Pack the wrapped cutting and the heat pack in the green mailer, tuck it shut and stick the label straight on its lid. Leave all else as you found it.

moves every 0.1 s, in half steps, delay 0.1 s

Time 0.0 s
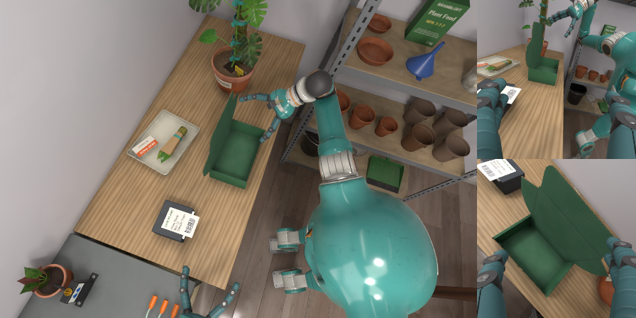C565 R523672368434575500457463582126t500425646i512574647m488574647e594684408 L491693248530514594595485472126t500575645i512426647m488426647e535722171

hold
R500494500 L500494500
R502482499e483494499 L500480500e501480502
R502466499501500502500e477484499 L502462499501500502500e503460503
R502452499e479470498 L502448499e503446503
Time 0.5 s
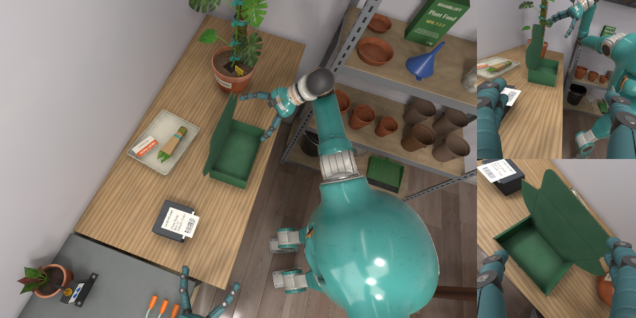C565 R524668368433575500457462582126t500425646i512574647m488574647e591682408 L492688248530514594595486472126t500575645i512426647m488426647e535718171

R503444501501500502500e479458500 L502442499499500503500e501442504
R503448501e489458499 L502448499e503444503
R502456499498500501500e497462499 L501456502e508446504
R502460499e502462499 L501458502e510446505
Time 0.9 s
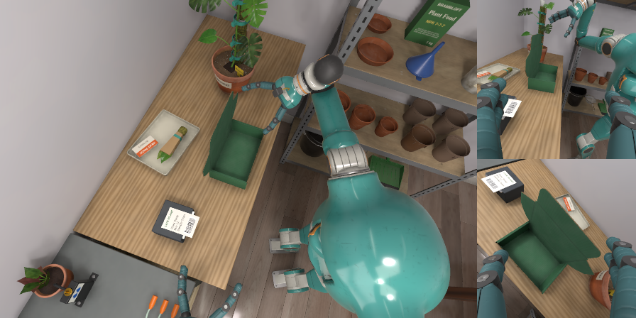C565 R524656368433574500458462582126t500425646i512574647m488574647e588673408 L492677248530515594595487472126t500575645i512426647m488426647e535705172

R500460500e506460500 L500458500e513444507
R500460500e506458500 L500462500e513444508
R499462498e508460499 L500464500e516444510
R497468499e510462499 L500472500e518444511
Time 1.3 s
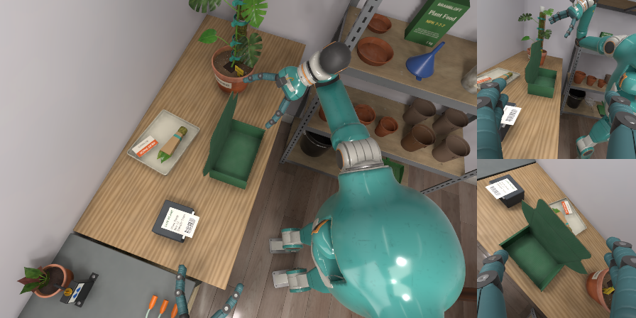C565 R524647368433574500458462582126t500425646i512574647m488574647e589663408 L492667248530515594595487472126t500575645i512426647m488426647e538692174

R496482499501500497500e516468499 L497486499499500498500e521446514
R494498500501500496500e510484499 L496504499501500496500e516470510
R494508500 L497512499
hold
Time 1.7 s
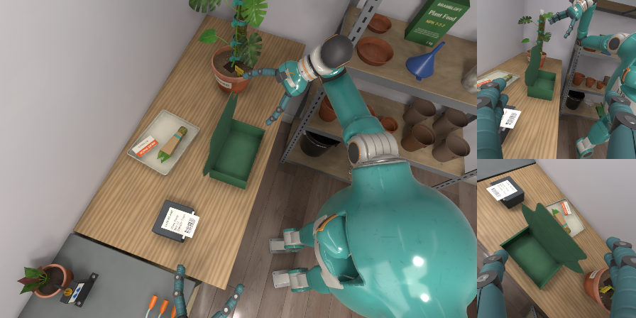C565 R523647368435576500457463582126t500425646i512574647m488574647e591659408 L491668248530514594595484472126t500575645i512426647m488426647e541686176

L500490500
hold
hold
hold
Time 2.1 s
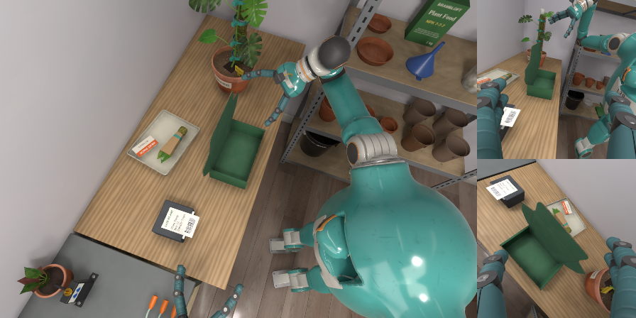C565 R523646368434575500457463582126t500425646i512574647m488574647e591659408 L491667248530514594595485472126t500575645i512426647m488426647e541686176

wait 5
R501500497
R499502492494498500500
R498506482487498498500
R497512471479496494500
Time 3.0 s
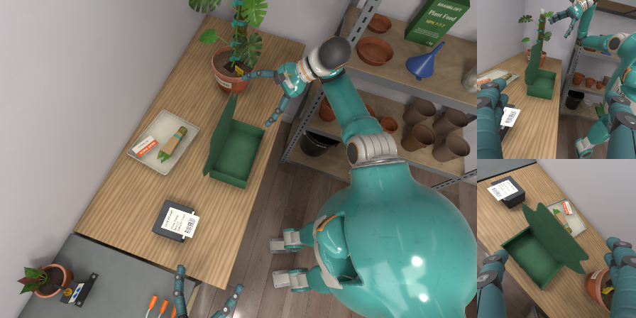C565 R523646367434575497456465583126t500425646i512574647m488574647e591660408 L491667248530514594595485472126t500575645i512426647m488426647e541686176

R496516461472496492500e502510499
R497518451463496491500e504516499
R502520441456496487500e506518498
R505518431446496483500e507520496
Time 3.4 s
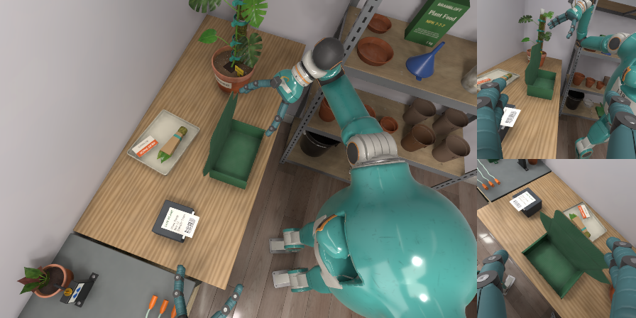C565 R522650357440576477452488587126t500425646i512574647m488574647e591663407 L491667248530514594595485472126t500575645i512426647m488426647e541686176

R507510424438498478500e505526496
R514502418432500471500e503530495
R517492415425500463500e503532495
R520478416417502455500e506534492
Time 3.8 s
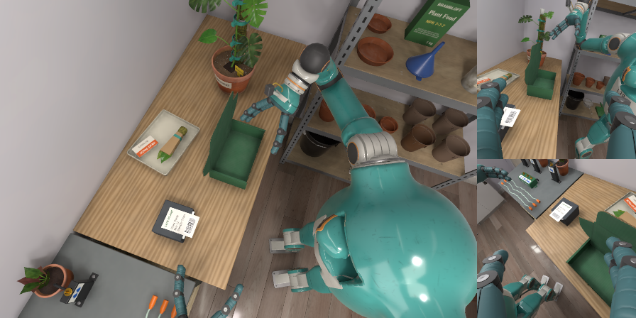C565 R525652338454567442455538580126t500425646i512574647m488574647e592668406 L491667248530514594595485472126t500575645i512426647m488426647e541686176

R518464425412504446500e508538491
R515446436407504439500e509538489
R508436451406504429500e507538487
R497422470404502421500e507538487
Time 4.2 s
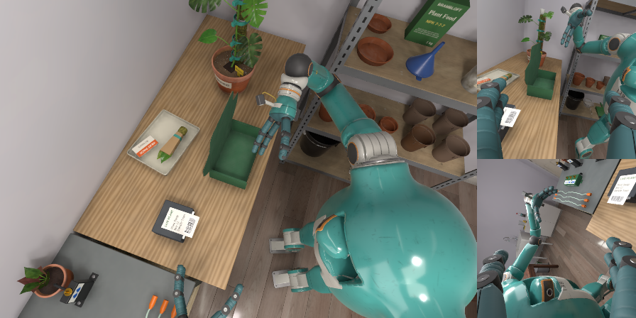C565 R529642322473530409487593534126t500425646i512574647m488574647e593676404 L491667248530514594595485472126t500575645i512426647m488426647e541686176

R482418489401500414500e506540486
R466418511399496408500e503540484
R450428528401492406500e501538483
R434442542402488403500e496536482
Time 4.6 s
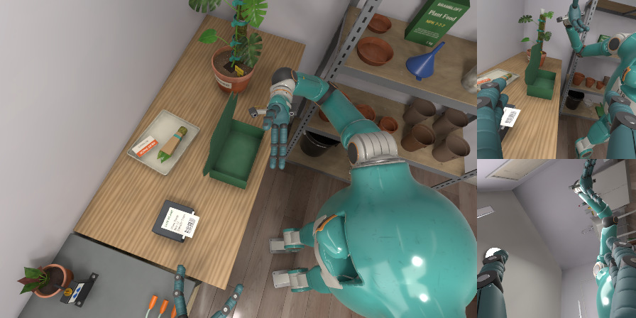C565 R524624321474474407550579465126t500425646i512574647m488574647e594684401 L491667248530514594595485472126t500575645i512426647m488426647e541686176

R423460549405484404500
R411484551408480403500
R406510547410478403500
R405534537413478404500
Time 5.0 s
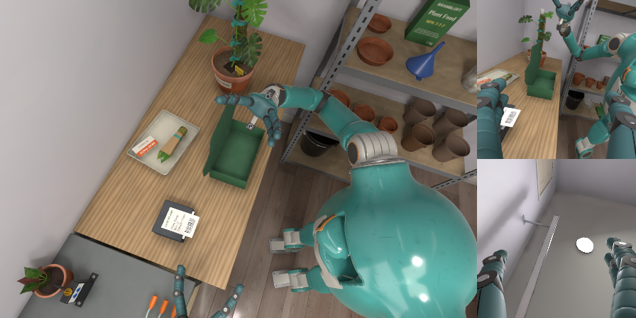C565 R505616331452443434584490447126t500425646i512574647m488574647e592690397 L491667248530514594595485472126t500575645i512426647m488426647e541686176

R406558521417476405500
R413580504422476407500
R425598488429476407500
R440612471433476408500
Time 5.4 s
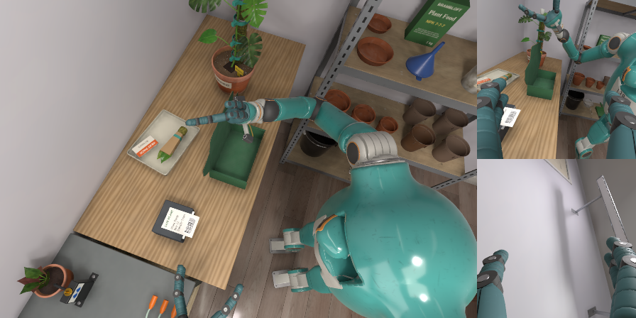C565 R485631335422455456553416492126t500425646i512574647m488574647e587695393 L491667248530514594595485472126t500575645i512426647m488426647e541686176

R459620456439478408500
R477624442446478408500
R496624434453480410500
R514620431460482414500
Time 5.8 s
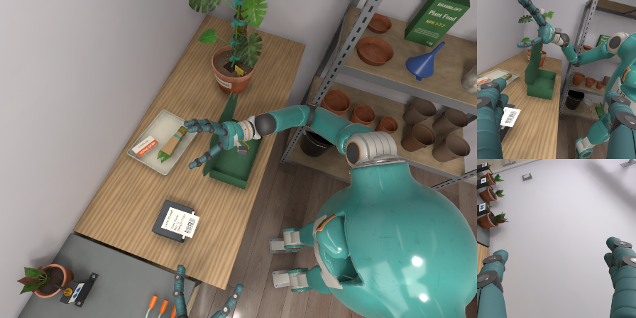C565 R477658325411495454486408538126t500425646i512574647m488574647e582699389 L491667248530514594595485472126t500575645i512426647m488426647e541686176

R530612430468484420500
R545602431474484424500
R555590436480486429500e482506489
R559578441485486433500e481506487
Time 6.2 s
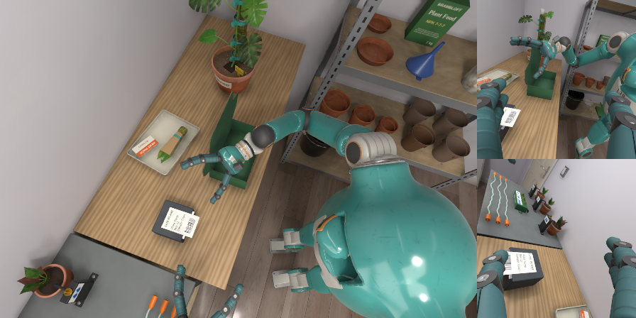C565 R485683310426532442435444552126t500425646i512574647m488574647e578701387 L491667248530514594595485472126t500575645i512426647m488426647e541686176

R561566449489488440500e482504489
R560554458494488449500e484502490
R557546467497490457500e487504492
R548532474499492463500e487502493
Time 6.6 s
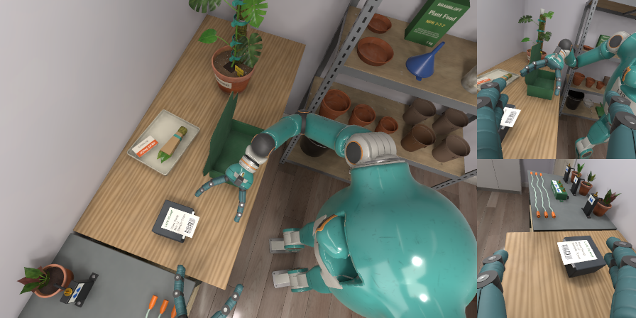C565 R499698299449555433415480548126t500425646i512574647m488574647e576702384 L491667248530514594595485472126t500575645i512426647m488426647e541686176

R542526480500492468500e489502493
R531518486502494479500
R520514491500496487500
R511506496500498494500
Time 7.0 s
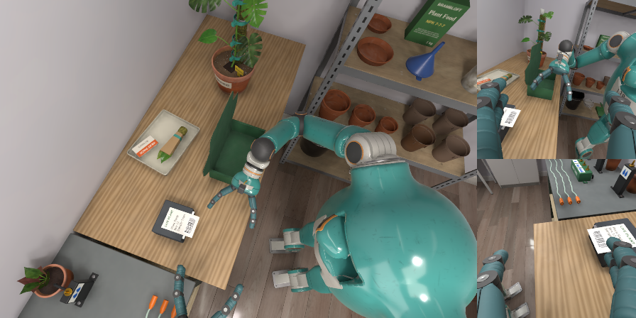C565 R507703295464564432411498545126t500425646i512574647m488574647e574702383 L491667248530514594595485472126t500575645i512426647m488426647e541686176

hold
R500500500
hold
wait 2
L499496503501500497500
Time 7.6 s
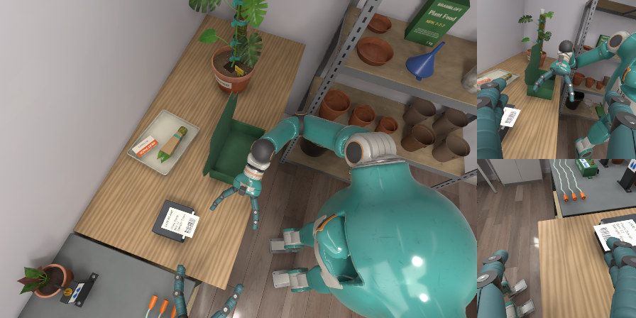C565 R508704295466564431410500544126t500425646i512574647m488574647e574702383 L491667248530514594595485472126t500575645i512426647m488426647e541686176

L499492509502498493500
L497486516503496489500
L497478522505496484500e497500503
L497470530510494478500e496498501
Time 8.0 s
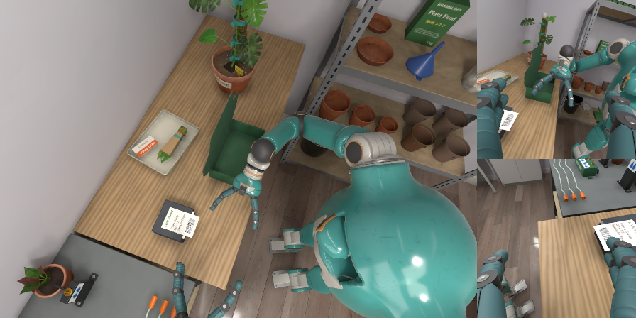C565 R508704295466564431410500544126t500425646i512574647m488574647e574702383 L491663251529509595594478473126t500575645i512426647m488426647e540686177

L494464535510494472500e497498503
L494456540512494465500e494496508
L493454544514494458500e495498510
L492448547516496451500e493498511
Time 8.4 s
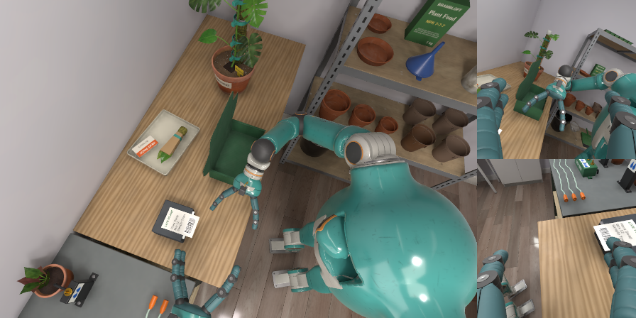C565 R508704295466564431410500544126t500425646i512574647m488574647e574702383 L490654260526494596586456474126t500575645i512426647m488426647e539685178

L490444547516498445500e493496513
L486444549515498436500e493498513
L484440549517500429500e493496513
L480448550519504422500e492498515
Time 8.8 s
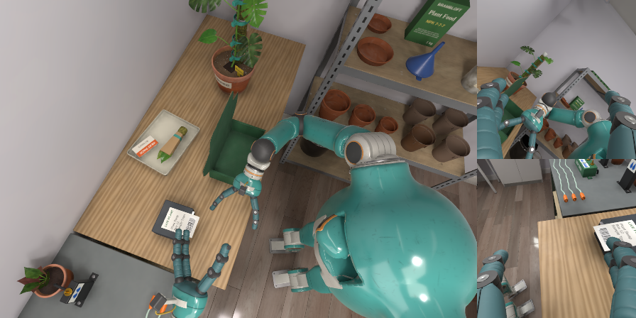C565 R508704295466564431410500544126t500425646i512574647m488574647e574702383 L487641271517472595557424467126t500575645i512426647m488426647e538684181

L476450550520508416500e492496515
L471460549518510410500e492496515
L470468551518514404500e492496515
L464480553518516398500e491494518
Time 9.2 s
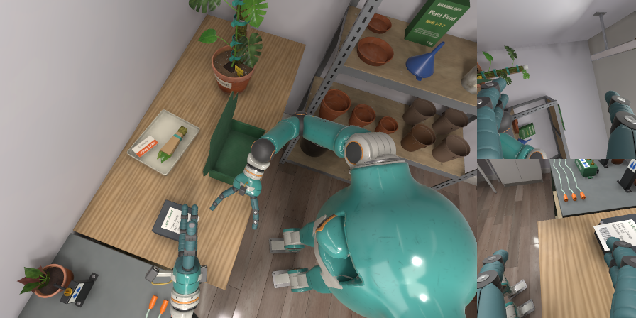C565 R508704295466564431410500544126t500425646i512574647m488574647e574702383 L480631282499454589495411454126t500575645i512426647m488426647e535682185

L460498553519516393500e493494517
L455512550520516391500e493494517
L451528549521516386500e491494519
L444544543520514385500e490494520
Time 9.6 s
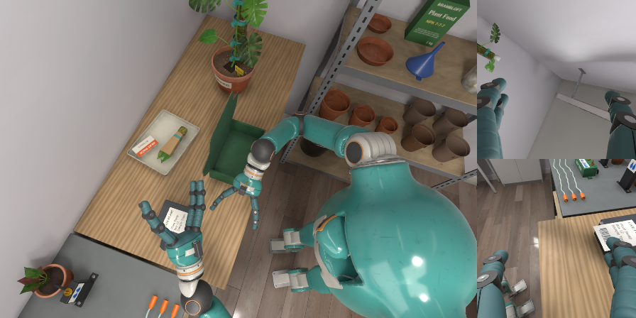C565 R508704295466564431410500544126t500425646i512574647m488574647e574702383 L470634293471454584427453450126t500575645i512426647m488426647e534681189

L442552535523510381500
L437562526527504380500
L436566518530500383500
L437572507533494385500e491488524
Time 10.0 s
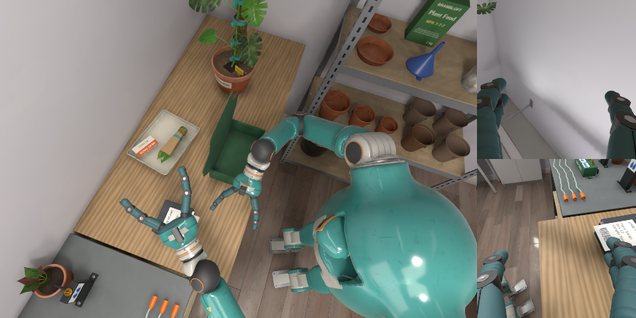C565 R508704295466564431410500544126t500425646i512574647m488574647e574702383 L456647299444477580419537454126t500575645i512426647m488426647e532679194

L441574498535488386500e491488524
L446572488538482389500e491490526
L455572485541480391500e492490528
L465570484542478394500e492490528
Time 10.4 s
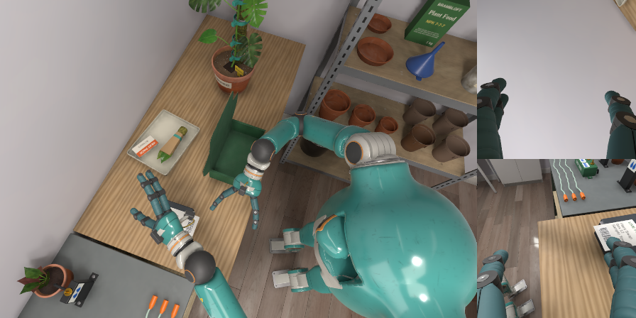C565 R508704295466564431410500544126t500425646i512574647m488574647e574702383 L444664298430512571484593468126t500575645i512426647m488426647e530677200

L479564486539476399500e492488528
L492560488539474404500e494490527
L504552492536474409500e496490527
L513546496532476414500e495490525
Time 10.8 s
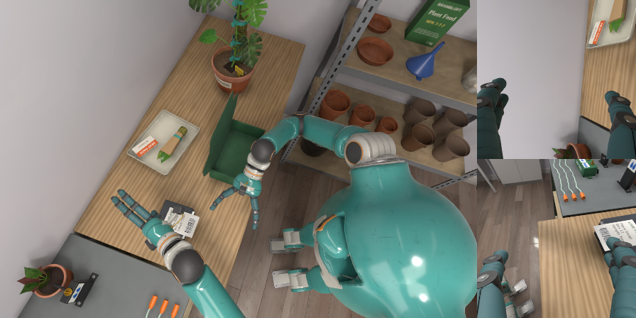C565 R508704295466564431410500544126t500425646i512574647m488574647e574702383 L442678295438542566556583499126t500575645i512426647m488426647e529675205

L521540502530480421500e497490522
L524532503528482428500e498492520
L527524506522484436500e497492518
L530522507518486444500e497494516
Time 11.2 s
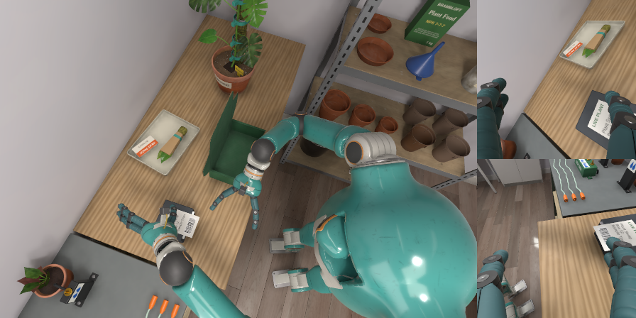C565 R508704295466564431410500544126t500425646i512574647m488574647e574702383 L448686296458559569590539522126t500575645i512426647m488426647e528673210

L530514507514490451500
L525508507512492458500
L520508504509494468500
L516504503505496477500
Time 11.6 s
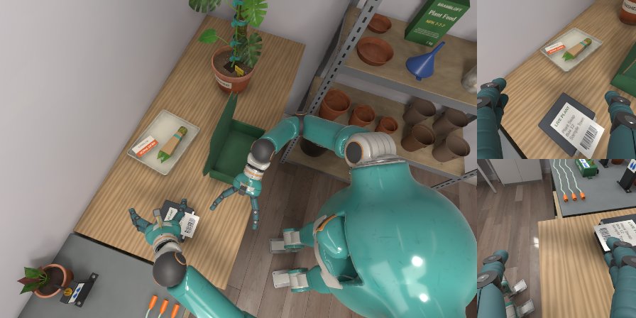C565 R508704295466564431410500544126t500425646i512574647m488574647e574702383 L454689297473564572595507530126t500575645i512426647m488426647e528672213

L509500503504498486500
L505500503
hold
hold
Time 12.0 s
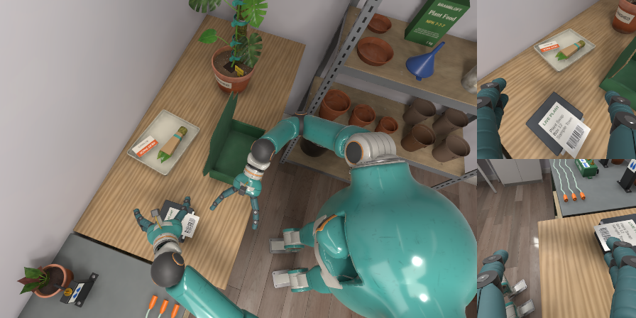C565 R508704295466564431410500544126t500425646i512574647m488574647e574702383 L456689298476564573595500531126t500575645i512426647m488426647e528672213

hold
L499500498
L499500496
L499500496 B500500498
L500500494500498500500
L500500494 B500500497
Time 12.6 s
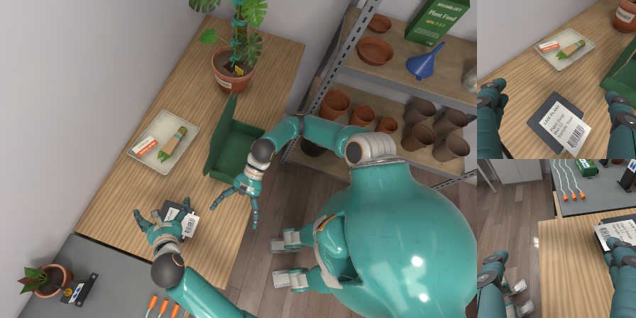C565 R508704295466564431410500545126t500425646i512574647m488574647e574702383 L456689298476564573595500531126t500575645i512426647m488426647e528673213

L499502492 B500500496
L499500492500498500500 B500500495
L498500488 B501500495
L498500486500498500500 B501500494
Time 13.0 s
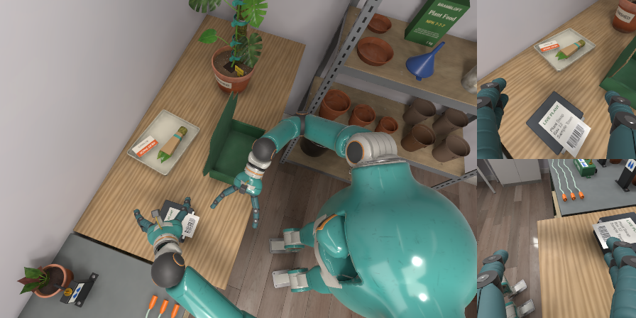C565 R509704297465564432411500546126t500425646i512574647m488574647e576702384 L456689298476564573595500531126t500575645i512426647m488426647e527674212

L498500486500498500500 B500499493
L497500484500496500500 B500499493
L499498484 B500500492
L498500482500496500500 B501500491
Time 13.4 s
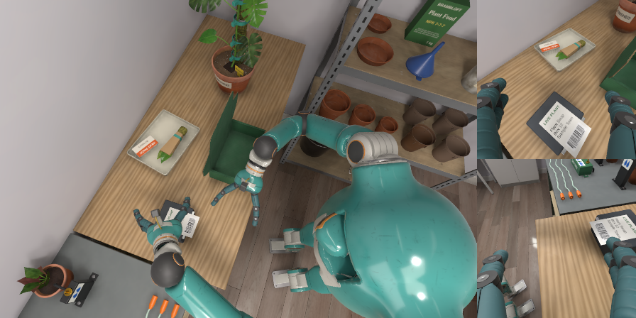C565 R509704299463564433412500547126t500425646i512574647m488574647e578702385 L456689298476564573595500531126t500575645i512426647m488426647e526675212

L497500478 B501500491
L497500476500496500500 B501500490
L497498478500496500500 B500500489
L498500475500496500500 B500499489
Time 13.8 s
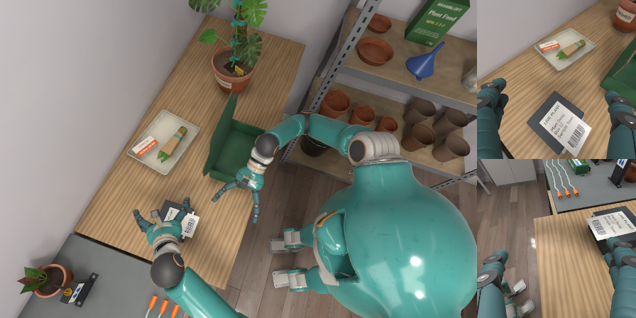C565 R510704302461564434413500550126t500425646i512574647m488574647e582702386 L456689297476564573595500531126t500575645i512426647m488426647e524676210

L498500473500494500500 B501499488
L495502472500494500500 B501500487
L495500472500496500500 B501500487
L498500467499494498500 B501500486
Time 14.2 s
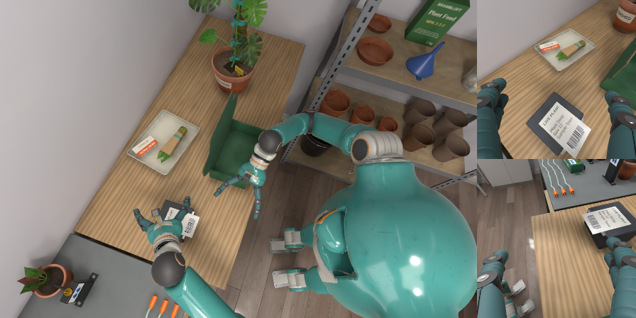C565 R511704306459564435415500553126t500425646i512574647m488574647e586702387 L455689298476564573595500531126t500575645i512426647m488426647e523678209

L499500469500494500500 B501499485
L496500468500494500500 B500499485
L495500466500494500500 B500499484
L497498463500494500500 B501500484
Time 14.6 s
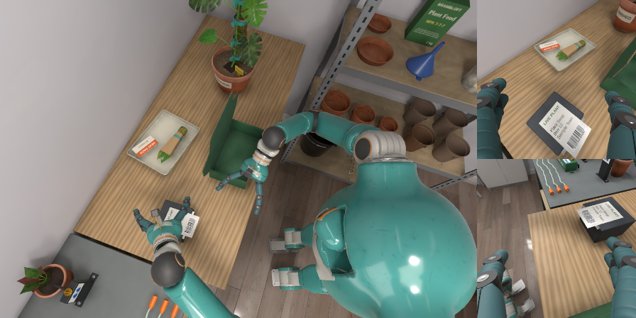C565 R512704311456564437418500557126t500425646i512574647m488574647e591702388 L456689298476564573595500531126t500575645i512426647m488426647e520680208

L496500461500494500500 B501500483
L496502461500494500500 B501500483
L496502461500492500500e504504465 B501499482
L496500461500492500500 B501499481
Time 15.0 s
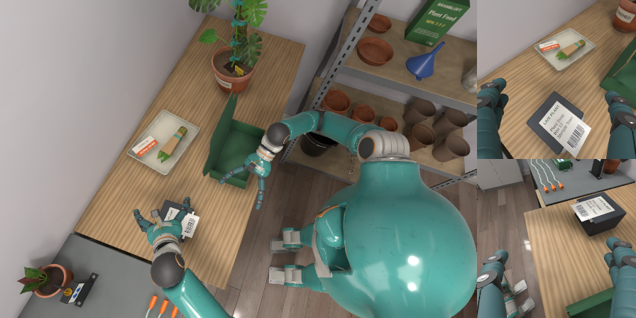C565 R514704316453564440421500561126t500425646i512574647m488574647e597702389 L456689297476564573595500531126t500575645i512426647m488426647e518682206

L496500459500492500500 B501499481
L497498457500492500500 B501500481
L496500455500494500500 B501500480
L494500454500492500500 B501499479
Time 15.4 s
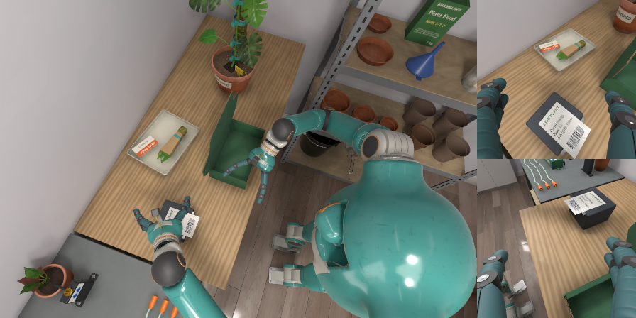C565 R517704322449564442425500566126t500425646i512574647m488574647e604702390 L456689297476564573595500531126t500575645i512426647m488426647e515683205

L494500456499492498500 B501499479
L496500455500492500500 B501499479
L496500453500492500500 B501499479
L495502451500492500500 B502500478
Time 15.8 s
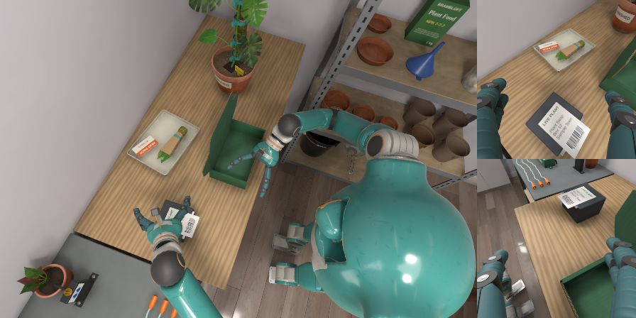C565 R520704328446564446429500571126t500425646i512574647m488574647e611702390 L456689298476564573595500531126t500575645i512426647m488426647e512685204

L495500451500490500500 B502500477
L495500451500490500500 B501499477
L494500449500492500500 B501499478
L496498449500492500500 B501499477
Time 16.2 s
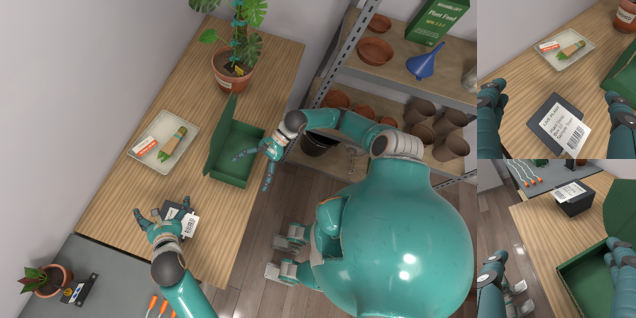C565 R524704334442564450434500575126t500425646i512574647m488574647e619702390 L456689298476564573595500531126t500575645i512426647m488426647e509687203

L496500449500490500500 B501499476
L494502447500490500500 B501499476
L494500447500492500500 B501500476
L496500447500490500500 B502500476
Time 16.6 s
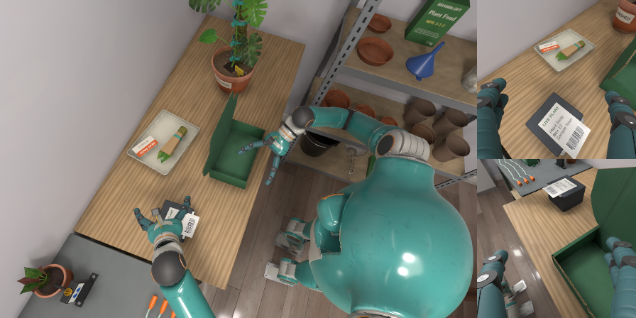C565 R528704341439564454440500580126t500425646i512574647m488574647e628702389 L456689298476564573595500531126t500575645i512426647m488426647e507688202

L496500447499490498500 B502499476
L494500447499490498500 B501499475
L494500447500490500500 B501499475
L495500445500490500500 B501499475
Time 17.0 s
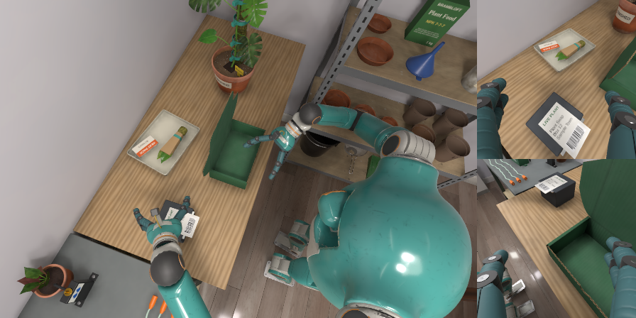C565 R533704347435564459446500584126t500425646i512574647m488574647e636702388 L456689298476565573595500531126t500575645i512426647m488426647e504689201

L494500443500490500500 B501499475
L495500445500492500500 B502499475
L496500447500492500500 B502499475
L494500447500490500500e516494453 B501499475
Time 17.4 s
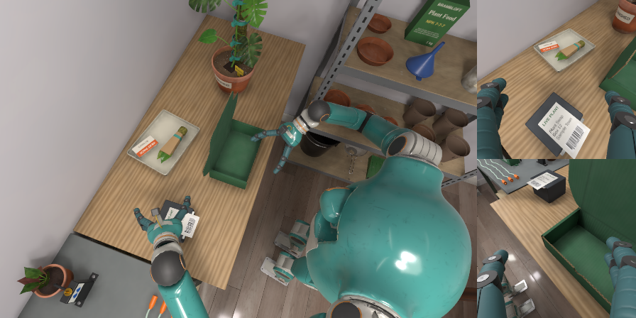C565 R539704353432564464453500588126t500425646i512574647m488574647e645702386 L456689298477564573595500531126t500575645i512426647m488426647e502689200

L493500446500490500500 B501500475
L494498443500490500500 B501500475
L494500443500490500500 B501499474
L496500447500490500500 B502499474
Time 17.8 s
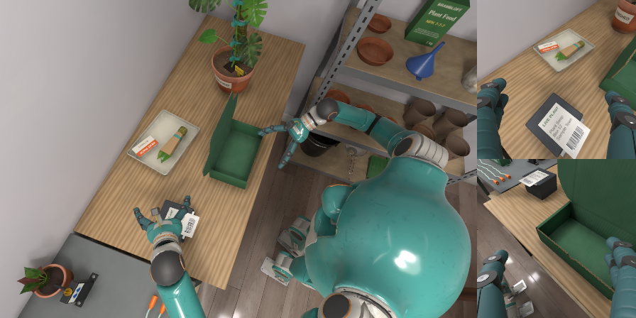C565 R545704358430564469460500591126t500425646i512574647m488574647e653702383 L456689298476564573595500531126t500575645i512426647m488426647e500688198

L496500447500490500500 B502499475
L493500446500490500500 B501499475
L493500446500490500500 B501499475
L495500445500490500500 B501499475
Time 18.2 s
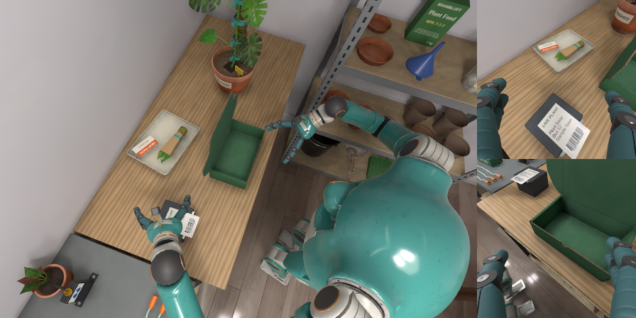C565 R552704363428564475467500594126t500425646i512574647m488574647e662702380 L456689298476564573595500531126t500575645i512426647m488426647e498688197

L496500447500490500500 B502499476
L494500447500490500500 B502500476
L494500447500490500500 B501500475
L496502447500492500500 B501499475
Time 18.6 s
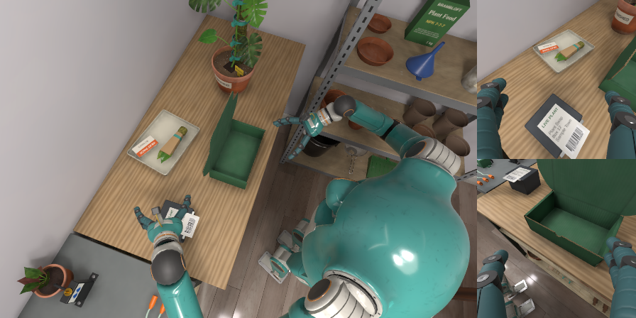C565 R558704368426564480474500597126t500425646i512574647m488574647e669702376 L456689298476564573595500531126t500575645i512426647m488426647e498688197

L496500447500492500500 B501499476
L495500451500490500500e523494461 B501499477
L495500451500490500500 B501499477
L494500449500492500500 B502499477
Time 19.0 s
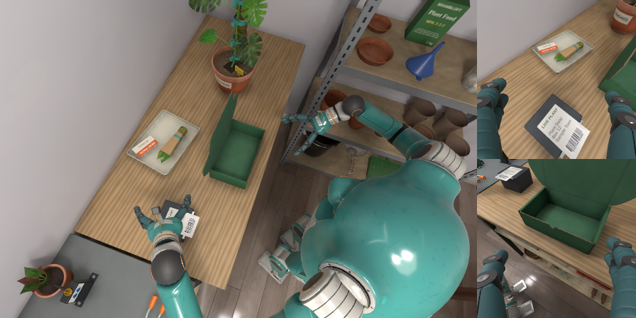C565 R566704372425564486481500598126t500425646i512574647m488574647e676703372 L456689299476564573595500531126t500575645i512426647m488426647e498688197

L494500449500492500500 B502500477
L495502451499490498500 B501500477
L496500453500490500500 B501499478
L496498453500492500500 B501499478
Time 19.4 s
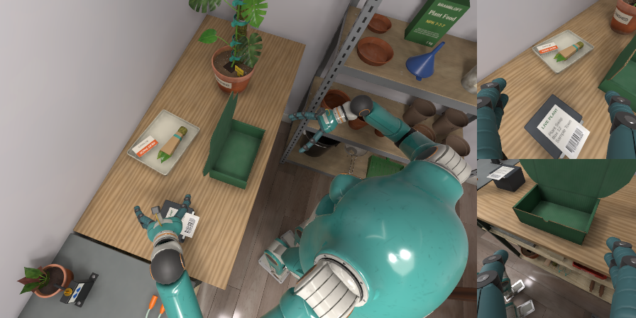C565 R572704375424564491488500599126t500425646i512574647m488574647e683703367 L456689299477564573595500531126t500575645i512426647m488426647e498689198

L496500455500492500500 B501499479
L494502456500492500500 B501499479
L494500456500492500500 B501499480
L494500456500492500500 B501500480
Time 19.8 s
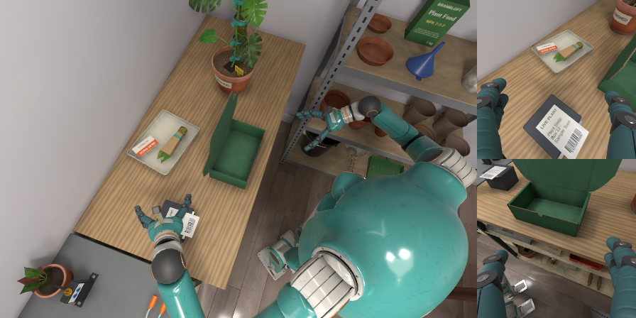C565 R579704377423564496495500600126t500425646i512574647m488574647e689703363 L456689299477564573595500530126t500575645i512426647m488426647e499690200

L494500456498492501500 B501500480
L495500458498492501500 B501499481
L496500461500492500500 B501499481
L496500461500494500500 B501499482
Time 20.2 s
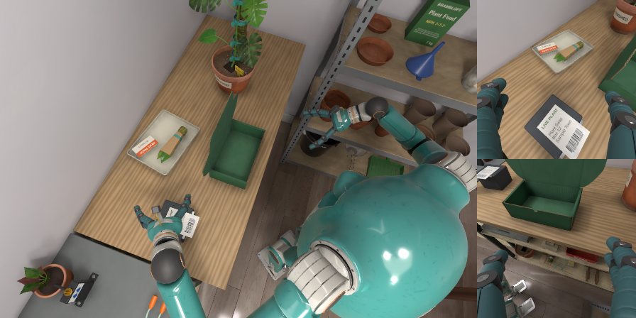C565 R585704379423564501501500600126t500425646i512574647m488574647e694703358 L456689299476564573595500531126t500575645i512426647m488426647e500691201

L496500461500494500500 B501500482
L495500464500492500500 B501500483
L495502464500492500500 B501500484
L495500464500494500500 B501499484
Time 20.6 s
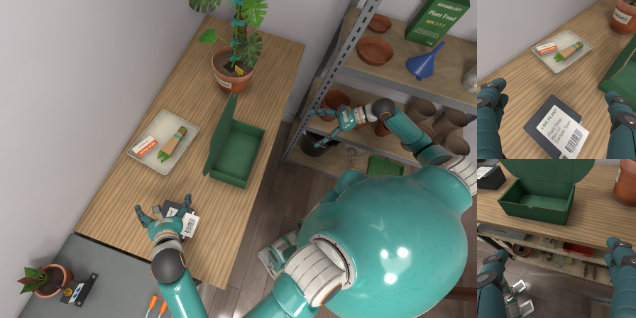C565 R590704381423564505506500600126t500425646i512574647m488574647e698703354 L456689299476564573595500531126t500575645i512426647m488426647e501692203

L497500465500494500500 B501499484
L499500469499494498500 B501499485
L497500470499494498500 B501500486
L495500470500496500500 B500500487
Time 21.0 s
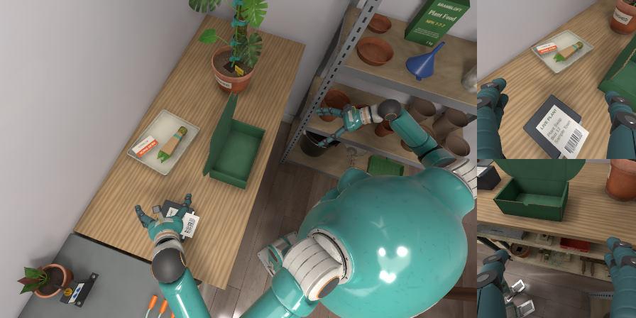C565 R596704382424564508511500599126t500425646i512574647m488574647e701703350 L456689299477564573595500530126t500575645i512426647m488426647e503692204

L495502472500496500500 B500500487
L496500474500494500500 B501500488
L498500475 B501499488
L497500478500496500500 B501499489
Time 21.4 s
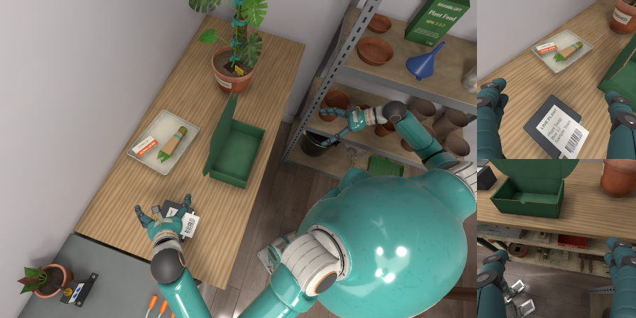C565 R600704382424564511514500599126t500425646i512574647m488574647e704703347 L456689299477564573595500530126t500575645i512426647m488426647e504693205

L497500478500496500500 B501500490
L497500478500496500500 B500500491
L496502480500496500500 B500500491
L498500482500496500500 B500500491
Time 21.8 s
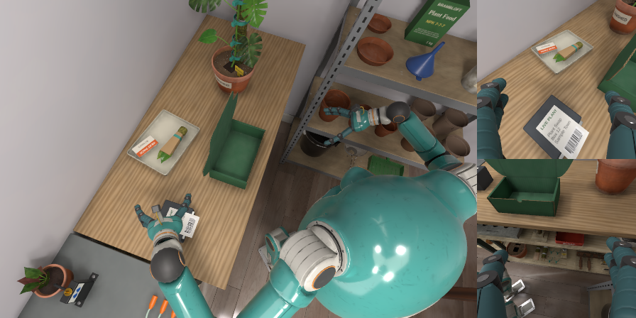C565 R603704383425564514517500598126t500425646i512574647m488574647e706703344 L456689299477564573595500530126t500575645i512426647m488426647e505693206

L500498485 B501500492
L498500486500498500500 B501499493
L498502486500498500500 B500499494
L498500488500498500500 B500500495
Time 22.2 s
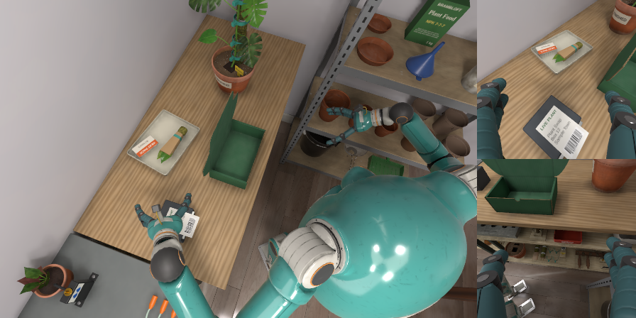C565 R605704383425564515520500598126t500425646i512574647m488574647e708703342 L456689300477564573595500530126t500575645i512426647m488426647e506693207

L499498490500498500500 B500500496
L498500492500498500500 B500500496
L500502494 B500500497
L501500496 B500500497
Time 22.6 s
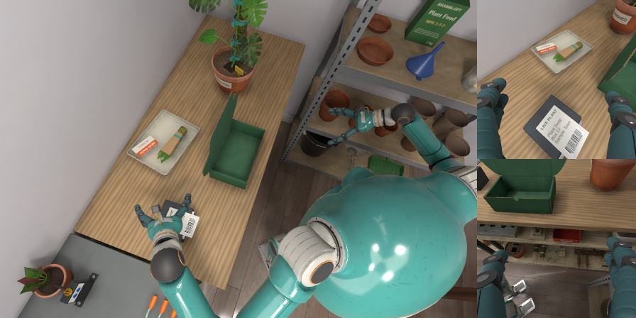C565 R607704383425564516521500598126t500425646i512574647m488574647e708703341 L456689299477564573595500530126t500575645i512426647m488426647e506693207

L499500496
L499500496500498500500
hold
hold
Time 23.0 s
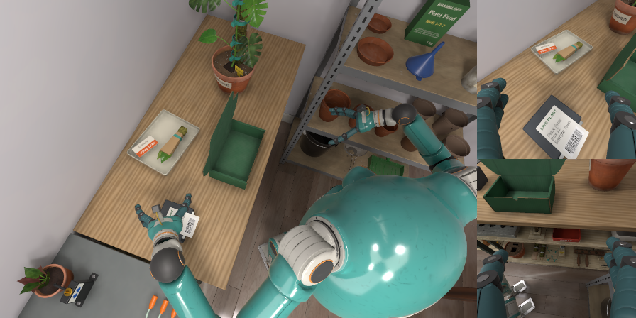C565 R607704383425564517521500598126t500425646i512574647m488574647e708703340 L456689299477564573595500530126t500575645i512426647m488426647e506693207

Rt500502500i500498500m500498500 L497506516498506501500t500497500i500503500m500503500
Rt500511500i500489500m500489500 L493514536496512499500t500489500i500511500m500511500
Rt500512500i500488500m500488500 L488524561494518500500t500488500i500512500m500512500
Rt500510499i500489499m500489499 L485532578492522501500t500490500i500511500m500511500
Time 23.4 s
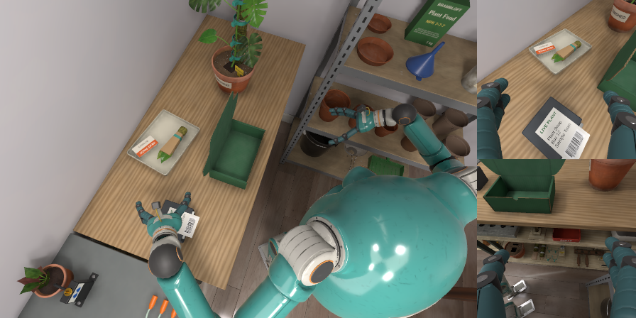C565 R607704383425564517521500598118t500432646i512567647m488567647e708703340 L455691304481566573597500524117t500568646i512433647m488433647e500692211

Rt500507499i500490499m500490499 L484534587490526501500t500492500i500511500m500511500
Rt500506500i500489500m500489500 L480534590490528501500t500494500i500511500m500511500
Rt500506500i500488500m500488500 L481536592490528501500t500494500i500511500m500511500
Rt500506500i500487500m500487500 L481536592490528501500t500494500i500511500m500511500
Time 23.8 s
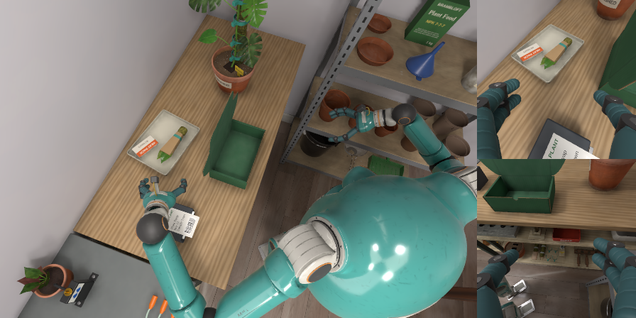C565 R607704383425564517521500598094t500442646i512553647m488553647e708703341 L452699324496571570600502504093t500558646i512447647m488447647e485688226

Rt500508500i500488500m500488500 L483536591490528501500t500493500i500511500m500511500
Rt500508500i500488500m500488500 L481536592490528501500t500492500i500511500m500511500
Rt500509500i500488500m500488500 L481536592490526501500t500492500i500511500m500511500
Rt500509500i500488500m500488500 L481536592490526501500t500491500i500505500m500505500
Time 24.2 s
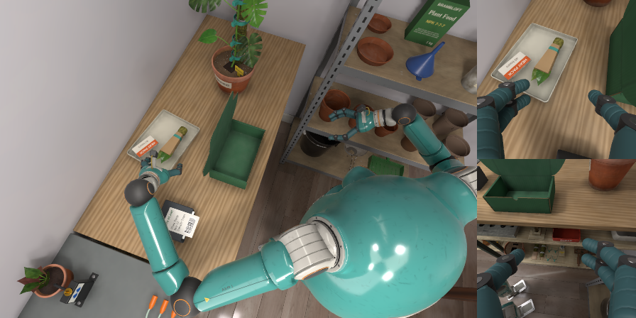C565 R607704383425564517521500598071t500450646i512539647m488539647e708703341 L448707344511576564598501482072t500550646i512460647m488460647e475684247

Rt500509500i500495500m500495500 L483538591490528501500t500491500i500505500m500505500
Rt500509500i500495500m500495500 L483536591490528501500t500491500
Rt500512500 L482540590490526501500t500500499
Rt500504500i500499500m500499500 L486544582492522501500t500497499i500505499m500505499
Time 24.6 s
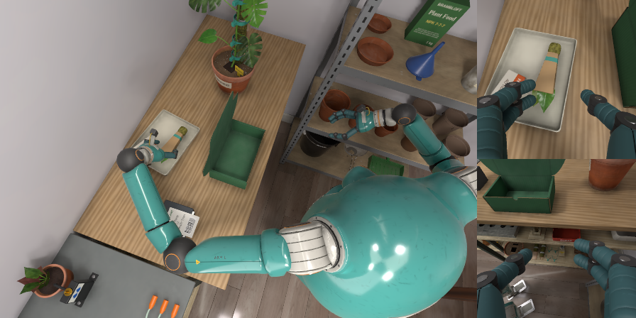C565 R607704383425564517522500598052t500461646i512530647m488530647e708703341 L445716364523581554592499461056t500539646i512465647m488465647e471681274

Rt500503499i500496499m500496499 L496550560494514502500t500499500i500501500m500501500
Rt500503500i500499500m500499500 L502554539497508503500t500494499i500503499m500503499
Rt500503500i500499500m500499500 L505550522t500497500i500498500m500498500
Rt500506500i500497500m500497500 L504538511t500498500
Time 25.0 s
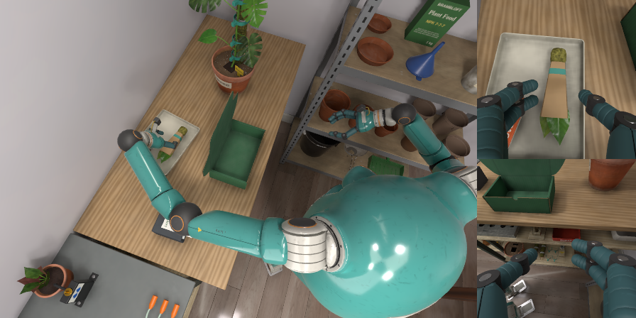C565 R607704383425564517521500598043t500467645i512528646m488528646e708703341 L445727376528583548588498452051t500537645i512468646m488468646e475681290

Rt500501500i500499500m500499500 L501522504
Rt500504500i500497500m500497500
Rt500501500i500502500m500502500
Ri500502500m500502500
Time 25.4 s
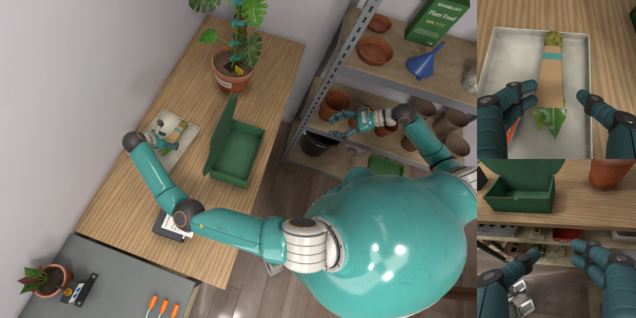C565 R607704383425564517521500598038t500471645i512527646m488527646e708703341 L445731377528583548588499452052t500536645i512466646m488466646e475682290

L501500502
L504498518500502500500
L506500534
L509514541500504500500
L510528539
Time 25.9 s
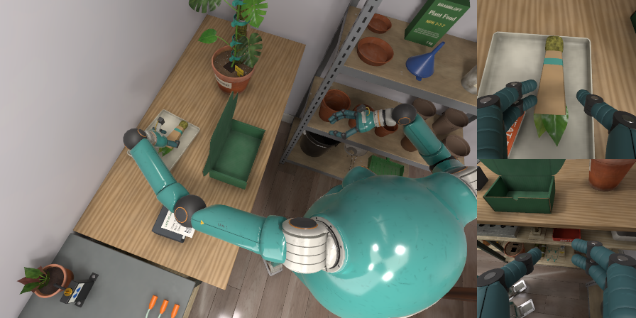C565 R607704383425564517521500598040t500471645i512528646m488528646e708703340 L446731381528583548587499451052t500536645i512466646m488466646e477680297

L508536525
L506536511
L503532503500500500500
L503524503
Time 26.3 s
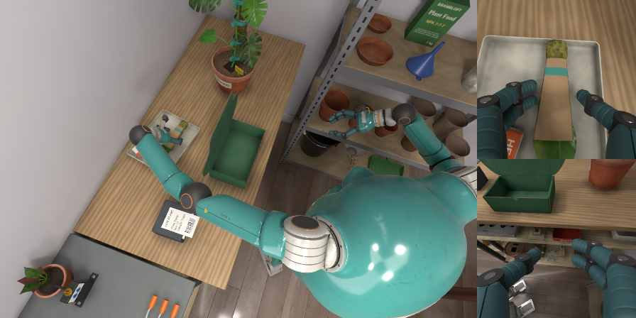C565 R607704383425564517521500598040t500471645i512528646m488528646e708703341 L448738386529583548587498450052t500536645i512466646m488466646e481681304

L501512502
hold
L502508499
Lm500498501
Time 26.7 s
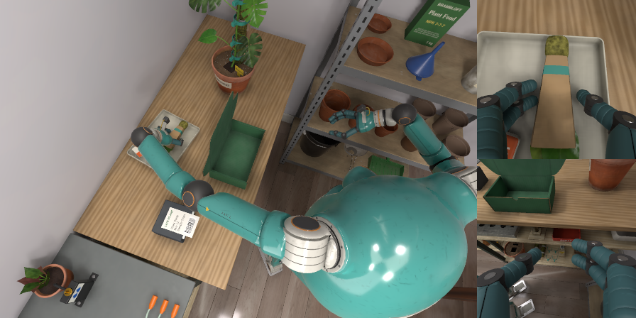C565 R607704383425564517521500598040t500471645i512528646m488528646e708703340 L448740387529583548587499450051t500536645i512466646m488468646e481681304

hold
L502504499
L502502499m500497502
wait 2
Lm500496501
hold
Lt500496500i500504500m500503500
Lt500488500i500512500m500511500
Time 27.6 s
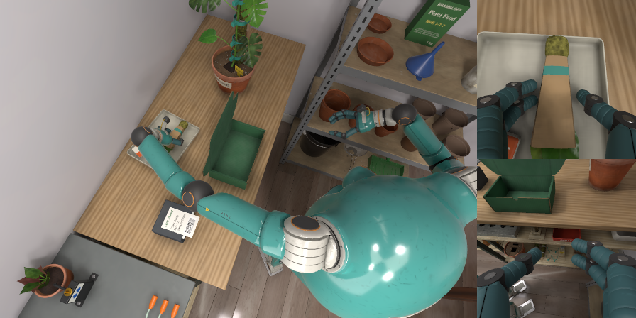C565 R607704383425564517521500598040t500471645i512528646m488528646e708703340 L448740387529583548587499450052t500536645i512466646m488467647e481681304

Lt500488500
Lt500497499i500502499m500504499
L501504497t500495498i500502499m500506498
hold
L501500497i500504499m500507499
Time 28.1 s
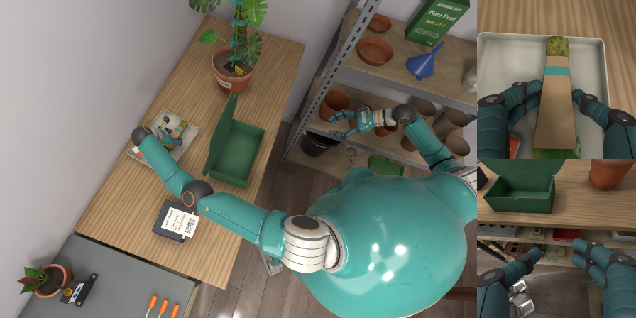C565 R607704383425564517521500598040t500471645i512528646m488528646e709703340 L448740387529583548587499450038t500528645i512473646m488472646e481681304

L501482497t500494499
L500460500
L500434500t500495499i500502500m500505499
L501420497t500497499m500504499
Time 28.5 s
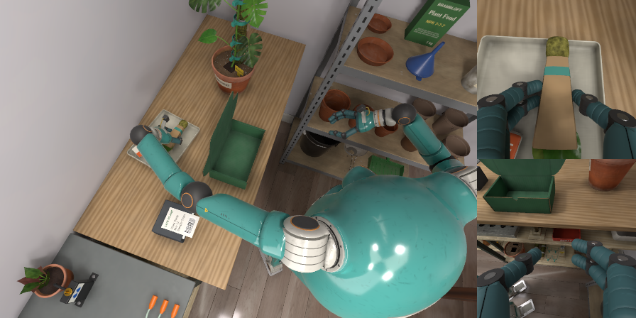C565 R607704383425564517521500598040t500471645i512528646m488528646e708703341 L448734387529583548587499450037t500528645i512474646m488472646e479680302

L506416486
L512418471499498498500t500496499m500505499
L518426450t500495499
L523432434502496499500t500494499i500503499m500506499
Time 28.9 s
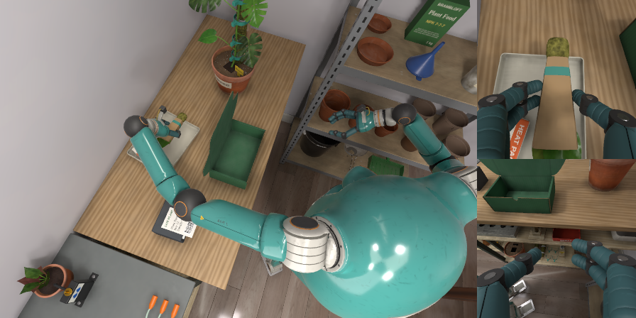C565 R607704383425564517521500598040t500471645i512528646m488528646e709703341 L449716382529583548587498451038t500528645i512474646m488472646e474678291

L530442421502496499500
L532450416499496498500t500494499
L534454414499496498500
L533454412501496497500
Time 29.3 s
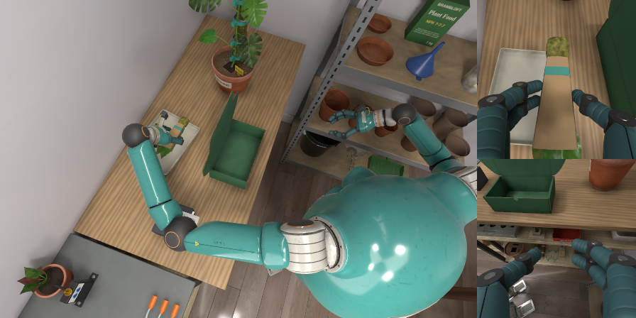C565 R607704383425564517521500598040t500471645i512528646m488528646e708703340 L455704364526583549589499454037t500528645i512474646m488472646e470678269

L532456410501494497500
L534454409499494498500
L535454411499496498500
L533456412500496500500
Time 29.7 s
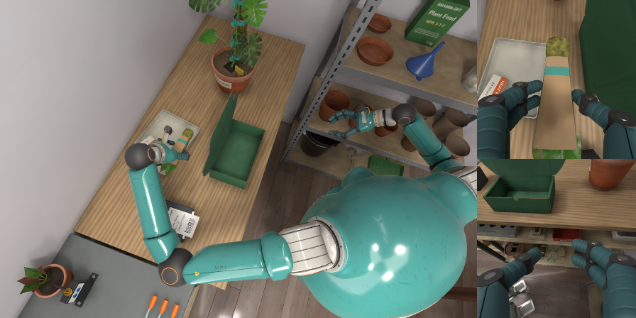C565 R607704383425564517521500598040t500471645i512528646m488528646e708703340 L463694344524583550591499459037t500528645i512474646m488472646e471677249

L537458413500496500500
L546462414499496498500
L560472424
L575484438
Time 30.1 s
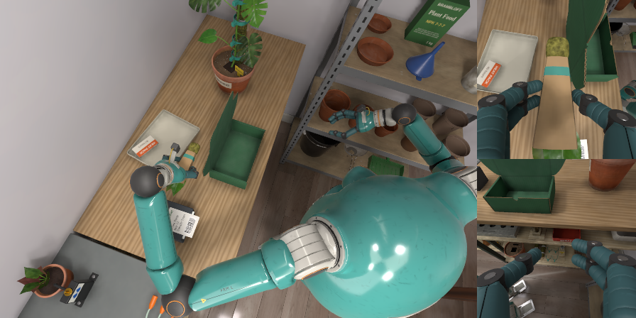C565 R607704383425564517521500598040t500471645i512528646m488528646e708703340 L472685325522583551592499462037t500528645i512474646m488472646e476679235

L589502463
L596518491501502497500
L589528524
L578536549499500498500
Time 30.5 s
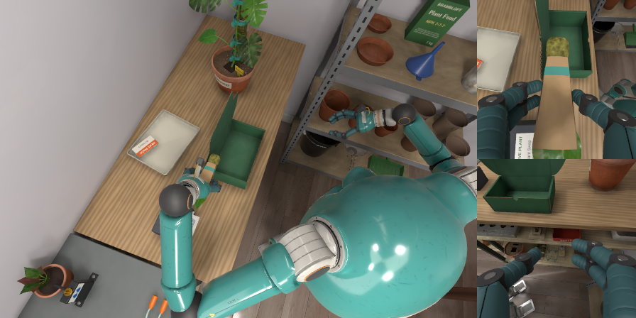C565 R607704383425564517521500598040t500471645i512528646m488528646e708703340 L491687319522583551592499462037t500528645i512474646m488472646e480683231

L562538570499498498500
L549538583502496499500e474496565
L545538589502494499500e474498577
L545538589500494500500e477500587
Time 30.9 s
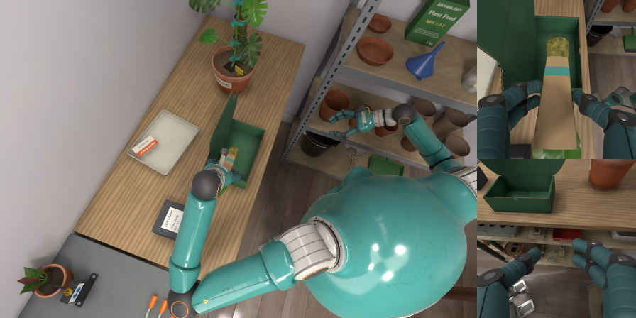C565 R607704383425564517521500598040t500471645i512528646m488528646e708703341 L505695335521583551593499464037t500528645i512474646m488472646e475682244

L540536592500494500500e483508593
L534536594502494499500
L533536592502494499500
L531532585500494500500
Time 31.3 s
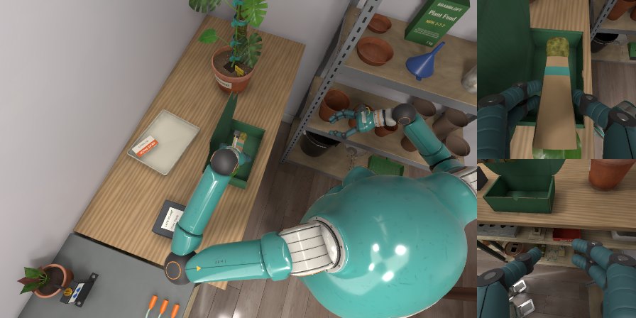C565 R607704383425564517521500598040t500471645i512528646m488528646e708702340 L514703354520583552595498468037t500528645i512474646m488472646e473685265

L523526566500496500500
L516518543502496499500
L507508521
Lt500495499i500502500
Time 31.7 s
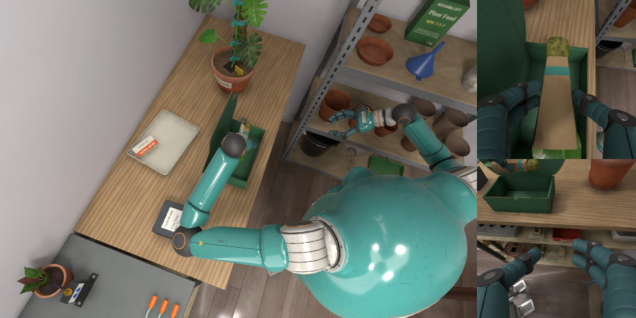C565 R607704383425564517521500598040t500471645i512528646m488528646e708702340 L518708367518583553596498471037t500528645i512474646m488472646e476689275

L501500502t500496499m500505499
hold
L500502500
L499516498
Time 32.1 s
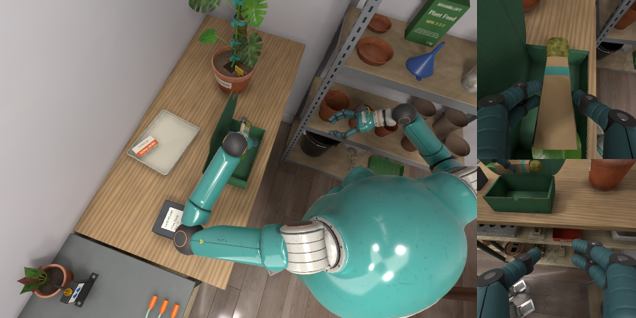C565 R607704383425564517521500598040t500471645i512528646m488528646e708702340 L518708367518583553596498471038t500528645i512474646m488472646e476689275

L497534497
L497558497501502502500
L497578499
L497588499
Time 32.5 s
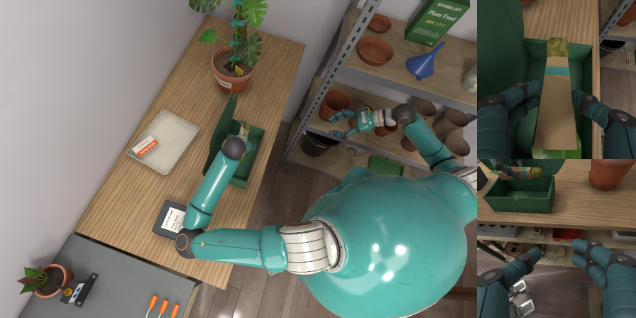C565 R607704383425564517521500598040t500471645i512528646m488528646e708702340 L518718367518583553595499470038t500528645i512474646m488472646e478694271

L497588499
L499574498
L499558498
L500540500
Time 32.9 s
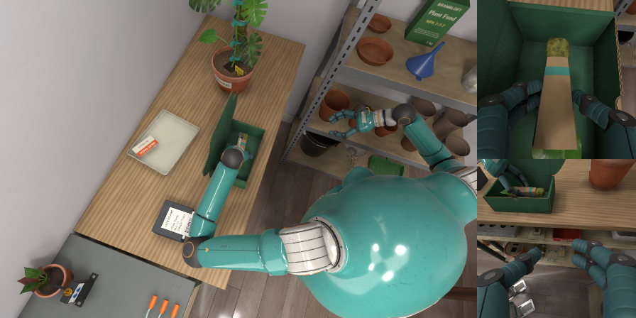C565 R607704383425564517521500598040t500471645i512528646m488528646e708702340 L518735367518583553595499470038t500528645i512474646m488472646e483700266

L500528500
L500514500
hold
Lt500495499
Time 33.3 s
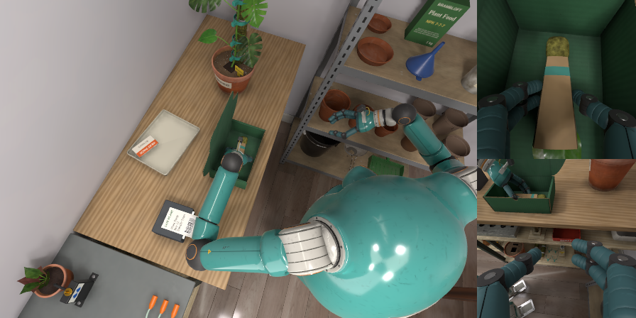C565 R607704383425564517521500598040t500471645i512528646m488528646e708702340 L518740367518582554595499470038t500528645i512474646m488472646e484702265

Li500503499
L500502500497500499500i500502499m500504499
Lt500498500i500501500m500501500
Lt500501500i500499500m500499500
L500502500500500500500t500502500i500497500m500498500
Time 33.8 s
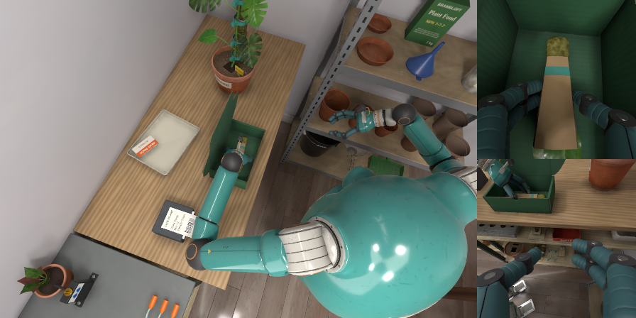C565 R607704383425564517521500598040t500471645i512528646m488528646e708702340 L518740367518583553595498470038t500529645i512474646m488472646e484702265

Lt500503500i500496500m500496500
Lt500504499i500495500m500495500
Lt500506500i500493501m500492501
Lt500504500i500495500m500491501
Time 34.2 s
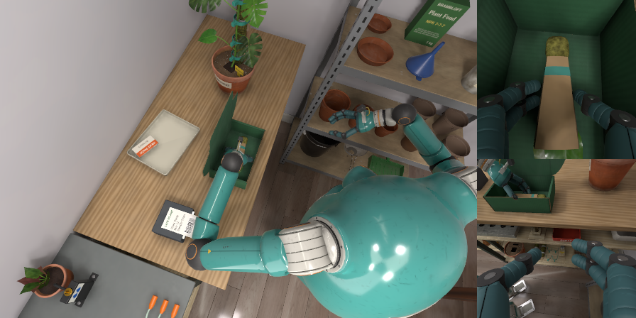C565 R607704383425564517521500598040t500471645i512528646m488528646e708702340 L518740367518583553595499470045t500533645i512470646m488470646e484702265

Lm500491501
Lm500492501
L499498498t500501500i500499500m500492501
L500480500t500502500
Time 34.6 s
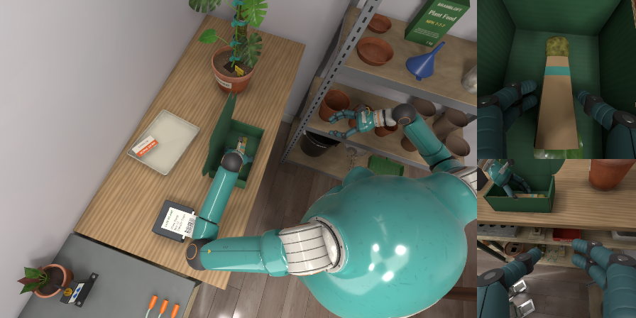C565 R607704383425564517521500598040t500471645i512528646m488528646e708702340 L518740367518583553595499470052t500535645i512466646m488465646e484702265

L500456500
L500428500t500501500m500503500
L499410496m500505500
L495404485
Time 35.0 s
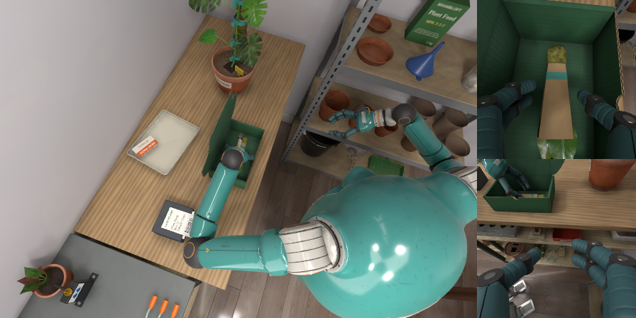C565 R607704383425564517521500598040t500471645i512528646m488528646e708702340 L518728366518583553595499470056t500537645i512465646m488461647e480697268

L491406471
L487410452
L481416435
L478422425
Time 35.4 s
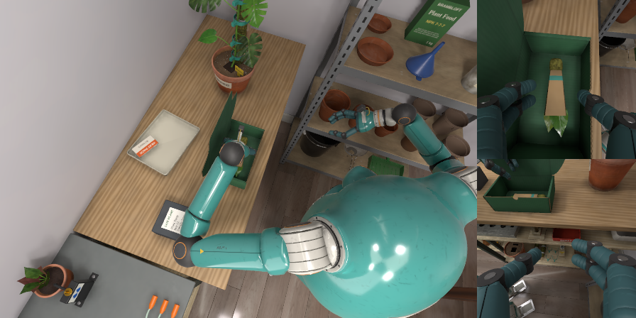C565 R607704383425564517521500598040t500471645i512528646m488528646e709702340 L515708358518583553595499470054t500537645i512465646m488464647e474686263

L476426424
L462430428499500498500
L447436431
L431452436
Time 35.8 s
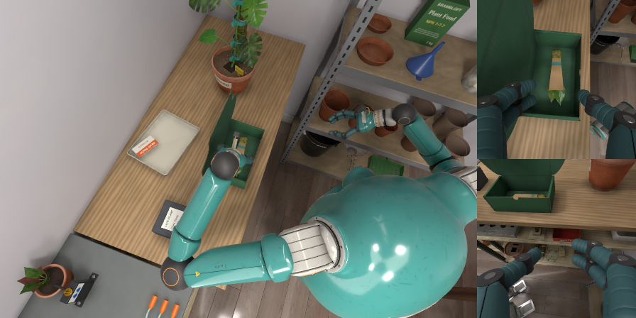C565 R607704383425564517521500598040t500471645i512528646m488528646e709702340 L508692342518583553595499470054t500537645i512465646m488464647e472677248

L417470443
L403490457
L393506473e517520474
L389518489501498502500
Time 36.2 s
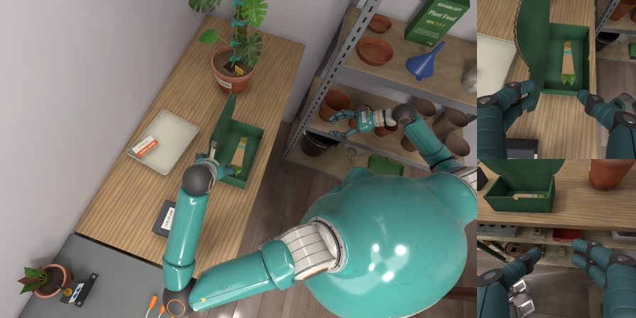C565 R607704383425564517521500598040t500471645i512528646m488528646e709703340 L489687331519583553595498470054t500537645i512465646m488464647e476680238

L392526503503498503500
L394532517506496506500
L400536530508494506500
L408540542509492508500
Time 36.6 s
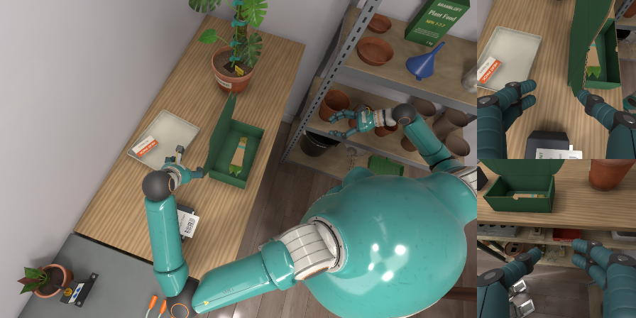C565 R607704383425564517521500598040t500471645i512528646m488528646e708703340 L466692333516581556596501471054t500537645i512465646m488464647e476682239

L413544551511492509500
L417546556511492509500
L418548558513490508500
L418546560513490508500
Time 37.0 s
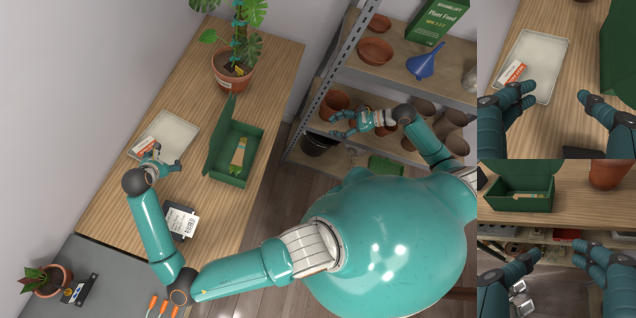C565 R607704383425564517521500598040t500471645i512528646m488528646e708703340 L447702344509577563597508477054t500537645i512465646m488464647e475685248

L420546559511492509500
L418546560512492511500
L418548560514490510500
L424548558513490508500
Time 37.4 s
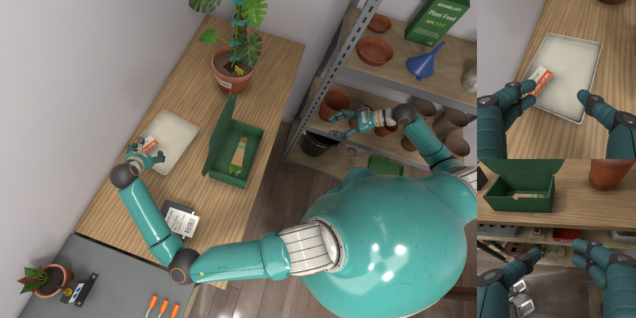C565 R607704383425564517521500598040t500471645i512528646m488528646e708703341 L429712357501571570597515483054t500537645i512465646m488464647e475688262

L430552556511492507500
L449558550508494506500
L471562541
L489556531
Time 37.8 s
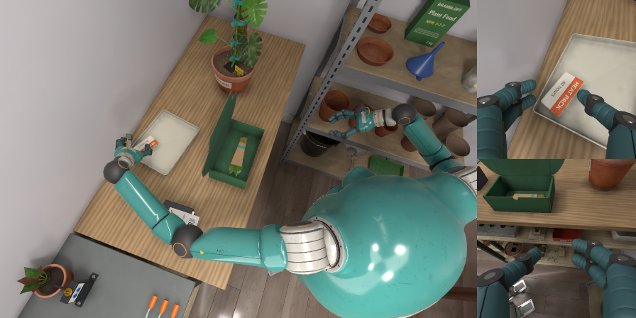C565 R607704383425564517521500598040t500471645i512528646m488528646e708703341 L416724368495566575597520489054t500537645i512465646m488464647e476689278

L497542522501498502500
L499524511
hold
hold
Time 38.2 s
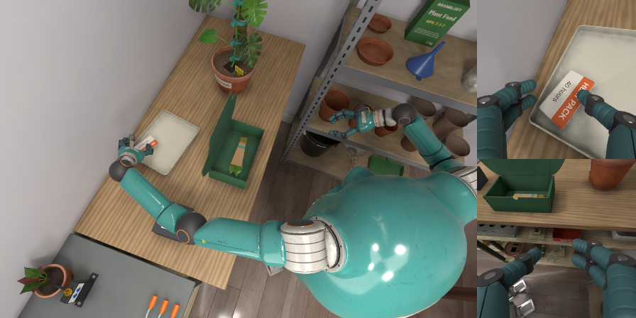C565 R607704383425564517521500598040t500471645i512528646m488528646e708703341 L415731372494565576597521490054t500537645i512465646m488464647e477690282

hold
L503508501t500496500i500504500m500505500
L503516503t500488500i500512500m500512500
L504520505t500488500m500512500
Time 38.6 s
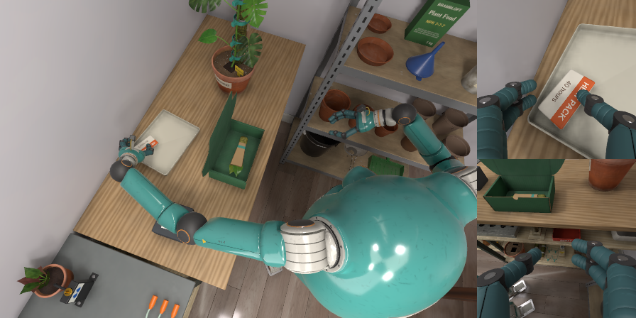C565 R607704383425564517521500598040t500471645i512528646m488528646e708703340 L415733372494565575597521490046t500533645i512469646m488469647e478690283

L502518506t500497499i500502499m500503499
L502518506t500498500i500502500m500503500
L501516504t500498500i500501500m500502500
L501516504t500493499i500505500m500506499
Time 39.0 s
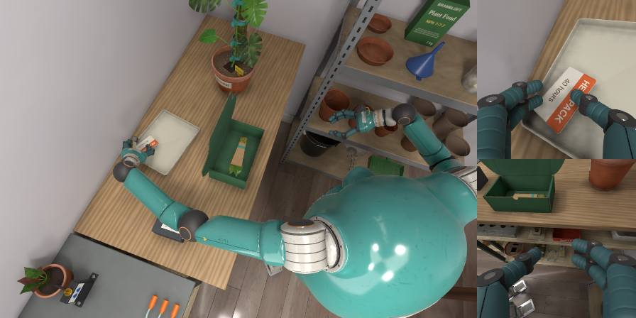C565 R607704383425564517521500598040t500471645i512528646m488528646e708703340 L416737374494565576597521490034t500526645i512475646m488475647e478691285

L501514502t500499500i500500501m500501500
L501508502t500497499i500503499m500504499
Lt500502501i500500501m500499500
hold
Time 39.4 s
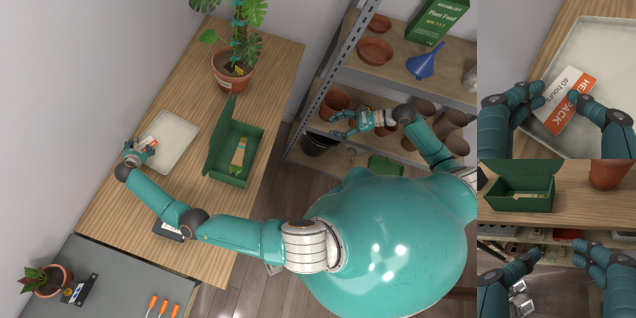C565 R607704383425564517521500598040t500471645i512528646m488528646e709703340 L416738374494565576597521490028t500523644i512477647m488478646e479691286

Li500500501
Lt500503502
L503506497498496501500
L511506494498492501500
L523506493498488501500
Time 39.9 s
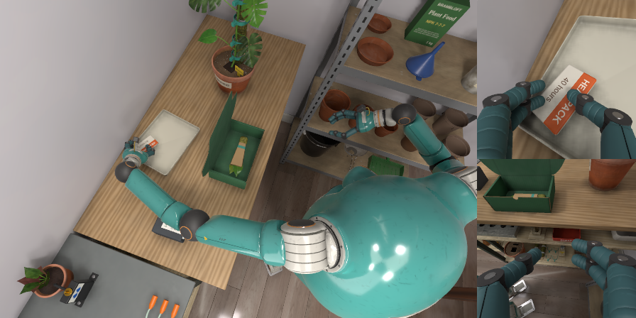C565 R607704383425564517521500598040t500471645i512528646m488528646e708703340 L417738374492565575598521493027t500522645i512477647m488477646e479693283

L532506490500486500500t500505501
L536506487500484500500
L534506487500484500500t500506501
L521500493t500502500
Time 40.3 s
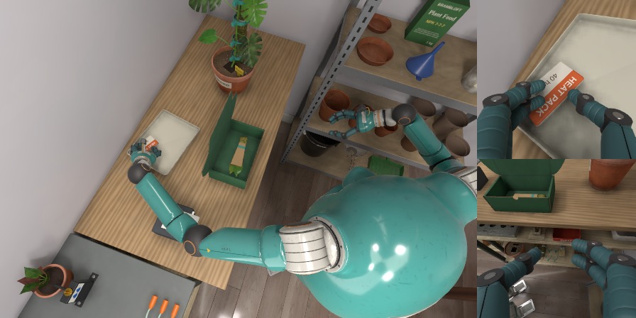C565 R607704383425564517521500598040t500471645i512528646m488528646e708703340 L423738371483566574598521504032t500526646i512477647m488476646e483700272

Lt500499499
Lm500501500
Lt500498500
L498500501499500498500m500501500
L487494504495504491500
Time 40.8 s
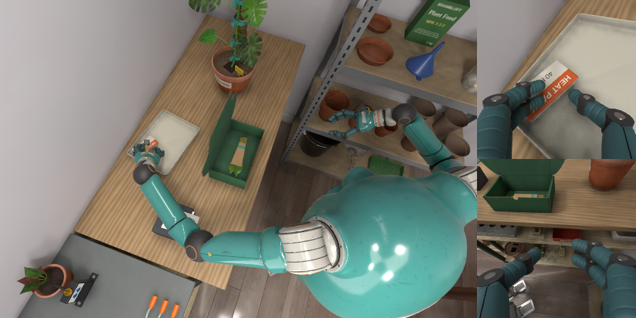C565 R607704383425564517521500598040t500471645i512528646m488528646e708703341 L424738371483566573598521505030t500524645i512477647m488477646e483700271

L473488508490506482500m500501500
L468486510487508479500
L469492510486510477500
L479500507491506484500
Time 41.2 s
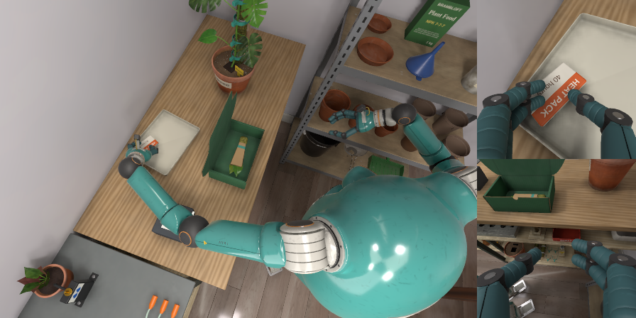C565 R607704383425564517521500598040t500471645i512528646m488528646e708703341 L418736373497573568600506497029t500524646i512477647m488477646e477688286

L492508502496502493500
L499514498
L499508498
L503506497500498500500
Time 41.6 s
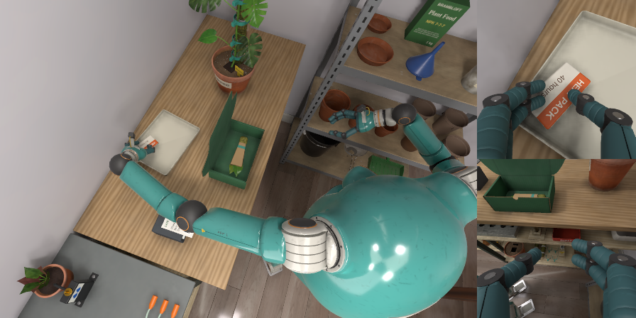C565 R607704383425564517521500598040t500471645i512528646m488528646e708703340 L417737373500574567600503496029t500524646i512477647m488478646e477685290

L509506495500496500500m500499501
L517506493500492500500
L524506490499490498500
L530508488499490498500
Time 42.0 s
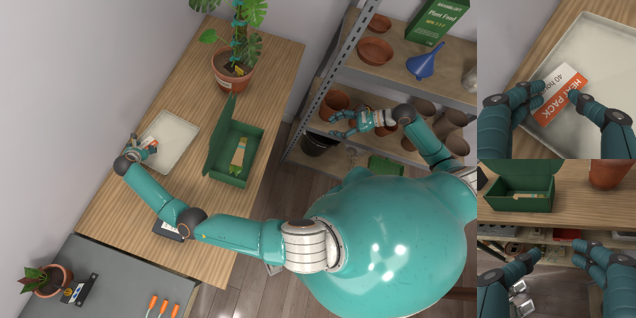C565 R607704383425564517521500598040t500471645i512528646m488528646e708703340 L420737372497574567600503501030t500524646i512477647m488475647e478690283

L530508488499488498500m500502500
L523508493m500503500
L511508496m500504499
hold
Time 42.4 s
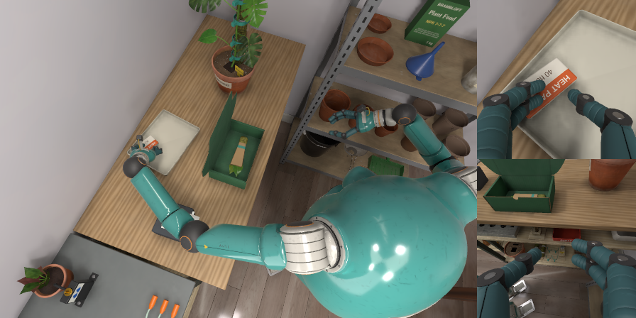C565 R607704383425564517521500598040t500471645i512528646m488528646e708703340 L424737370493574567600504506031t500524646i512477647m488474647e479694277

Lm500505499
Lt500501500i500499500m500504499
L504496499t500510500i500490499m500494499
L504482499499498498500t500518500i500482499m500483499
L499474503500492500500t500524500i500475500m500473500
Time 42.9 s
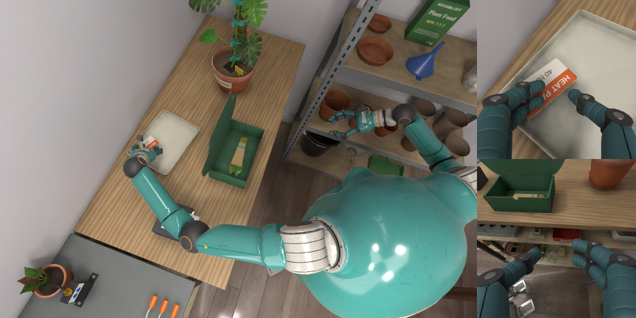C565 R607704383425564517521500598040t500471645i512528646m488528646e708703340 L425736370494574567600503506038t500529646i512473647m488474646e479694276

L495480506498486501500t500527500i500473500m500471500
L494490508498482501500t500523500i500474500m500474500
L493496511498480501500t500517499i500482499
L493502513497480499500t500511499
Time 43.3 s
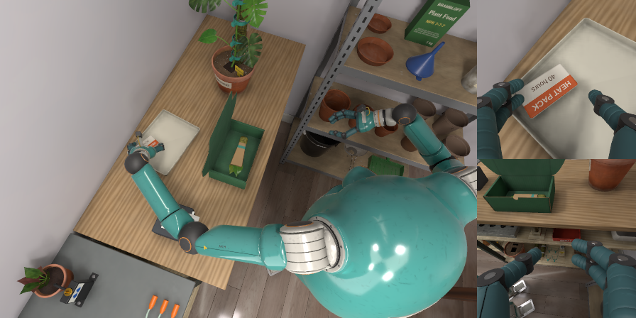C565 R607704383425564517521500598040t500471645i512528646m488528646e708703341 L423733372486575565598504517101t500559646i512441647m488441647e479694277

L493502513498480501500m500497500
L495502510498480501500
L495504510498480501500t500501500m500499500
L495504510498480501500
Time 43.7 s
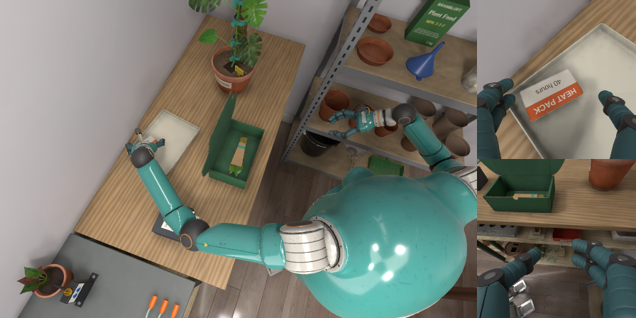C565 R607704383425564517521500598040t500471645i512528646m488528646e708703341 L422733374476576560595504532114t500567645i512435646m488435647e480695279

L493502511498480501500t500499500
L493502511498480501500
L495504512496480499500
L495504510496480499500
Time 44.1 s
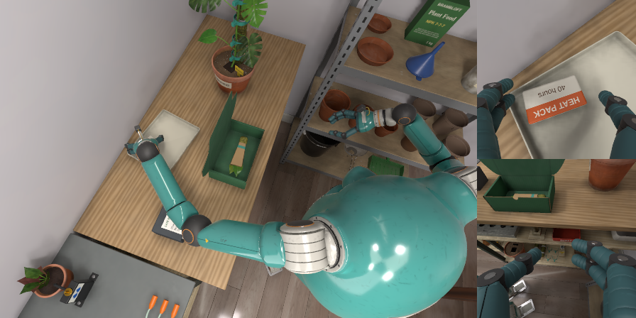C565 R607704383425564517521500598040t500471645i512528646m488528646e708703340 L420734376467577555589505546113t500566645i512435646m488435647e481695283

L493502511498480501500
L493504511498480501500
L493502513498480501500
L495502510498482501500
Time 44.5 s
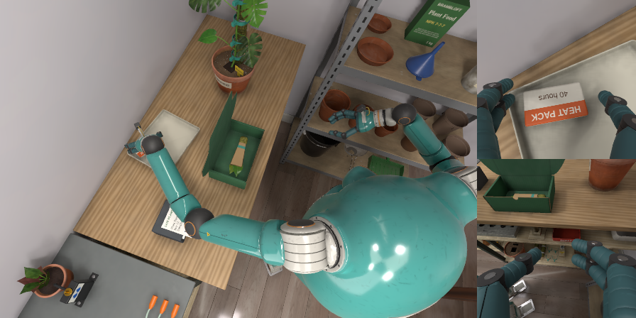C565 R607704383425564517521500598040t500471645i512528646m488528646e708703340 L418734378460578548581506559113t500566645i512435646m488435647e483695289

L496500508498484501500
L497502503498490501500
hold
hold
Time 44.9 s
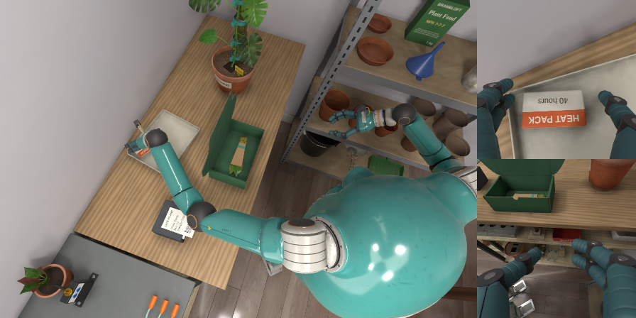C565 R607704383425564517521500598040t500471645i512528646m488528646e708703340 L417735380455579542574507566113t500566645i512435646m488435647e484695292

hold
L499506503
L495512504
L497516503
L499518503
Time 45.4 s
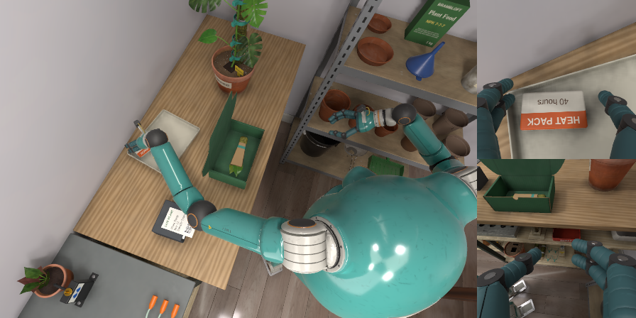C565 R607704383425564517521500598040t500471645i512528646m488528646e708703340 L417736380455579542575507566113t500566645i512435646m488435647e484695293

L500516500
L500512500
hold
L503502503e496496499
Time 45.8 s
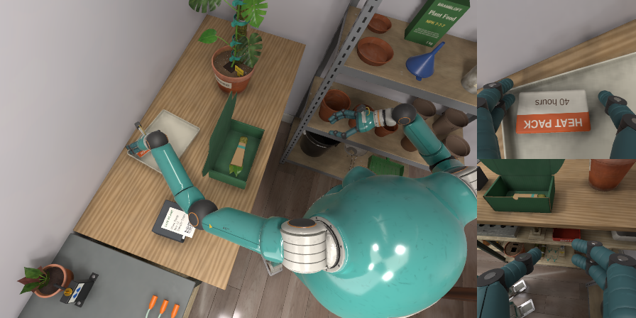C565 R607704383425564517521500598040t500471645i512528646m488528646e708703340 L417740380455579542575507566113t500566645i512435646m488435647e485695293

L508502506
L511500509
L516500510
L514500510
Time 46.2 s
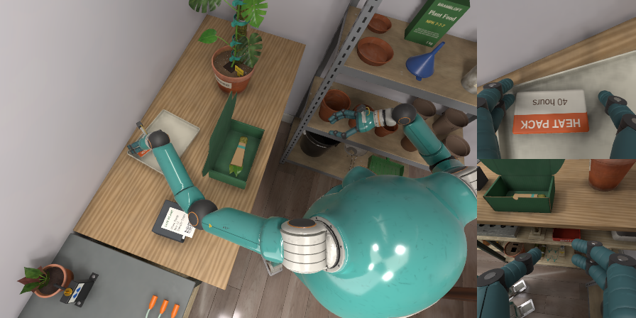C565 R607704383425564517521500598040t500471645i512528646m488528646e708703340 L419740382455578542575507566114t500566645i512435646m488435647e485695294

L509502503
L505500496
L502502487500504500500
L503504482500506500500
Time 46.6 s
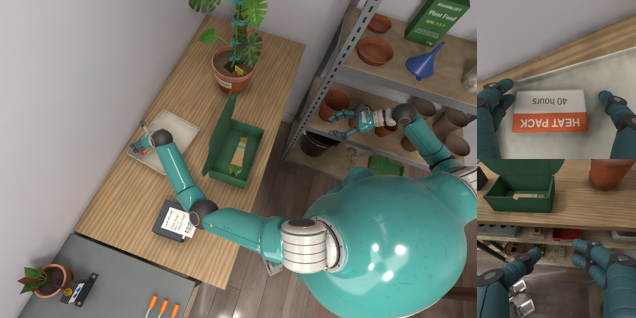C565 R607704383425564517521500598040t500471645i512528646m488528646e708703340 L421740382455578543575507566114t500566645i512435646m488435647e485696292

L501506485
L501504491
hold
hold
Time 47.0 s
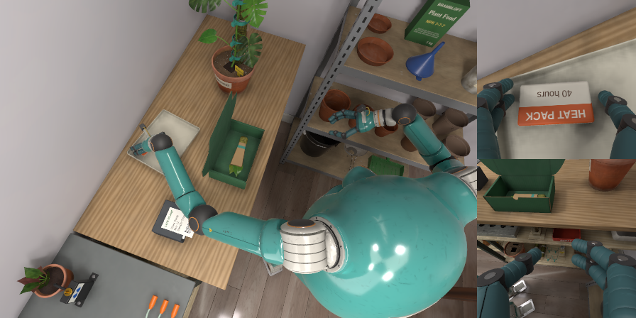C565 R607704383425564517521500598040t500471645i512528646m488528646e708703340 L421741379456578544576507564114t500566645i512435646m488435647e485697289

hold
L503502495t500492500i500509500m500508500
L504502492500498500500t500488500i500513500m500512500
Lt500489500i500511500m500512500
L499502498t500493500m500505500
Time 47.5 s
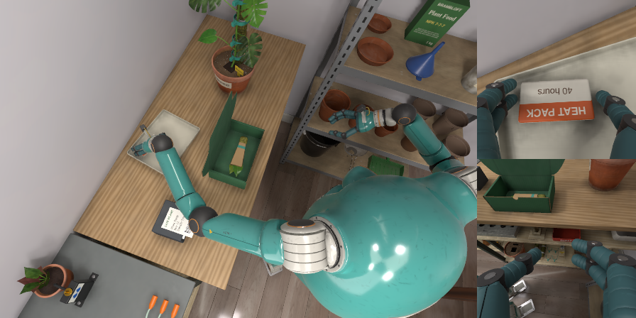C565 R607704383425564517521500598040t500471645i512528646m488528646e708703340 L422741378456578544576507565097t500558645i512445646m488443647e485698288

Lt500504500i500501500m500501500
Lt500501502i500502501m500504501
Lt500497502i500505501m500507501
L500498500
L500482500t500491500i500507500m500509500
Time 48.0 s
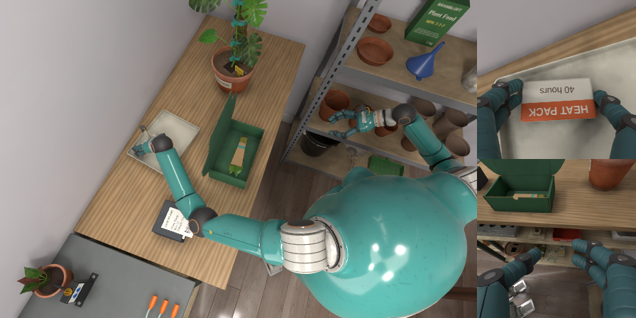C565 R607704383425564517521500598040t500471645i512528646m488528646e708703340 L422741378456578544576506565094t500559646i512450647m488445647e485698288

L500460500i500506500
L506432494498504501500t500492500m500510500
L515420481497510499500t500492500i500504499m500512500
L529422459495518497500t500494500i500501499m500510500
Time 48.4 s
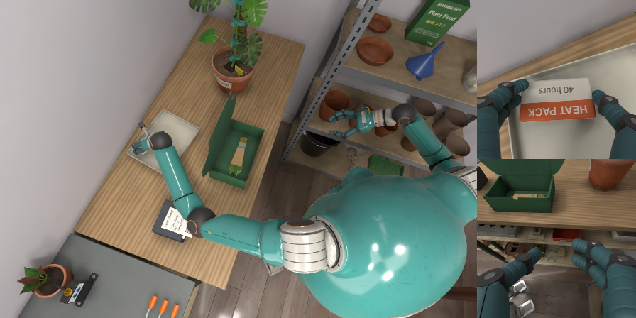C565 R607704383425564517521500598040t500471645i512528646m488528646e708703341 L423730377457579544577507563089t500557646i512456647m488445646e482695285

L540428441494526495500t500496500i500499499m500509500e473482429
L548436432492530496500t500497500i500497500m500507500e473478421
L551438429492532494500t500497500i500497500
L551440429492534494500t500497501i500497501m500506501
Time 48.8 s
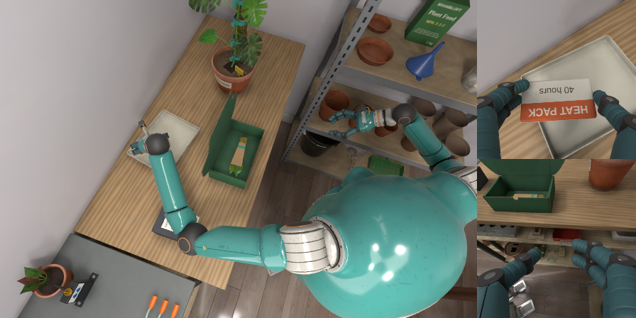C565 R607704383425564517521500598040t500471645i512528646m488528646e709703340 L432715364467582547588508547090t500558645i512456646m488445646e476691269

L553436429492534494500t500497501m500505501
L558440431492534494500t500498501i500498500
L561444434494536495500t500498500
L566448437495536497500m500504500
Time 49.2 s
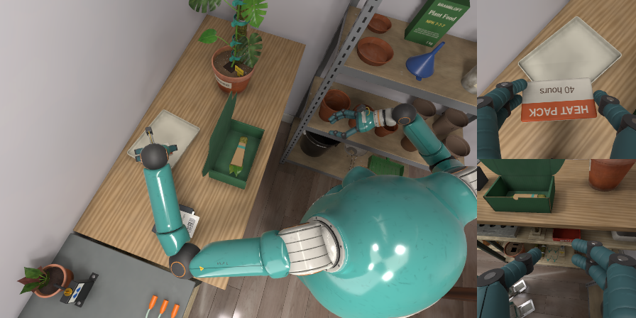C565 R607704383425564517521500598040t500471645i512528646m488528646e708703340 L444702348482585549597507523092t500559646i512453647m488446646e474686255

L570450438495536497500i500499500
L576452442497538497500
L579456445499538496500e503482455
L582460447499538498500e500470448
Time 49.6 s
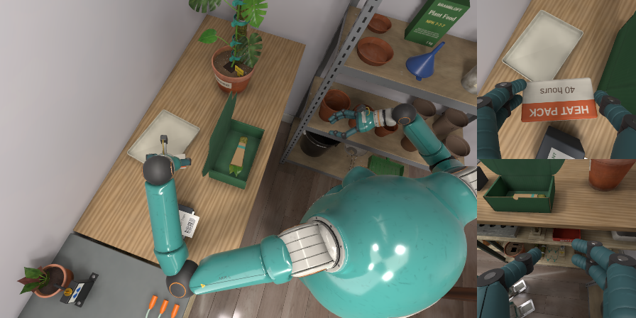C565 R607704383425564517521500598040t500471645i512528646m488528646e709703340 L460691335497587550600507495093t500559645i512452647m488446646e475683245

L584460448499538498500e500460446
L588460453499538498500t500497501i500501500e501466456
L590460459499536498500e500464460
L596474480499532498500e495466483
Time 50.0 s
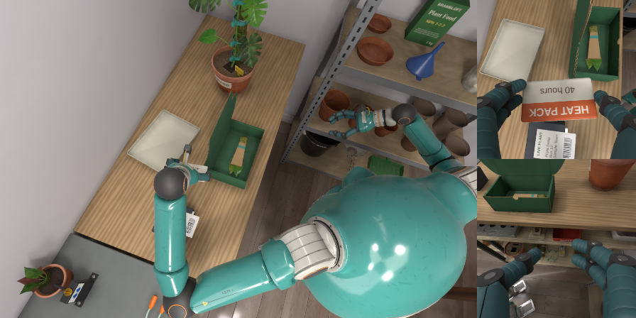C565 R607704383425564517521499598040t500471645i512528646m488528646e709702340 L479682324510587548594507468093t500559645i512452647m488446646e475675235

L599486506499528498500t500495500m500505501
L590502539497520499500i500501500
L579516565
L567526579m500506500e471450568
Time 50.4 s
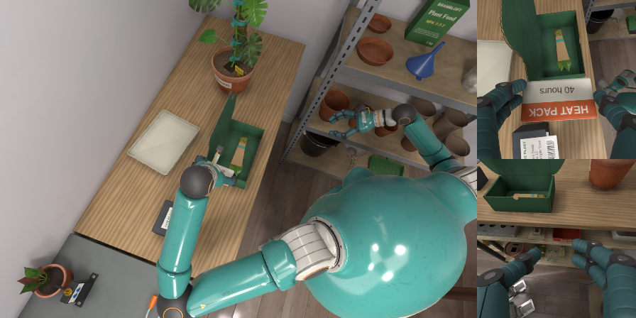C565 R607704383425564517521500598040t500471645i512528646m488528646e708703341 L499681327519588544587506451092t500558645i512453647m488445646e470666241

L558530584500496500500e474458582
L550536585502488499500t500497501e482488594
L546544584502480499500t500498501i500499500m500505501e490516600
L537552578506470498500e500536592
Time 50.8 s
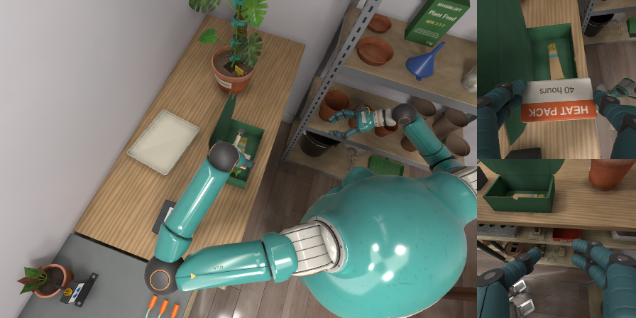C565 R607704383425564517521500598040t500471645i512528646m488528646e708703341 L512689344516588544590506456092t500559645i512453647m488446646e466663261

L528554569508462499500t500498500e510550579
L517556553509458501500t500497500m500504500
L509550541511456501500t500495500i500501500m500506500
L505552530511456501500t500494501
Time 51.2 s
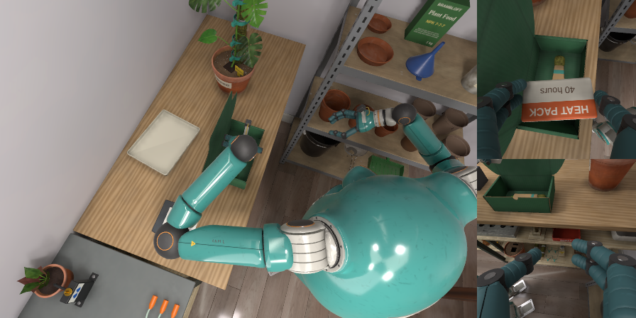C565 R607704383425564517521499598040t500471645i512528646m488528646e708702340 L517700358502586551598508483092t500559645i512453647m488446647e469674275

L502548525511456501500t500495501
L499546523511456501500t500496500m500505500
L497546522509456501500t500497500
L496542520509460501500t500498500i500499500
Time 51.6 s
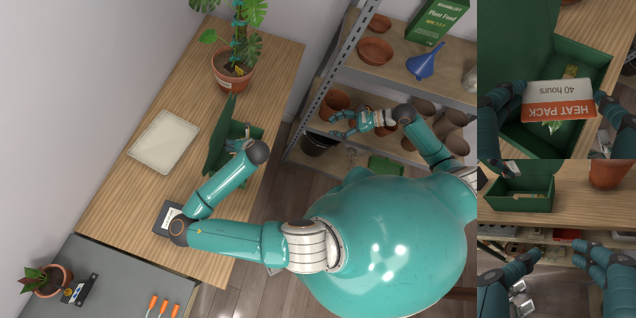C565 R607704383425564517521500598040t500471645i512528646m488528646e708702340 L517711364483582555598508517092t500558645i512453647m488445646e476687283

L498538520509464501500
L499530515506472500500m500504501
L501518508504482501500e514516517
L499508504
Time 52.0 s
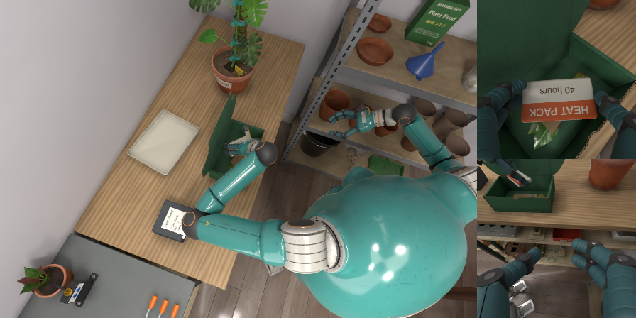C565 R607704383425564517521500598040t500471645i512528646m488528646e708703340 L516718367470579554591507541092t500559645i512453647m488445646e481694287

L500502500500498500500
L500498500m500505500
L500500500t500496501
L500502500i500501500
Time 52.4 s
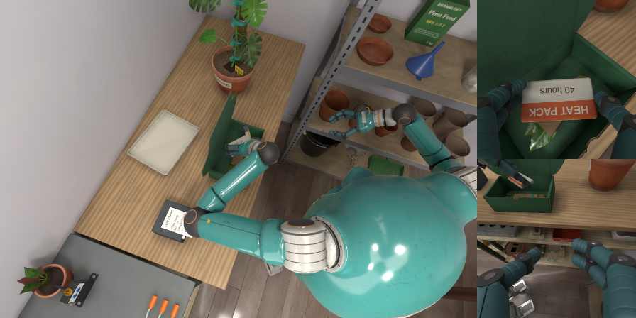C565 R607704383425564517521500598040t500471645i512528646m488528646e708703341 L516719368469579553590507543092t500559645i512453647m488446646e481694288

L500514500
L500528500
L500542500t500497500
L501550502i500499500
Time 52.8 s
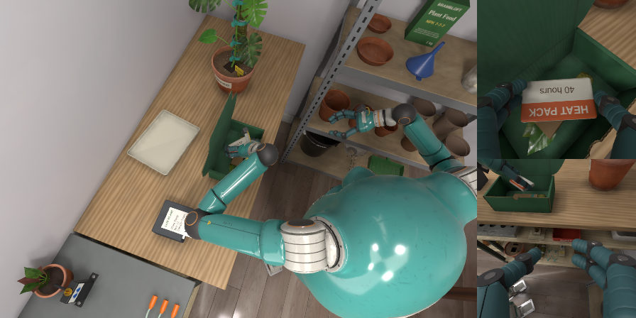C565 R607704383425564517521500598040t500471645i512528646m488528646e708703341 L516724368469579553590507543092t500559646i512453647m488445646e482696285

L501546502
L501534502
L500526500t500498501e515520487
L500520500e517524486
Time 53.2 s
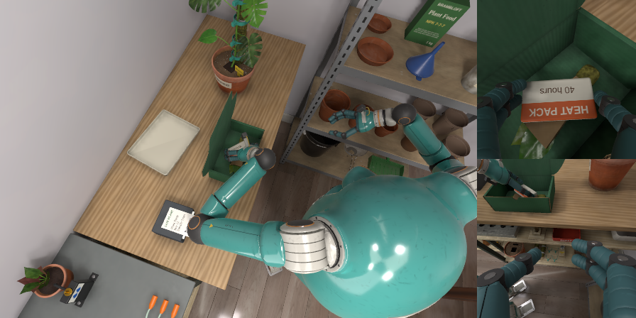C565 R607704383425564517521500598040t500471645i512528646m488528646e708703341 L516733368469579553590507543092t500559645i512453647m488446646e485701282

L501510497m500504500e510514493
Lt500496500e503504497
L500502500t500495500i500501500m500504500
Lm500505501
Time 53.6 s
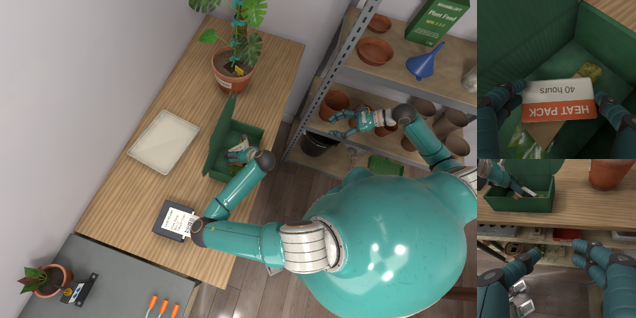C565 R607704383425564517521500598040t500471645i512528646m488528646e708703341 L516734368469579553590507543092t500559645i512453647m488446646e486702281

Lt500497501m500504501
Lt500499500i500499500m500502500
Lt500501500m500499500
Lt500502500i500497500m500498500
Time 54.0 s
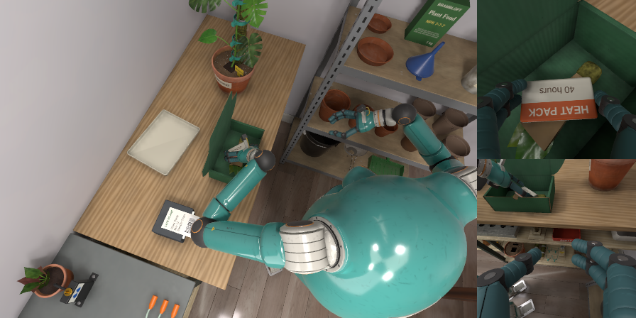C565 R607704383425564517521500598040t500471645i512528646m488528646e708703340 L516734368469579553590507543093t500559645i512453647m488445646e486702281

Lt500504500i500496500m500497500
Lt500505500i500495500m500496500
Lt500506500i500487500m500493500
Lt500502500m500495500
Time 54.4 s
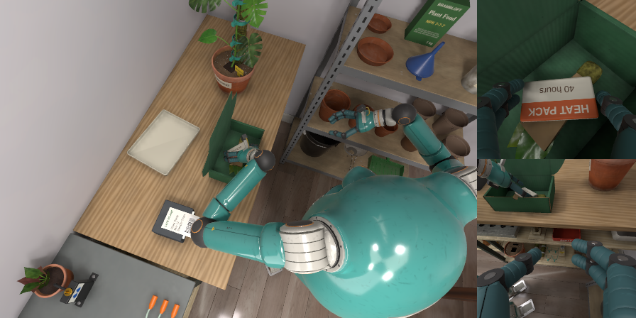C565 R607704383425564517521500598040t500471645i512528646m488528646e708703341 L516734368469579553590507543104t500565645i512446647m488440646e486702281

hold
Lt500498500
hold
hold
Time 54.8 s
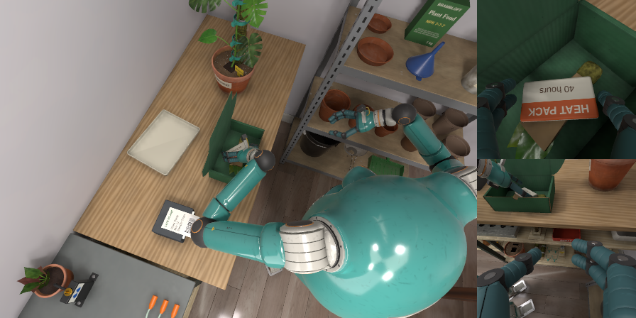C565 R607704383425564517521500598040t500471645i512528646m488528646e708703341 L516734368469579553590507543109t500564645i512438647m488438646e486702281

L500498500
L500482500
L500464500
L503442501
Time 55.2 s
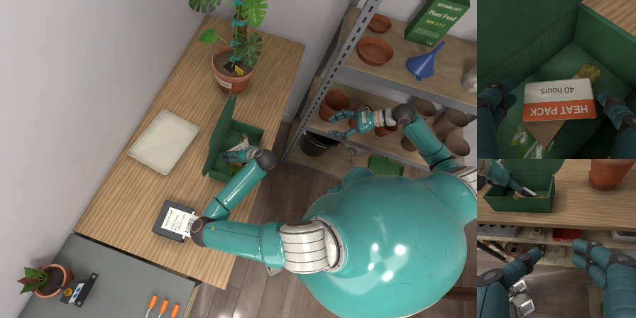C565 R607704383425564517521500598040t500471645i512528646m488528646e708703341 L516730368469579553590507543109t500564645i512438647m488438646e486702282

L506424500e492478534
L518418496e498478547
L532424494e507484554
L534444494
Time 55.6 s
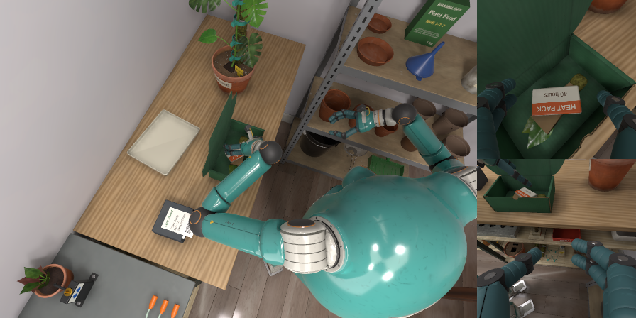C565 R607704383425564517521500598040t500471645i512528646m488528646e708703340 L520714367469578554590507543109t500564645i512438647m488438646e486698291

L528462495
L516482497
hold
hold
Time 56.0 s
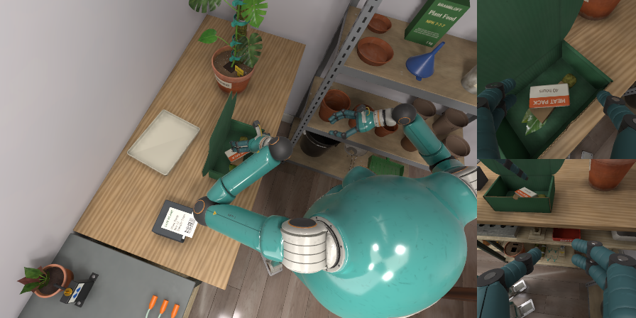C565 R607704383425564517521500598040t500471645i512528646m488528646e708703340 L523708366469579553590507543109t500564645i512438647m488438646e488697297

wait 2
B499499505
B498498515
B497497527
B495496538
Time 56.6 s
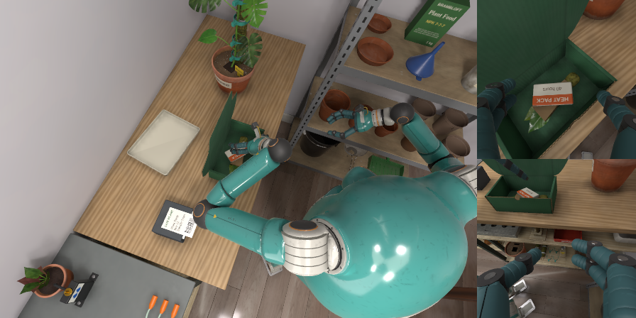C565 R604704382425564513517500599040t500471645i512528646m488528646e707703344 L520709362466579552588507547109t500564645i512438647m488438646e488697291

B493495548
B492493556
B492492564
B491492570
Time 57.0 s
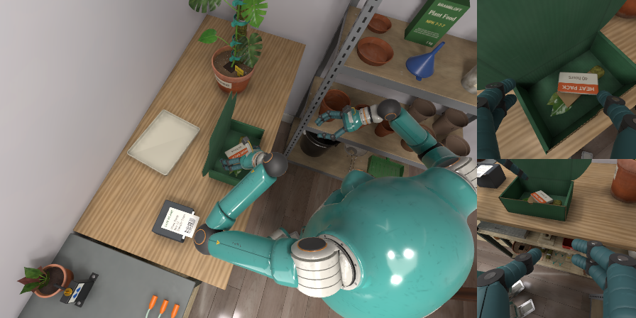C565 R590704378423564501501500600040t500471645i512528646m488528646e698703358 L511709345458579546579507561109t500564645i512438647m488438646e491697269

B490491574
B490491577
B490491578
B490491576
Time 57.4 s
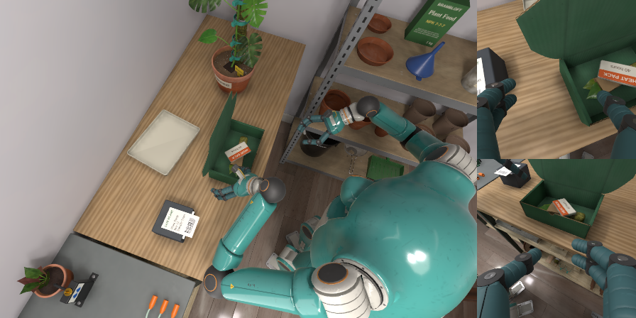C565 R572704369425564483477500597040t500471645i512528646m488528646e682703375 L504708318449579535563507577109t500564645i512438647m488438646e501697240

B490491573
B491492568
B492493562
B493493555
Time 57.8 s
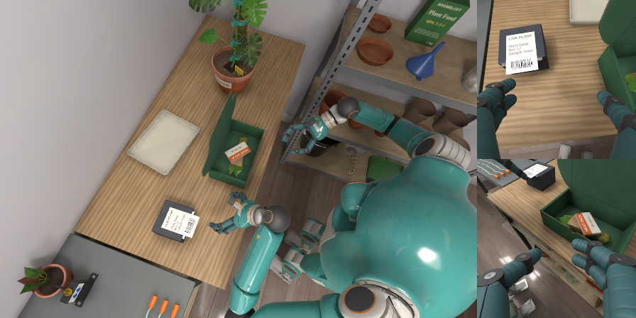C565 R559704358431564468458500591040t500471645i512528646m488528646e665703386 L502708294443579523546507589109t500564645i512438647m488438646e516697217

B494494546
B496496535
B497498524
L497500499 B498499513
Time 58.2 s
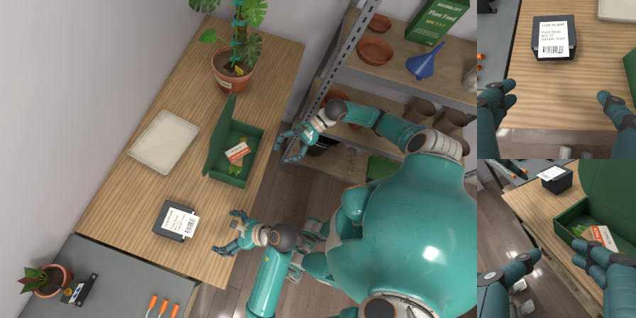C565 R552704351435564460448500585040t500471645i512528646m488528646e654703391 L503708281440578517535507593109t500564645i512438647m488438646e526697206

hold
hold
hold
hold
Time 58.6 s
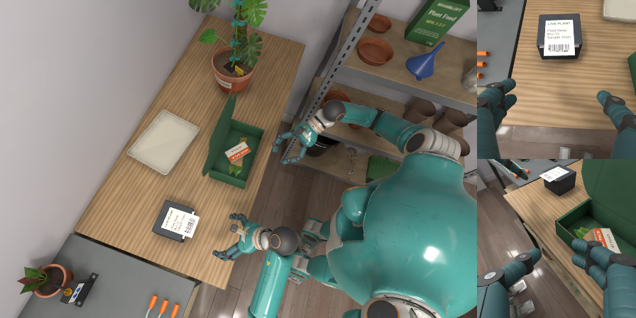C565 R552704350435564460447500585040t500471645i512528646m488528646e654703391 L503708280440579516534507594109t500564645i512438647m488438646e527697205

hold
R498506520503498501500 Lt500495500i500503499m500505500
R494514542505494503500 Lt500487500i500511499m500513500
R490522566509492503500 Li500512500m500513500
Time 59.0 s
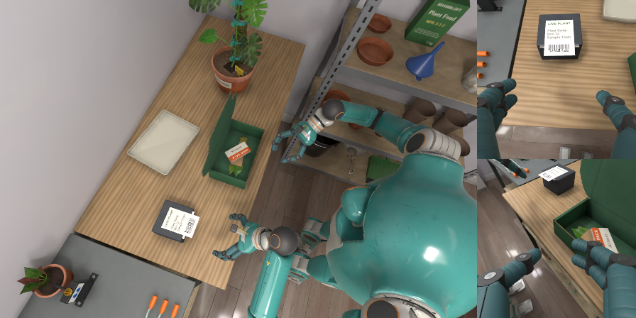C565 R551705355435565459445498584040t500471645i512528646m488528646e655702392 L503708280440579516534507594099t500559645i512442646m488443646e527697205

R485526586512490505500 Lt500491500i500513500m500513500
R485530597514488506500 Lt500495500i500513500m500513500
R483532600515486508500 Lt500496500i500512500m500513500
R484532602517486507500 L496498501500506500500t500495500i500512500m500512500
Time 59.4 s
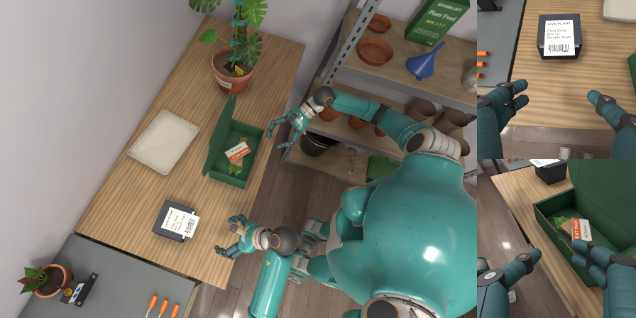C565 R548712375437566460438487577040t500471645i512528646m488528646e657698394 L503708280440579516534507594074t500549645i512458646m488459646e527697205

R484532602516488505500 L493494504500514500500t500492500i500512500m500512500
R481534600516488505500 L487490506502522499500t500491500i500512500m500512500
R478536595517486507500 L482488508502528499500t500491500i500505500m500505500
R467544588519484509500 L480488509501532497500t500488500i500505500m500505500
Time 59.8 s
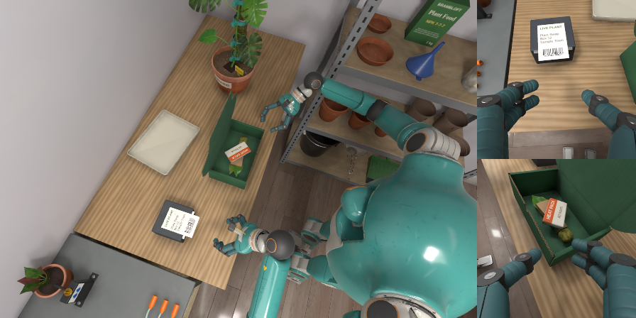C565 R544719397438568461431476568040t500471645i512528646m488528646e651695397 L501706281444578526548506587052t500540645i512471646m488471646e526694200

R453550578523482507500 L480488510501534497500t500488500i500503500
R435554546526480509500 L478488511502534499500t500499500i500502500m500502500
R423554516524480509500 L478486511502534499500t500497499i500506499m500505499e497472470
R434550490519486507500 L478486511502534499500t500499500i500500501m500500501
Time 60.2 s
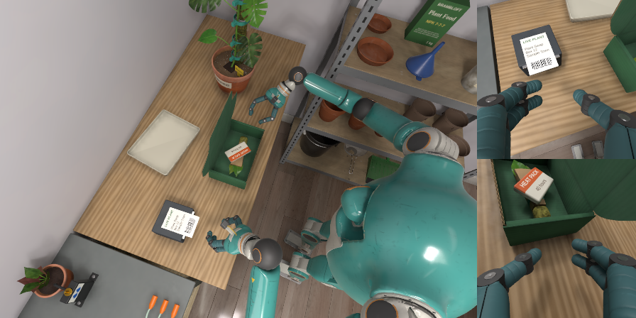C565 R531730408439570463424462552040t500471645i512528646m488528646e634695396 L497704284453579540569505572041t500533645i512474646m488474646e526689193

R453538479511492503500 L478486511502534499500t500494500i500502500m500502500
R472526477 L480488510501534497500t500498500i500499500m500499500
R485512480503500501500 L478486511502534499500t500499500i500502500m500501500
R493504483 L478486511502534499500t500499500i500499500m500499500
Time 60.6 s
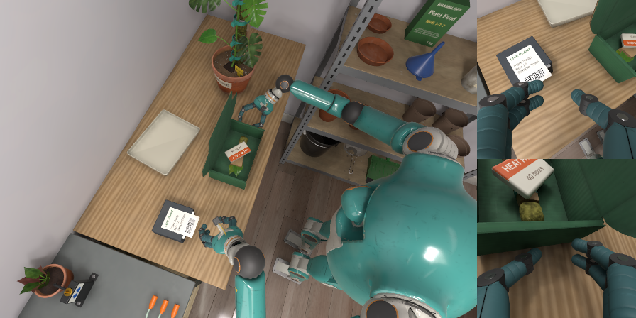C565 R524736404440571464422458547040t500471645i512528646m488528646e628697393 L492701287466579551585503552036t500529645i512475646m488475646e525685190

R495502483 L478486511502534499500
R494500481 L476486512502534499500i500499500
R495500483 L476486512502534499500
R495500483t500499500 L478486511502536499500
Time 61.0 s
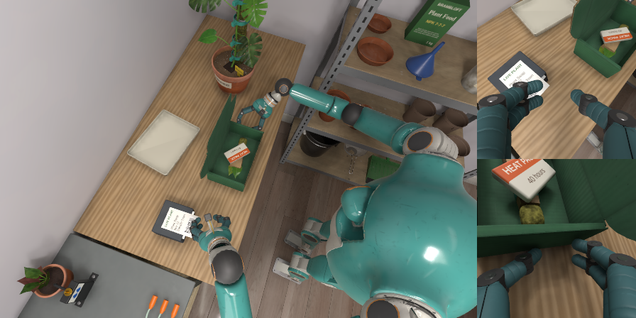C565 R523736400440571465422457547039t500472645i512528646m488528646e628698392 L488698290481578559596502528036t500528645i512474647m488474646e523681191

R495500483 L478488511502534499500
R495500483 L477486514502534499500
R493498483t500499501 L479488513499534498500
R493500483t500499501 L479488513499534498500
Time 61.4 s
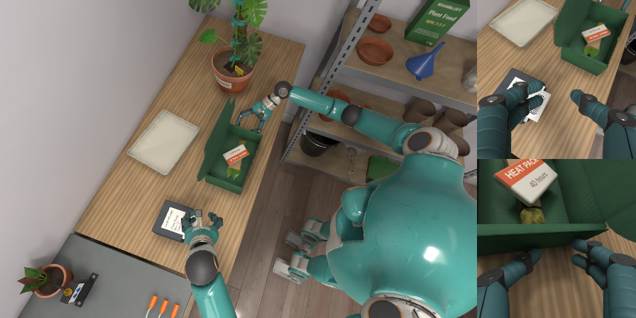C565 R522736397440571465422457546040t500471645i512528646m488528646e628699392 L483695293498578563600501502036t500527645i512474647m488474647e519678196

R495500483 L479488513502534499500
R494500481 L479488513502532499500
R494500481 L480488510500530500500
R495500483 L486490509500524500500
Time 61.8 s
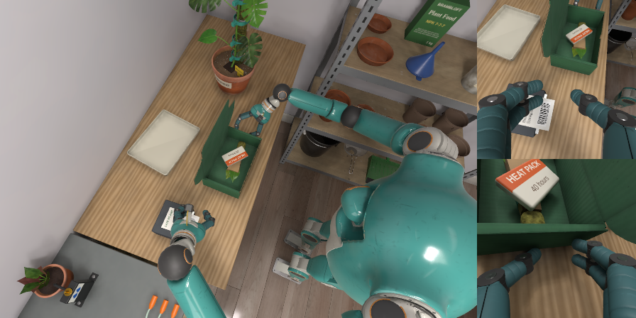C565 R520736393439571465422457547040t500471646i512528646m488528646e627700391 L479692296514577562597500478036t500527645i512474647m488474647e514675205

R495500485 L491494505502516499500
R495500483 L497498503
R495500483
R495500483t500500499
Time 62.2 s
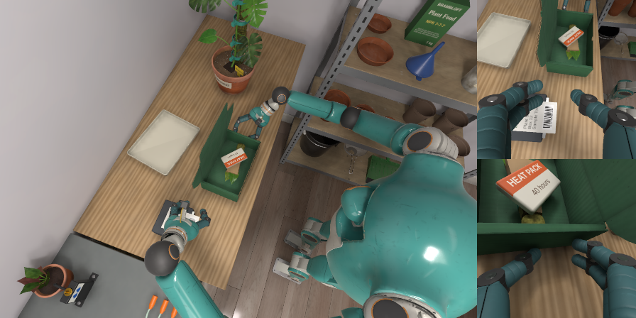C565 R519736389439571465423457547040t500471646i512528646m488528646e627701390 L478691296519576562596500470036t500527645i512474647m488474647e513674208

R495500483
R495500483
R495500483
R495500483
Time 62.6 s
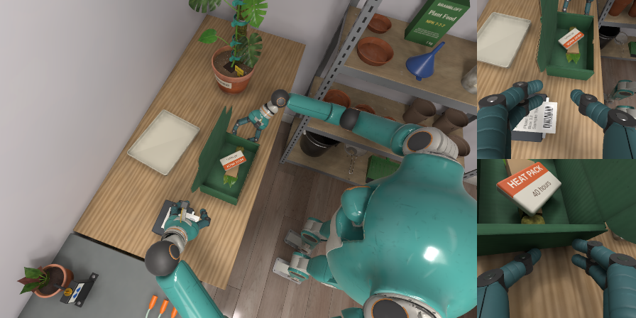C565 R518736386439571465423457547040t500471645i512528646m488528646e626701389 L478691296519576562596500471036t500527645i512474647m488474647e513674208

R496498487i500499500
R501496504
R506494519
R506496519
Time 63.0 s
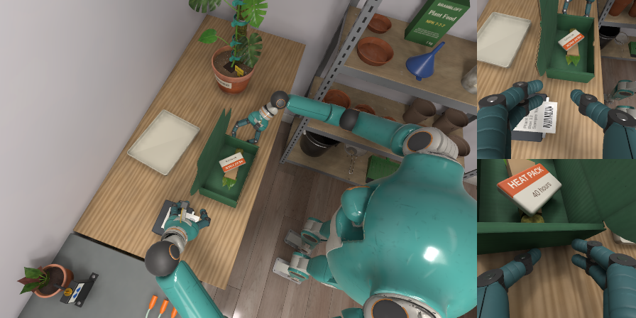C565 R518736386439571465423457547040t500471645i512528646m488528646e627701389 L478691296519576562596500471036t500527645i512474647m488474647e513674208

hold
hold
hold
R500482500499502496500t500501500i500499500m500499500 L497500503
R502460499496506493500t500504499i500497499m500497499 L494502506
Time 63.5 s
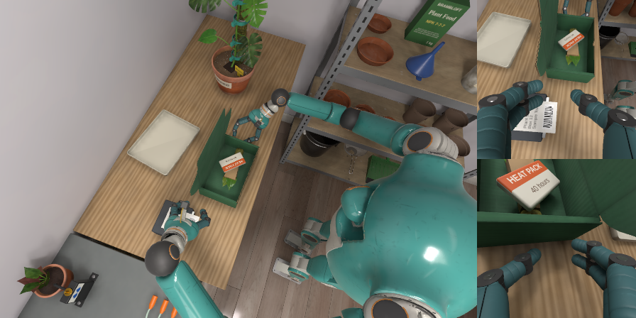C565 R518735387440571465422458547040t500471645i512528646m488528646e626700390 L478691296519576562596500471036t500527645i512474647m488474647e513674208

R503434501494508489500t500501500i500499500m500499500 L490504509498502501500
R505418503495510485500t500503500i500497500m500497500 L489506512
R505406503495512483500t500500501i500500501m500500501 L486506517501502502500
R505402503494512481500t500504500i500497500m500497500 L485508519500504500500
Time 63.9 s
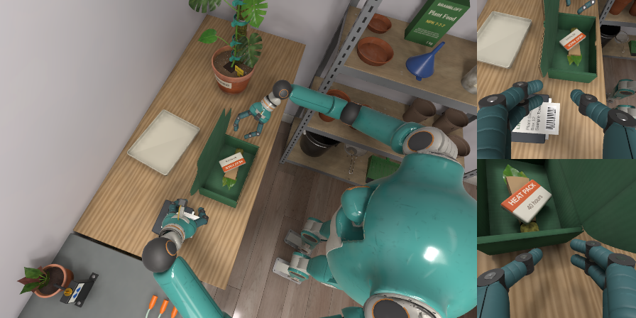C565 R519720387444576467423466554035t500473645i512525646m488526646e624693395 L476692299520577561595500470036t500527645i512474647m488474647e512673212

R501400504491512480500t500499500i500501500m500500501 L483508520500504500500
R497400505491514480500t500499500m500501500 L481508521
R485410511493516477500m500501500 L481510521500502500500
R468424517492518475500 L485506519
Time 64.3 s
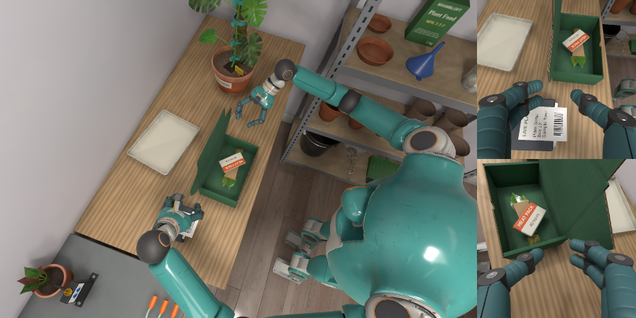C565 R519698389451581468426481564035t500473645i512526646m488526647e614679399 L472694303521577561595500468036t500527645i512474647m488474647e511672219

R447454525490518476500 L493506517500502500500
R435486527491516478500 L499504515
R445500513495512483500 L502502512
R465500496499506492500 L502498508
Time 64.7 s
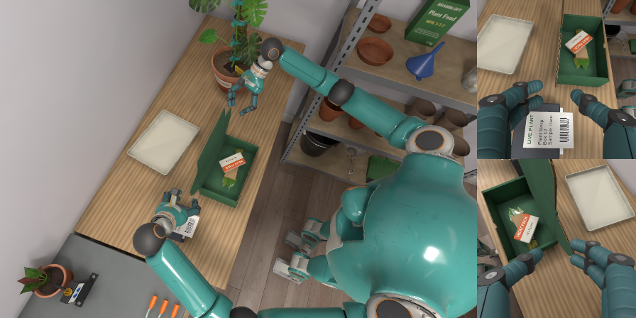C565 R508690394462587468433498574036t500473645i512526646m488526647e597666394 L471695307522577560594499466036t500527645i512474647m488474647e510671223

R486500494
R496500499500502500500 L501498502
hold
hold
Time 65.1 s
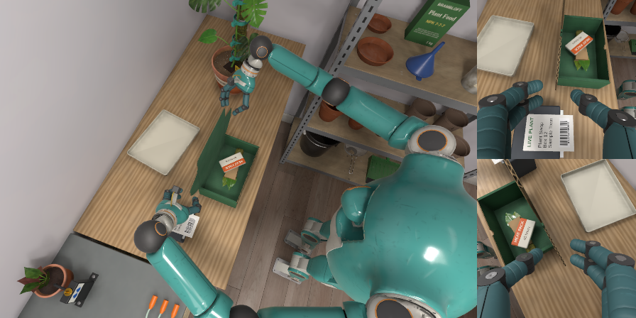C565 R505690393463587468435500576036t500473645i512526646m488526647e595665393 L471695308522577560594500466036t500527645i512474647m488474647e510671223

R500516500500498500500t500503500i500496500m500496500 L505506509500502500500t500496500i500504500m500504500
R502532499t500504500m500495500 L509512522500504500500i500505500m500505500
R502542499500496500500t500504500i500496500m500495500 L512518530500504500500t500496500i500505500
R500544500t500504500i500495500m500496500 L512518532500506500500t500496500i500504500m500504500
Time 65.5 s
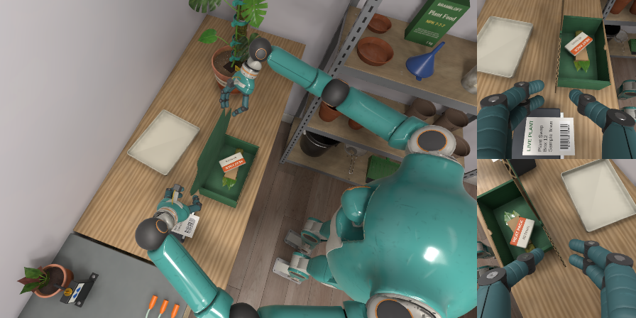C565 R506694393464587468434500575030t500476645i512523646m488522647e595668392 L473697311523577560593500465029t500524645i512478647m488478647e511672226

R500540500500496500500t500501500i500499500m500498500 L511516528500506500500t500498500i500502500m500502500
R500532500500496500500t500505499i500496499m500496499 L509514522501504502500t500494499i500504499m500504499
R502518499t500501500i500499500m500499500 L506508513t500499500i500501500m500501500
R502506499t500503499i500497499m500497499 Lt500496499i500503499m500503499
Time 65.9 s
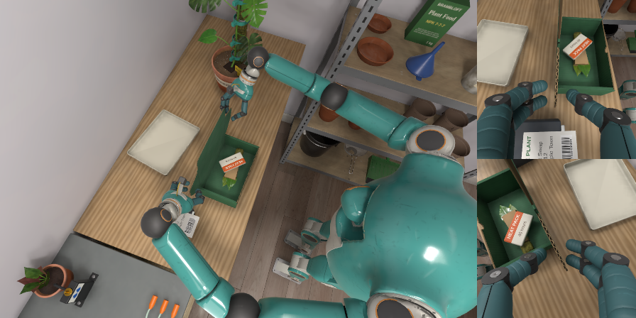C565 R506702393465587467432500573022t500480645i512520646m488519646e596671391 L475700316525577559592500461021t500520645i512481646m488481646e511673229

Rt500500501i500500501m500499500 Lt500501501i500499501m500500501
Rt500503499i500498499m500497499
Rt500506498i500496499m500495499
Rt500503501i500497501m500497501 Lt500496500i500504500m500504500
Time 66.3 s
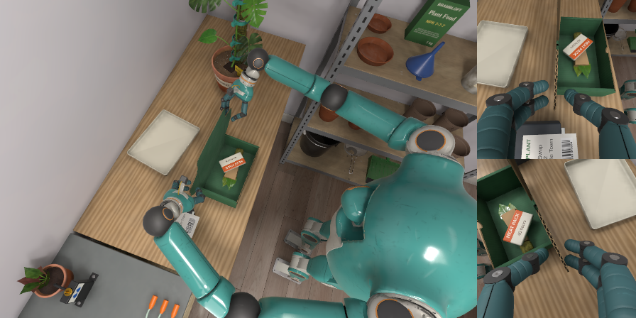C565 R506702393465587467432500573019t500482644i512518646m488517646e596671392 L475700316525577559592500461022t500520646i512481647m488481647e511673229

Ri500498501m500500501 Lt500495500i500506500m500506500
Rt500501502i500497501m500503501 Lt500495500i500506500m500506500
Rt500504500i500495500 Lt500495500i500506500m500506500
Rt500505500i500495500 Lt500495500i500506500m500506500
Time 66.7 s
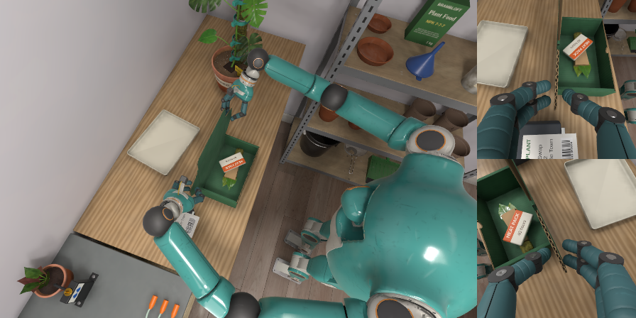C565 R506702393465587467432500573014t500485646i512515647m488517647e596671392 L475700316525577559592500461011t500515646i512486647m488487647e511673229

Rt500505500i500495500 Lt500495500i500506500m500506500
Rt500505500i500495500 Lt500495500i500506500m500506500
Rt500505500i500495500 Lt500495500i500506500
Rt500505500i500495500 Lt500499499i500502499m500502499
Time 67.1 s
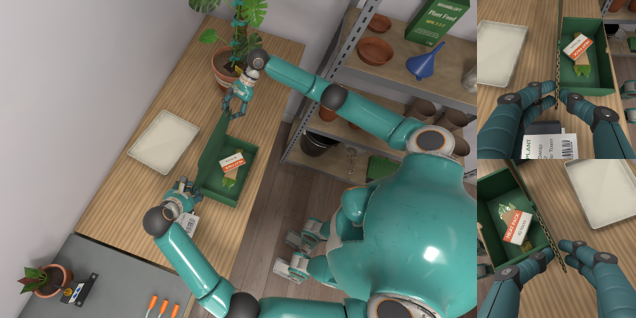C565 R506702393465587467432500573006t500491646i512509647m488519647e596671392 L475700316524577559592500461001t500510646i512492648m488492648e511673229

Rt500502499i500498499m500496499 Lt500496498i500504498m500504498
Rt500505497i500496498m500494498 Lt500492496i500506496m500507496
Rt500507496i500494497m500492498 Lt500491496i500507497
hold
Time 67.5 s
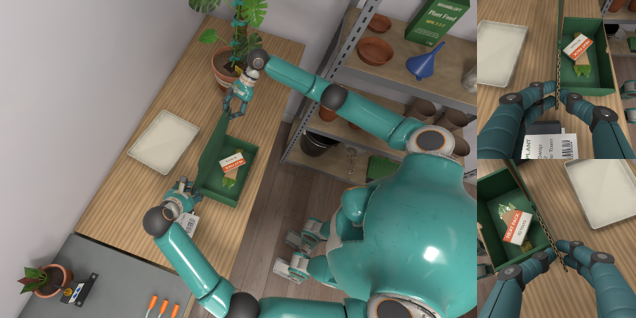C565 R506702393465587467432500573001t500493645i512507646m488516646e596671392 L475700316525577559592500461000t500509645i512493647m488494647e511673229

R504500499500506500500t500507496i500494497 L502500499500494500500t500491496m500507497
R508500498500514500500 L506500498500484500500
R511500496500522500500t500507497 L511500496500476500500
R513498494500526500500i500495498m500494498 L513500496500470500500
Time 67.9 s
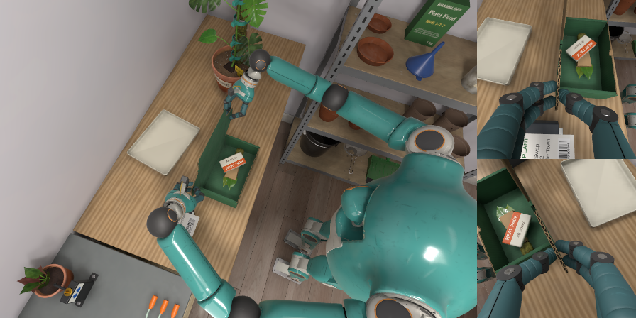C565 R507702393462587470439500579000t500493645i512506646m488515646e599674393 L476700316518577562596500471000t500509645i512494647m488493647e512676225

R514498491500528500500 L515500495500466500500
R513500489500530500500 L518500498502464499500
R513500488499532498500 L519500500502462499500e509512463
R512500486497532499500 L520500502499462498500e507510470
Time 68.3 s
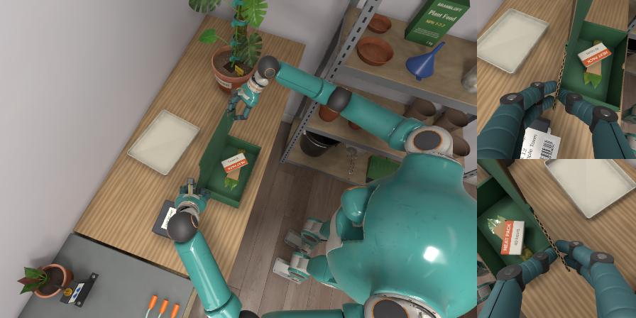C565 R510702391456588480458499591000t500494645i512506646m488517647e605678395 L479700316500577564600501498000t500509645i512494646m488492647e514680217

R511500482498532501500 L520500502499462498500
R509502481499532498500m500491497 L521502506502462499500i500505498m500511496
R507500481499530498500 L521500508502462499500
R506500479497530499500 L520500510502462499500
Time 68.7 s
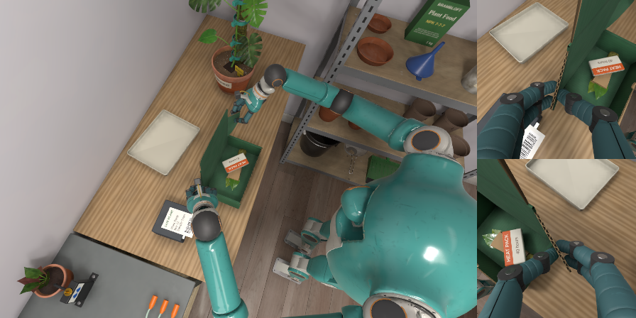C565 R512702388452588491481499598000t500495644i512507646m488517647e608682395 L483700315482577562596501527000t500508645i512494647m488491647e516683213

R505500477498532501500 L519500513502462499500
R503500476500532500500t500505498i500492497 L519500515499462498500
R499502477499530498500 L519502515499462498500
R499502477499530498500 L517502515500460500500
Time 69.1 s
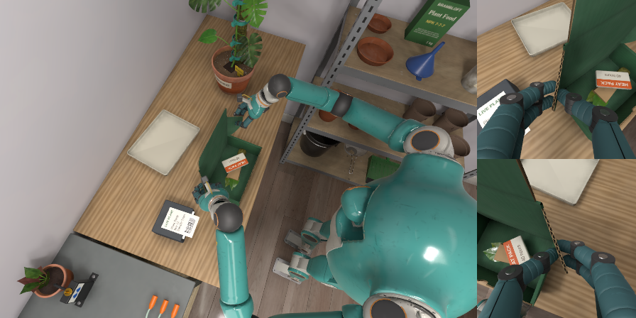C565 R513702385451587503505500600000t500495645i512508647m488514646e608685393 L486700317465577554584500554000t500508645i512493647m488492647e517686218

R501504477500530500500i500491496m500495498 L517502514501460502500
R501506477501530502500e490508488 L517504515503462503500
R501506477501530504500 L519506515504464505500
R503508476502530506500 L521508514504464507500
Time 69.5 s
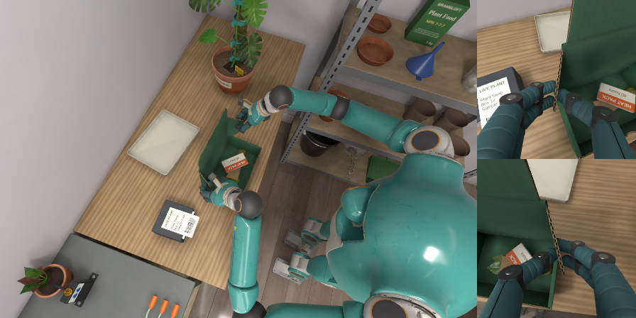C565 R513702381451586515529499596000t500495645i512508647m488513646e606687391 L490700319449574543566501576000t500508645i512493647m488492647e518689226

R505510475501528510500i500490496m500497500 L523510512505464509500
R507514475504528513500 L523512512506466513500e515518539
R509518476505526517500 L524516509510468518500
R512522477507522521500 L525522507513472521500e531540526
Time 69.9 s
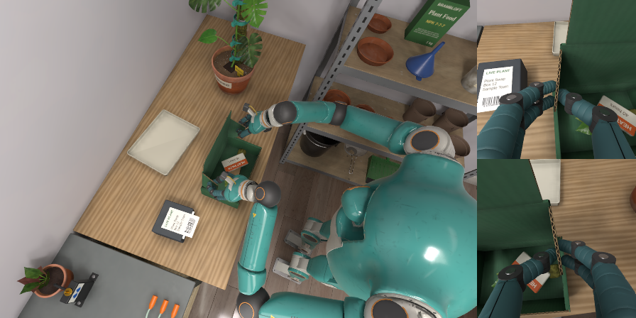C565 R515704376446579529548501588000t500495645i512509647m488513646e607692387 L494702321433566533544500590000t500508645i512493647m488493647e522693234

R515524481508516525500i500491497m500498499 L526526502514480525500e545556515
R517528482509512529500 L527530500513486527500e551560501
R520532485510506532500 L526534496513492529500e552560486
R519534488512502532500i500489495e570554482 L523536493512498532500e552556473
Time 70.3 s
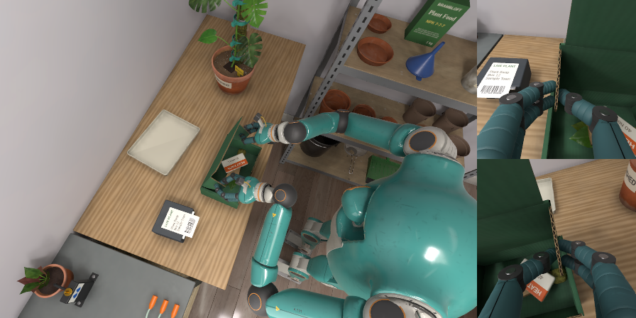C565 R519708373433563539555508583000t500495645i512509647m488513646e617702385 L500706320418548531533497594000t500508645i512493647m488493647e532706234

R518536492513500529500e569560467 L521536493510500532500e552552467
R515530493512500525500e566556458 L519532494509500529500e552544471
R511528494510500520500e555546462 L515528495507500523500e545534475
R507522496509500516500e542534468 L510522499505502517500e534524481
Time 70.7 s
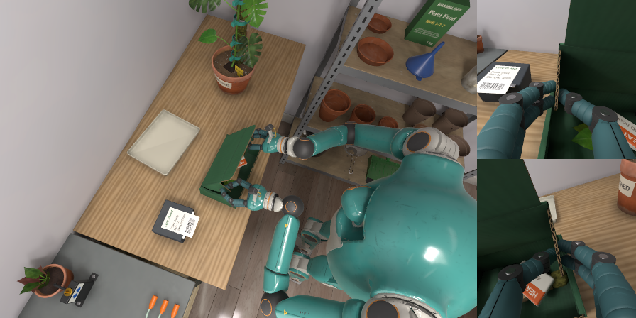C565 R522713371422545544554511584000t500495645i512508647m488513646e631713377 L504712318410527533533496594000t500508645i512493647m488493647e542715228

R503516497506500511500e528524474 L506516500504502511500e525518488
R501512497504498505500e517518480 L503510501t500493497i500508497e520514496
Re508510487 L501506502499500503500
hold
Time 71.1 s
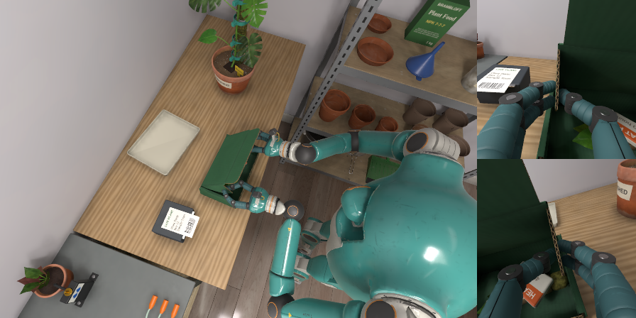C565 R523715371419539544552512584000t500495645i512508647m488513646e635717373 L505713318408521534534495594000t500509645i512493647m488493647e546718226

hold
L501504502500500500500
hold
hold
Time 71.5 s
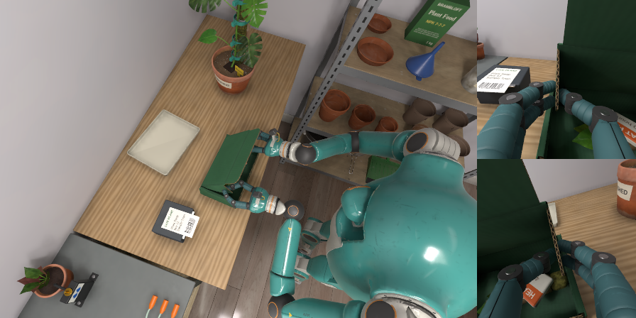C565 R523715371419539544552512584000t500494645i512509647m488513646e635717373 L505713318408520534534495594000t500509645i512493647m488493647e547718226

Rt500504498i500492496m500498499
Rt500501500i500497499m500499500
Rt500499500i500501500m500501500
Rt500498500i500502500m500502500
R498504501t500496500i500503500m500503500
R498502501500500500500t500495500i500504500m500504500
Rt500485501i500512500m500513500
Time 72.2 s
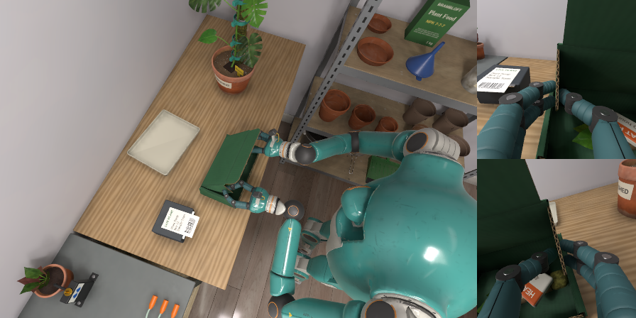C565 R523715371419539544552512584007t500491645i512513647m488518646e635717373 L505713318408520534534495594000t500509645i512493647m488493647e547718226

Rt500478501i500522499m500523500
Rt500474500i500525499m500528499
Ri500517500m500516500
Ri500508500m500503500
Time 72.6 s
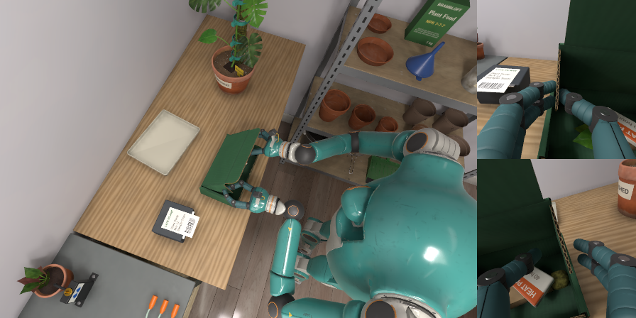C565 R523715371419539544552512584057t500465646i512536646m488543646e635717373 L505713318408521534534495594000t500509645i512493647m488493647e547718226

Rt500496500i500502500m500495500
hold
hold
Rm500499500
hold
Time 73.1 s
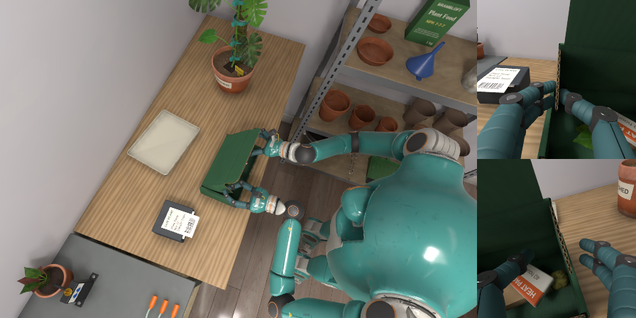C565 R523715371419539544552512584060t500461646i512538647m488538646e635717373 L505713318408521534534495594000t500509645i512493647m488493647e547718226

R502500499
R512498498499494496500
R523496495498488492500
R539494492496480489500
R551488490495472485500e546460559
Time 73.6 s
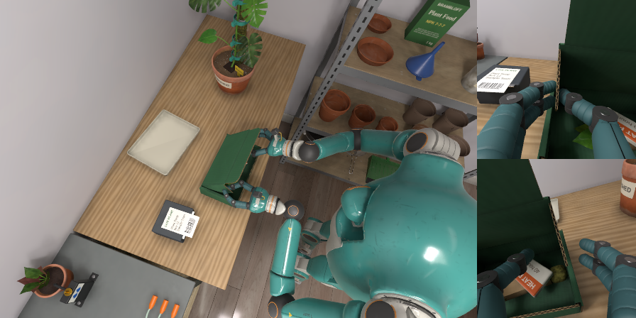C565 R528714369418544537546511588060t500461646i512538647m488538646e640715377 L505713318408521534534495594000t500509645i512493647m488493647e547718226

R548466491500466485500
R534444494503462489500
R522420495506458492500e517410581
R518402498509454495500e514390584
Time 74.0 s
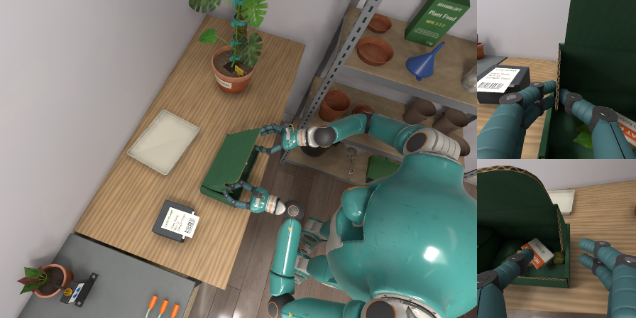C565 R536703368416552515521506598060t500461646i512538647m488538646e647700394 L505713318408521534534496594000t500509645i512493647m488493647e547718226

R516394497511452496500e514378577
R511396496511452494500
R501404489511450494500
R490422482509450495500 L498502501
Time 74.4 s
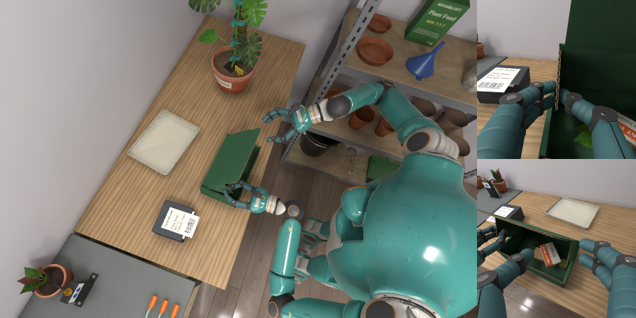C565 R539681366417555489485496599060t500461646i512538647m488538646e648674408 L505713318408521534534496594000t500509645i512493647m488493647e547718226

R472442471510450497500
R456460461510450497500
R439484448510450497500
R427502441510452497500
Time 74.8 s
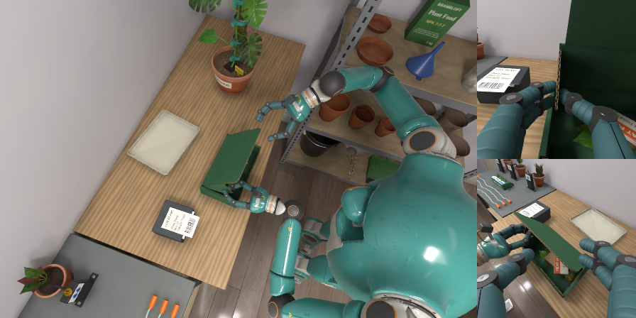C565 R530672358428559465450491586060t500461646i512538647m488538646e634667409 L505713318408521534534496594000t500509645i512493647m488493647e547718226

R417514436511452496500
R414520433511454496500
R414522433510456497500
R416522434510456497500
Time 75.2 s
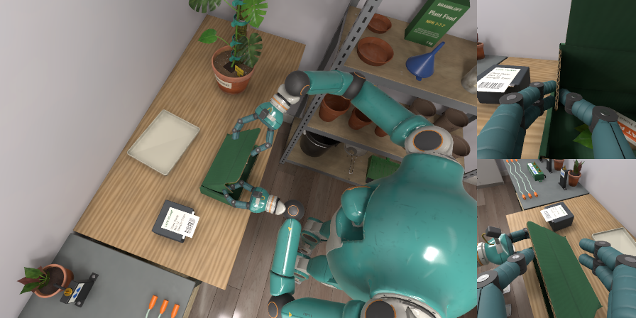C565 R512676343446565447423487563060t500461646i512538647m488538646e607668400 L505713318408521534534496594000t500509645i512493647m488493647e547718226

R424522440510460497500
R439524448508466499500
R472526465506480500500
R503528482502492499500
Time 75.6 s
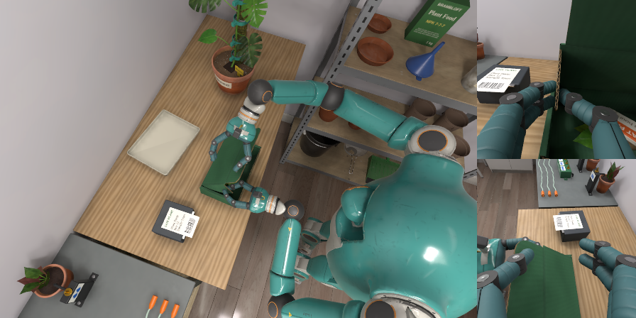C565 R500681331462570439410486541060t500461646i512538647m488538646e589667388 L505713318408521534534496594000t500509645i512494647m488493647e547718226

R509518495
hold
R500500500
hold
hold
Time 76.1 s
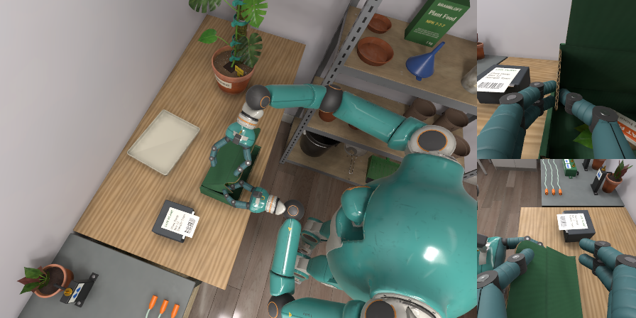C565 R501683331463570439409486540060t500461646i512538647m488538646e590668388 L505713318408521534534496594000t500509645i512494647m488493647e547718226

hold
R499500503
hold
R499500503
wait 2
R503504503 Lt500494498i500505498m500507497e508504499
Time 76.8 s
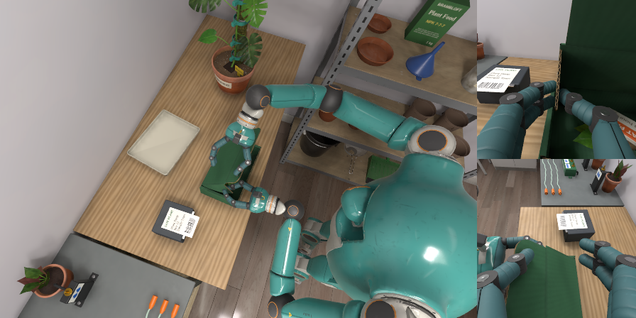C565 R501683331462570439409486540060t500461646i512538647m488538646e590668388 L505713318408521534534496594000t500509645i512494647m488493647e547718226

R506506506500498500500 Lt500498499i500502499m500502499
R506504506 Lt500501500i500499500m500499500e510506499
Lt500502500i500498500m500498500
Lt500503500i500497500m500497500
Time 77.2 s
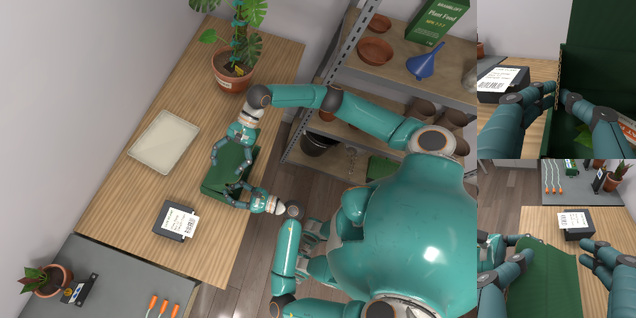C565 R502684332463570439409486539060t500461646i512538647m488538646e591669388 L505714318408521534534496594001t500510645i512492647m488491647e549719226

L500498500500502500500t500505500i500496500m500496500
Rt500499500 L509498495500508500500t500510500i500488499m500489499e507504481
L520498485500514500500t500508500m500489498e516508464
L534498475500524500500t500505500i500493500m500493499e529514438
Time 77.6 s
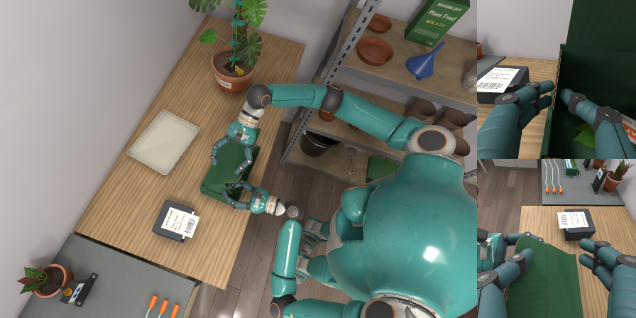C565 R502684332463570439409486539060t500461646i512538647m488538646e591669388 L506714317410521538538496593015t500517646i512485647m488484647e550720222

L541496470498530501500i500498500m500498500e538512421
L535498470494532508500e528502416
L519498475490532516500m500501500e498482421
L505508482483530520500m500501500e474466426
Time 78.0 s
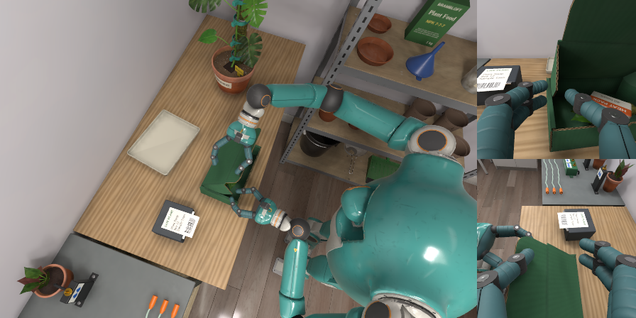C565 R502684332463570439409486539060t500461646i512538647m488538646e591669388 L513713312419519556557500582022t500520646i512481647m488480646e554720205

L496508487481530525500e461456437
L491508486480530529500e457448438
L491510484478532530500
Rt500498500 L489506487478532530500
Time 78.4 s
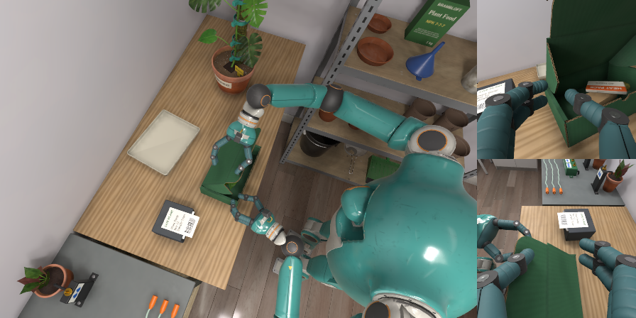C565 R502684332463570439409486539060t500461646i512538647m488538646e591669388 L513714309431513571572524566022t500520646i512481647m488481646e546709191

L488508487478532530500
L484506488478532530500
L479502492478532530500e459436471
L472498496478532530500e456434480
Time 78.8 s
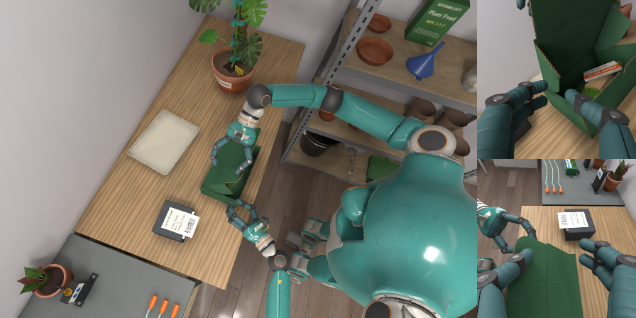C565 R502684332463570439409486539060t500461645i512538647m488538646e591669388 L510715307447512584576551541022t500520646i512481647m488481646e537696183

L462496499478530530500e459436490
L452492507479532532500e458440501
L442488514478532530500
L427486521477530528500
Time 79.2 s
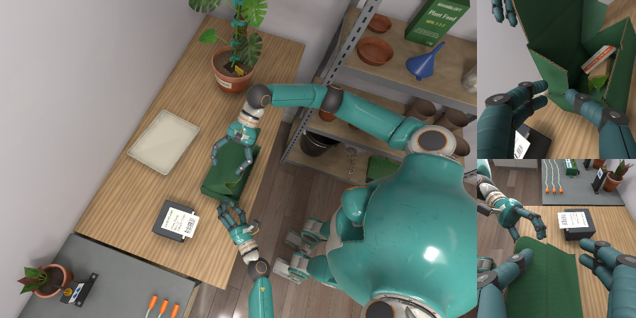C565 R502684332463570439409486539060t500461645i512538647m488538646e591669388 L502714308465515592567573513022t500520646i512481647m488481646e528683183

L417478529478532530500
R506504498 L414480534476532531500
R511510494 L420486538476532531500
R520518491 L432498545478532530500e468502571
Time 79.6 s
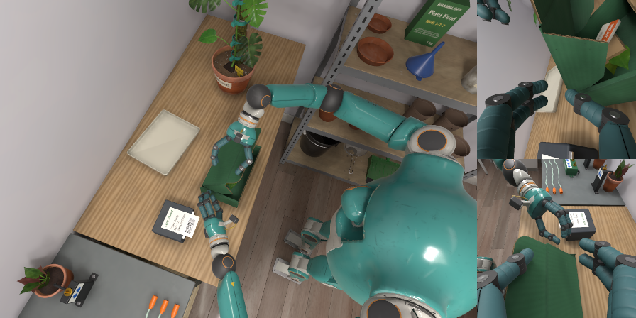C565 R503684332463570439409486539060t500460645i512538647m488538646e592670389 L485711315483525595548586486022t500520646i512481647m488481646e519677193

R528528489 L447510546478532530500e472508578
R534536487 L463522548476530531500e475502581
R537540484t500499500 L476528550476530531500e479498584
R539548483 L490542554478532530500e484500589
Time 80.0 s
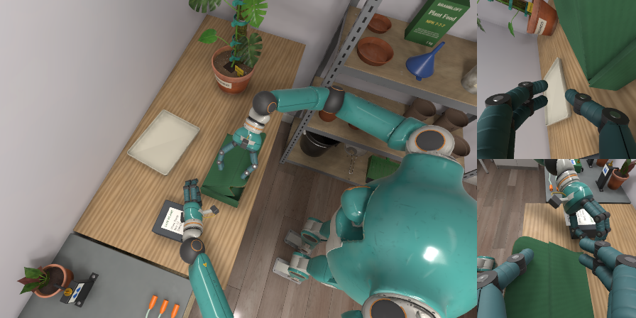C565 R509691329463570439409486539060t500461645i512538647m488538646e597675391 L475714325498538592521590463022t500520646i512481647m488481646e514678211

R535554485 L498550553478530530500
R530554488t500499500 L501548550479528528500
R528556489 L503544543481524525500
R524556490 L515542527486516517500
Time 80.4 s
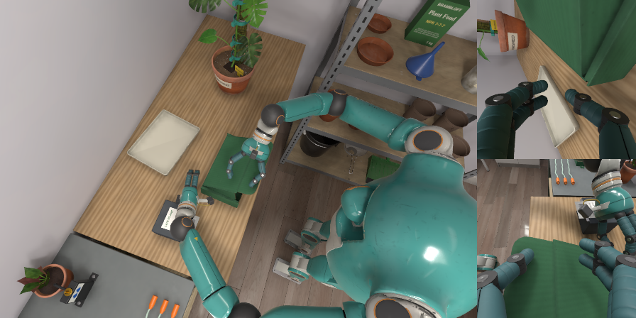C565 R516702326463570438409486539060t500461645i512538647m488538646e604682392 L475724336509553585491585448022t500520646i512481647m488481646e513678230

R520556491 L525540511493508511500
R515556493 L525536500497504505500
R511552494 L523528499
R507544496 L513516500
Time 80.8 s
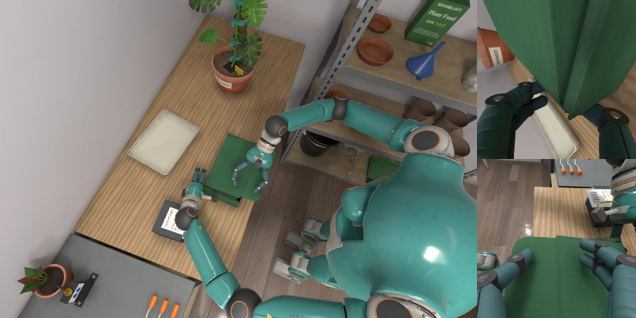C565 R520714324464570438409487539061t500460645i512538647m488538646e609688391 L479732339510557581481581445022t500520646i512481647m488481646e514680231

R503540497502502499500t500501501
R503544497t500500501 L500502500
R506546498499500492500m500494501
Rm500489501
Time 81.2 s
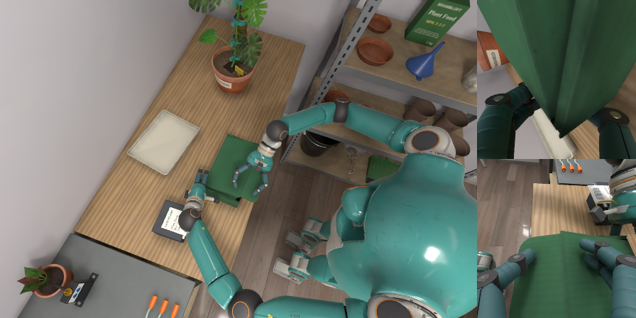C565 R520717324461568438410483539063t500463645i512538647m488548645e610690391 L480734338510557581481581445023t500521646i512481647m488481646e514681231

Rt500501500i500498500m500495502
Rt500504499i500495499m500492501
Rt500507499i500493499m500489501 Lt500499500
R503532501t500505499i500495499m500489501
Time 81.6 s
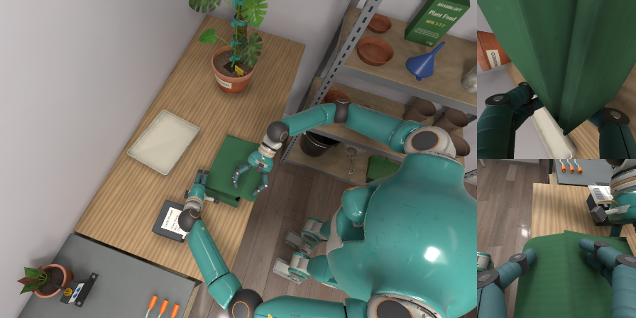C565 R521718323460568438410482539061t500465645i512535646m488550645e611691391 L480734338510557581481581445023t500521646i512481647m488481646e514681231

R501516502t500502500i500499500m500489502 Li500501500
R501498502t500501500i500502501m500490502 L503496501
R499478503t500499501i500503501m500491502
R499456503499502492500t500498500
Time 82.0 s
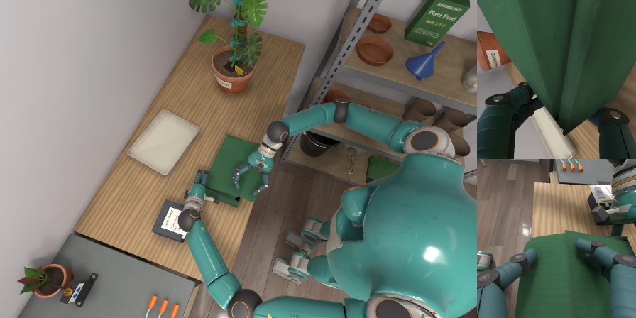C565 R521717324462569439409485539059t500465645i512533646m488549646e609689391 L480734338510557581482581445022t500520646i512481647m488481646e514681230

R502438506499508496500i500502500e490462516
R506432506499514498500t500496500i500504500m500495500
R510430505499518498500i500503500
R511430507499520498500
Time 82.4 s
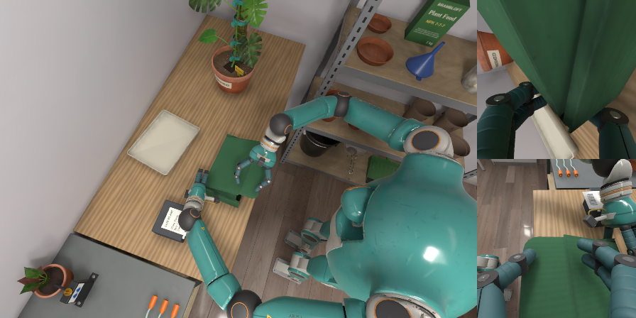C565 R522704325459570442412487546059t500462645i512536646m488540647e608681395 L481733339510557581481581445021t500520646i512481647m488481646e514681230

R509442508499518498500t500499500
R508458504500514500500
R503478501500508500500
hold
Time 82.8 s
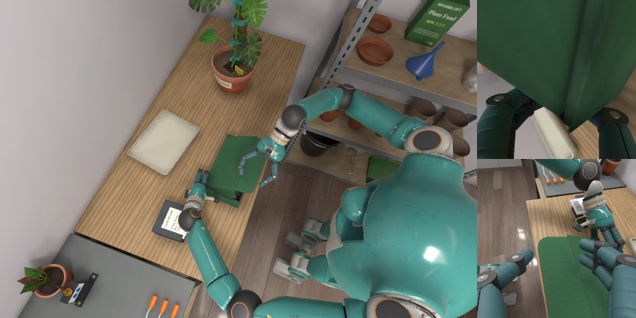C565 R523692326452570447419487557060t500460645i512537646m488538647e609677398 L481733339510557581482581445021t500520646i512481647m488481646e514681230

hold
hold
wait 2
R501504497
hold
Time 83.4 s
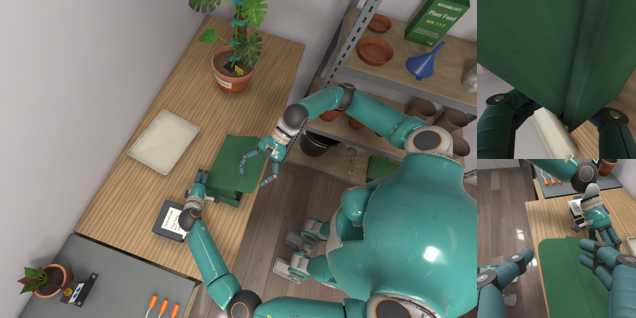C565 R523692326452570447419488557060t500460645i512537646m488538647e609677397 L480733339510557581482581445021t500520646i512481647m488481646e514681230

hold
hold
R507494508502506499500t500492500i500509500m500508500 L493484498t500508500i500491500m500492500
R517484520502512499500t500489500i500513500m500512500 L486466494t500509500m500491500
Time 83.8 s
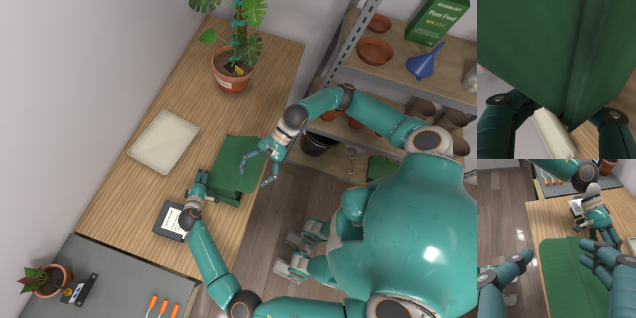C565 R524691326451570448420488558063t500459645i512539647m488540647e609677398 L480732338510557581482581445024t500521646i512480647m488480646e514680230

R529474531504520499500t500490500i500511500 L484444484499500498500i500492500
R540472540504526499500 L492432475501500496500
R547476544504530499500 L504422461500502494500
R553490548506534498500 L520420450499502492500
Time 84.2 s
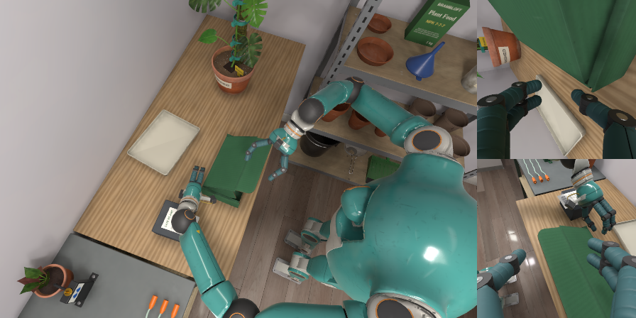C565 R532686335443572460432486572083t500449645i512550647m488550647e618672403 L478718333512557581484582445039t500529646i512472647m488472646e511672223

R556504550506534498500 L529418447501502491500
R557518549506534498500 L537424444501504491500
R553532548506534498500 L552438446501504491500
R546540553508536498500 L570454449501504491500
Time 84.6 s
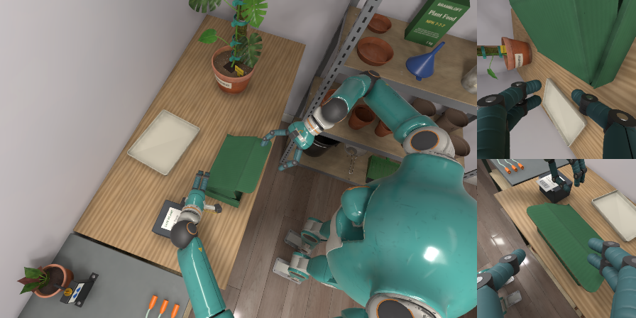C565 R544689346435573479453483587083t500449645i512550647m488550647e633670408 L487702321517556581488583446039t500529646i512472647m488472646e510662206

R530548562508536498500 L585480456499504492500
R514550569506534498500 L592500467499502492500
R510556572506534498500 L597516474500502494500
R515558569506534498500 L594518479501504496500
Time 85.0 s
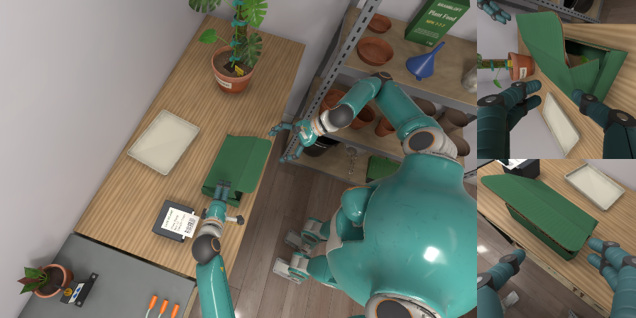C565 R549699361433574500477479595083t500449645i512550647m488550647e644673408 L507700312521555581491583446039t500529646i512472647m488472646e514657193

R521562560506534498500 L576516501501502496500
R519566546506534498500 L554508525
R507564510506532498500 L534500540e487506531
R495554472504530499500 L518494543499502498500e485506538
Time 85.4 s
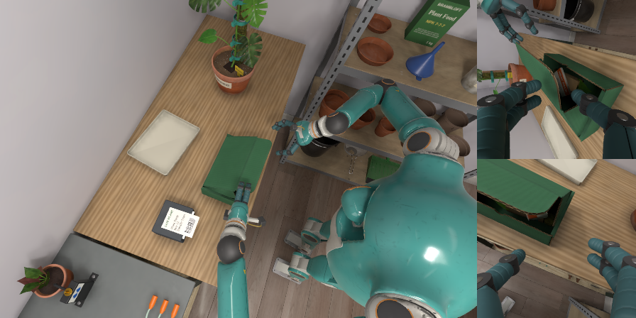C565 R553713370436574519501476597083t500449645i512550647m488550647e648682404 L520702316522554581492584446039t500529646i512472647m488472646e513656195

R484526436504520499500 L500482532498500492500
R476502417e402558456 L485466519496500487500
R477488413502502499500e401542454 L475462512493500483500
R480484418e409532451 L472464511491500480500
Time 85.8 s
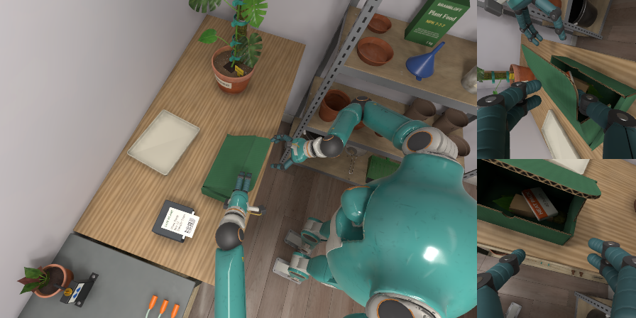C565 R548716354438574527510474596083t500449645i512550647m488550647e629696394 L518696321527555579500582443039t500529646i512472647m488472646e511655201

R475488441e428518460 L470466512493500479500
R467496469 L469468514493500479500
R470500491 L465470515491500478500
R476500503 L465472515491500478500
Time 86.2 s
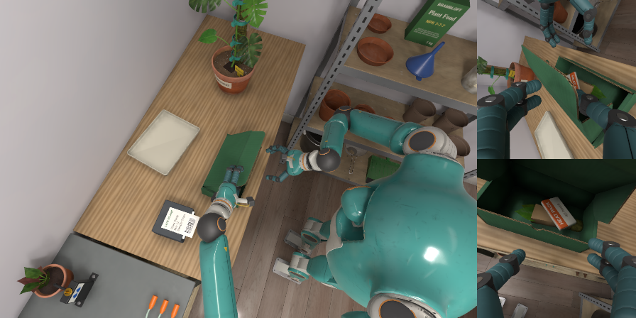C565 R542714346438574527510473596083t500449645i512550647m488550647e617698388 L511689324536555575513577438040t500529646i512472647m488472646e509655207

R477498507 L470478512493500483500
R481500506 L478484509494500487500
R489500504 L487490506498500492500
hold
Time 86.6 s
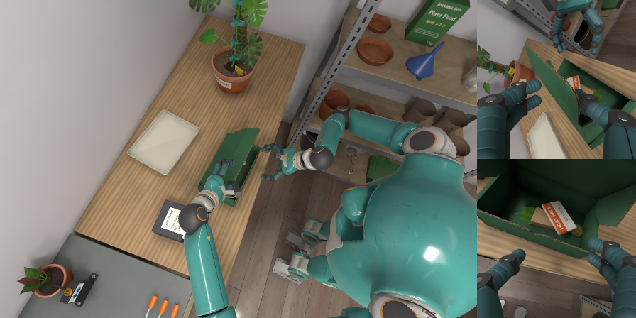C565 R538714347438574527510474596083t500449645i512550647m488550647e616698388 L506685326542554573520573434040t500529646i512472647m488472646e508654213

R501500502
hold
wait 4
R500498500 Lt500500499
hold
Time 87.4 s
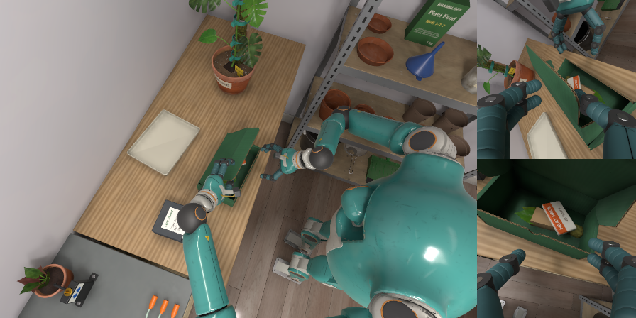C565 R538714348438574527510474596083t500449645i512550647m488550647e616698388 L506685326542554573520573435040t500529646i512472647m488472646e508654213

hold
hold
R496502501497506503500 Lt500500501
R490504501495512504500
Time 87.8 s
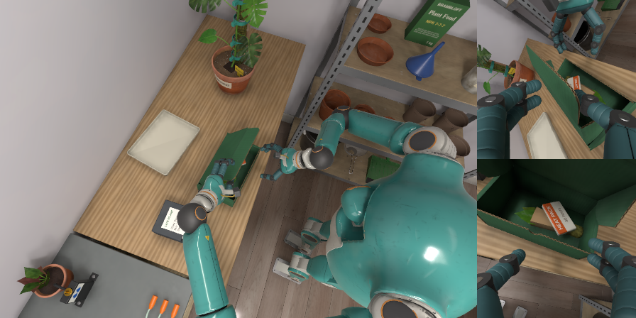C565 R538714348438574527512475596083t500449645i512550647m488550647e616698388 L506685326542554573520573435040t500529645i512472647m488472646e508654213

R478508505494518506500
R468510510492524509500e486510483
R457520518494524506500e483508485
R452524521495522504500
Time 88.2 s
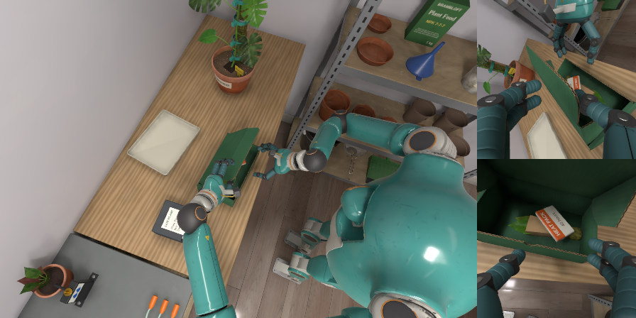C565 R531716350439572533528480594083t500449645i512550647m488550647e613700384 L506685326542554573520573435040t500529646i512472647m488472646e508654213

R454530521495520497500
R459532517494518489500
R468536512496516480500
R475536508497514476500
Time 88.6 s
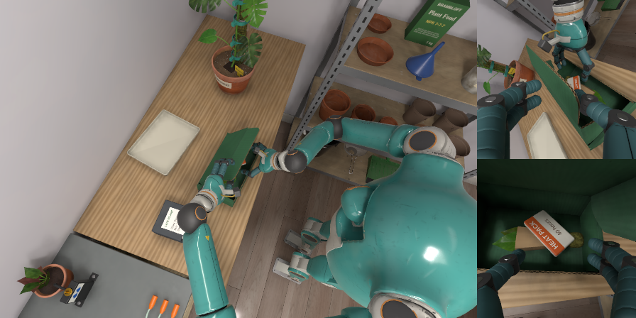C565 R523723354450577539540481590083t500449645i512550647m488550647e606701378 L506685326542554573520573435040t500529646i512472647m488472646e508654213

R484534503499512471500
R491534499500510466500
R496532495500508468500e458484473
R498528494500506473500
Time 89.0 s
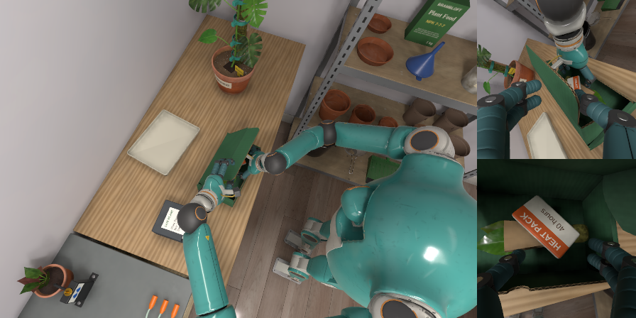C565 R521731355472587542542472586083t500449645i512550647m488550647e597699372 L506685326542554573520573435040t500529646i512472647m488472646e508654213

R499522496500506481500
R496518495503504491500
R492510494507504502500
R485502492509504510500
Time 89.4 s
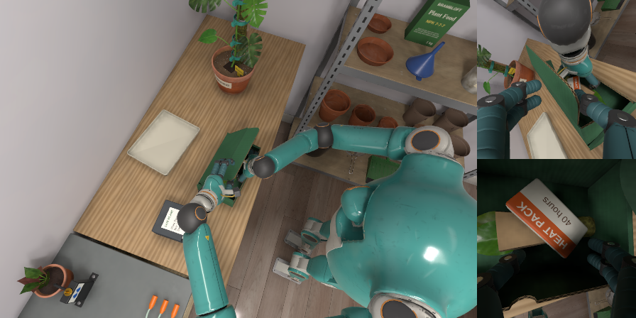C565 R520735354481587545543466584083t500449645i512550647m488550647e593698368 L506685326542554573520573435040t500529646i512472647m488472646e508654213

R483500493511502513500
R486500494511500515500
R487502493509500516500
R485502492507498515500
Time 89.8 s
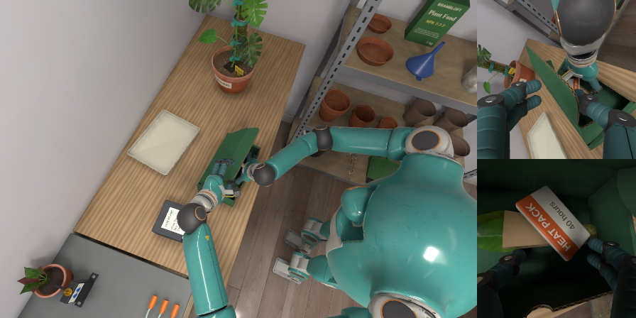C565 R516735353472581552547465581083t500449645i512550647m488550647e592699366 L506685326542554573520573435040t500529646i512472647m488472646e508654213

R486502494506498513500
R488500495506498511500
R495500497
R497500499501500502500
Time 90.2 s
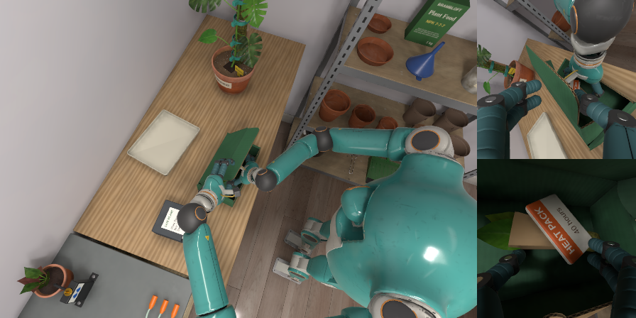C565 R514735352466577554549465580083t500449645i512550647m488550647e592700365 L506685326542554573520573435040t500529646i512472647m488472646e508654213

hold
hold
R508498506499500496500
R515498514496500493500
R519498526498500492500
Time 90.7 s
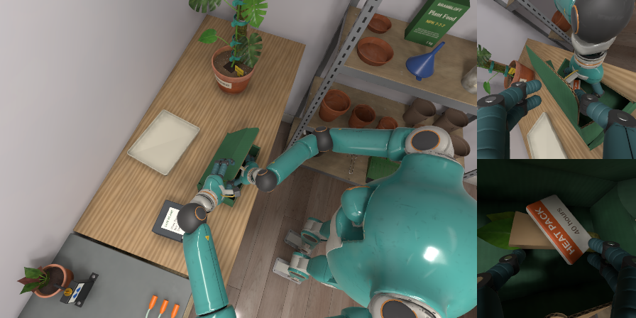C565 R515735352467578554548465580083t500449645i512550647m488550647e593700366 L506685326542554573520573435040t500529646i512472647m488472646e508654213

R516500531501498496500e515494527
R505500522503498503500e511496522
R494500508505500509500e504500507
R489504499506500511500
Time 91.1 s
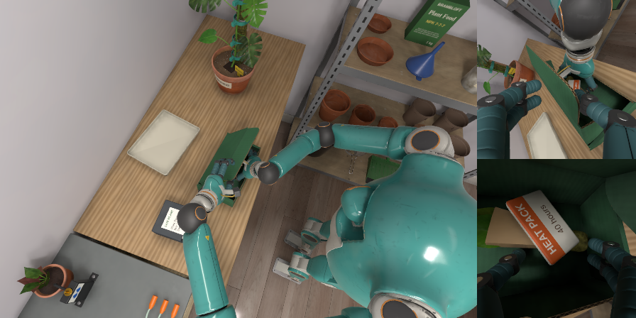C565 R517734357467578554547464581083t500449645i512550647m488550647e596699370 L506685326542554573520573435040t500529646i512472647m488472646e508654213

R488500495506498511500
R489502493505498509500
R489502493502498508500
R494500494
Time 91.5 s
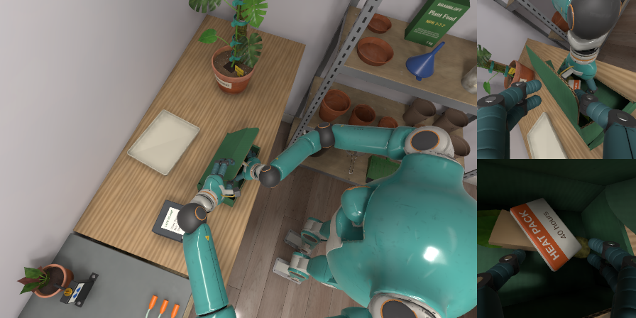C565 R514735356461573556549465580083t500449645i512550647m488550647e596700369 L506685326542554573520573435040t500529646i512472647m488472646e508654213

R501494497497498503500
R515482501489494506500
R528468504483490507500
R534456502482486508500
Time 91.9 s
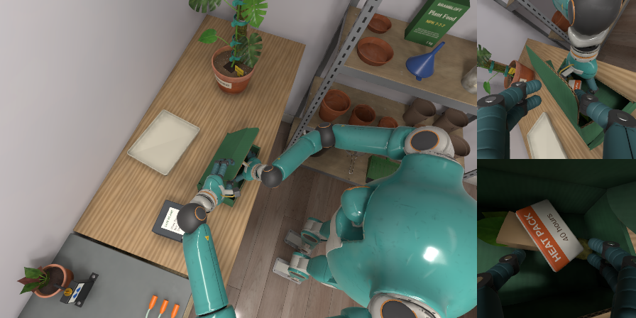C565 R516732356456574551547471583083t500449645i512550647m488550647e600701374 L506685326542554573520573435040t500529646i512472647m488472646e508654213

R535448497484484509500e539492544
R539448492493482513500e539492542
R548450485500480515500e539494538
R557458488505478509500e543494537
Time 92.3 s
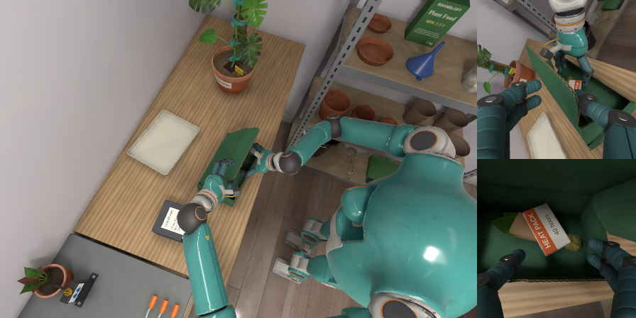C565 R524721354444574538538482591083t500449645i512550647m488550647e609700383 L506685326542554573520573435040t500529646i512472647m488472646e508655213

R561464495505478503500e543488537
R555476501503482497500e540486533
R544486505503486495500
R524492503
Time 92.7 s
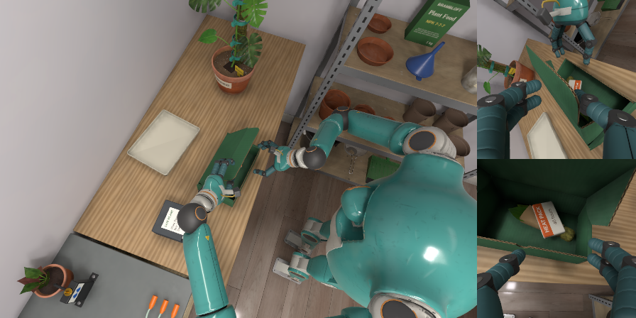C565 R536715352438572531524480595083t500449645i512550647m488550647e618697390 L506685326542554573520573435040t500529646i512472647m488472646e508654213

hold
hold
R498500501
hold
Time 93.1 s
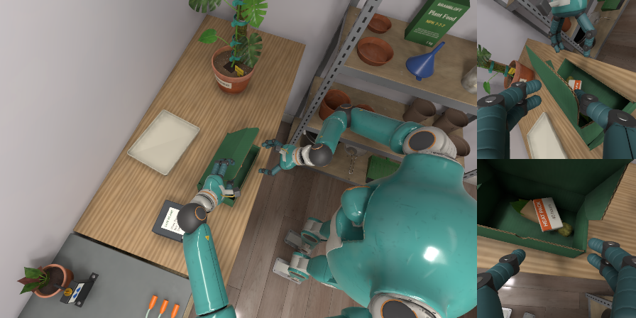C565 R538714353438573530522479595083t500449645i512550647m488550647e618697390 L506685326542554573520573435040t500529646i512472647m488472646e508654213

hold
R515488493500498500500t500507500i500492500m500492500 L505506496502502506500
R531474484i500488500m500488500 L512512492506506511500
R528454470500494500500 L519518488507508517500
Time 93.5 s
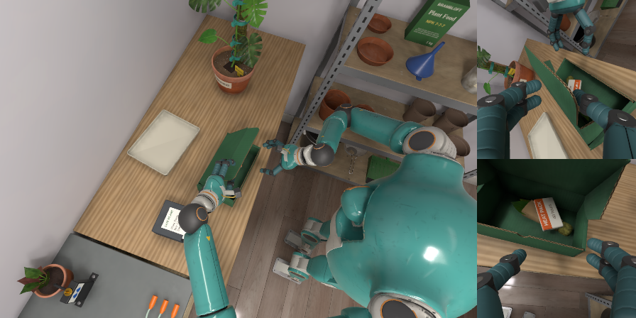C565 R542711351438573530521479595073t500454645i512544647m488544647e618697390 L507686325541554573516575436040t500529646i512472647m488472646e508655212

R513434456500486500500t500507500i500495500m500495500e451480492 L522524485509510522500
R496422449498474501500t500498500i500499500m500499500e442466495 L522528485509508522500
R482420449498464501500t500504500i500495500m500495500e447460498 L524530484509506520500
R471426455498458501500t500501500i500499500m500499500 L524532482510504518500
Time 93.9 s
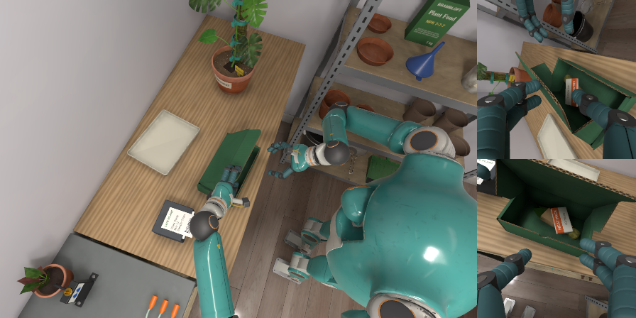C565 R541696340433573517504480598065t500457645i512538647m488539647e608691389 L512692322537555575500581441040t500529646i512471647m488472646e510657206

R462438460496456501500t500505500i500497500m500497500 L521530479509500516500
R440450464494454502500t500502500i500501500m500501500 L506524467506500513500
R421458470496452501500 L492516454502500508500
R420470479496450501500 L486512456501500504500i500502500
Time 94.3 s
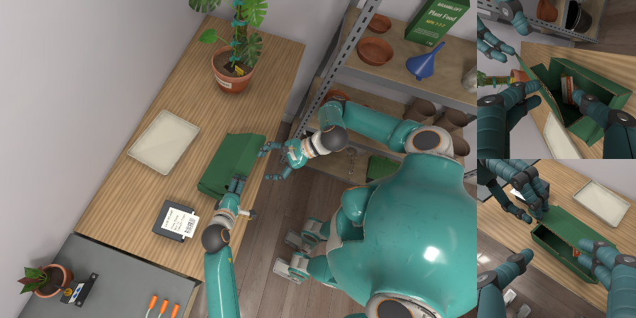C565 R529684332432573492470482594060t500460645i512537647m488537647e601683389 L513697315532555578492583445041t500529646i512471647m488472646e513658197

R428482485495450504500 L489510464
R439492494495450504500 L494504481
R447500498497450503500 L498500494
R453506502497450503500
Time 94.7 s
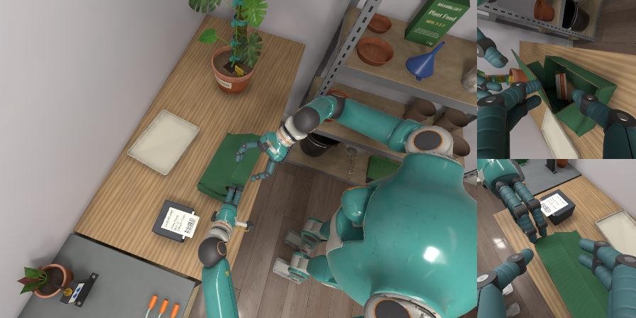C565 R515682329440572465437485576060t500460645i512537647m488538647e599681389 L512698310531554578491583445040t500529646i512472647m488472646e514659193

R457510503495450504500
R461510504495454504500 Li500500499
R468508504497460503500
R477506501499472503500
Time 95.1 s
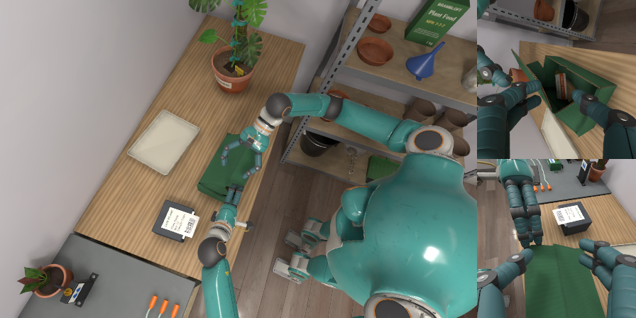C565 R507684330455570445415486551060t500460645i512537647m488538647e594679387 L512698310531555578491583445040t500529646i512472646m488472646e514659193

R485506500499482503500
Li500500501
R498502501500498500500
hold
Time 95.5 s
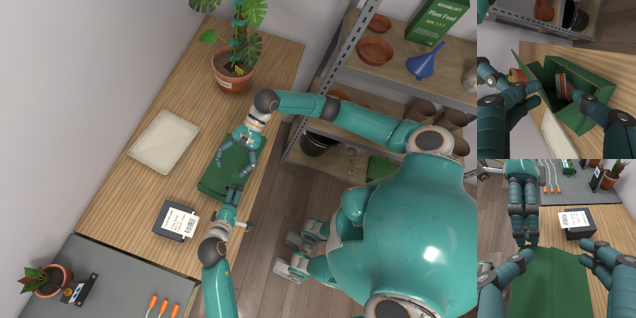C565 R505685330460569441411486544060t500460645i512537647m488538647e592678385 L512698310531555578491583445040t500529646i512472647m488472646e514659193

hold
R506510498 Lt500495500i500505500m500504500
R510522497 Lt500494500i500506500m500505500
R511530496 Li500501499
R513532496503500501500 L497500499t500494499i500500499m500505500
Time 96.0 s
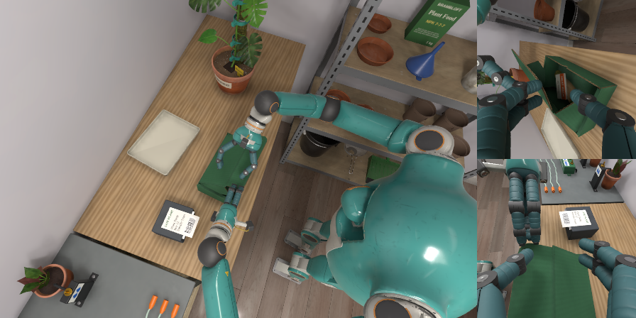C565 R506688329460570441411486544060t500460645i512537647m488538647e594681385 L512698310531554578491583445033t500525646i512474647m488475646e514659193

R518534492503500503500 L489498485m500505500
R524536490502500508500 L477496474501500502500t500498500i500501500m500501500
R527540487502500508500 L453504479502498506500t500496499i500505499m500502499
R525540488504502507500 L432518496501496510500t500500501i500503500m500502500
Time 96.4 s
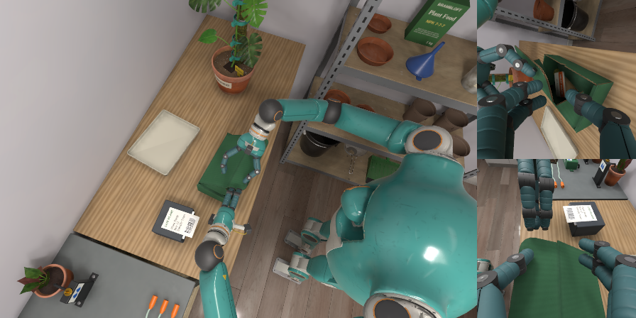C565 R511695327457569442412482543060t500461645i512537647m488538647e600687386 L508698306530555578490583445026t500521645i512474646m488479646e515659191

R522540489504502507500 L419532517500494515500i500504500
R520542491504500507500 L419538534501492516500i500503501
R518542492502500508500 L422542544501492516500t500499499i500499500m500499500
R517542493502500506500 L425544549501492516500t500500499i500503500m500500501
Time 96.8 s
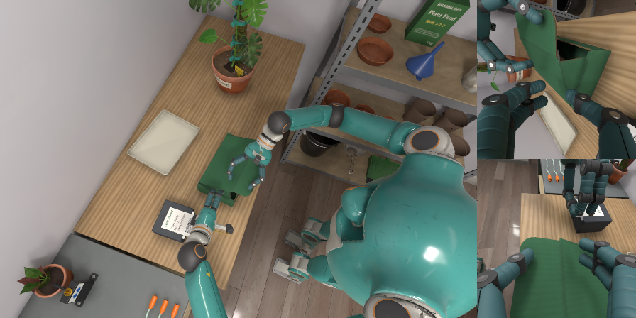C565 R515704325453569444413476543059t500461645i512537647m488538647e607694386 L490705311521556580484583446023t500520646i512479647m488481646e513664201

R513542494503500503500 L432548557501492516500
R509538495503500503500 L443550564502494514500
R505536496 L458550572501496510500m500500499
R505536496 L470554579501496508500m500500499
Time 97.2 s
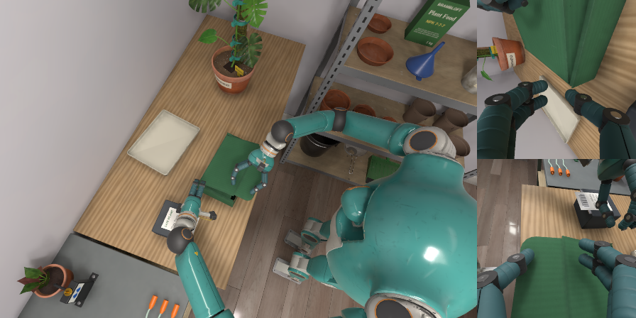C565 R518713324451568445414472543059t500461645i512537647m488538647e611698385 L477716324512557581478581446022t500520645i512481646m488481647e511672218

R504536499 L479552580500496506500
R504534499 L489552573499496504500
R504530499e510508499 L507546548
R504524499t500499501e509504501 L521540519
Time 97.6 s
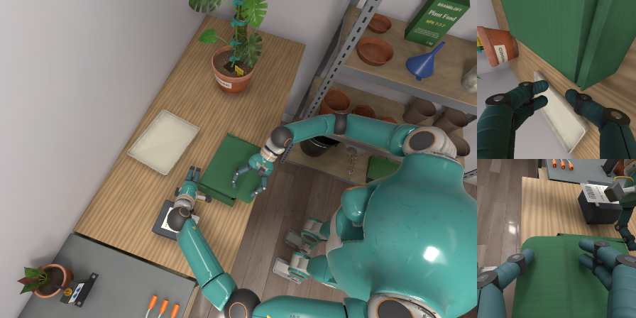C565 R519721323451568445414473543059t500461645i512537647m488538647e614701384 L473727341508557582476581446022t500520645i512481646m488481646e513678236

R502516499499500498500 L523534501
L522524495
L511514496
L506506498500500500500
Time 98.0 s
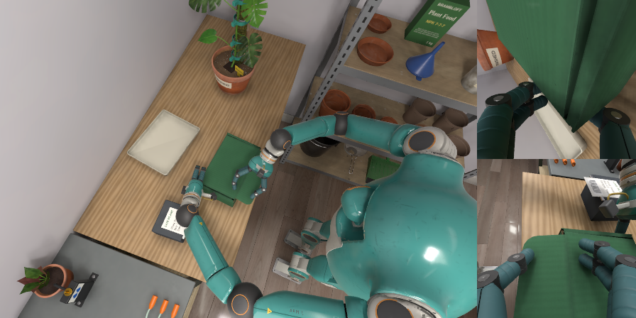C565 R519723323452568445413474543060t500460646i512537647m488538647e614701384 L478733341507558581476580445022t500520645i512481646m488481646e514680234

L503502501
Rt500500499 Lt500497499i500503499m500503499
Lt500494498i500505499m500505499
Rt500501499 Lt500493498i500506499m500505499
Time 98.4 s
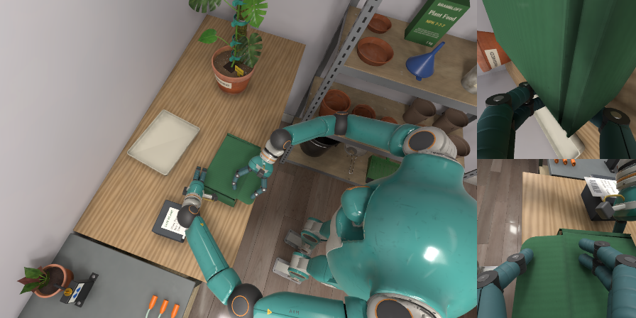C565 R519723323452568445413474543061t500460646i512537647m488538647e614701384 L478734341507558581476580446018t500518644i512483646m488483646e514681234

R497498499
Lt500498500i500502500m500501500
Rt500501500 Lt500501501i500499500m500499500
Lt500503501i500498500
Lt500503501i500498500m500498501
Rt500501500 Lt500503501m500498501
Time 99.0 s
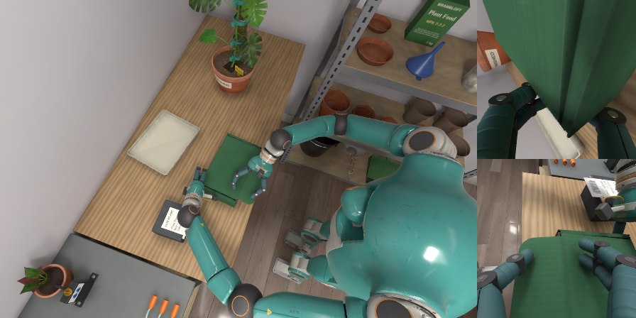C565 R519723323452568445413474543060t500460645i512537647m488538647e614701384 L478734341508557582476580446014t500516644i512484646m488485645e514681234

R503504501501498502500 Li500498501m500498501
R507508502501494504500 Lt500502501
R507512502506494513500 Lm500498500
R503514503512498525500t500500501 Li500499500
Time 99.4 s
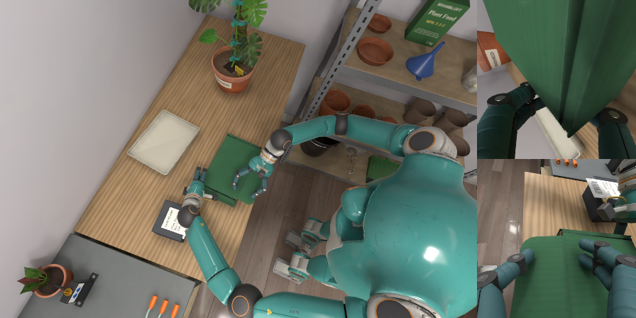C565 R520724323451567445413469539059t500461645i512537647m488538647e616702384 L478734341508557582476580446018t500518645i512483646m488483646e514681234

R499512503515500533500 Lt500501500
R495512504516502537500
R492510507517502539500
R490508507518502538500t500502500
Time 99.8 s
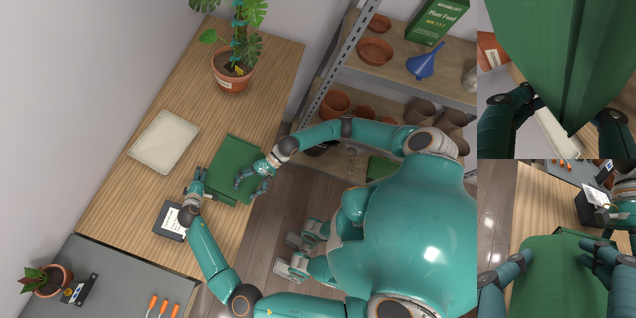C565 R519726323435558451425444534061t500459646i512537647m488538647e624707383 L478734341507557582476580446020t500519645i512482646m488482646e515681234

R490506507517502534500
R491504505513502529500t500504499 Lt500499500i500502500m500502500
R493502504509502520500t500505499
hold
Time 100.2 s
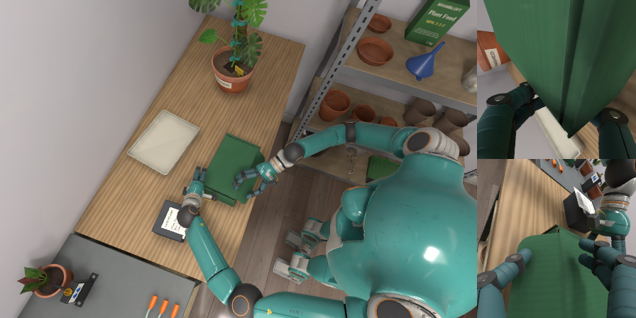C565 R518727324424548456437427528063t500458646i512537647m488538647e630711381 L478734341507557582476580446018t500518645i512482647m488483646e514681234

Rt500506500
Rt500507500
hold
R491500505t500508500
R487500506501500504500
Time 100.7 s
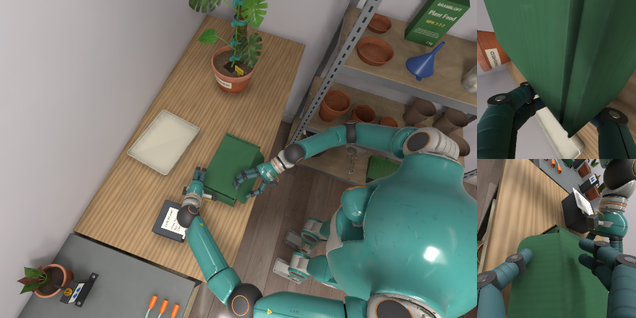C565 R518727324424548456438427528061t500459646i512537647m488538647e630711380 L478734341507557582476580446018t500518645i512483647m488483646e514681234

R487500506
Rt500507499
Rt500508499
hold
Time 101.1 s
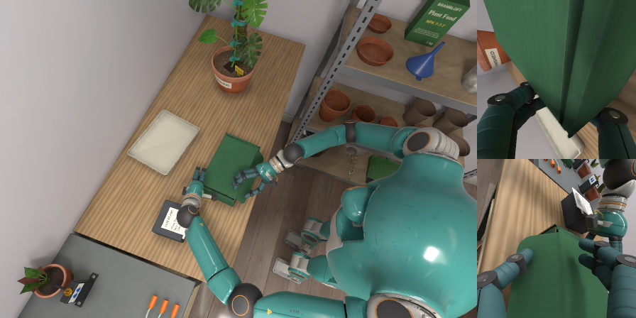C565 R518727324424548456438427528060t500460645i512537647m488538647e629710381 L477734341507557582476580446018t500518645i512483647m488483646e515681234

hold
R501492502499500496500t500506500i500503500m500502500
R511484496497500490500t500505500
R527472487494500481500i500502500
R542462480490500474500t500501500
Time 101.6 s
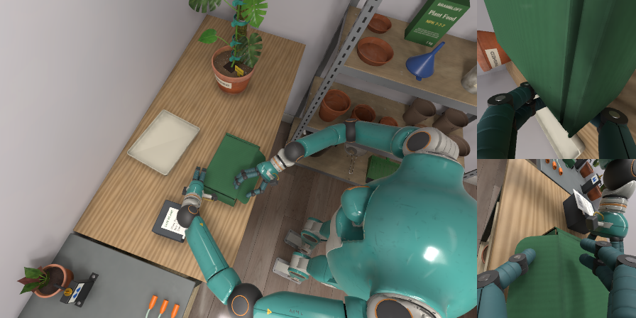C565 R521724323428553455432433530058t500465645i512540647m488539647e628709382 L478734341508557582476580446018t500518645i512483647m488483646e514681234

R552446473487500471500t500499500 Lt500501500i500499500m500498500
R559436467486498469500t500495500
R566444462485498465500t500495500
R570466463483498461500
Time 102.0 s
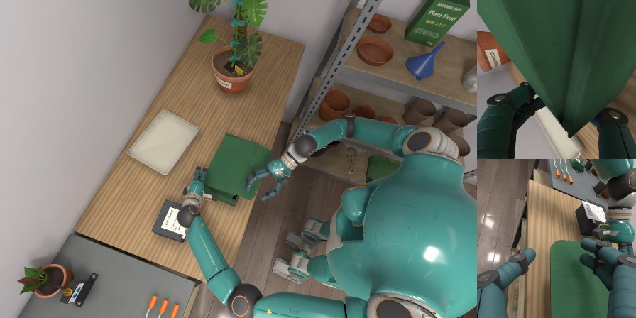C565 R534712316442563448419455537061t500461645i512540647m488539647e625705385 L478734341508557582476580446020t500519645i512482647m488482646e514681234

R557498469484498463500t500498500
R541524477486498469500
R518536484488498476500t500499500
R503534491493500485500
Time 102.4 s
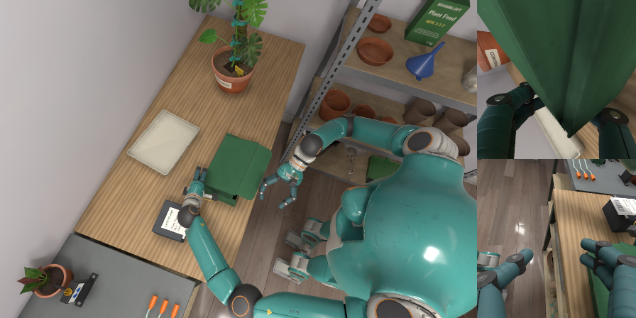C565 R543715310458569441411479540063t500460645i512540647m488539647e624706384 L478734341507557582476580446020t500519645i512482647m488482646e514681234

R499522496498500492500
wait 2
R500500500
R498500501
R492506509
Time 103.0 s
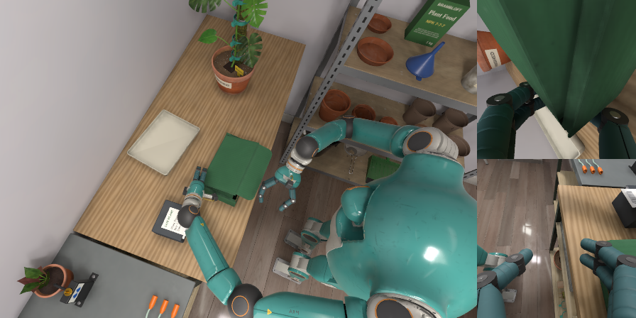C565 R543718310460570440410482540063t500459645i512540647m488539647e624706383 L478734341507557582476580446020t500519645i512482647m488482646e514681234

R484510516501498502500
R476506516
R471500513499498498500
R467496515497500497500
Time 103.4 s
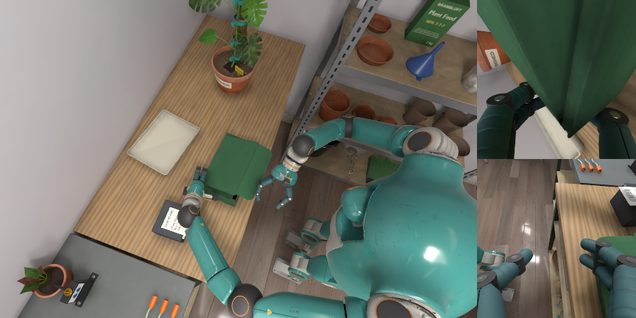C565 R540719312460570440410482539062t500459645i512540647m488537647e622705384 L478734341507557582476580446020t500519645i512482647m488482646e514681234

R461496517497500497500m500505500
R456496520499500496500 Lt500499500i500502500m500502500
R452496521500500500500m500512501
R452500521504502507500m500515501
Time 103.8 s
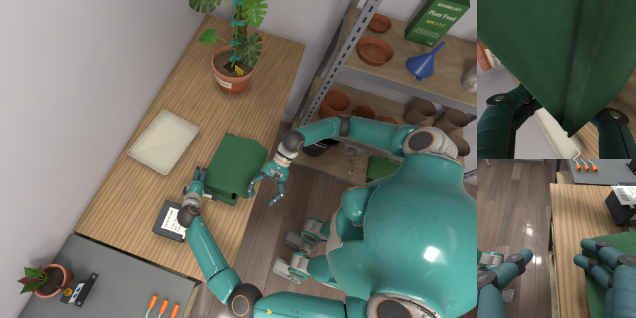C565 R532718316463570439409486538058t500459645i512540647m488530645e616702383 L478734341507557582476580446020t500519645i512482647m488482646e514681234

R454504521507502515500m500517501
R457510518509502522500m500517500
R463512516510502526500m500516500
R473512513509502522500
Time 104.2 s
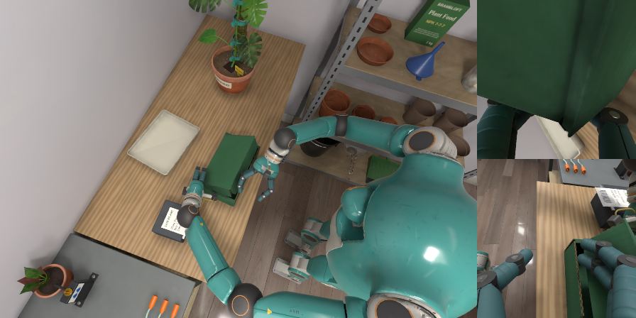C565 R523719320454568442412472538063t500459645i512540647m488539647e615703383 L478734341507557582476580446019t500519645i512482647m488483646e514681234

R480508510507500515500
R488504508504500507500
R493502504m500506499
Rm500504499
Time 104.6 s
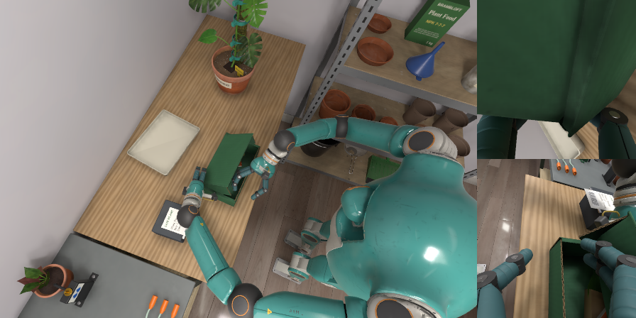C565 R519720321448566445415462536066t500459645i512540647m488545647e616704382 L478734341507557582476580446018t500519645i512482647m488483646e514681234

Rm500503499
R502500499m500502500
R517500495501500504500m500501500
R536500489502502508500m500501500
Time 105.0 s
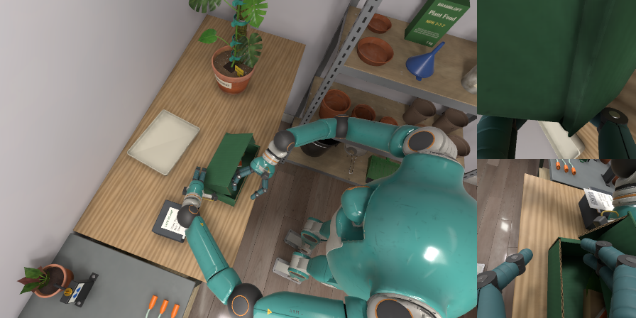C565 R520720321447565446415462536066t500459645i512540647m488544646e617704382 L478734341507557582476580446018t500519645i512482647m488483646e514681234

R557500482504502511500m500500501
R568494476506502513500m500499500
R564472476506500511500m500498500
R547444483505500509500m500497500 Lt500502500i500499499m500498500
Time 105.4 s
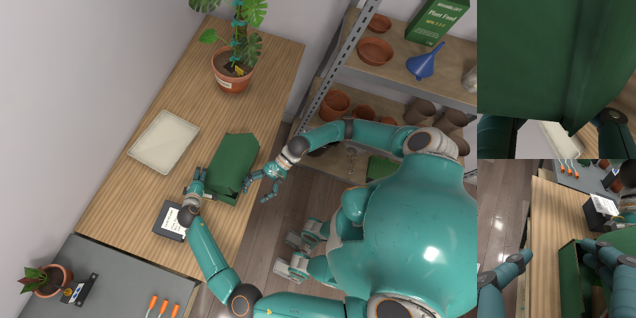C565 R532719317441562449419453536065t500459645i512540647m488544647e628708383 L478734341508557582476580446018t500518645i512482647m488483646e514681234

R512424498m500497500
R475418512
R441436527497498497500 Li500499500
R420458538496498495500m500499500
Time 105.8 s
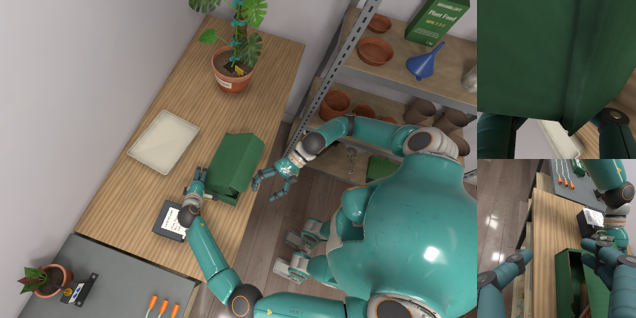C565 R532703317439561450421450535064t500459645i512540647m488541647e619701386 L478734341507557582476580446021t500520645i512481646m488482646e514681234

R409470544496500495500
R413480542498500494500
R436510531498500492500
R458540520495500491500
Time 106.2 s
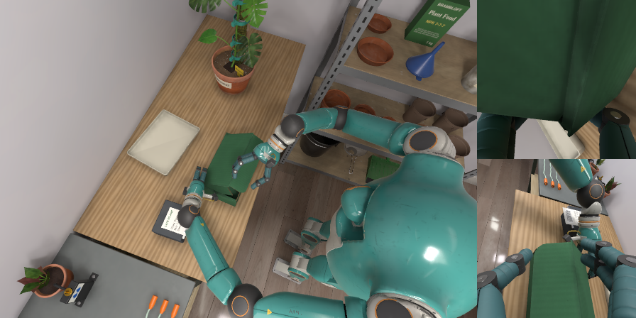C565 R513698327442563448418455536064t500459645i512540647m488541647e607694386 L478734341507557582476580446022t500520645i512481646m488482646e514681234

R474554510496500493500
R480554509498500494500
R480552509
R480546509500502500500
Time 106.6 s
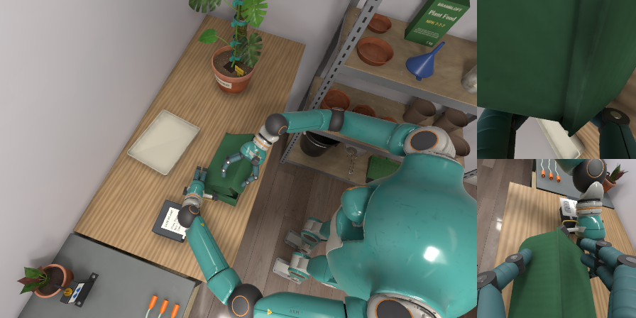C565 R508709329446565446416461536065t500458645i512540647m488540647e606696383 L478734341507557582476580446022t500520645i512481646m488482646e514681234

R485538507500502500500
R491532505499502496500
R496524501497500490500t500503500
R500520500493500485500
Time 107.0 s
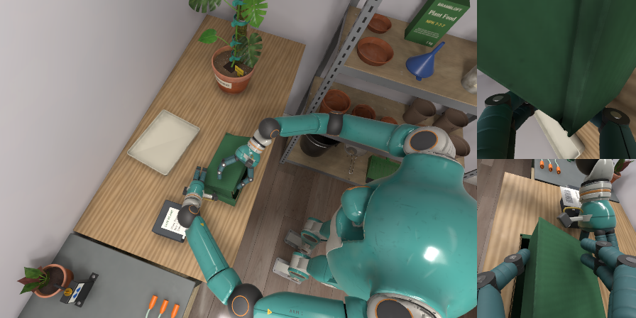C565 R505716330448566446415463538066t500456645i512540647m488540647e605698381 L478734341507557582476580446022t500520645i512481646m488482646e514681234

R505514496492500482500t500504500 Li500501500
R509512495492500482500 Li500501501
R511512494492500482500t500503500i500499500
R507512496495500483500t500505500i500497500m500495500
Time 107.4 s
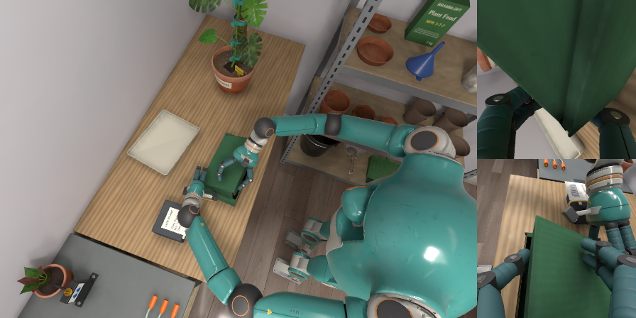C565 R507719330456568442411476539068t500457645i512540647m488544647e603697380 L478734341507557582476580446022t500520645i512481647m488482646e514681234

R504508499t500507500i500495500m500492500
hold
Rt500508500m500491500 L500500500
R502506499t500509499i500497499m500489499 Li500501499
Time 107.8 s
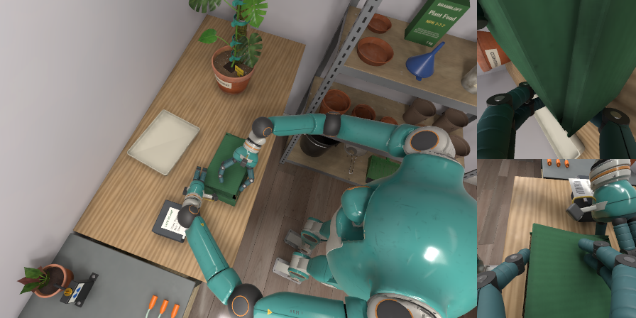C565 R507720329459569441410481540065t500458646i512535647m488545647e603697380 L478734341508557582476580446022t500520645i512480647m488482646e514681234

hold
Rt500507499m500490500 Le494488500
Rt500505499i500501500m500491500 Li500501499e487472500
Rt500504500i500502501m500492500 L500498500e486466502
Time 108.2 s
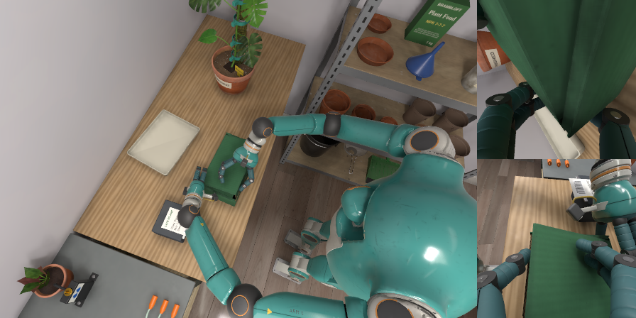C565 R508720329459569441410481540064t500459645i512533646m488546646e603697380 L478734341508557582476580446022t500520645i512481647m488482646e513678234

Rt500503500i500503501 Lt500500501e487466504
Rt500502500i500503500m500493500 Li500501500e490466507
Rt500503500 L498498501e490468509
Rt500506499i500499500m500491500 Lt500499500e490468509
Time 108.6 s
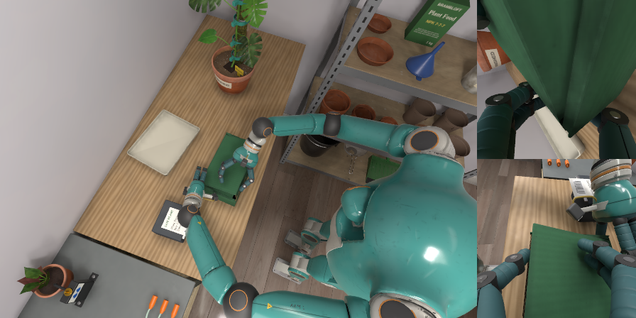C565 R507720329459569441410481540066t500457646i512536646m488545646e603697380 L478734341508558581476580445021t500521646i512482646m488482646e511671236

Rt500509499i500496500m500489500 Le493470511
R502504499499500496500t500510499m500488500 Le493472511
Rt500509499m500489500 L499498503503500501500e495474512
Rt500507500i500500499m500490500 L501500502i500499500e496474514
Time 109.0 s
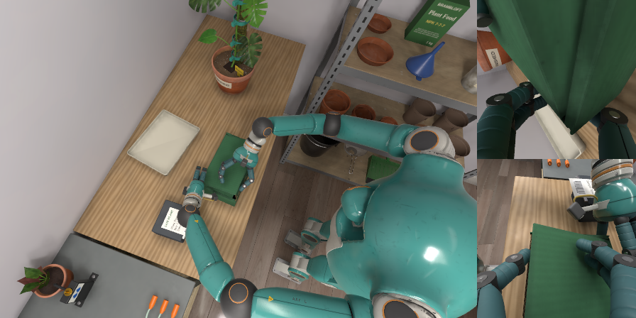C565 R508720329459569441410481540064t500459646i512533646m488546646e603697380 L478734341507557582476580446021t500520646i512482646m488482646e509665238

Rt500505500i500502500m500491500 Le499474515
Rt500503500i500503500m500492500 Le499476517
Ri500503501m500493500 Le499476517
R503502501499500498500t500503499 Lt500503499i500497500m500496500
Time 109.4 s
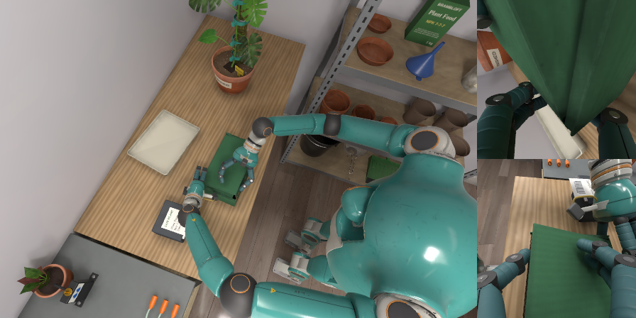C565 R508720329459569441410481540065t500458646i512535646m488546646e603697380 L478734341507557582476580446021t500520646i512481646m488482646e509659241

R509490501501498504500t500501499i500503500m500494500 L498498501e499488509
R520478504503498510500t500499500i500505500m500496500
R540472508506498511500i500506500m500499500 L501498502
R555476508506498511500m500501500 L500496500
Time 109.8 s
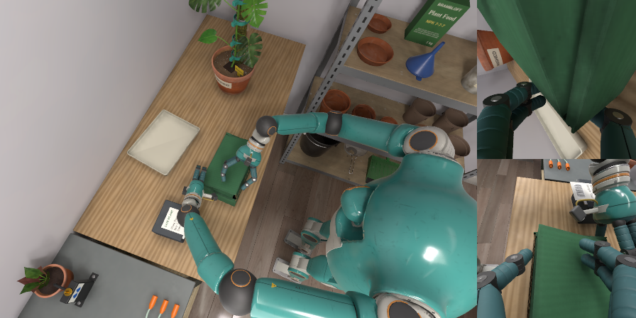C565 R512716330456568442411475538066t500458645i512540647m488541646e607697383 L478734341507557582476580446027t500523645i512478646m488478646e509658242

R561488506502500508500t500499500 L489480499
R556504503501500504500t500499500m500501500 L481464491500496500500
R537522499 L478450471504484501500
R517532495 L484446449511472501500
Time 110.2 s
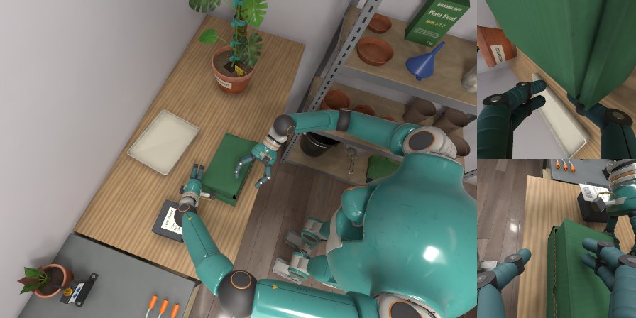C565 R523716331453568443412470537068t500457646i512542647m488542646e618700387 L475726339503556583478581445027t500523645i512478646m488478646e508652238

R509532495 L490444428513462500500
R507528496 L497446419515456500500
R503516497 L505452423515454501500
L512466427516452503500
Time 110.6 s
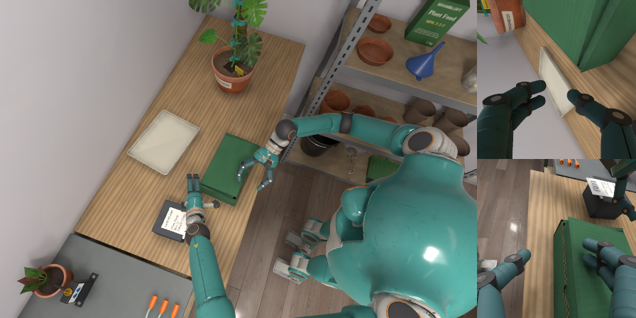C565 R525721330453568443412470537069t500457646i512542647m488544646e621703386 L473714323475548584495586450027t500523645i512478646m488478646e508652210

L519478433516452503500
Rm500497501 L524490438516452503500e542584426
L530500449516454503500e539578452
L534508456515456501500
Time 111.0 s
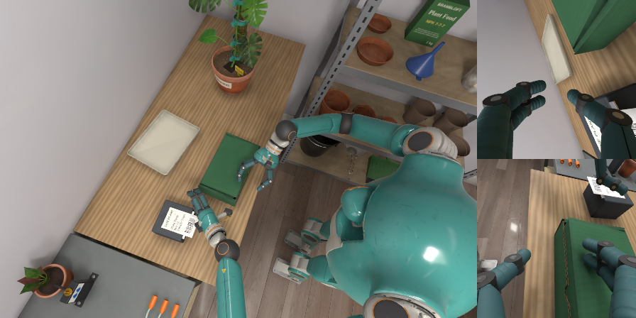C565 R525722330453568443412470537069t500457646i512542647m488544647e621703386 L477711309446538575509591460027t500523645i512478646m488478646e517669193

Rm500497500 L536516455515454501500
Rm500497500 L535524453516452503500
L528532449516452503500
L520540450516454503500e543578511
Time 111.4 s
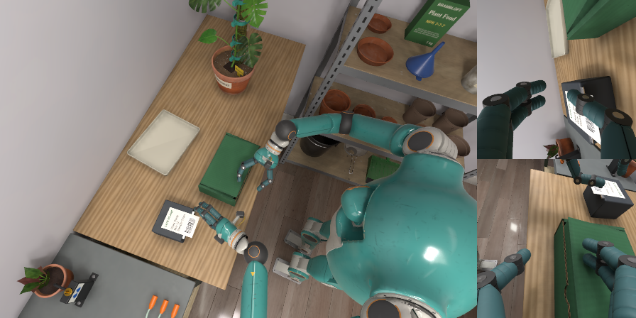C565 R525722330453568443412470537069t500457646i512542647m488544647e621703386 L484715297422530555519595476027t500523645i512478646m488478646e526687191

Rm500496499 L510548451513456502500e540568514
L501548456511464503500
L496540468507474502500
L496526480504484501500
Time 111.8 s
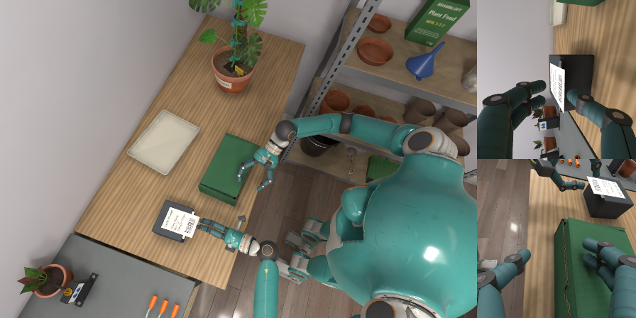C565 R525722330453568443412470537069t500457646i512542647m488543646e621703386 L484724287409525535523597490027t500523645i512478646m488478646e534699193

Rm500496500
L499504498500498500500
hold
hold
hold
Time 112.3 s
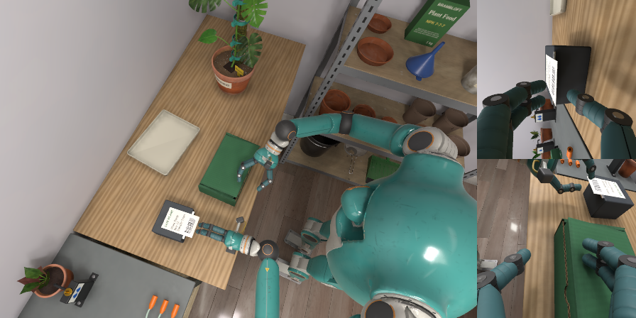C565 R525722330453568443412470537069t500457646i512542647m488543646e621703386 L484726286408524532523597492027t500523645i512478646m488478646e535701193

R502506499 L491500505t500499500i500501500m500501500
R502512499 L482502508500498500500
R502516499 L476504510t500496499i500503499m500503499
R500514500500502500500m500496501 L474504510500498500500t500501500i500500501m500499500
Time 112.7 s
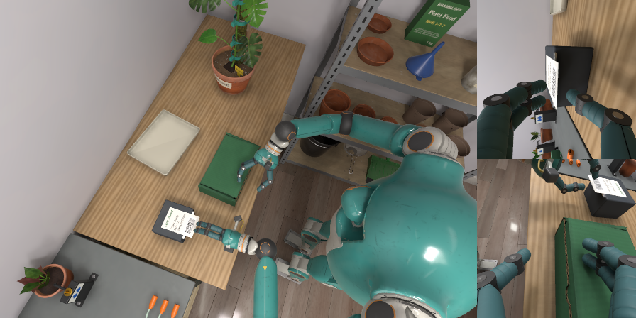C565 R525724330453568443412470537069t500457646i512542647m488543646e621703385 L480726288408524531523597492025t500521645i512479646m488479646e534701195

R500512500 L476502510t500497500i500502500m500502500
R502510499 L482502508500498500500t500499501m500502501e489496512
R500508500 L489504506t500499500m500501500
Lt500495499i500505499m500504499
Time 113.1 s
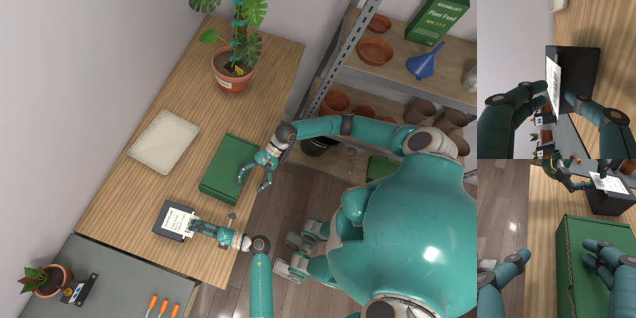C565 R525726330453568443412470538068t500457646i512542647m488542647e622704385 L476727289408524530523597492022t500520645i512481646m488480646e532701198

R500502500 Lt500499500i500501500m500501500
Rm500497499 Lt500496499i500502499m500503499
Lt500502501i500499501m500500501
hold
Rm500498500 Lt500498501i500502501m500502501
Rm500498500 Lt500496500i500505500m500505500
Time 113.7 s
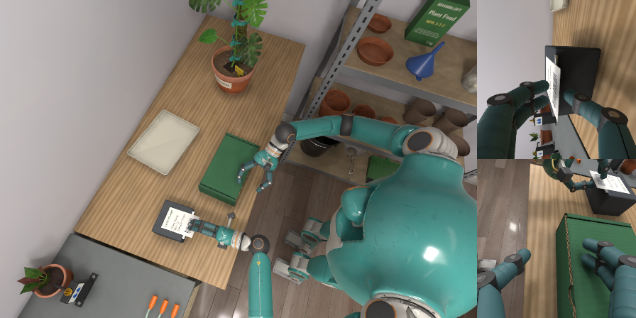C565 R525726330453568443412470538068t500457646i512542647m488542647e622704385 L476727289408524530523597492019t500518646i512482647m488482647e532701198

Lt500495500i500506500m500505500
Lt500495500i500506500m500505500
Rm500498500 Lt500495500i500506500m500505500
Rm500499500 Lt500495500i500506500m500505500
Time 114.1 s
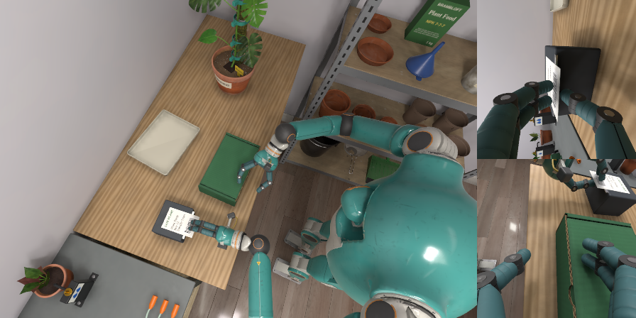C565 R525726330453568443412470538068t500457646i512542647m488542647e622704385 L476727289408524530523597492006t500512645i512489647m488488647e532701198

Lt500495500i500506500m500506500
Lt500495500i500505500m500506500
Lt500499499i500502499m500501499
Lt500496498i500504498m500502498
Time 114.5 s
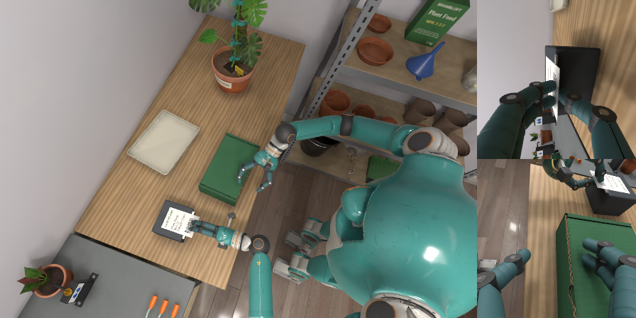C565 R525726330453568443412470538068t500457646i512542647m488542647e622704385 L476727289408524530523597493000t500509646i512492648m488492647e532701198

Lt500493496i500507496m500505497
Rm500499500 L500500500t500492496
L500498500t500492496i500508497m500505498
R500504500 L504484499m500505498
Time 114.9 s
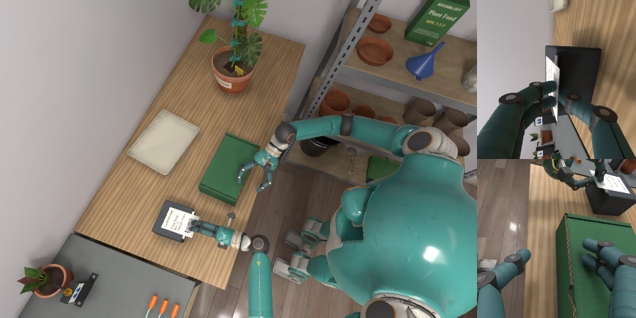C565 R525726330453568443412470538068t500457646i512542647m488542647e622704385 L476727289408524530523597493000t500508645i512493647m488493646e532701198

R500506500 L508468498
Rm500501500 L511454496
R500500500 L511442496i500506497e487478492
R500484500 L513432496e481474493
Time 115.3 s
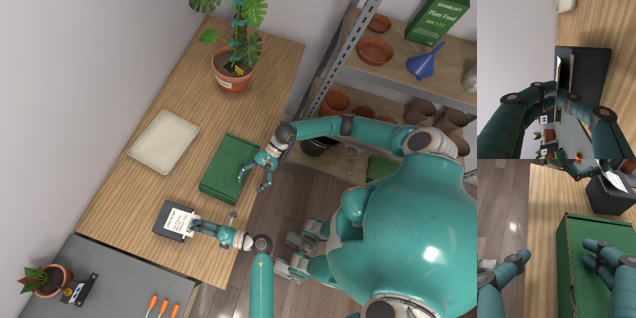C565 R525726330453568443412470538068t500457646i512542647m488542646e622704385 L478717289408524530523597492000t500507645i512494647m488493646e530698197

R499466503 L516424499e480474498
R493454517 L524428517499500498500m500505498e481486519
R485450538499498498500 L532438542499502496500e479496547
R475468567 L539468570498504494500e482512575
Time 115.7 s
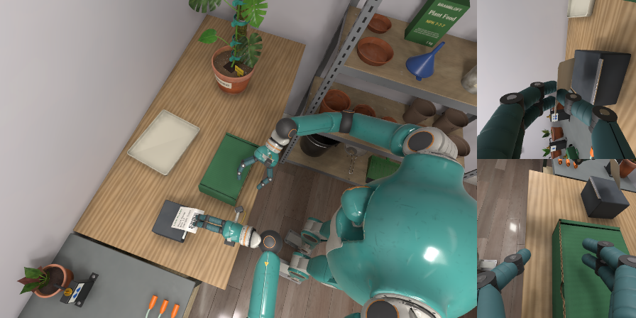C565 R524717334453568443412471537068t500457646i512542647m488542646e620700388 L484702292408526531524597492000t500507644i512494646m488493646e526694201

R467484588497500497500 L540490588498504492500e488522596
R463494596 L541500596497504490500e493522605
R463492596499500498500 L542500598497506490500e500514605
R466494591499500496500 L543502595497506490500e505510603
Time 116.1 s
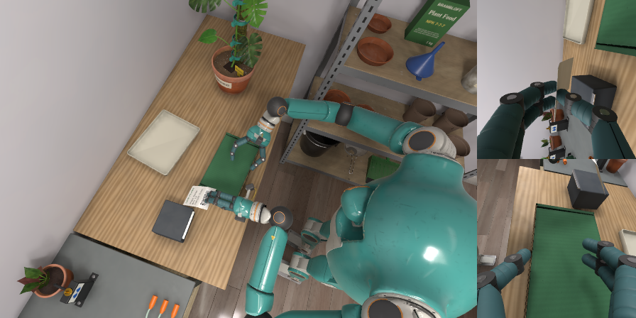C565 R516715354455568442411474538068t500457646i512542647m488542646e615693391 L493701313412532533530595488000t500507644i512494646m488493646e524698223

R468494584 L543500595498506492500e509504602
R476498562 L543502595495506491500e515500600
R484496541 L543500595497506490500e520494596
R492498521 L540500592497504490500e523490591
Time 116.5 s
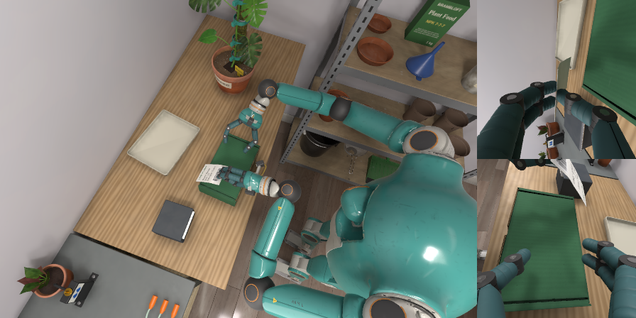C565 R511713368456568441411475538068t500457646i512542647m488542646e610688392 L502701334415539536536592485000t500507644i512494646m488493646e528698245

L537500583498504492500e524488581
R500502500499500498500 L529500564498504494500
L520500544499504496500
L509500522
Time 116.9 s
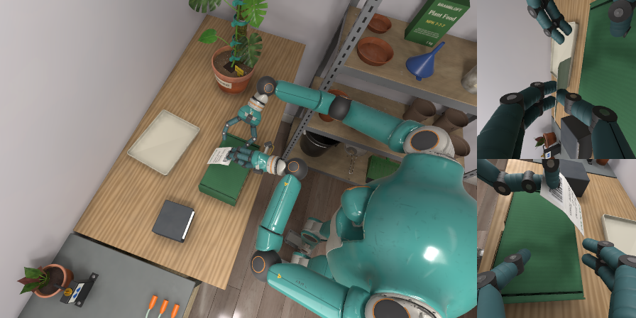C565 R511713369456568441411476538068t500457646i512542647m488542646e609687392 L509701348418543537539590482000t500507644i512494646m488493646e532696259

hold
hold
hold
L511510494500498500500
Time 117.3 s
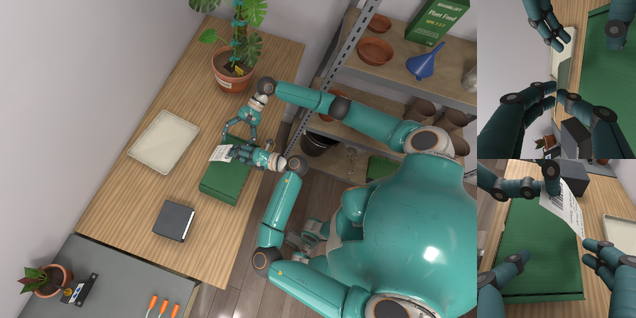C565 R511713369456568441411476538068t500457646i512542647m488542646e609687392 L509701349418544537540590482000t500507644i512494646m488493646e533696259

L522520491500494500500
L530530488500492500500
L528536489500494500500
L522542491
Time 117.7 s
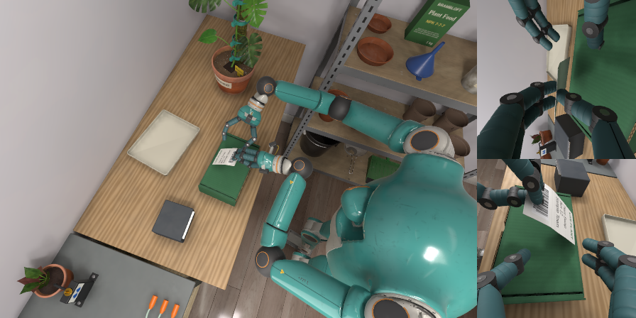C565 R511713369456568441411476538068t500457646i512542647m488542646e609687392 L515707347417544534540590483000t500507644i512494646m488493646e537700259

R497500499 L517544493e510516491
R484502495 L515542493e508512491
R466506492500502500500 L513538494
R445508486 L511530494
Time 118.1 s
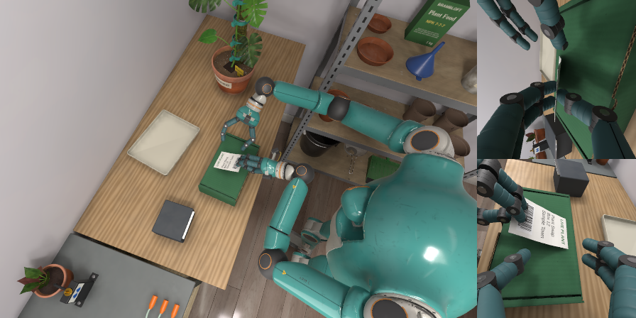C565 R507714368456568441411476538068t500457646i512542647m488542646e606687391 L518716345416543533540590484000t500507644i512494646m488493646e539704257

R431510480 L509526495
R430514472 L506516498
R442520468
R459522471
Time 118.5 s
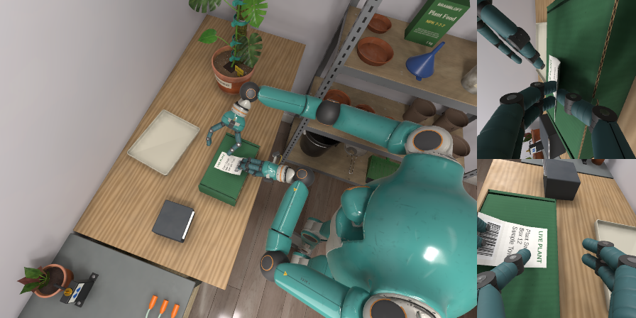C565 R493717363456568441411476539068t500457646i512542647m488542646e592683382 L520720345416544533540590484000t500507644i512494646m488493646e540705256

R475524474
R487524485
R496520495500502500500
R500512500
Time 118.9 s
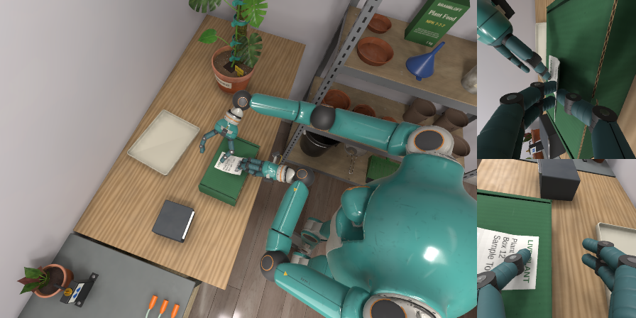C565 R489721359456568442411476539069t500456645i512542647m488542646e589683378 L520720345416544533540590484000t500507644i512494646m488493646e540705256

hold
hold
hold
R498512501 L498498501t500495498i500505498m500504498
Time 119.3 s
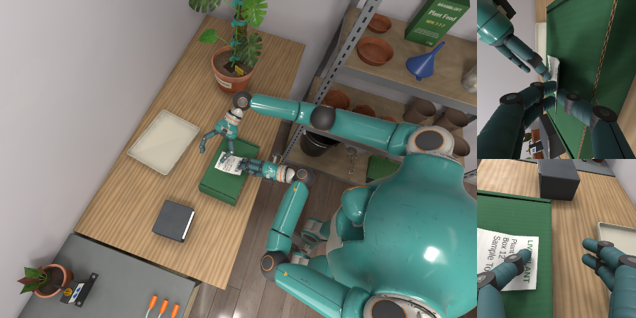C565 R490721359456568441411476539068t500457645i512542647m488542646e589683378 L520720345417544533541590484000t500507644i512494646m488494646e540705256

R498514501 L498496501499500498500t500498499i500502499m500501499
L498494501497500490500t500501500i500499500m500499500
L496494501492498482500t500502500i500498500m500498500
Rt500499501 L494496502487498471500t500503500i500496500m500496500
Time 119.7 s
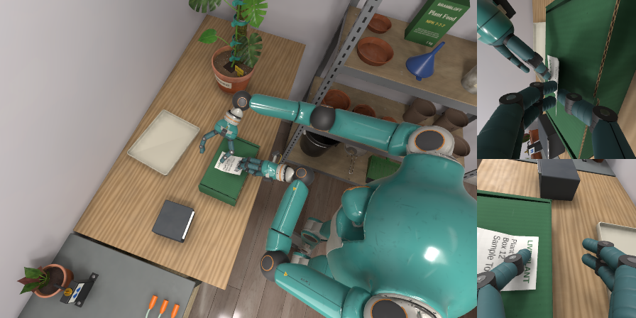C565 R490721359456568441411477539068t500457645i512542647m488542646e588683378 L519719345420551532547586481000t500509645i512493647m488493646e540705257

L492496502482500462500t500504500i500495500m500495500
L490496503480500456500t500514500i500487500m500488500e494476527
L490498503479500454500t500518500i500487500m500487501e493472532
Rt500498500 L489500504479500454500t500517500e494470535
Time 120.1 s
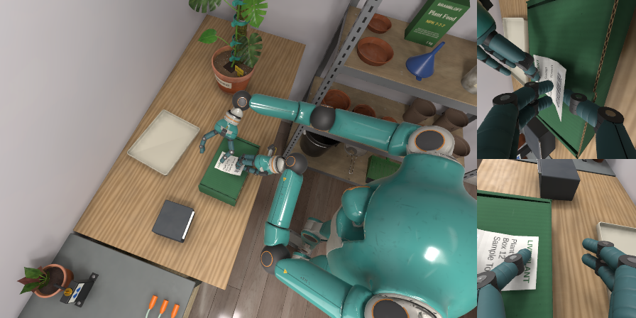C565 R489721359456568441411477539069t500456646i512542647m488542646e588683378 L518719345440577522570564470020t500520645i512483647m488483646e539700263

L490500503480500452500t500513500
L493498504482500455500
L499500504484500463500i500499500
Rt500500501 L506500500490500476500t500504500i500499500
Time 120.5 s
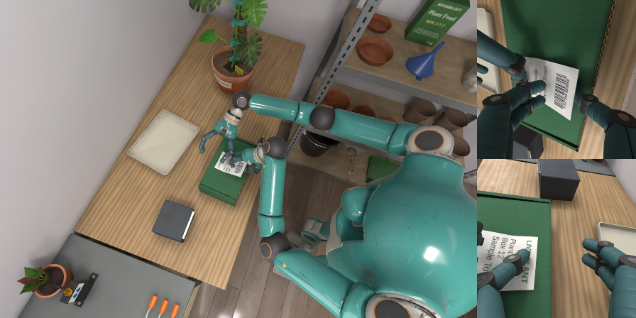C565 R489721359456568441411477539070t500455645i512542647m488542646e588683378 L517720346468594510587534463034t500529645i512478647m488478647e539693270

L513500496494500487500t500502500
L514500491t500494501
L516500491t500493501
L511502494t500494500
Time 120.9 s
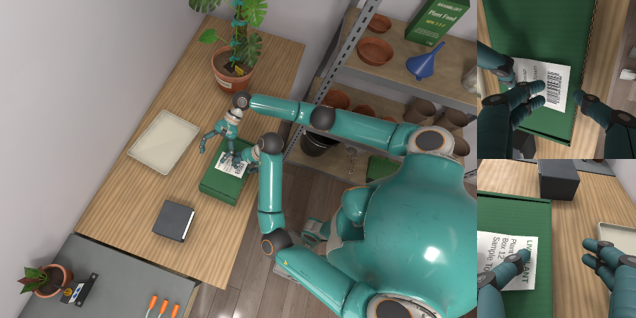C565 R490721359456568441411477539069t500456646i512542647m488542646e588683378 L521720344473596507588528462033t500527646i512477647m488477647e540694271

Lt500497500
hold
Rt500500501 L498500501
hold
Rt500501500
hold
L497502503
hold
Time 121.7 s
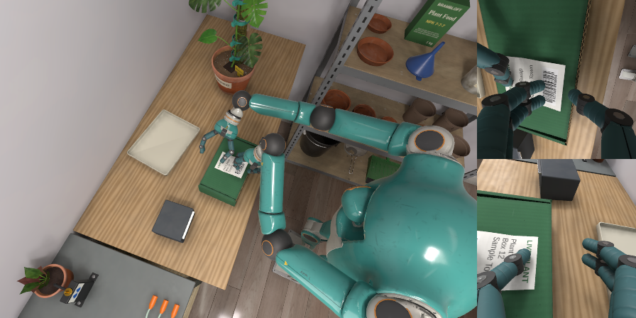C565 R490721359456568441411477539069t500456646i512542647m488542646e588683378 L521720344473596507588528462030t500524646i512477647m488477647e540694271

hold
hold
R503498503 L497490484t500507500i500492500m500492500
R511486501 L496480468502500499500e470496472
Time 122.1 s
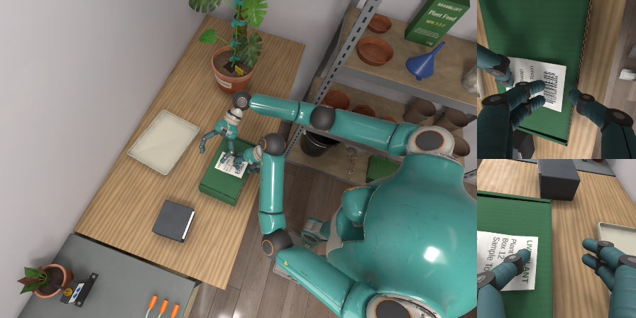C565 R490721359456568442411477539068t500457646i512542647m488542646e589683378 L521719343473596507588528462032t500526646i512476647m488476647e540694270

R535484491 L491472451508502498500i500494500e447490445
R555494481 L488468441512506498500e445494425
R545514482 L484476444520510498500e454504414
R520524491 L479482454529512497500e462508407
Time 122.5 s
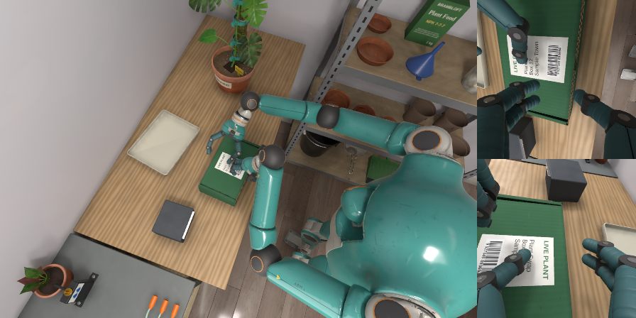C565 R498720356455568442412475539068t500457646i512542647m488542646e598689383 L518713332474595518587531461044t500531646i512470647m488470647e528694255

R503522497 L477486461530514497500e469508403
R499508498 L476486464530514497500e475506403
R504496499 L478488463530514497500e489514407
R509482495t500499500 L478488463530514497500
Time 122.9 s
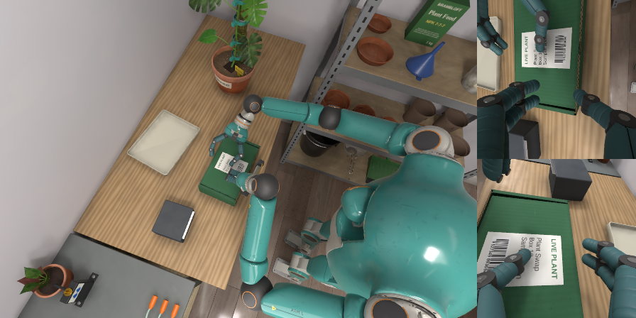C565 R499721356456568442411476539068t500457646i512542647m488542646e599690383 L514710324479588542583539461044t500531646i512470647m488470647e523696235

R531480486 L478486463533514498500
R552496479 L478486465531514499500
R543518484 L479488467529512499500
R519526494 L480488469527512498500
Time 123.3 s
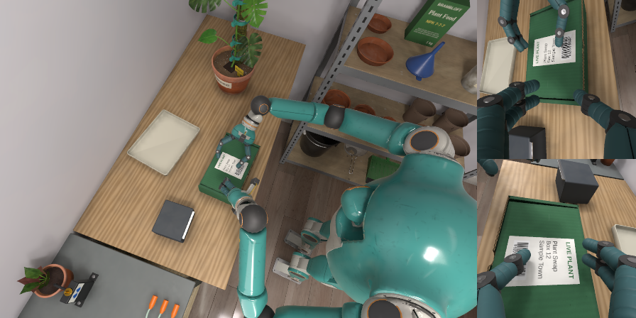C565 R507720352455568442412475539069t500456646i512542647m488542646e607694386 L509706317486576563580547462044t500531646i512470647m488470647e527701217

R503520497 L482494476520508498500
R499508498 L489496485515506500500
L496500493
L497502497502500499500
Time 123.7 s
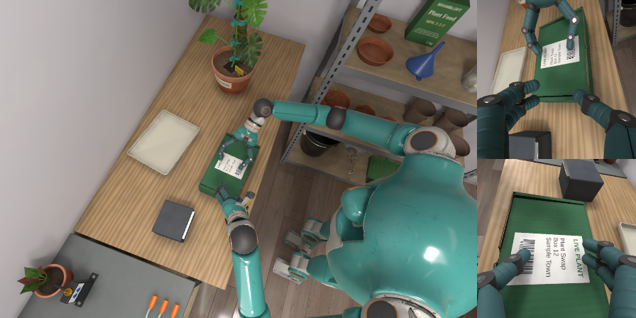C565 R508722352456568442411476539068t500457645i512542647m488542646e608695386 L507704313490568572578550464044t500531646i512470647m488470647e530703209

L498502501
hold
R499504498
R499488498 L500500500
R501468502
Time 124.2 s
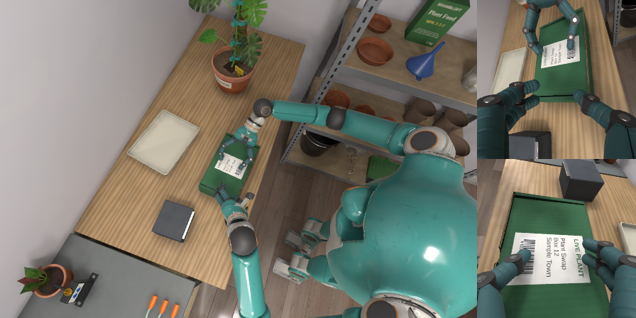C565 R508722352456568442411476539068t500457645i512542647m488542646e608695386 L506705313490568572579550464044t500531646i512470647m488470647e531703209

R512446517
R528438535
R542440554e534468542
R554446565
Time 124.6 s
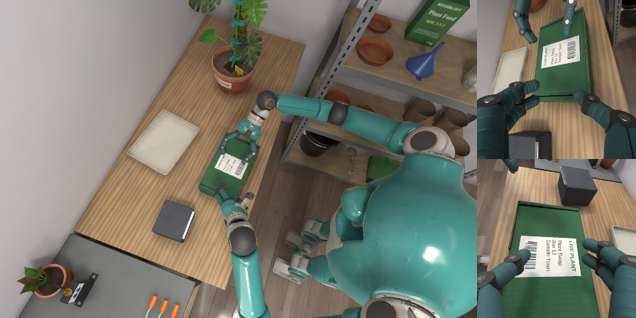C565 R512710357455568442411476539069t500456645i512542647m488542646e612689392 L506704313489568572579550464044t500531646i512470647m488470647e531703209

R555452567500498500500
R550456560
R538466547
R525478532
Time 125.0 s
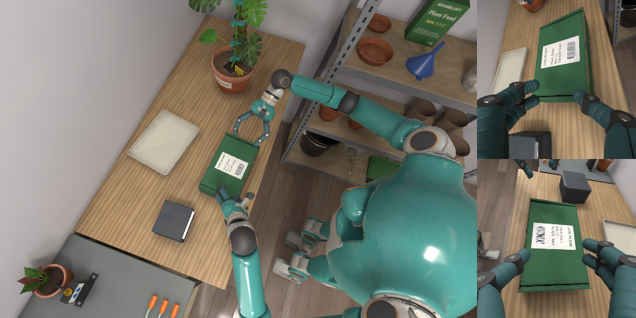C565 R523700371456568442411475539069t500456645i512542647m488542646e621684399 L506705313490568572579550464044t500531646i512470647m488470647e531703209

R511490515
R504498505
R500500500
hold
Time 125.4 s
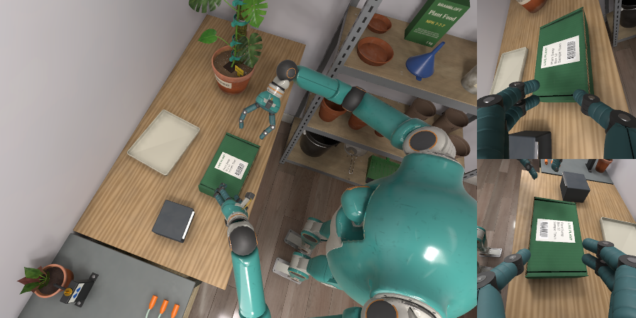C565 R526698374456568442411476539069t500456645i512542647m488542646e622683400 L506705313490568572579550464044t500531646i512470647m488470647e531703209

hold
hold
hold
hold
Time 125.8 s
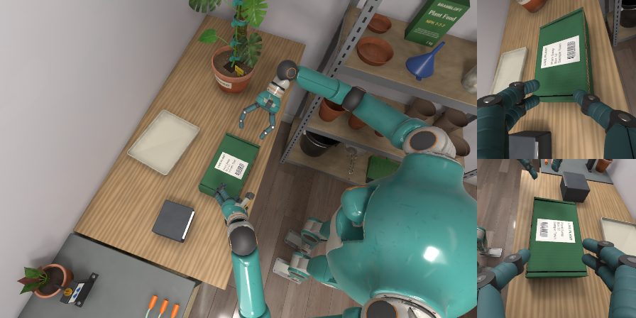C565 R526698373456568442411476539069t500456645i512542647m488542646e622683400 L506705313490568572579550464044t500531646i512470647m488470647e531703209

hold
hold
hold
hold
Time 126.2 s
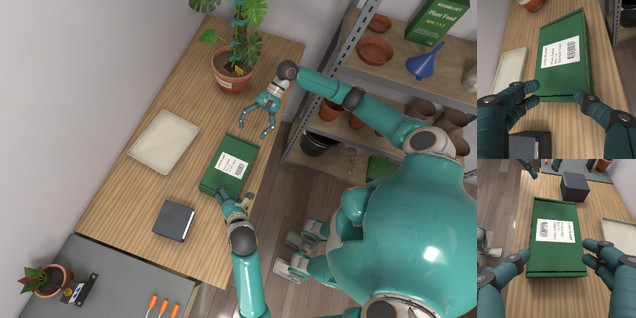C565 R526698373456568442411476539069t500456645i512542647m488542646e622683400 L506705313490568572579550464044t500531646i512470647m488470647e531703209

done
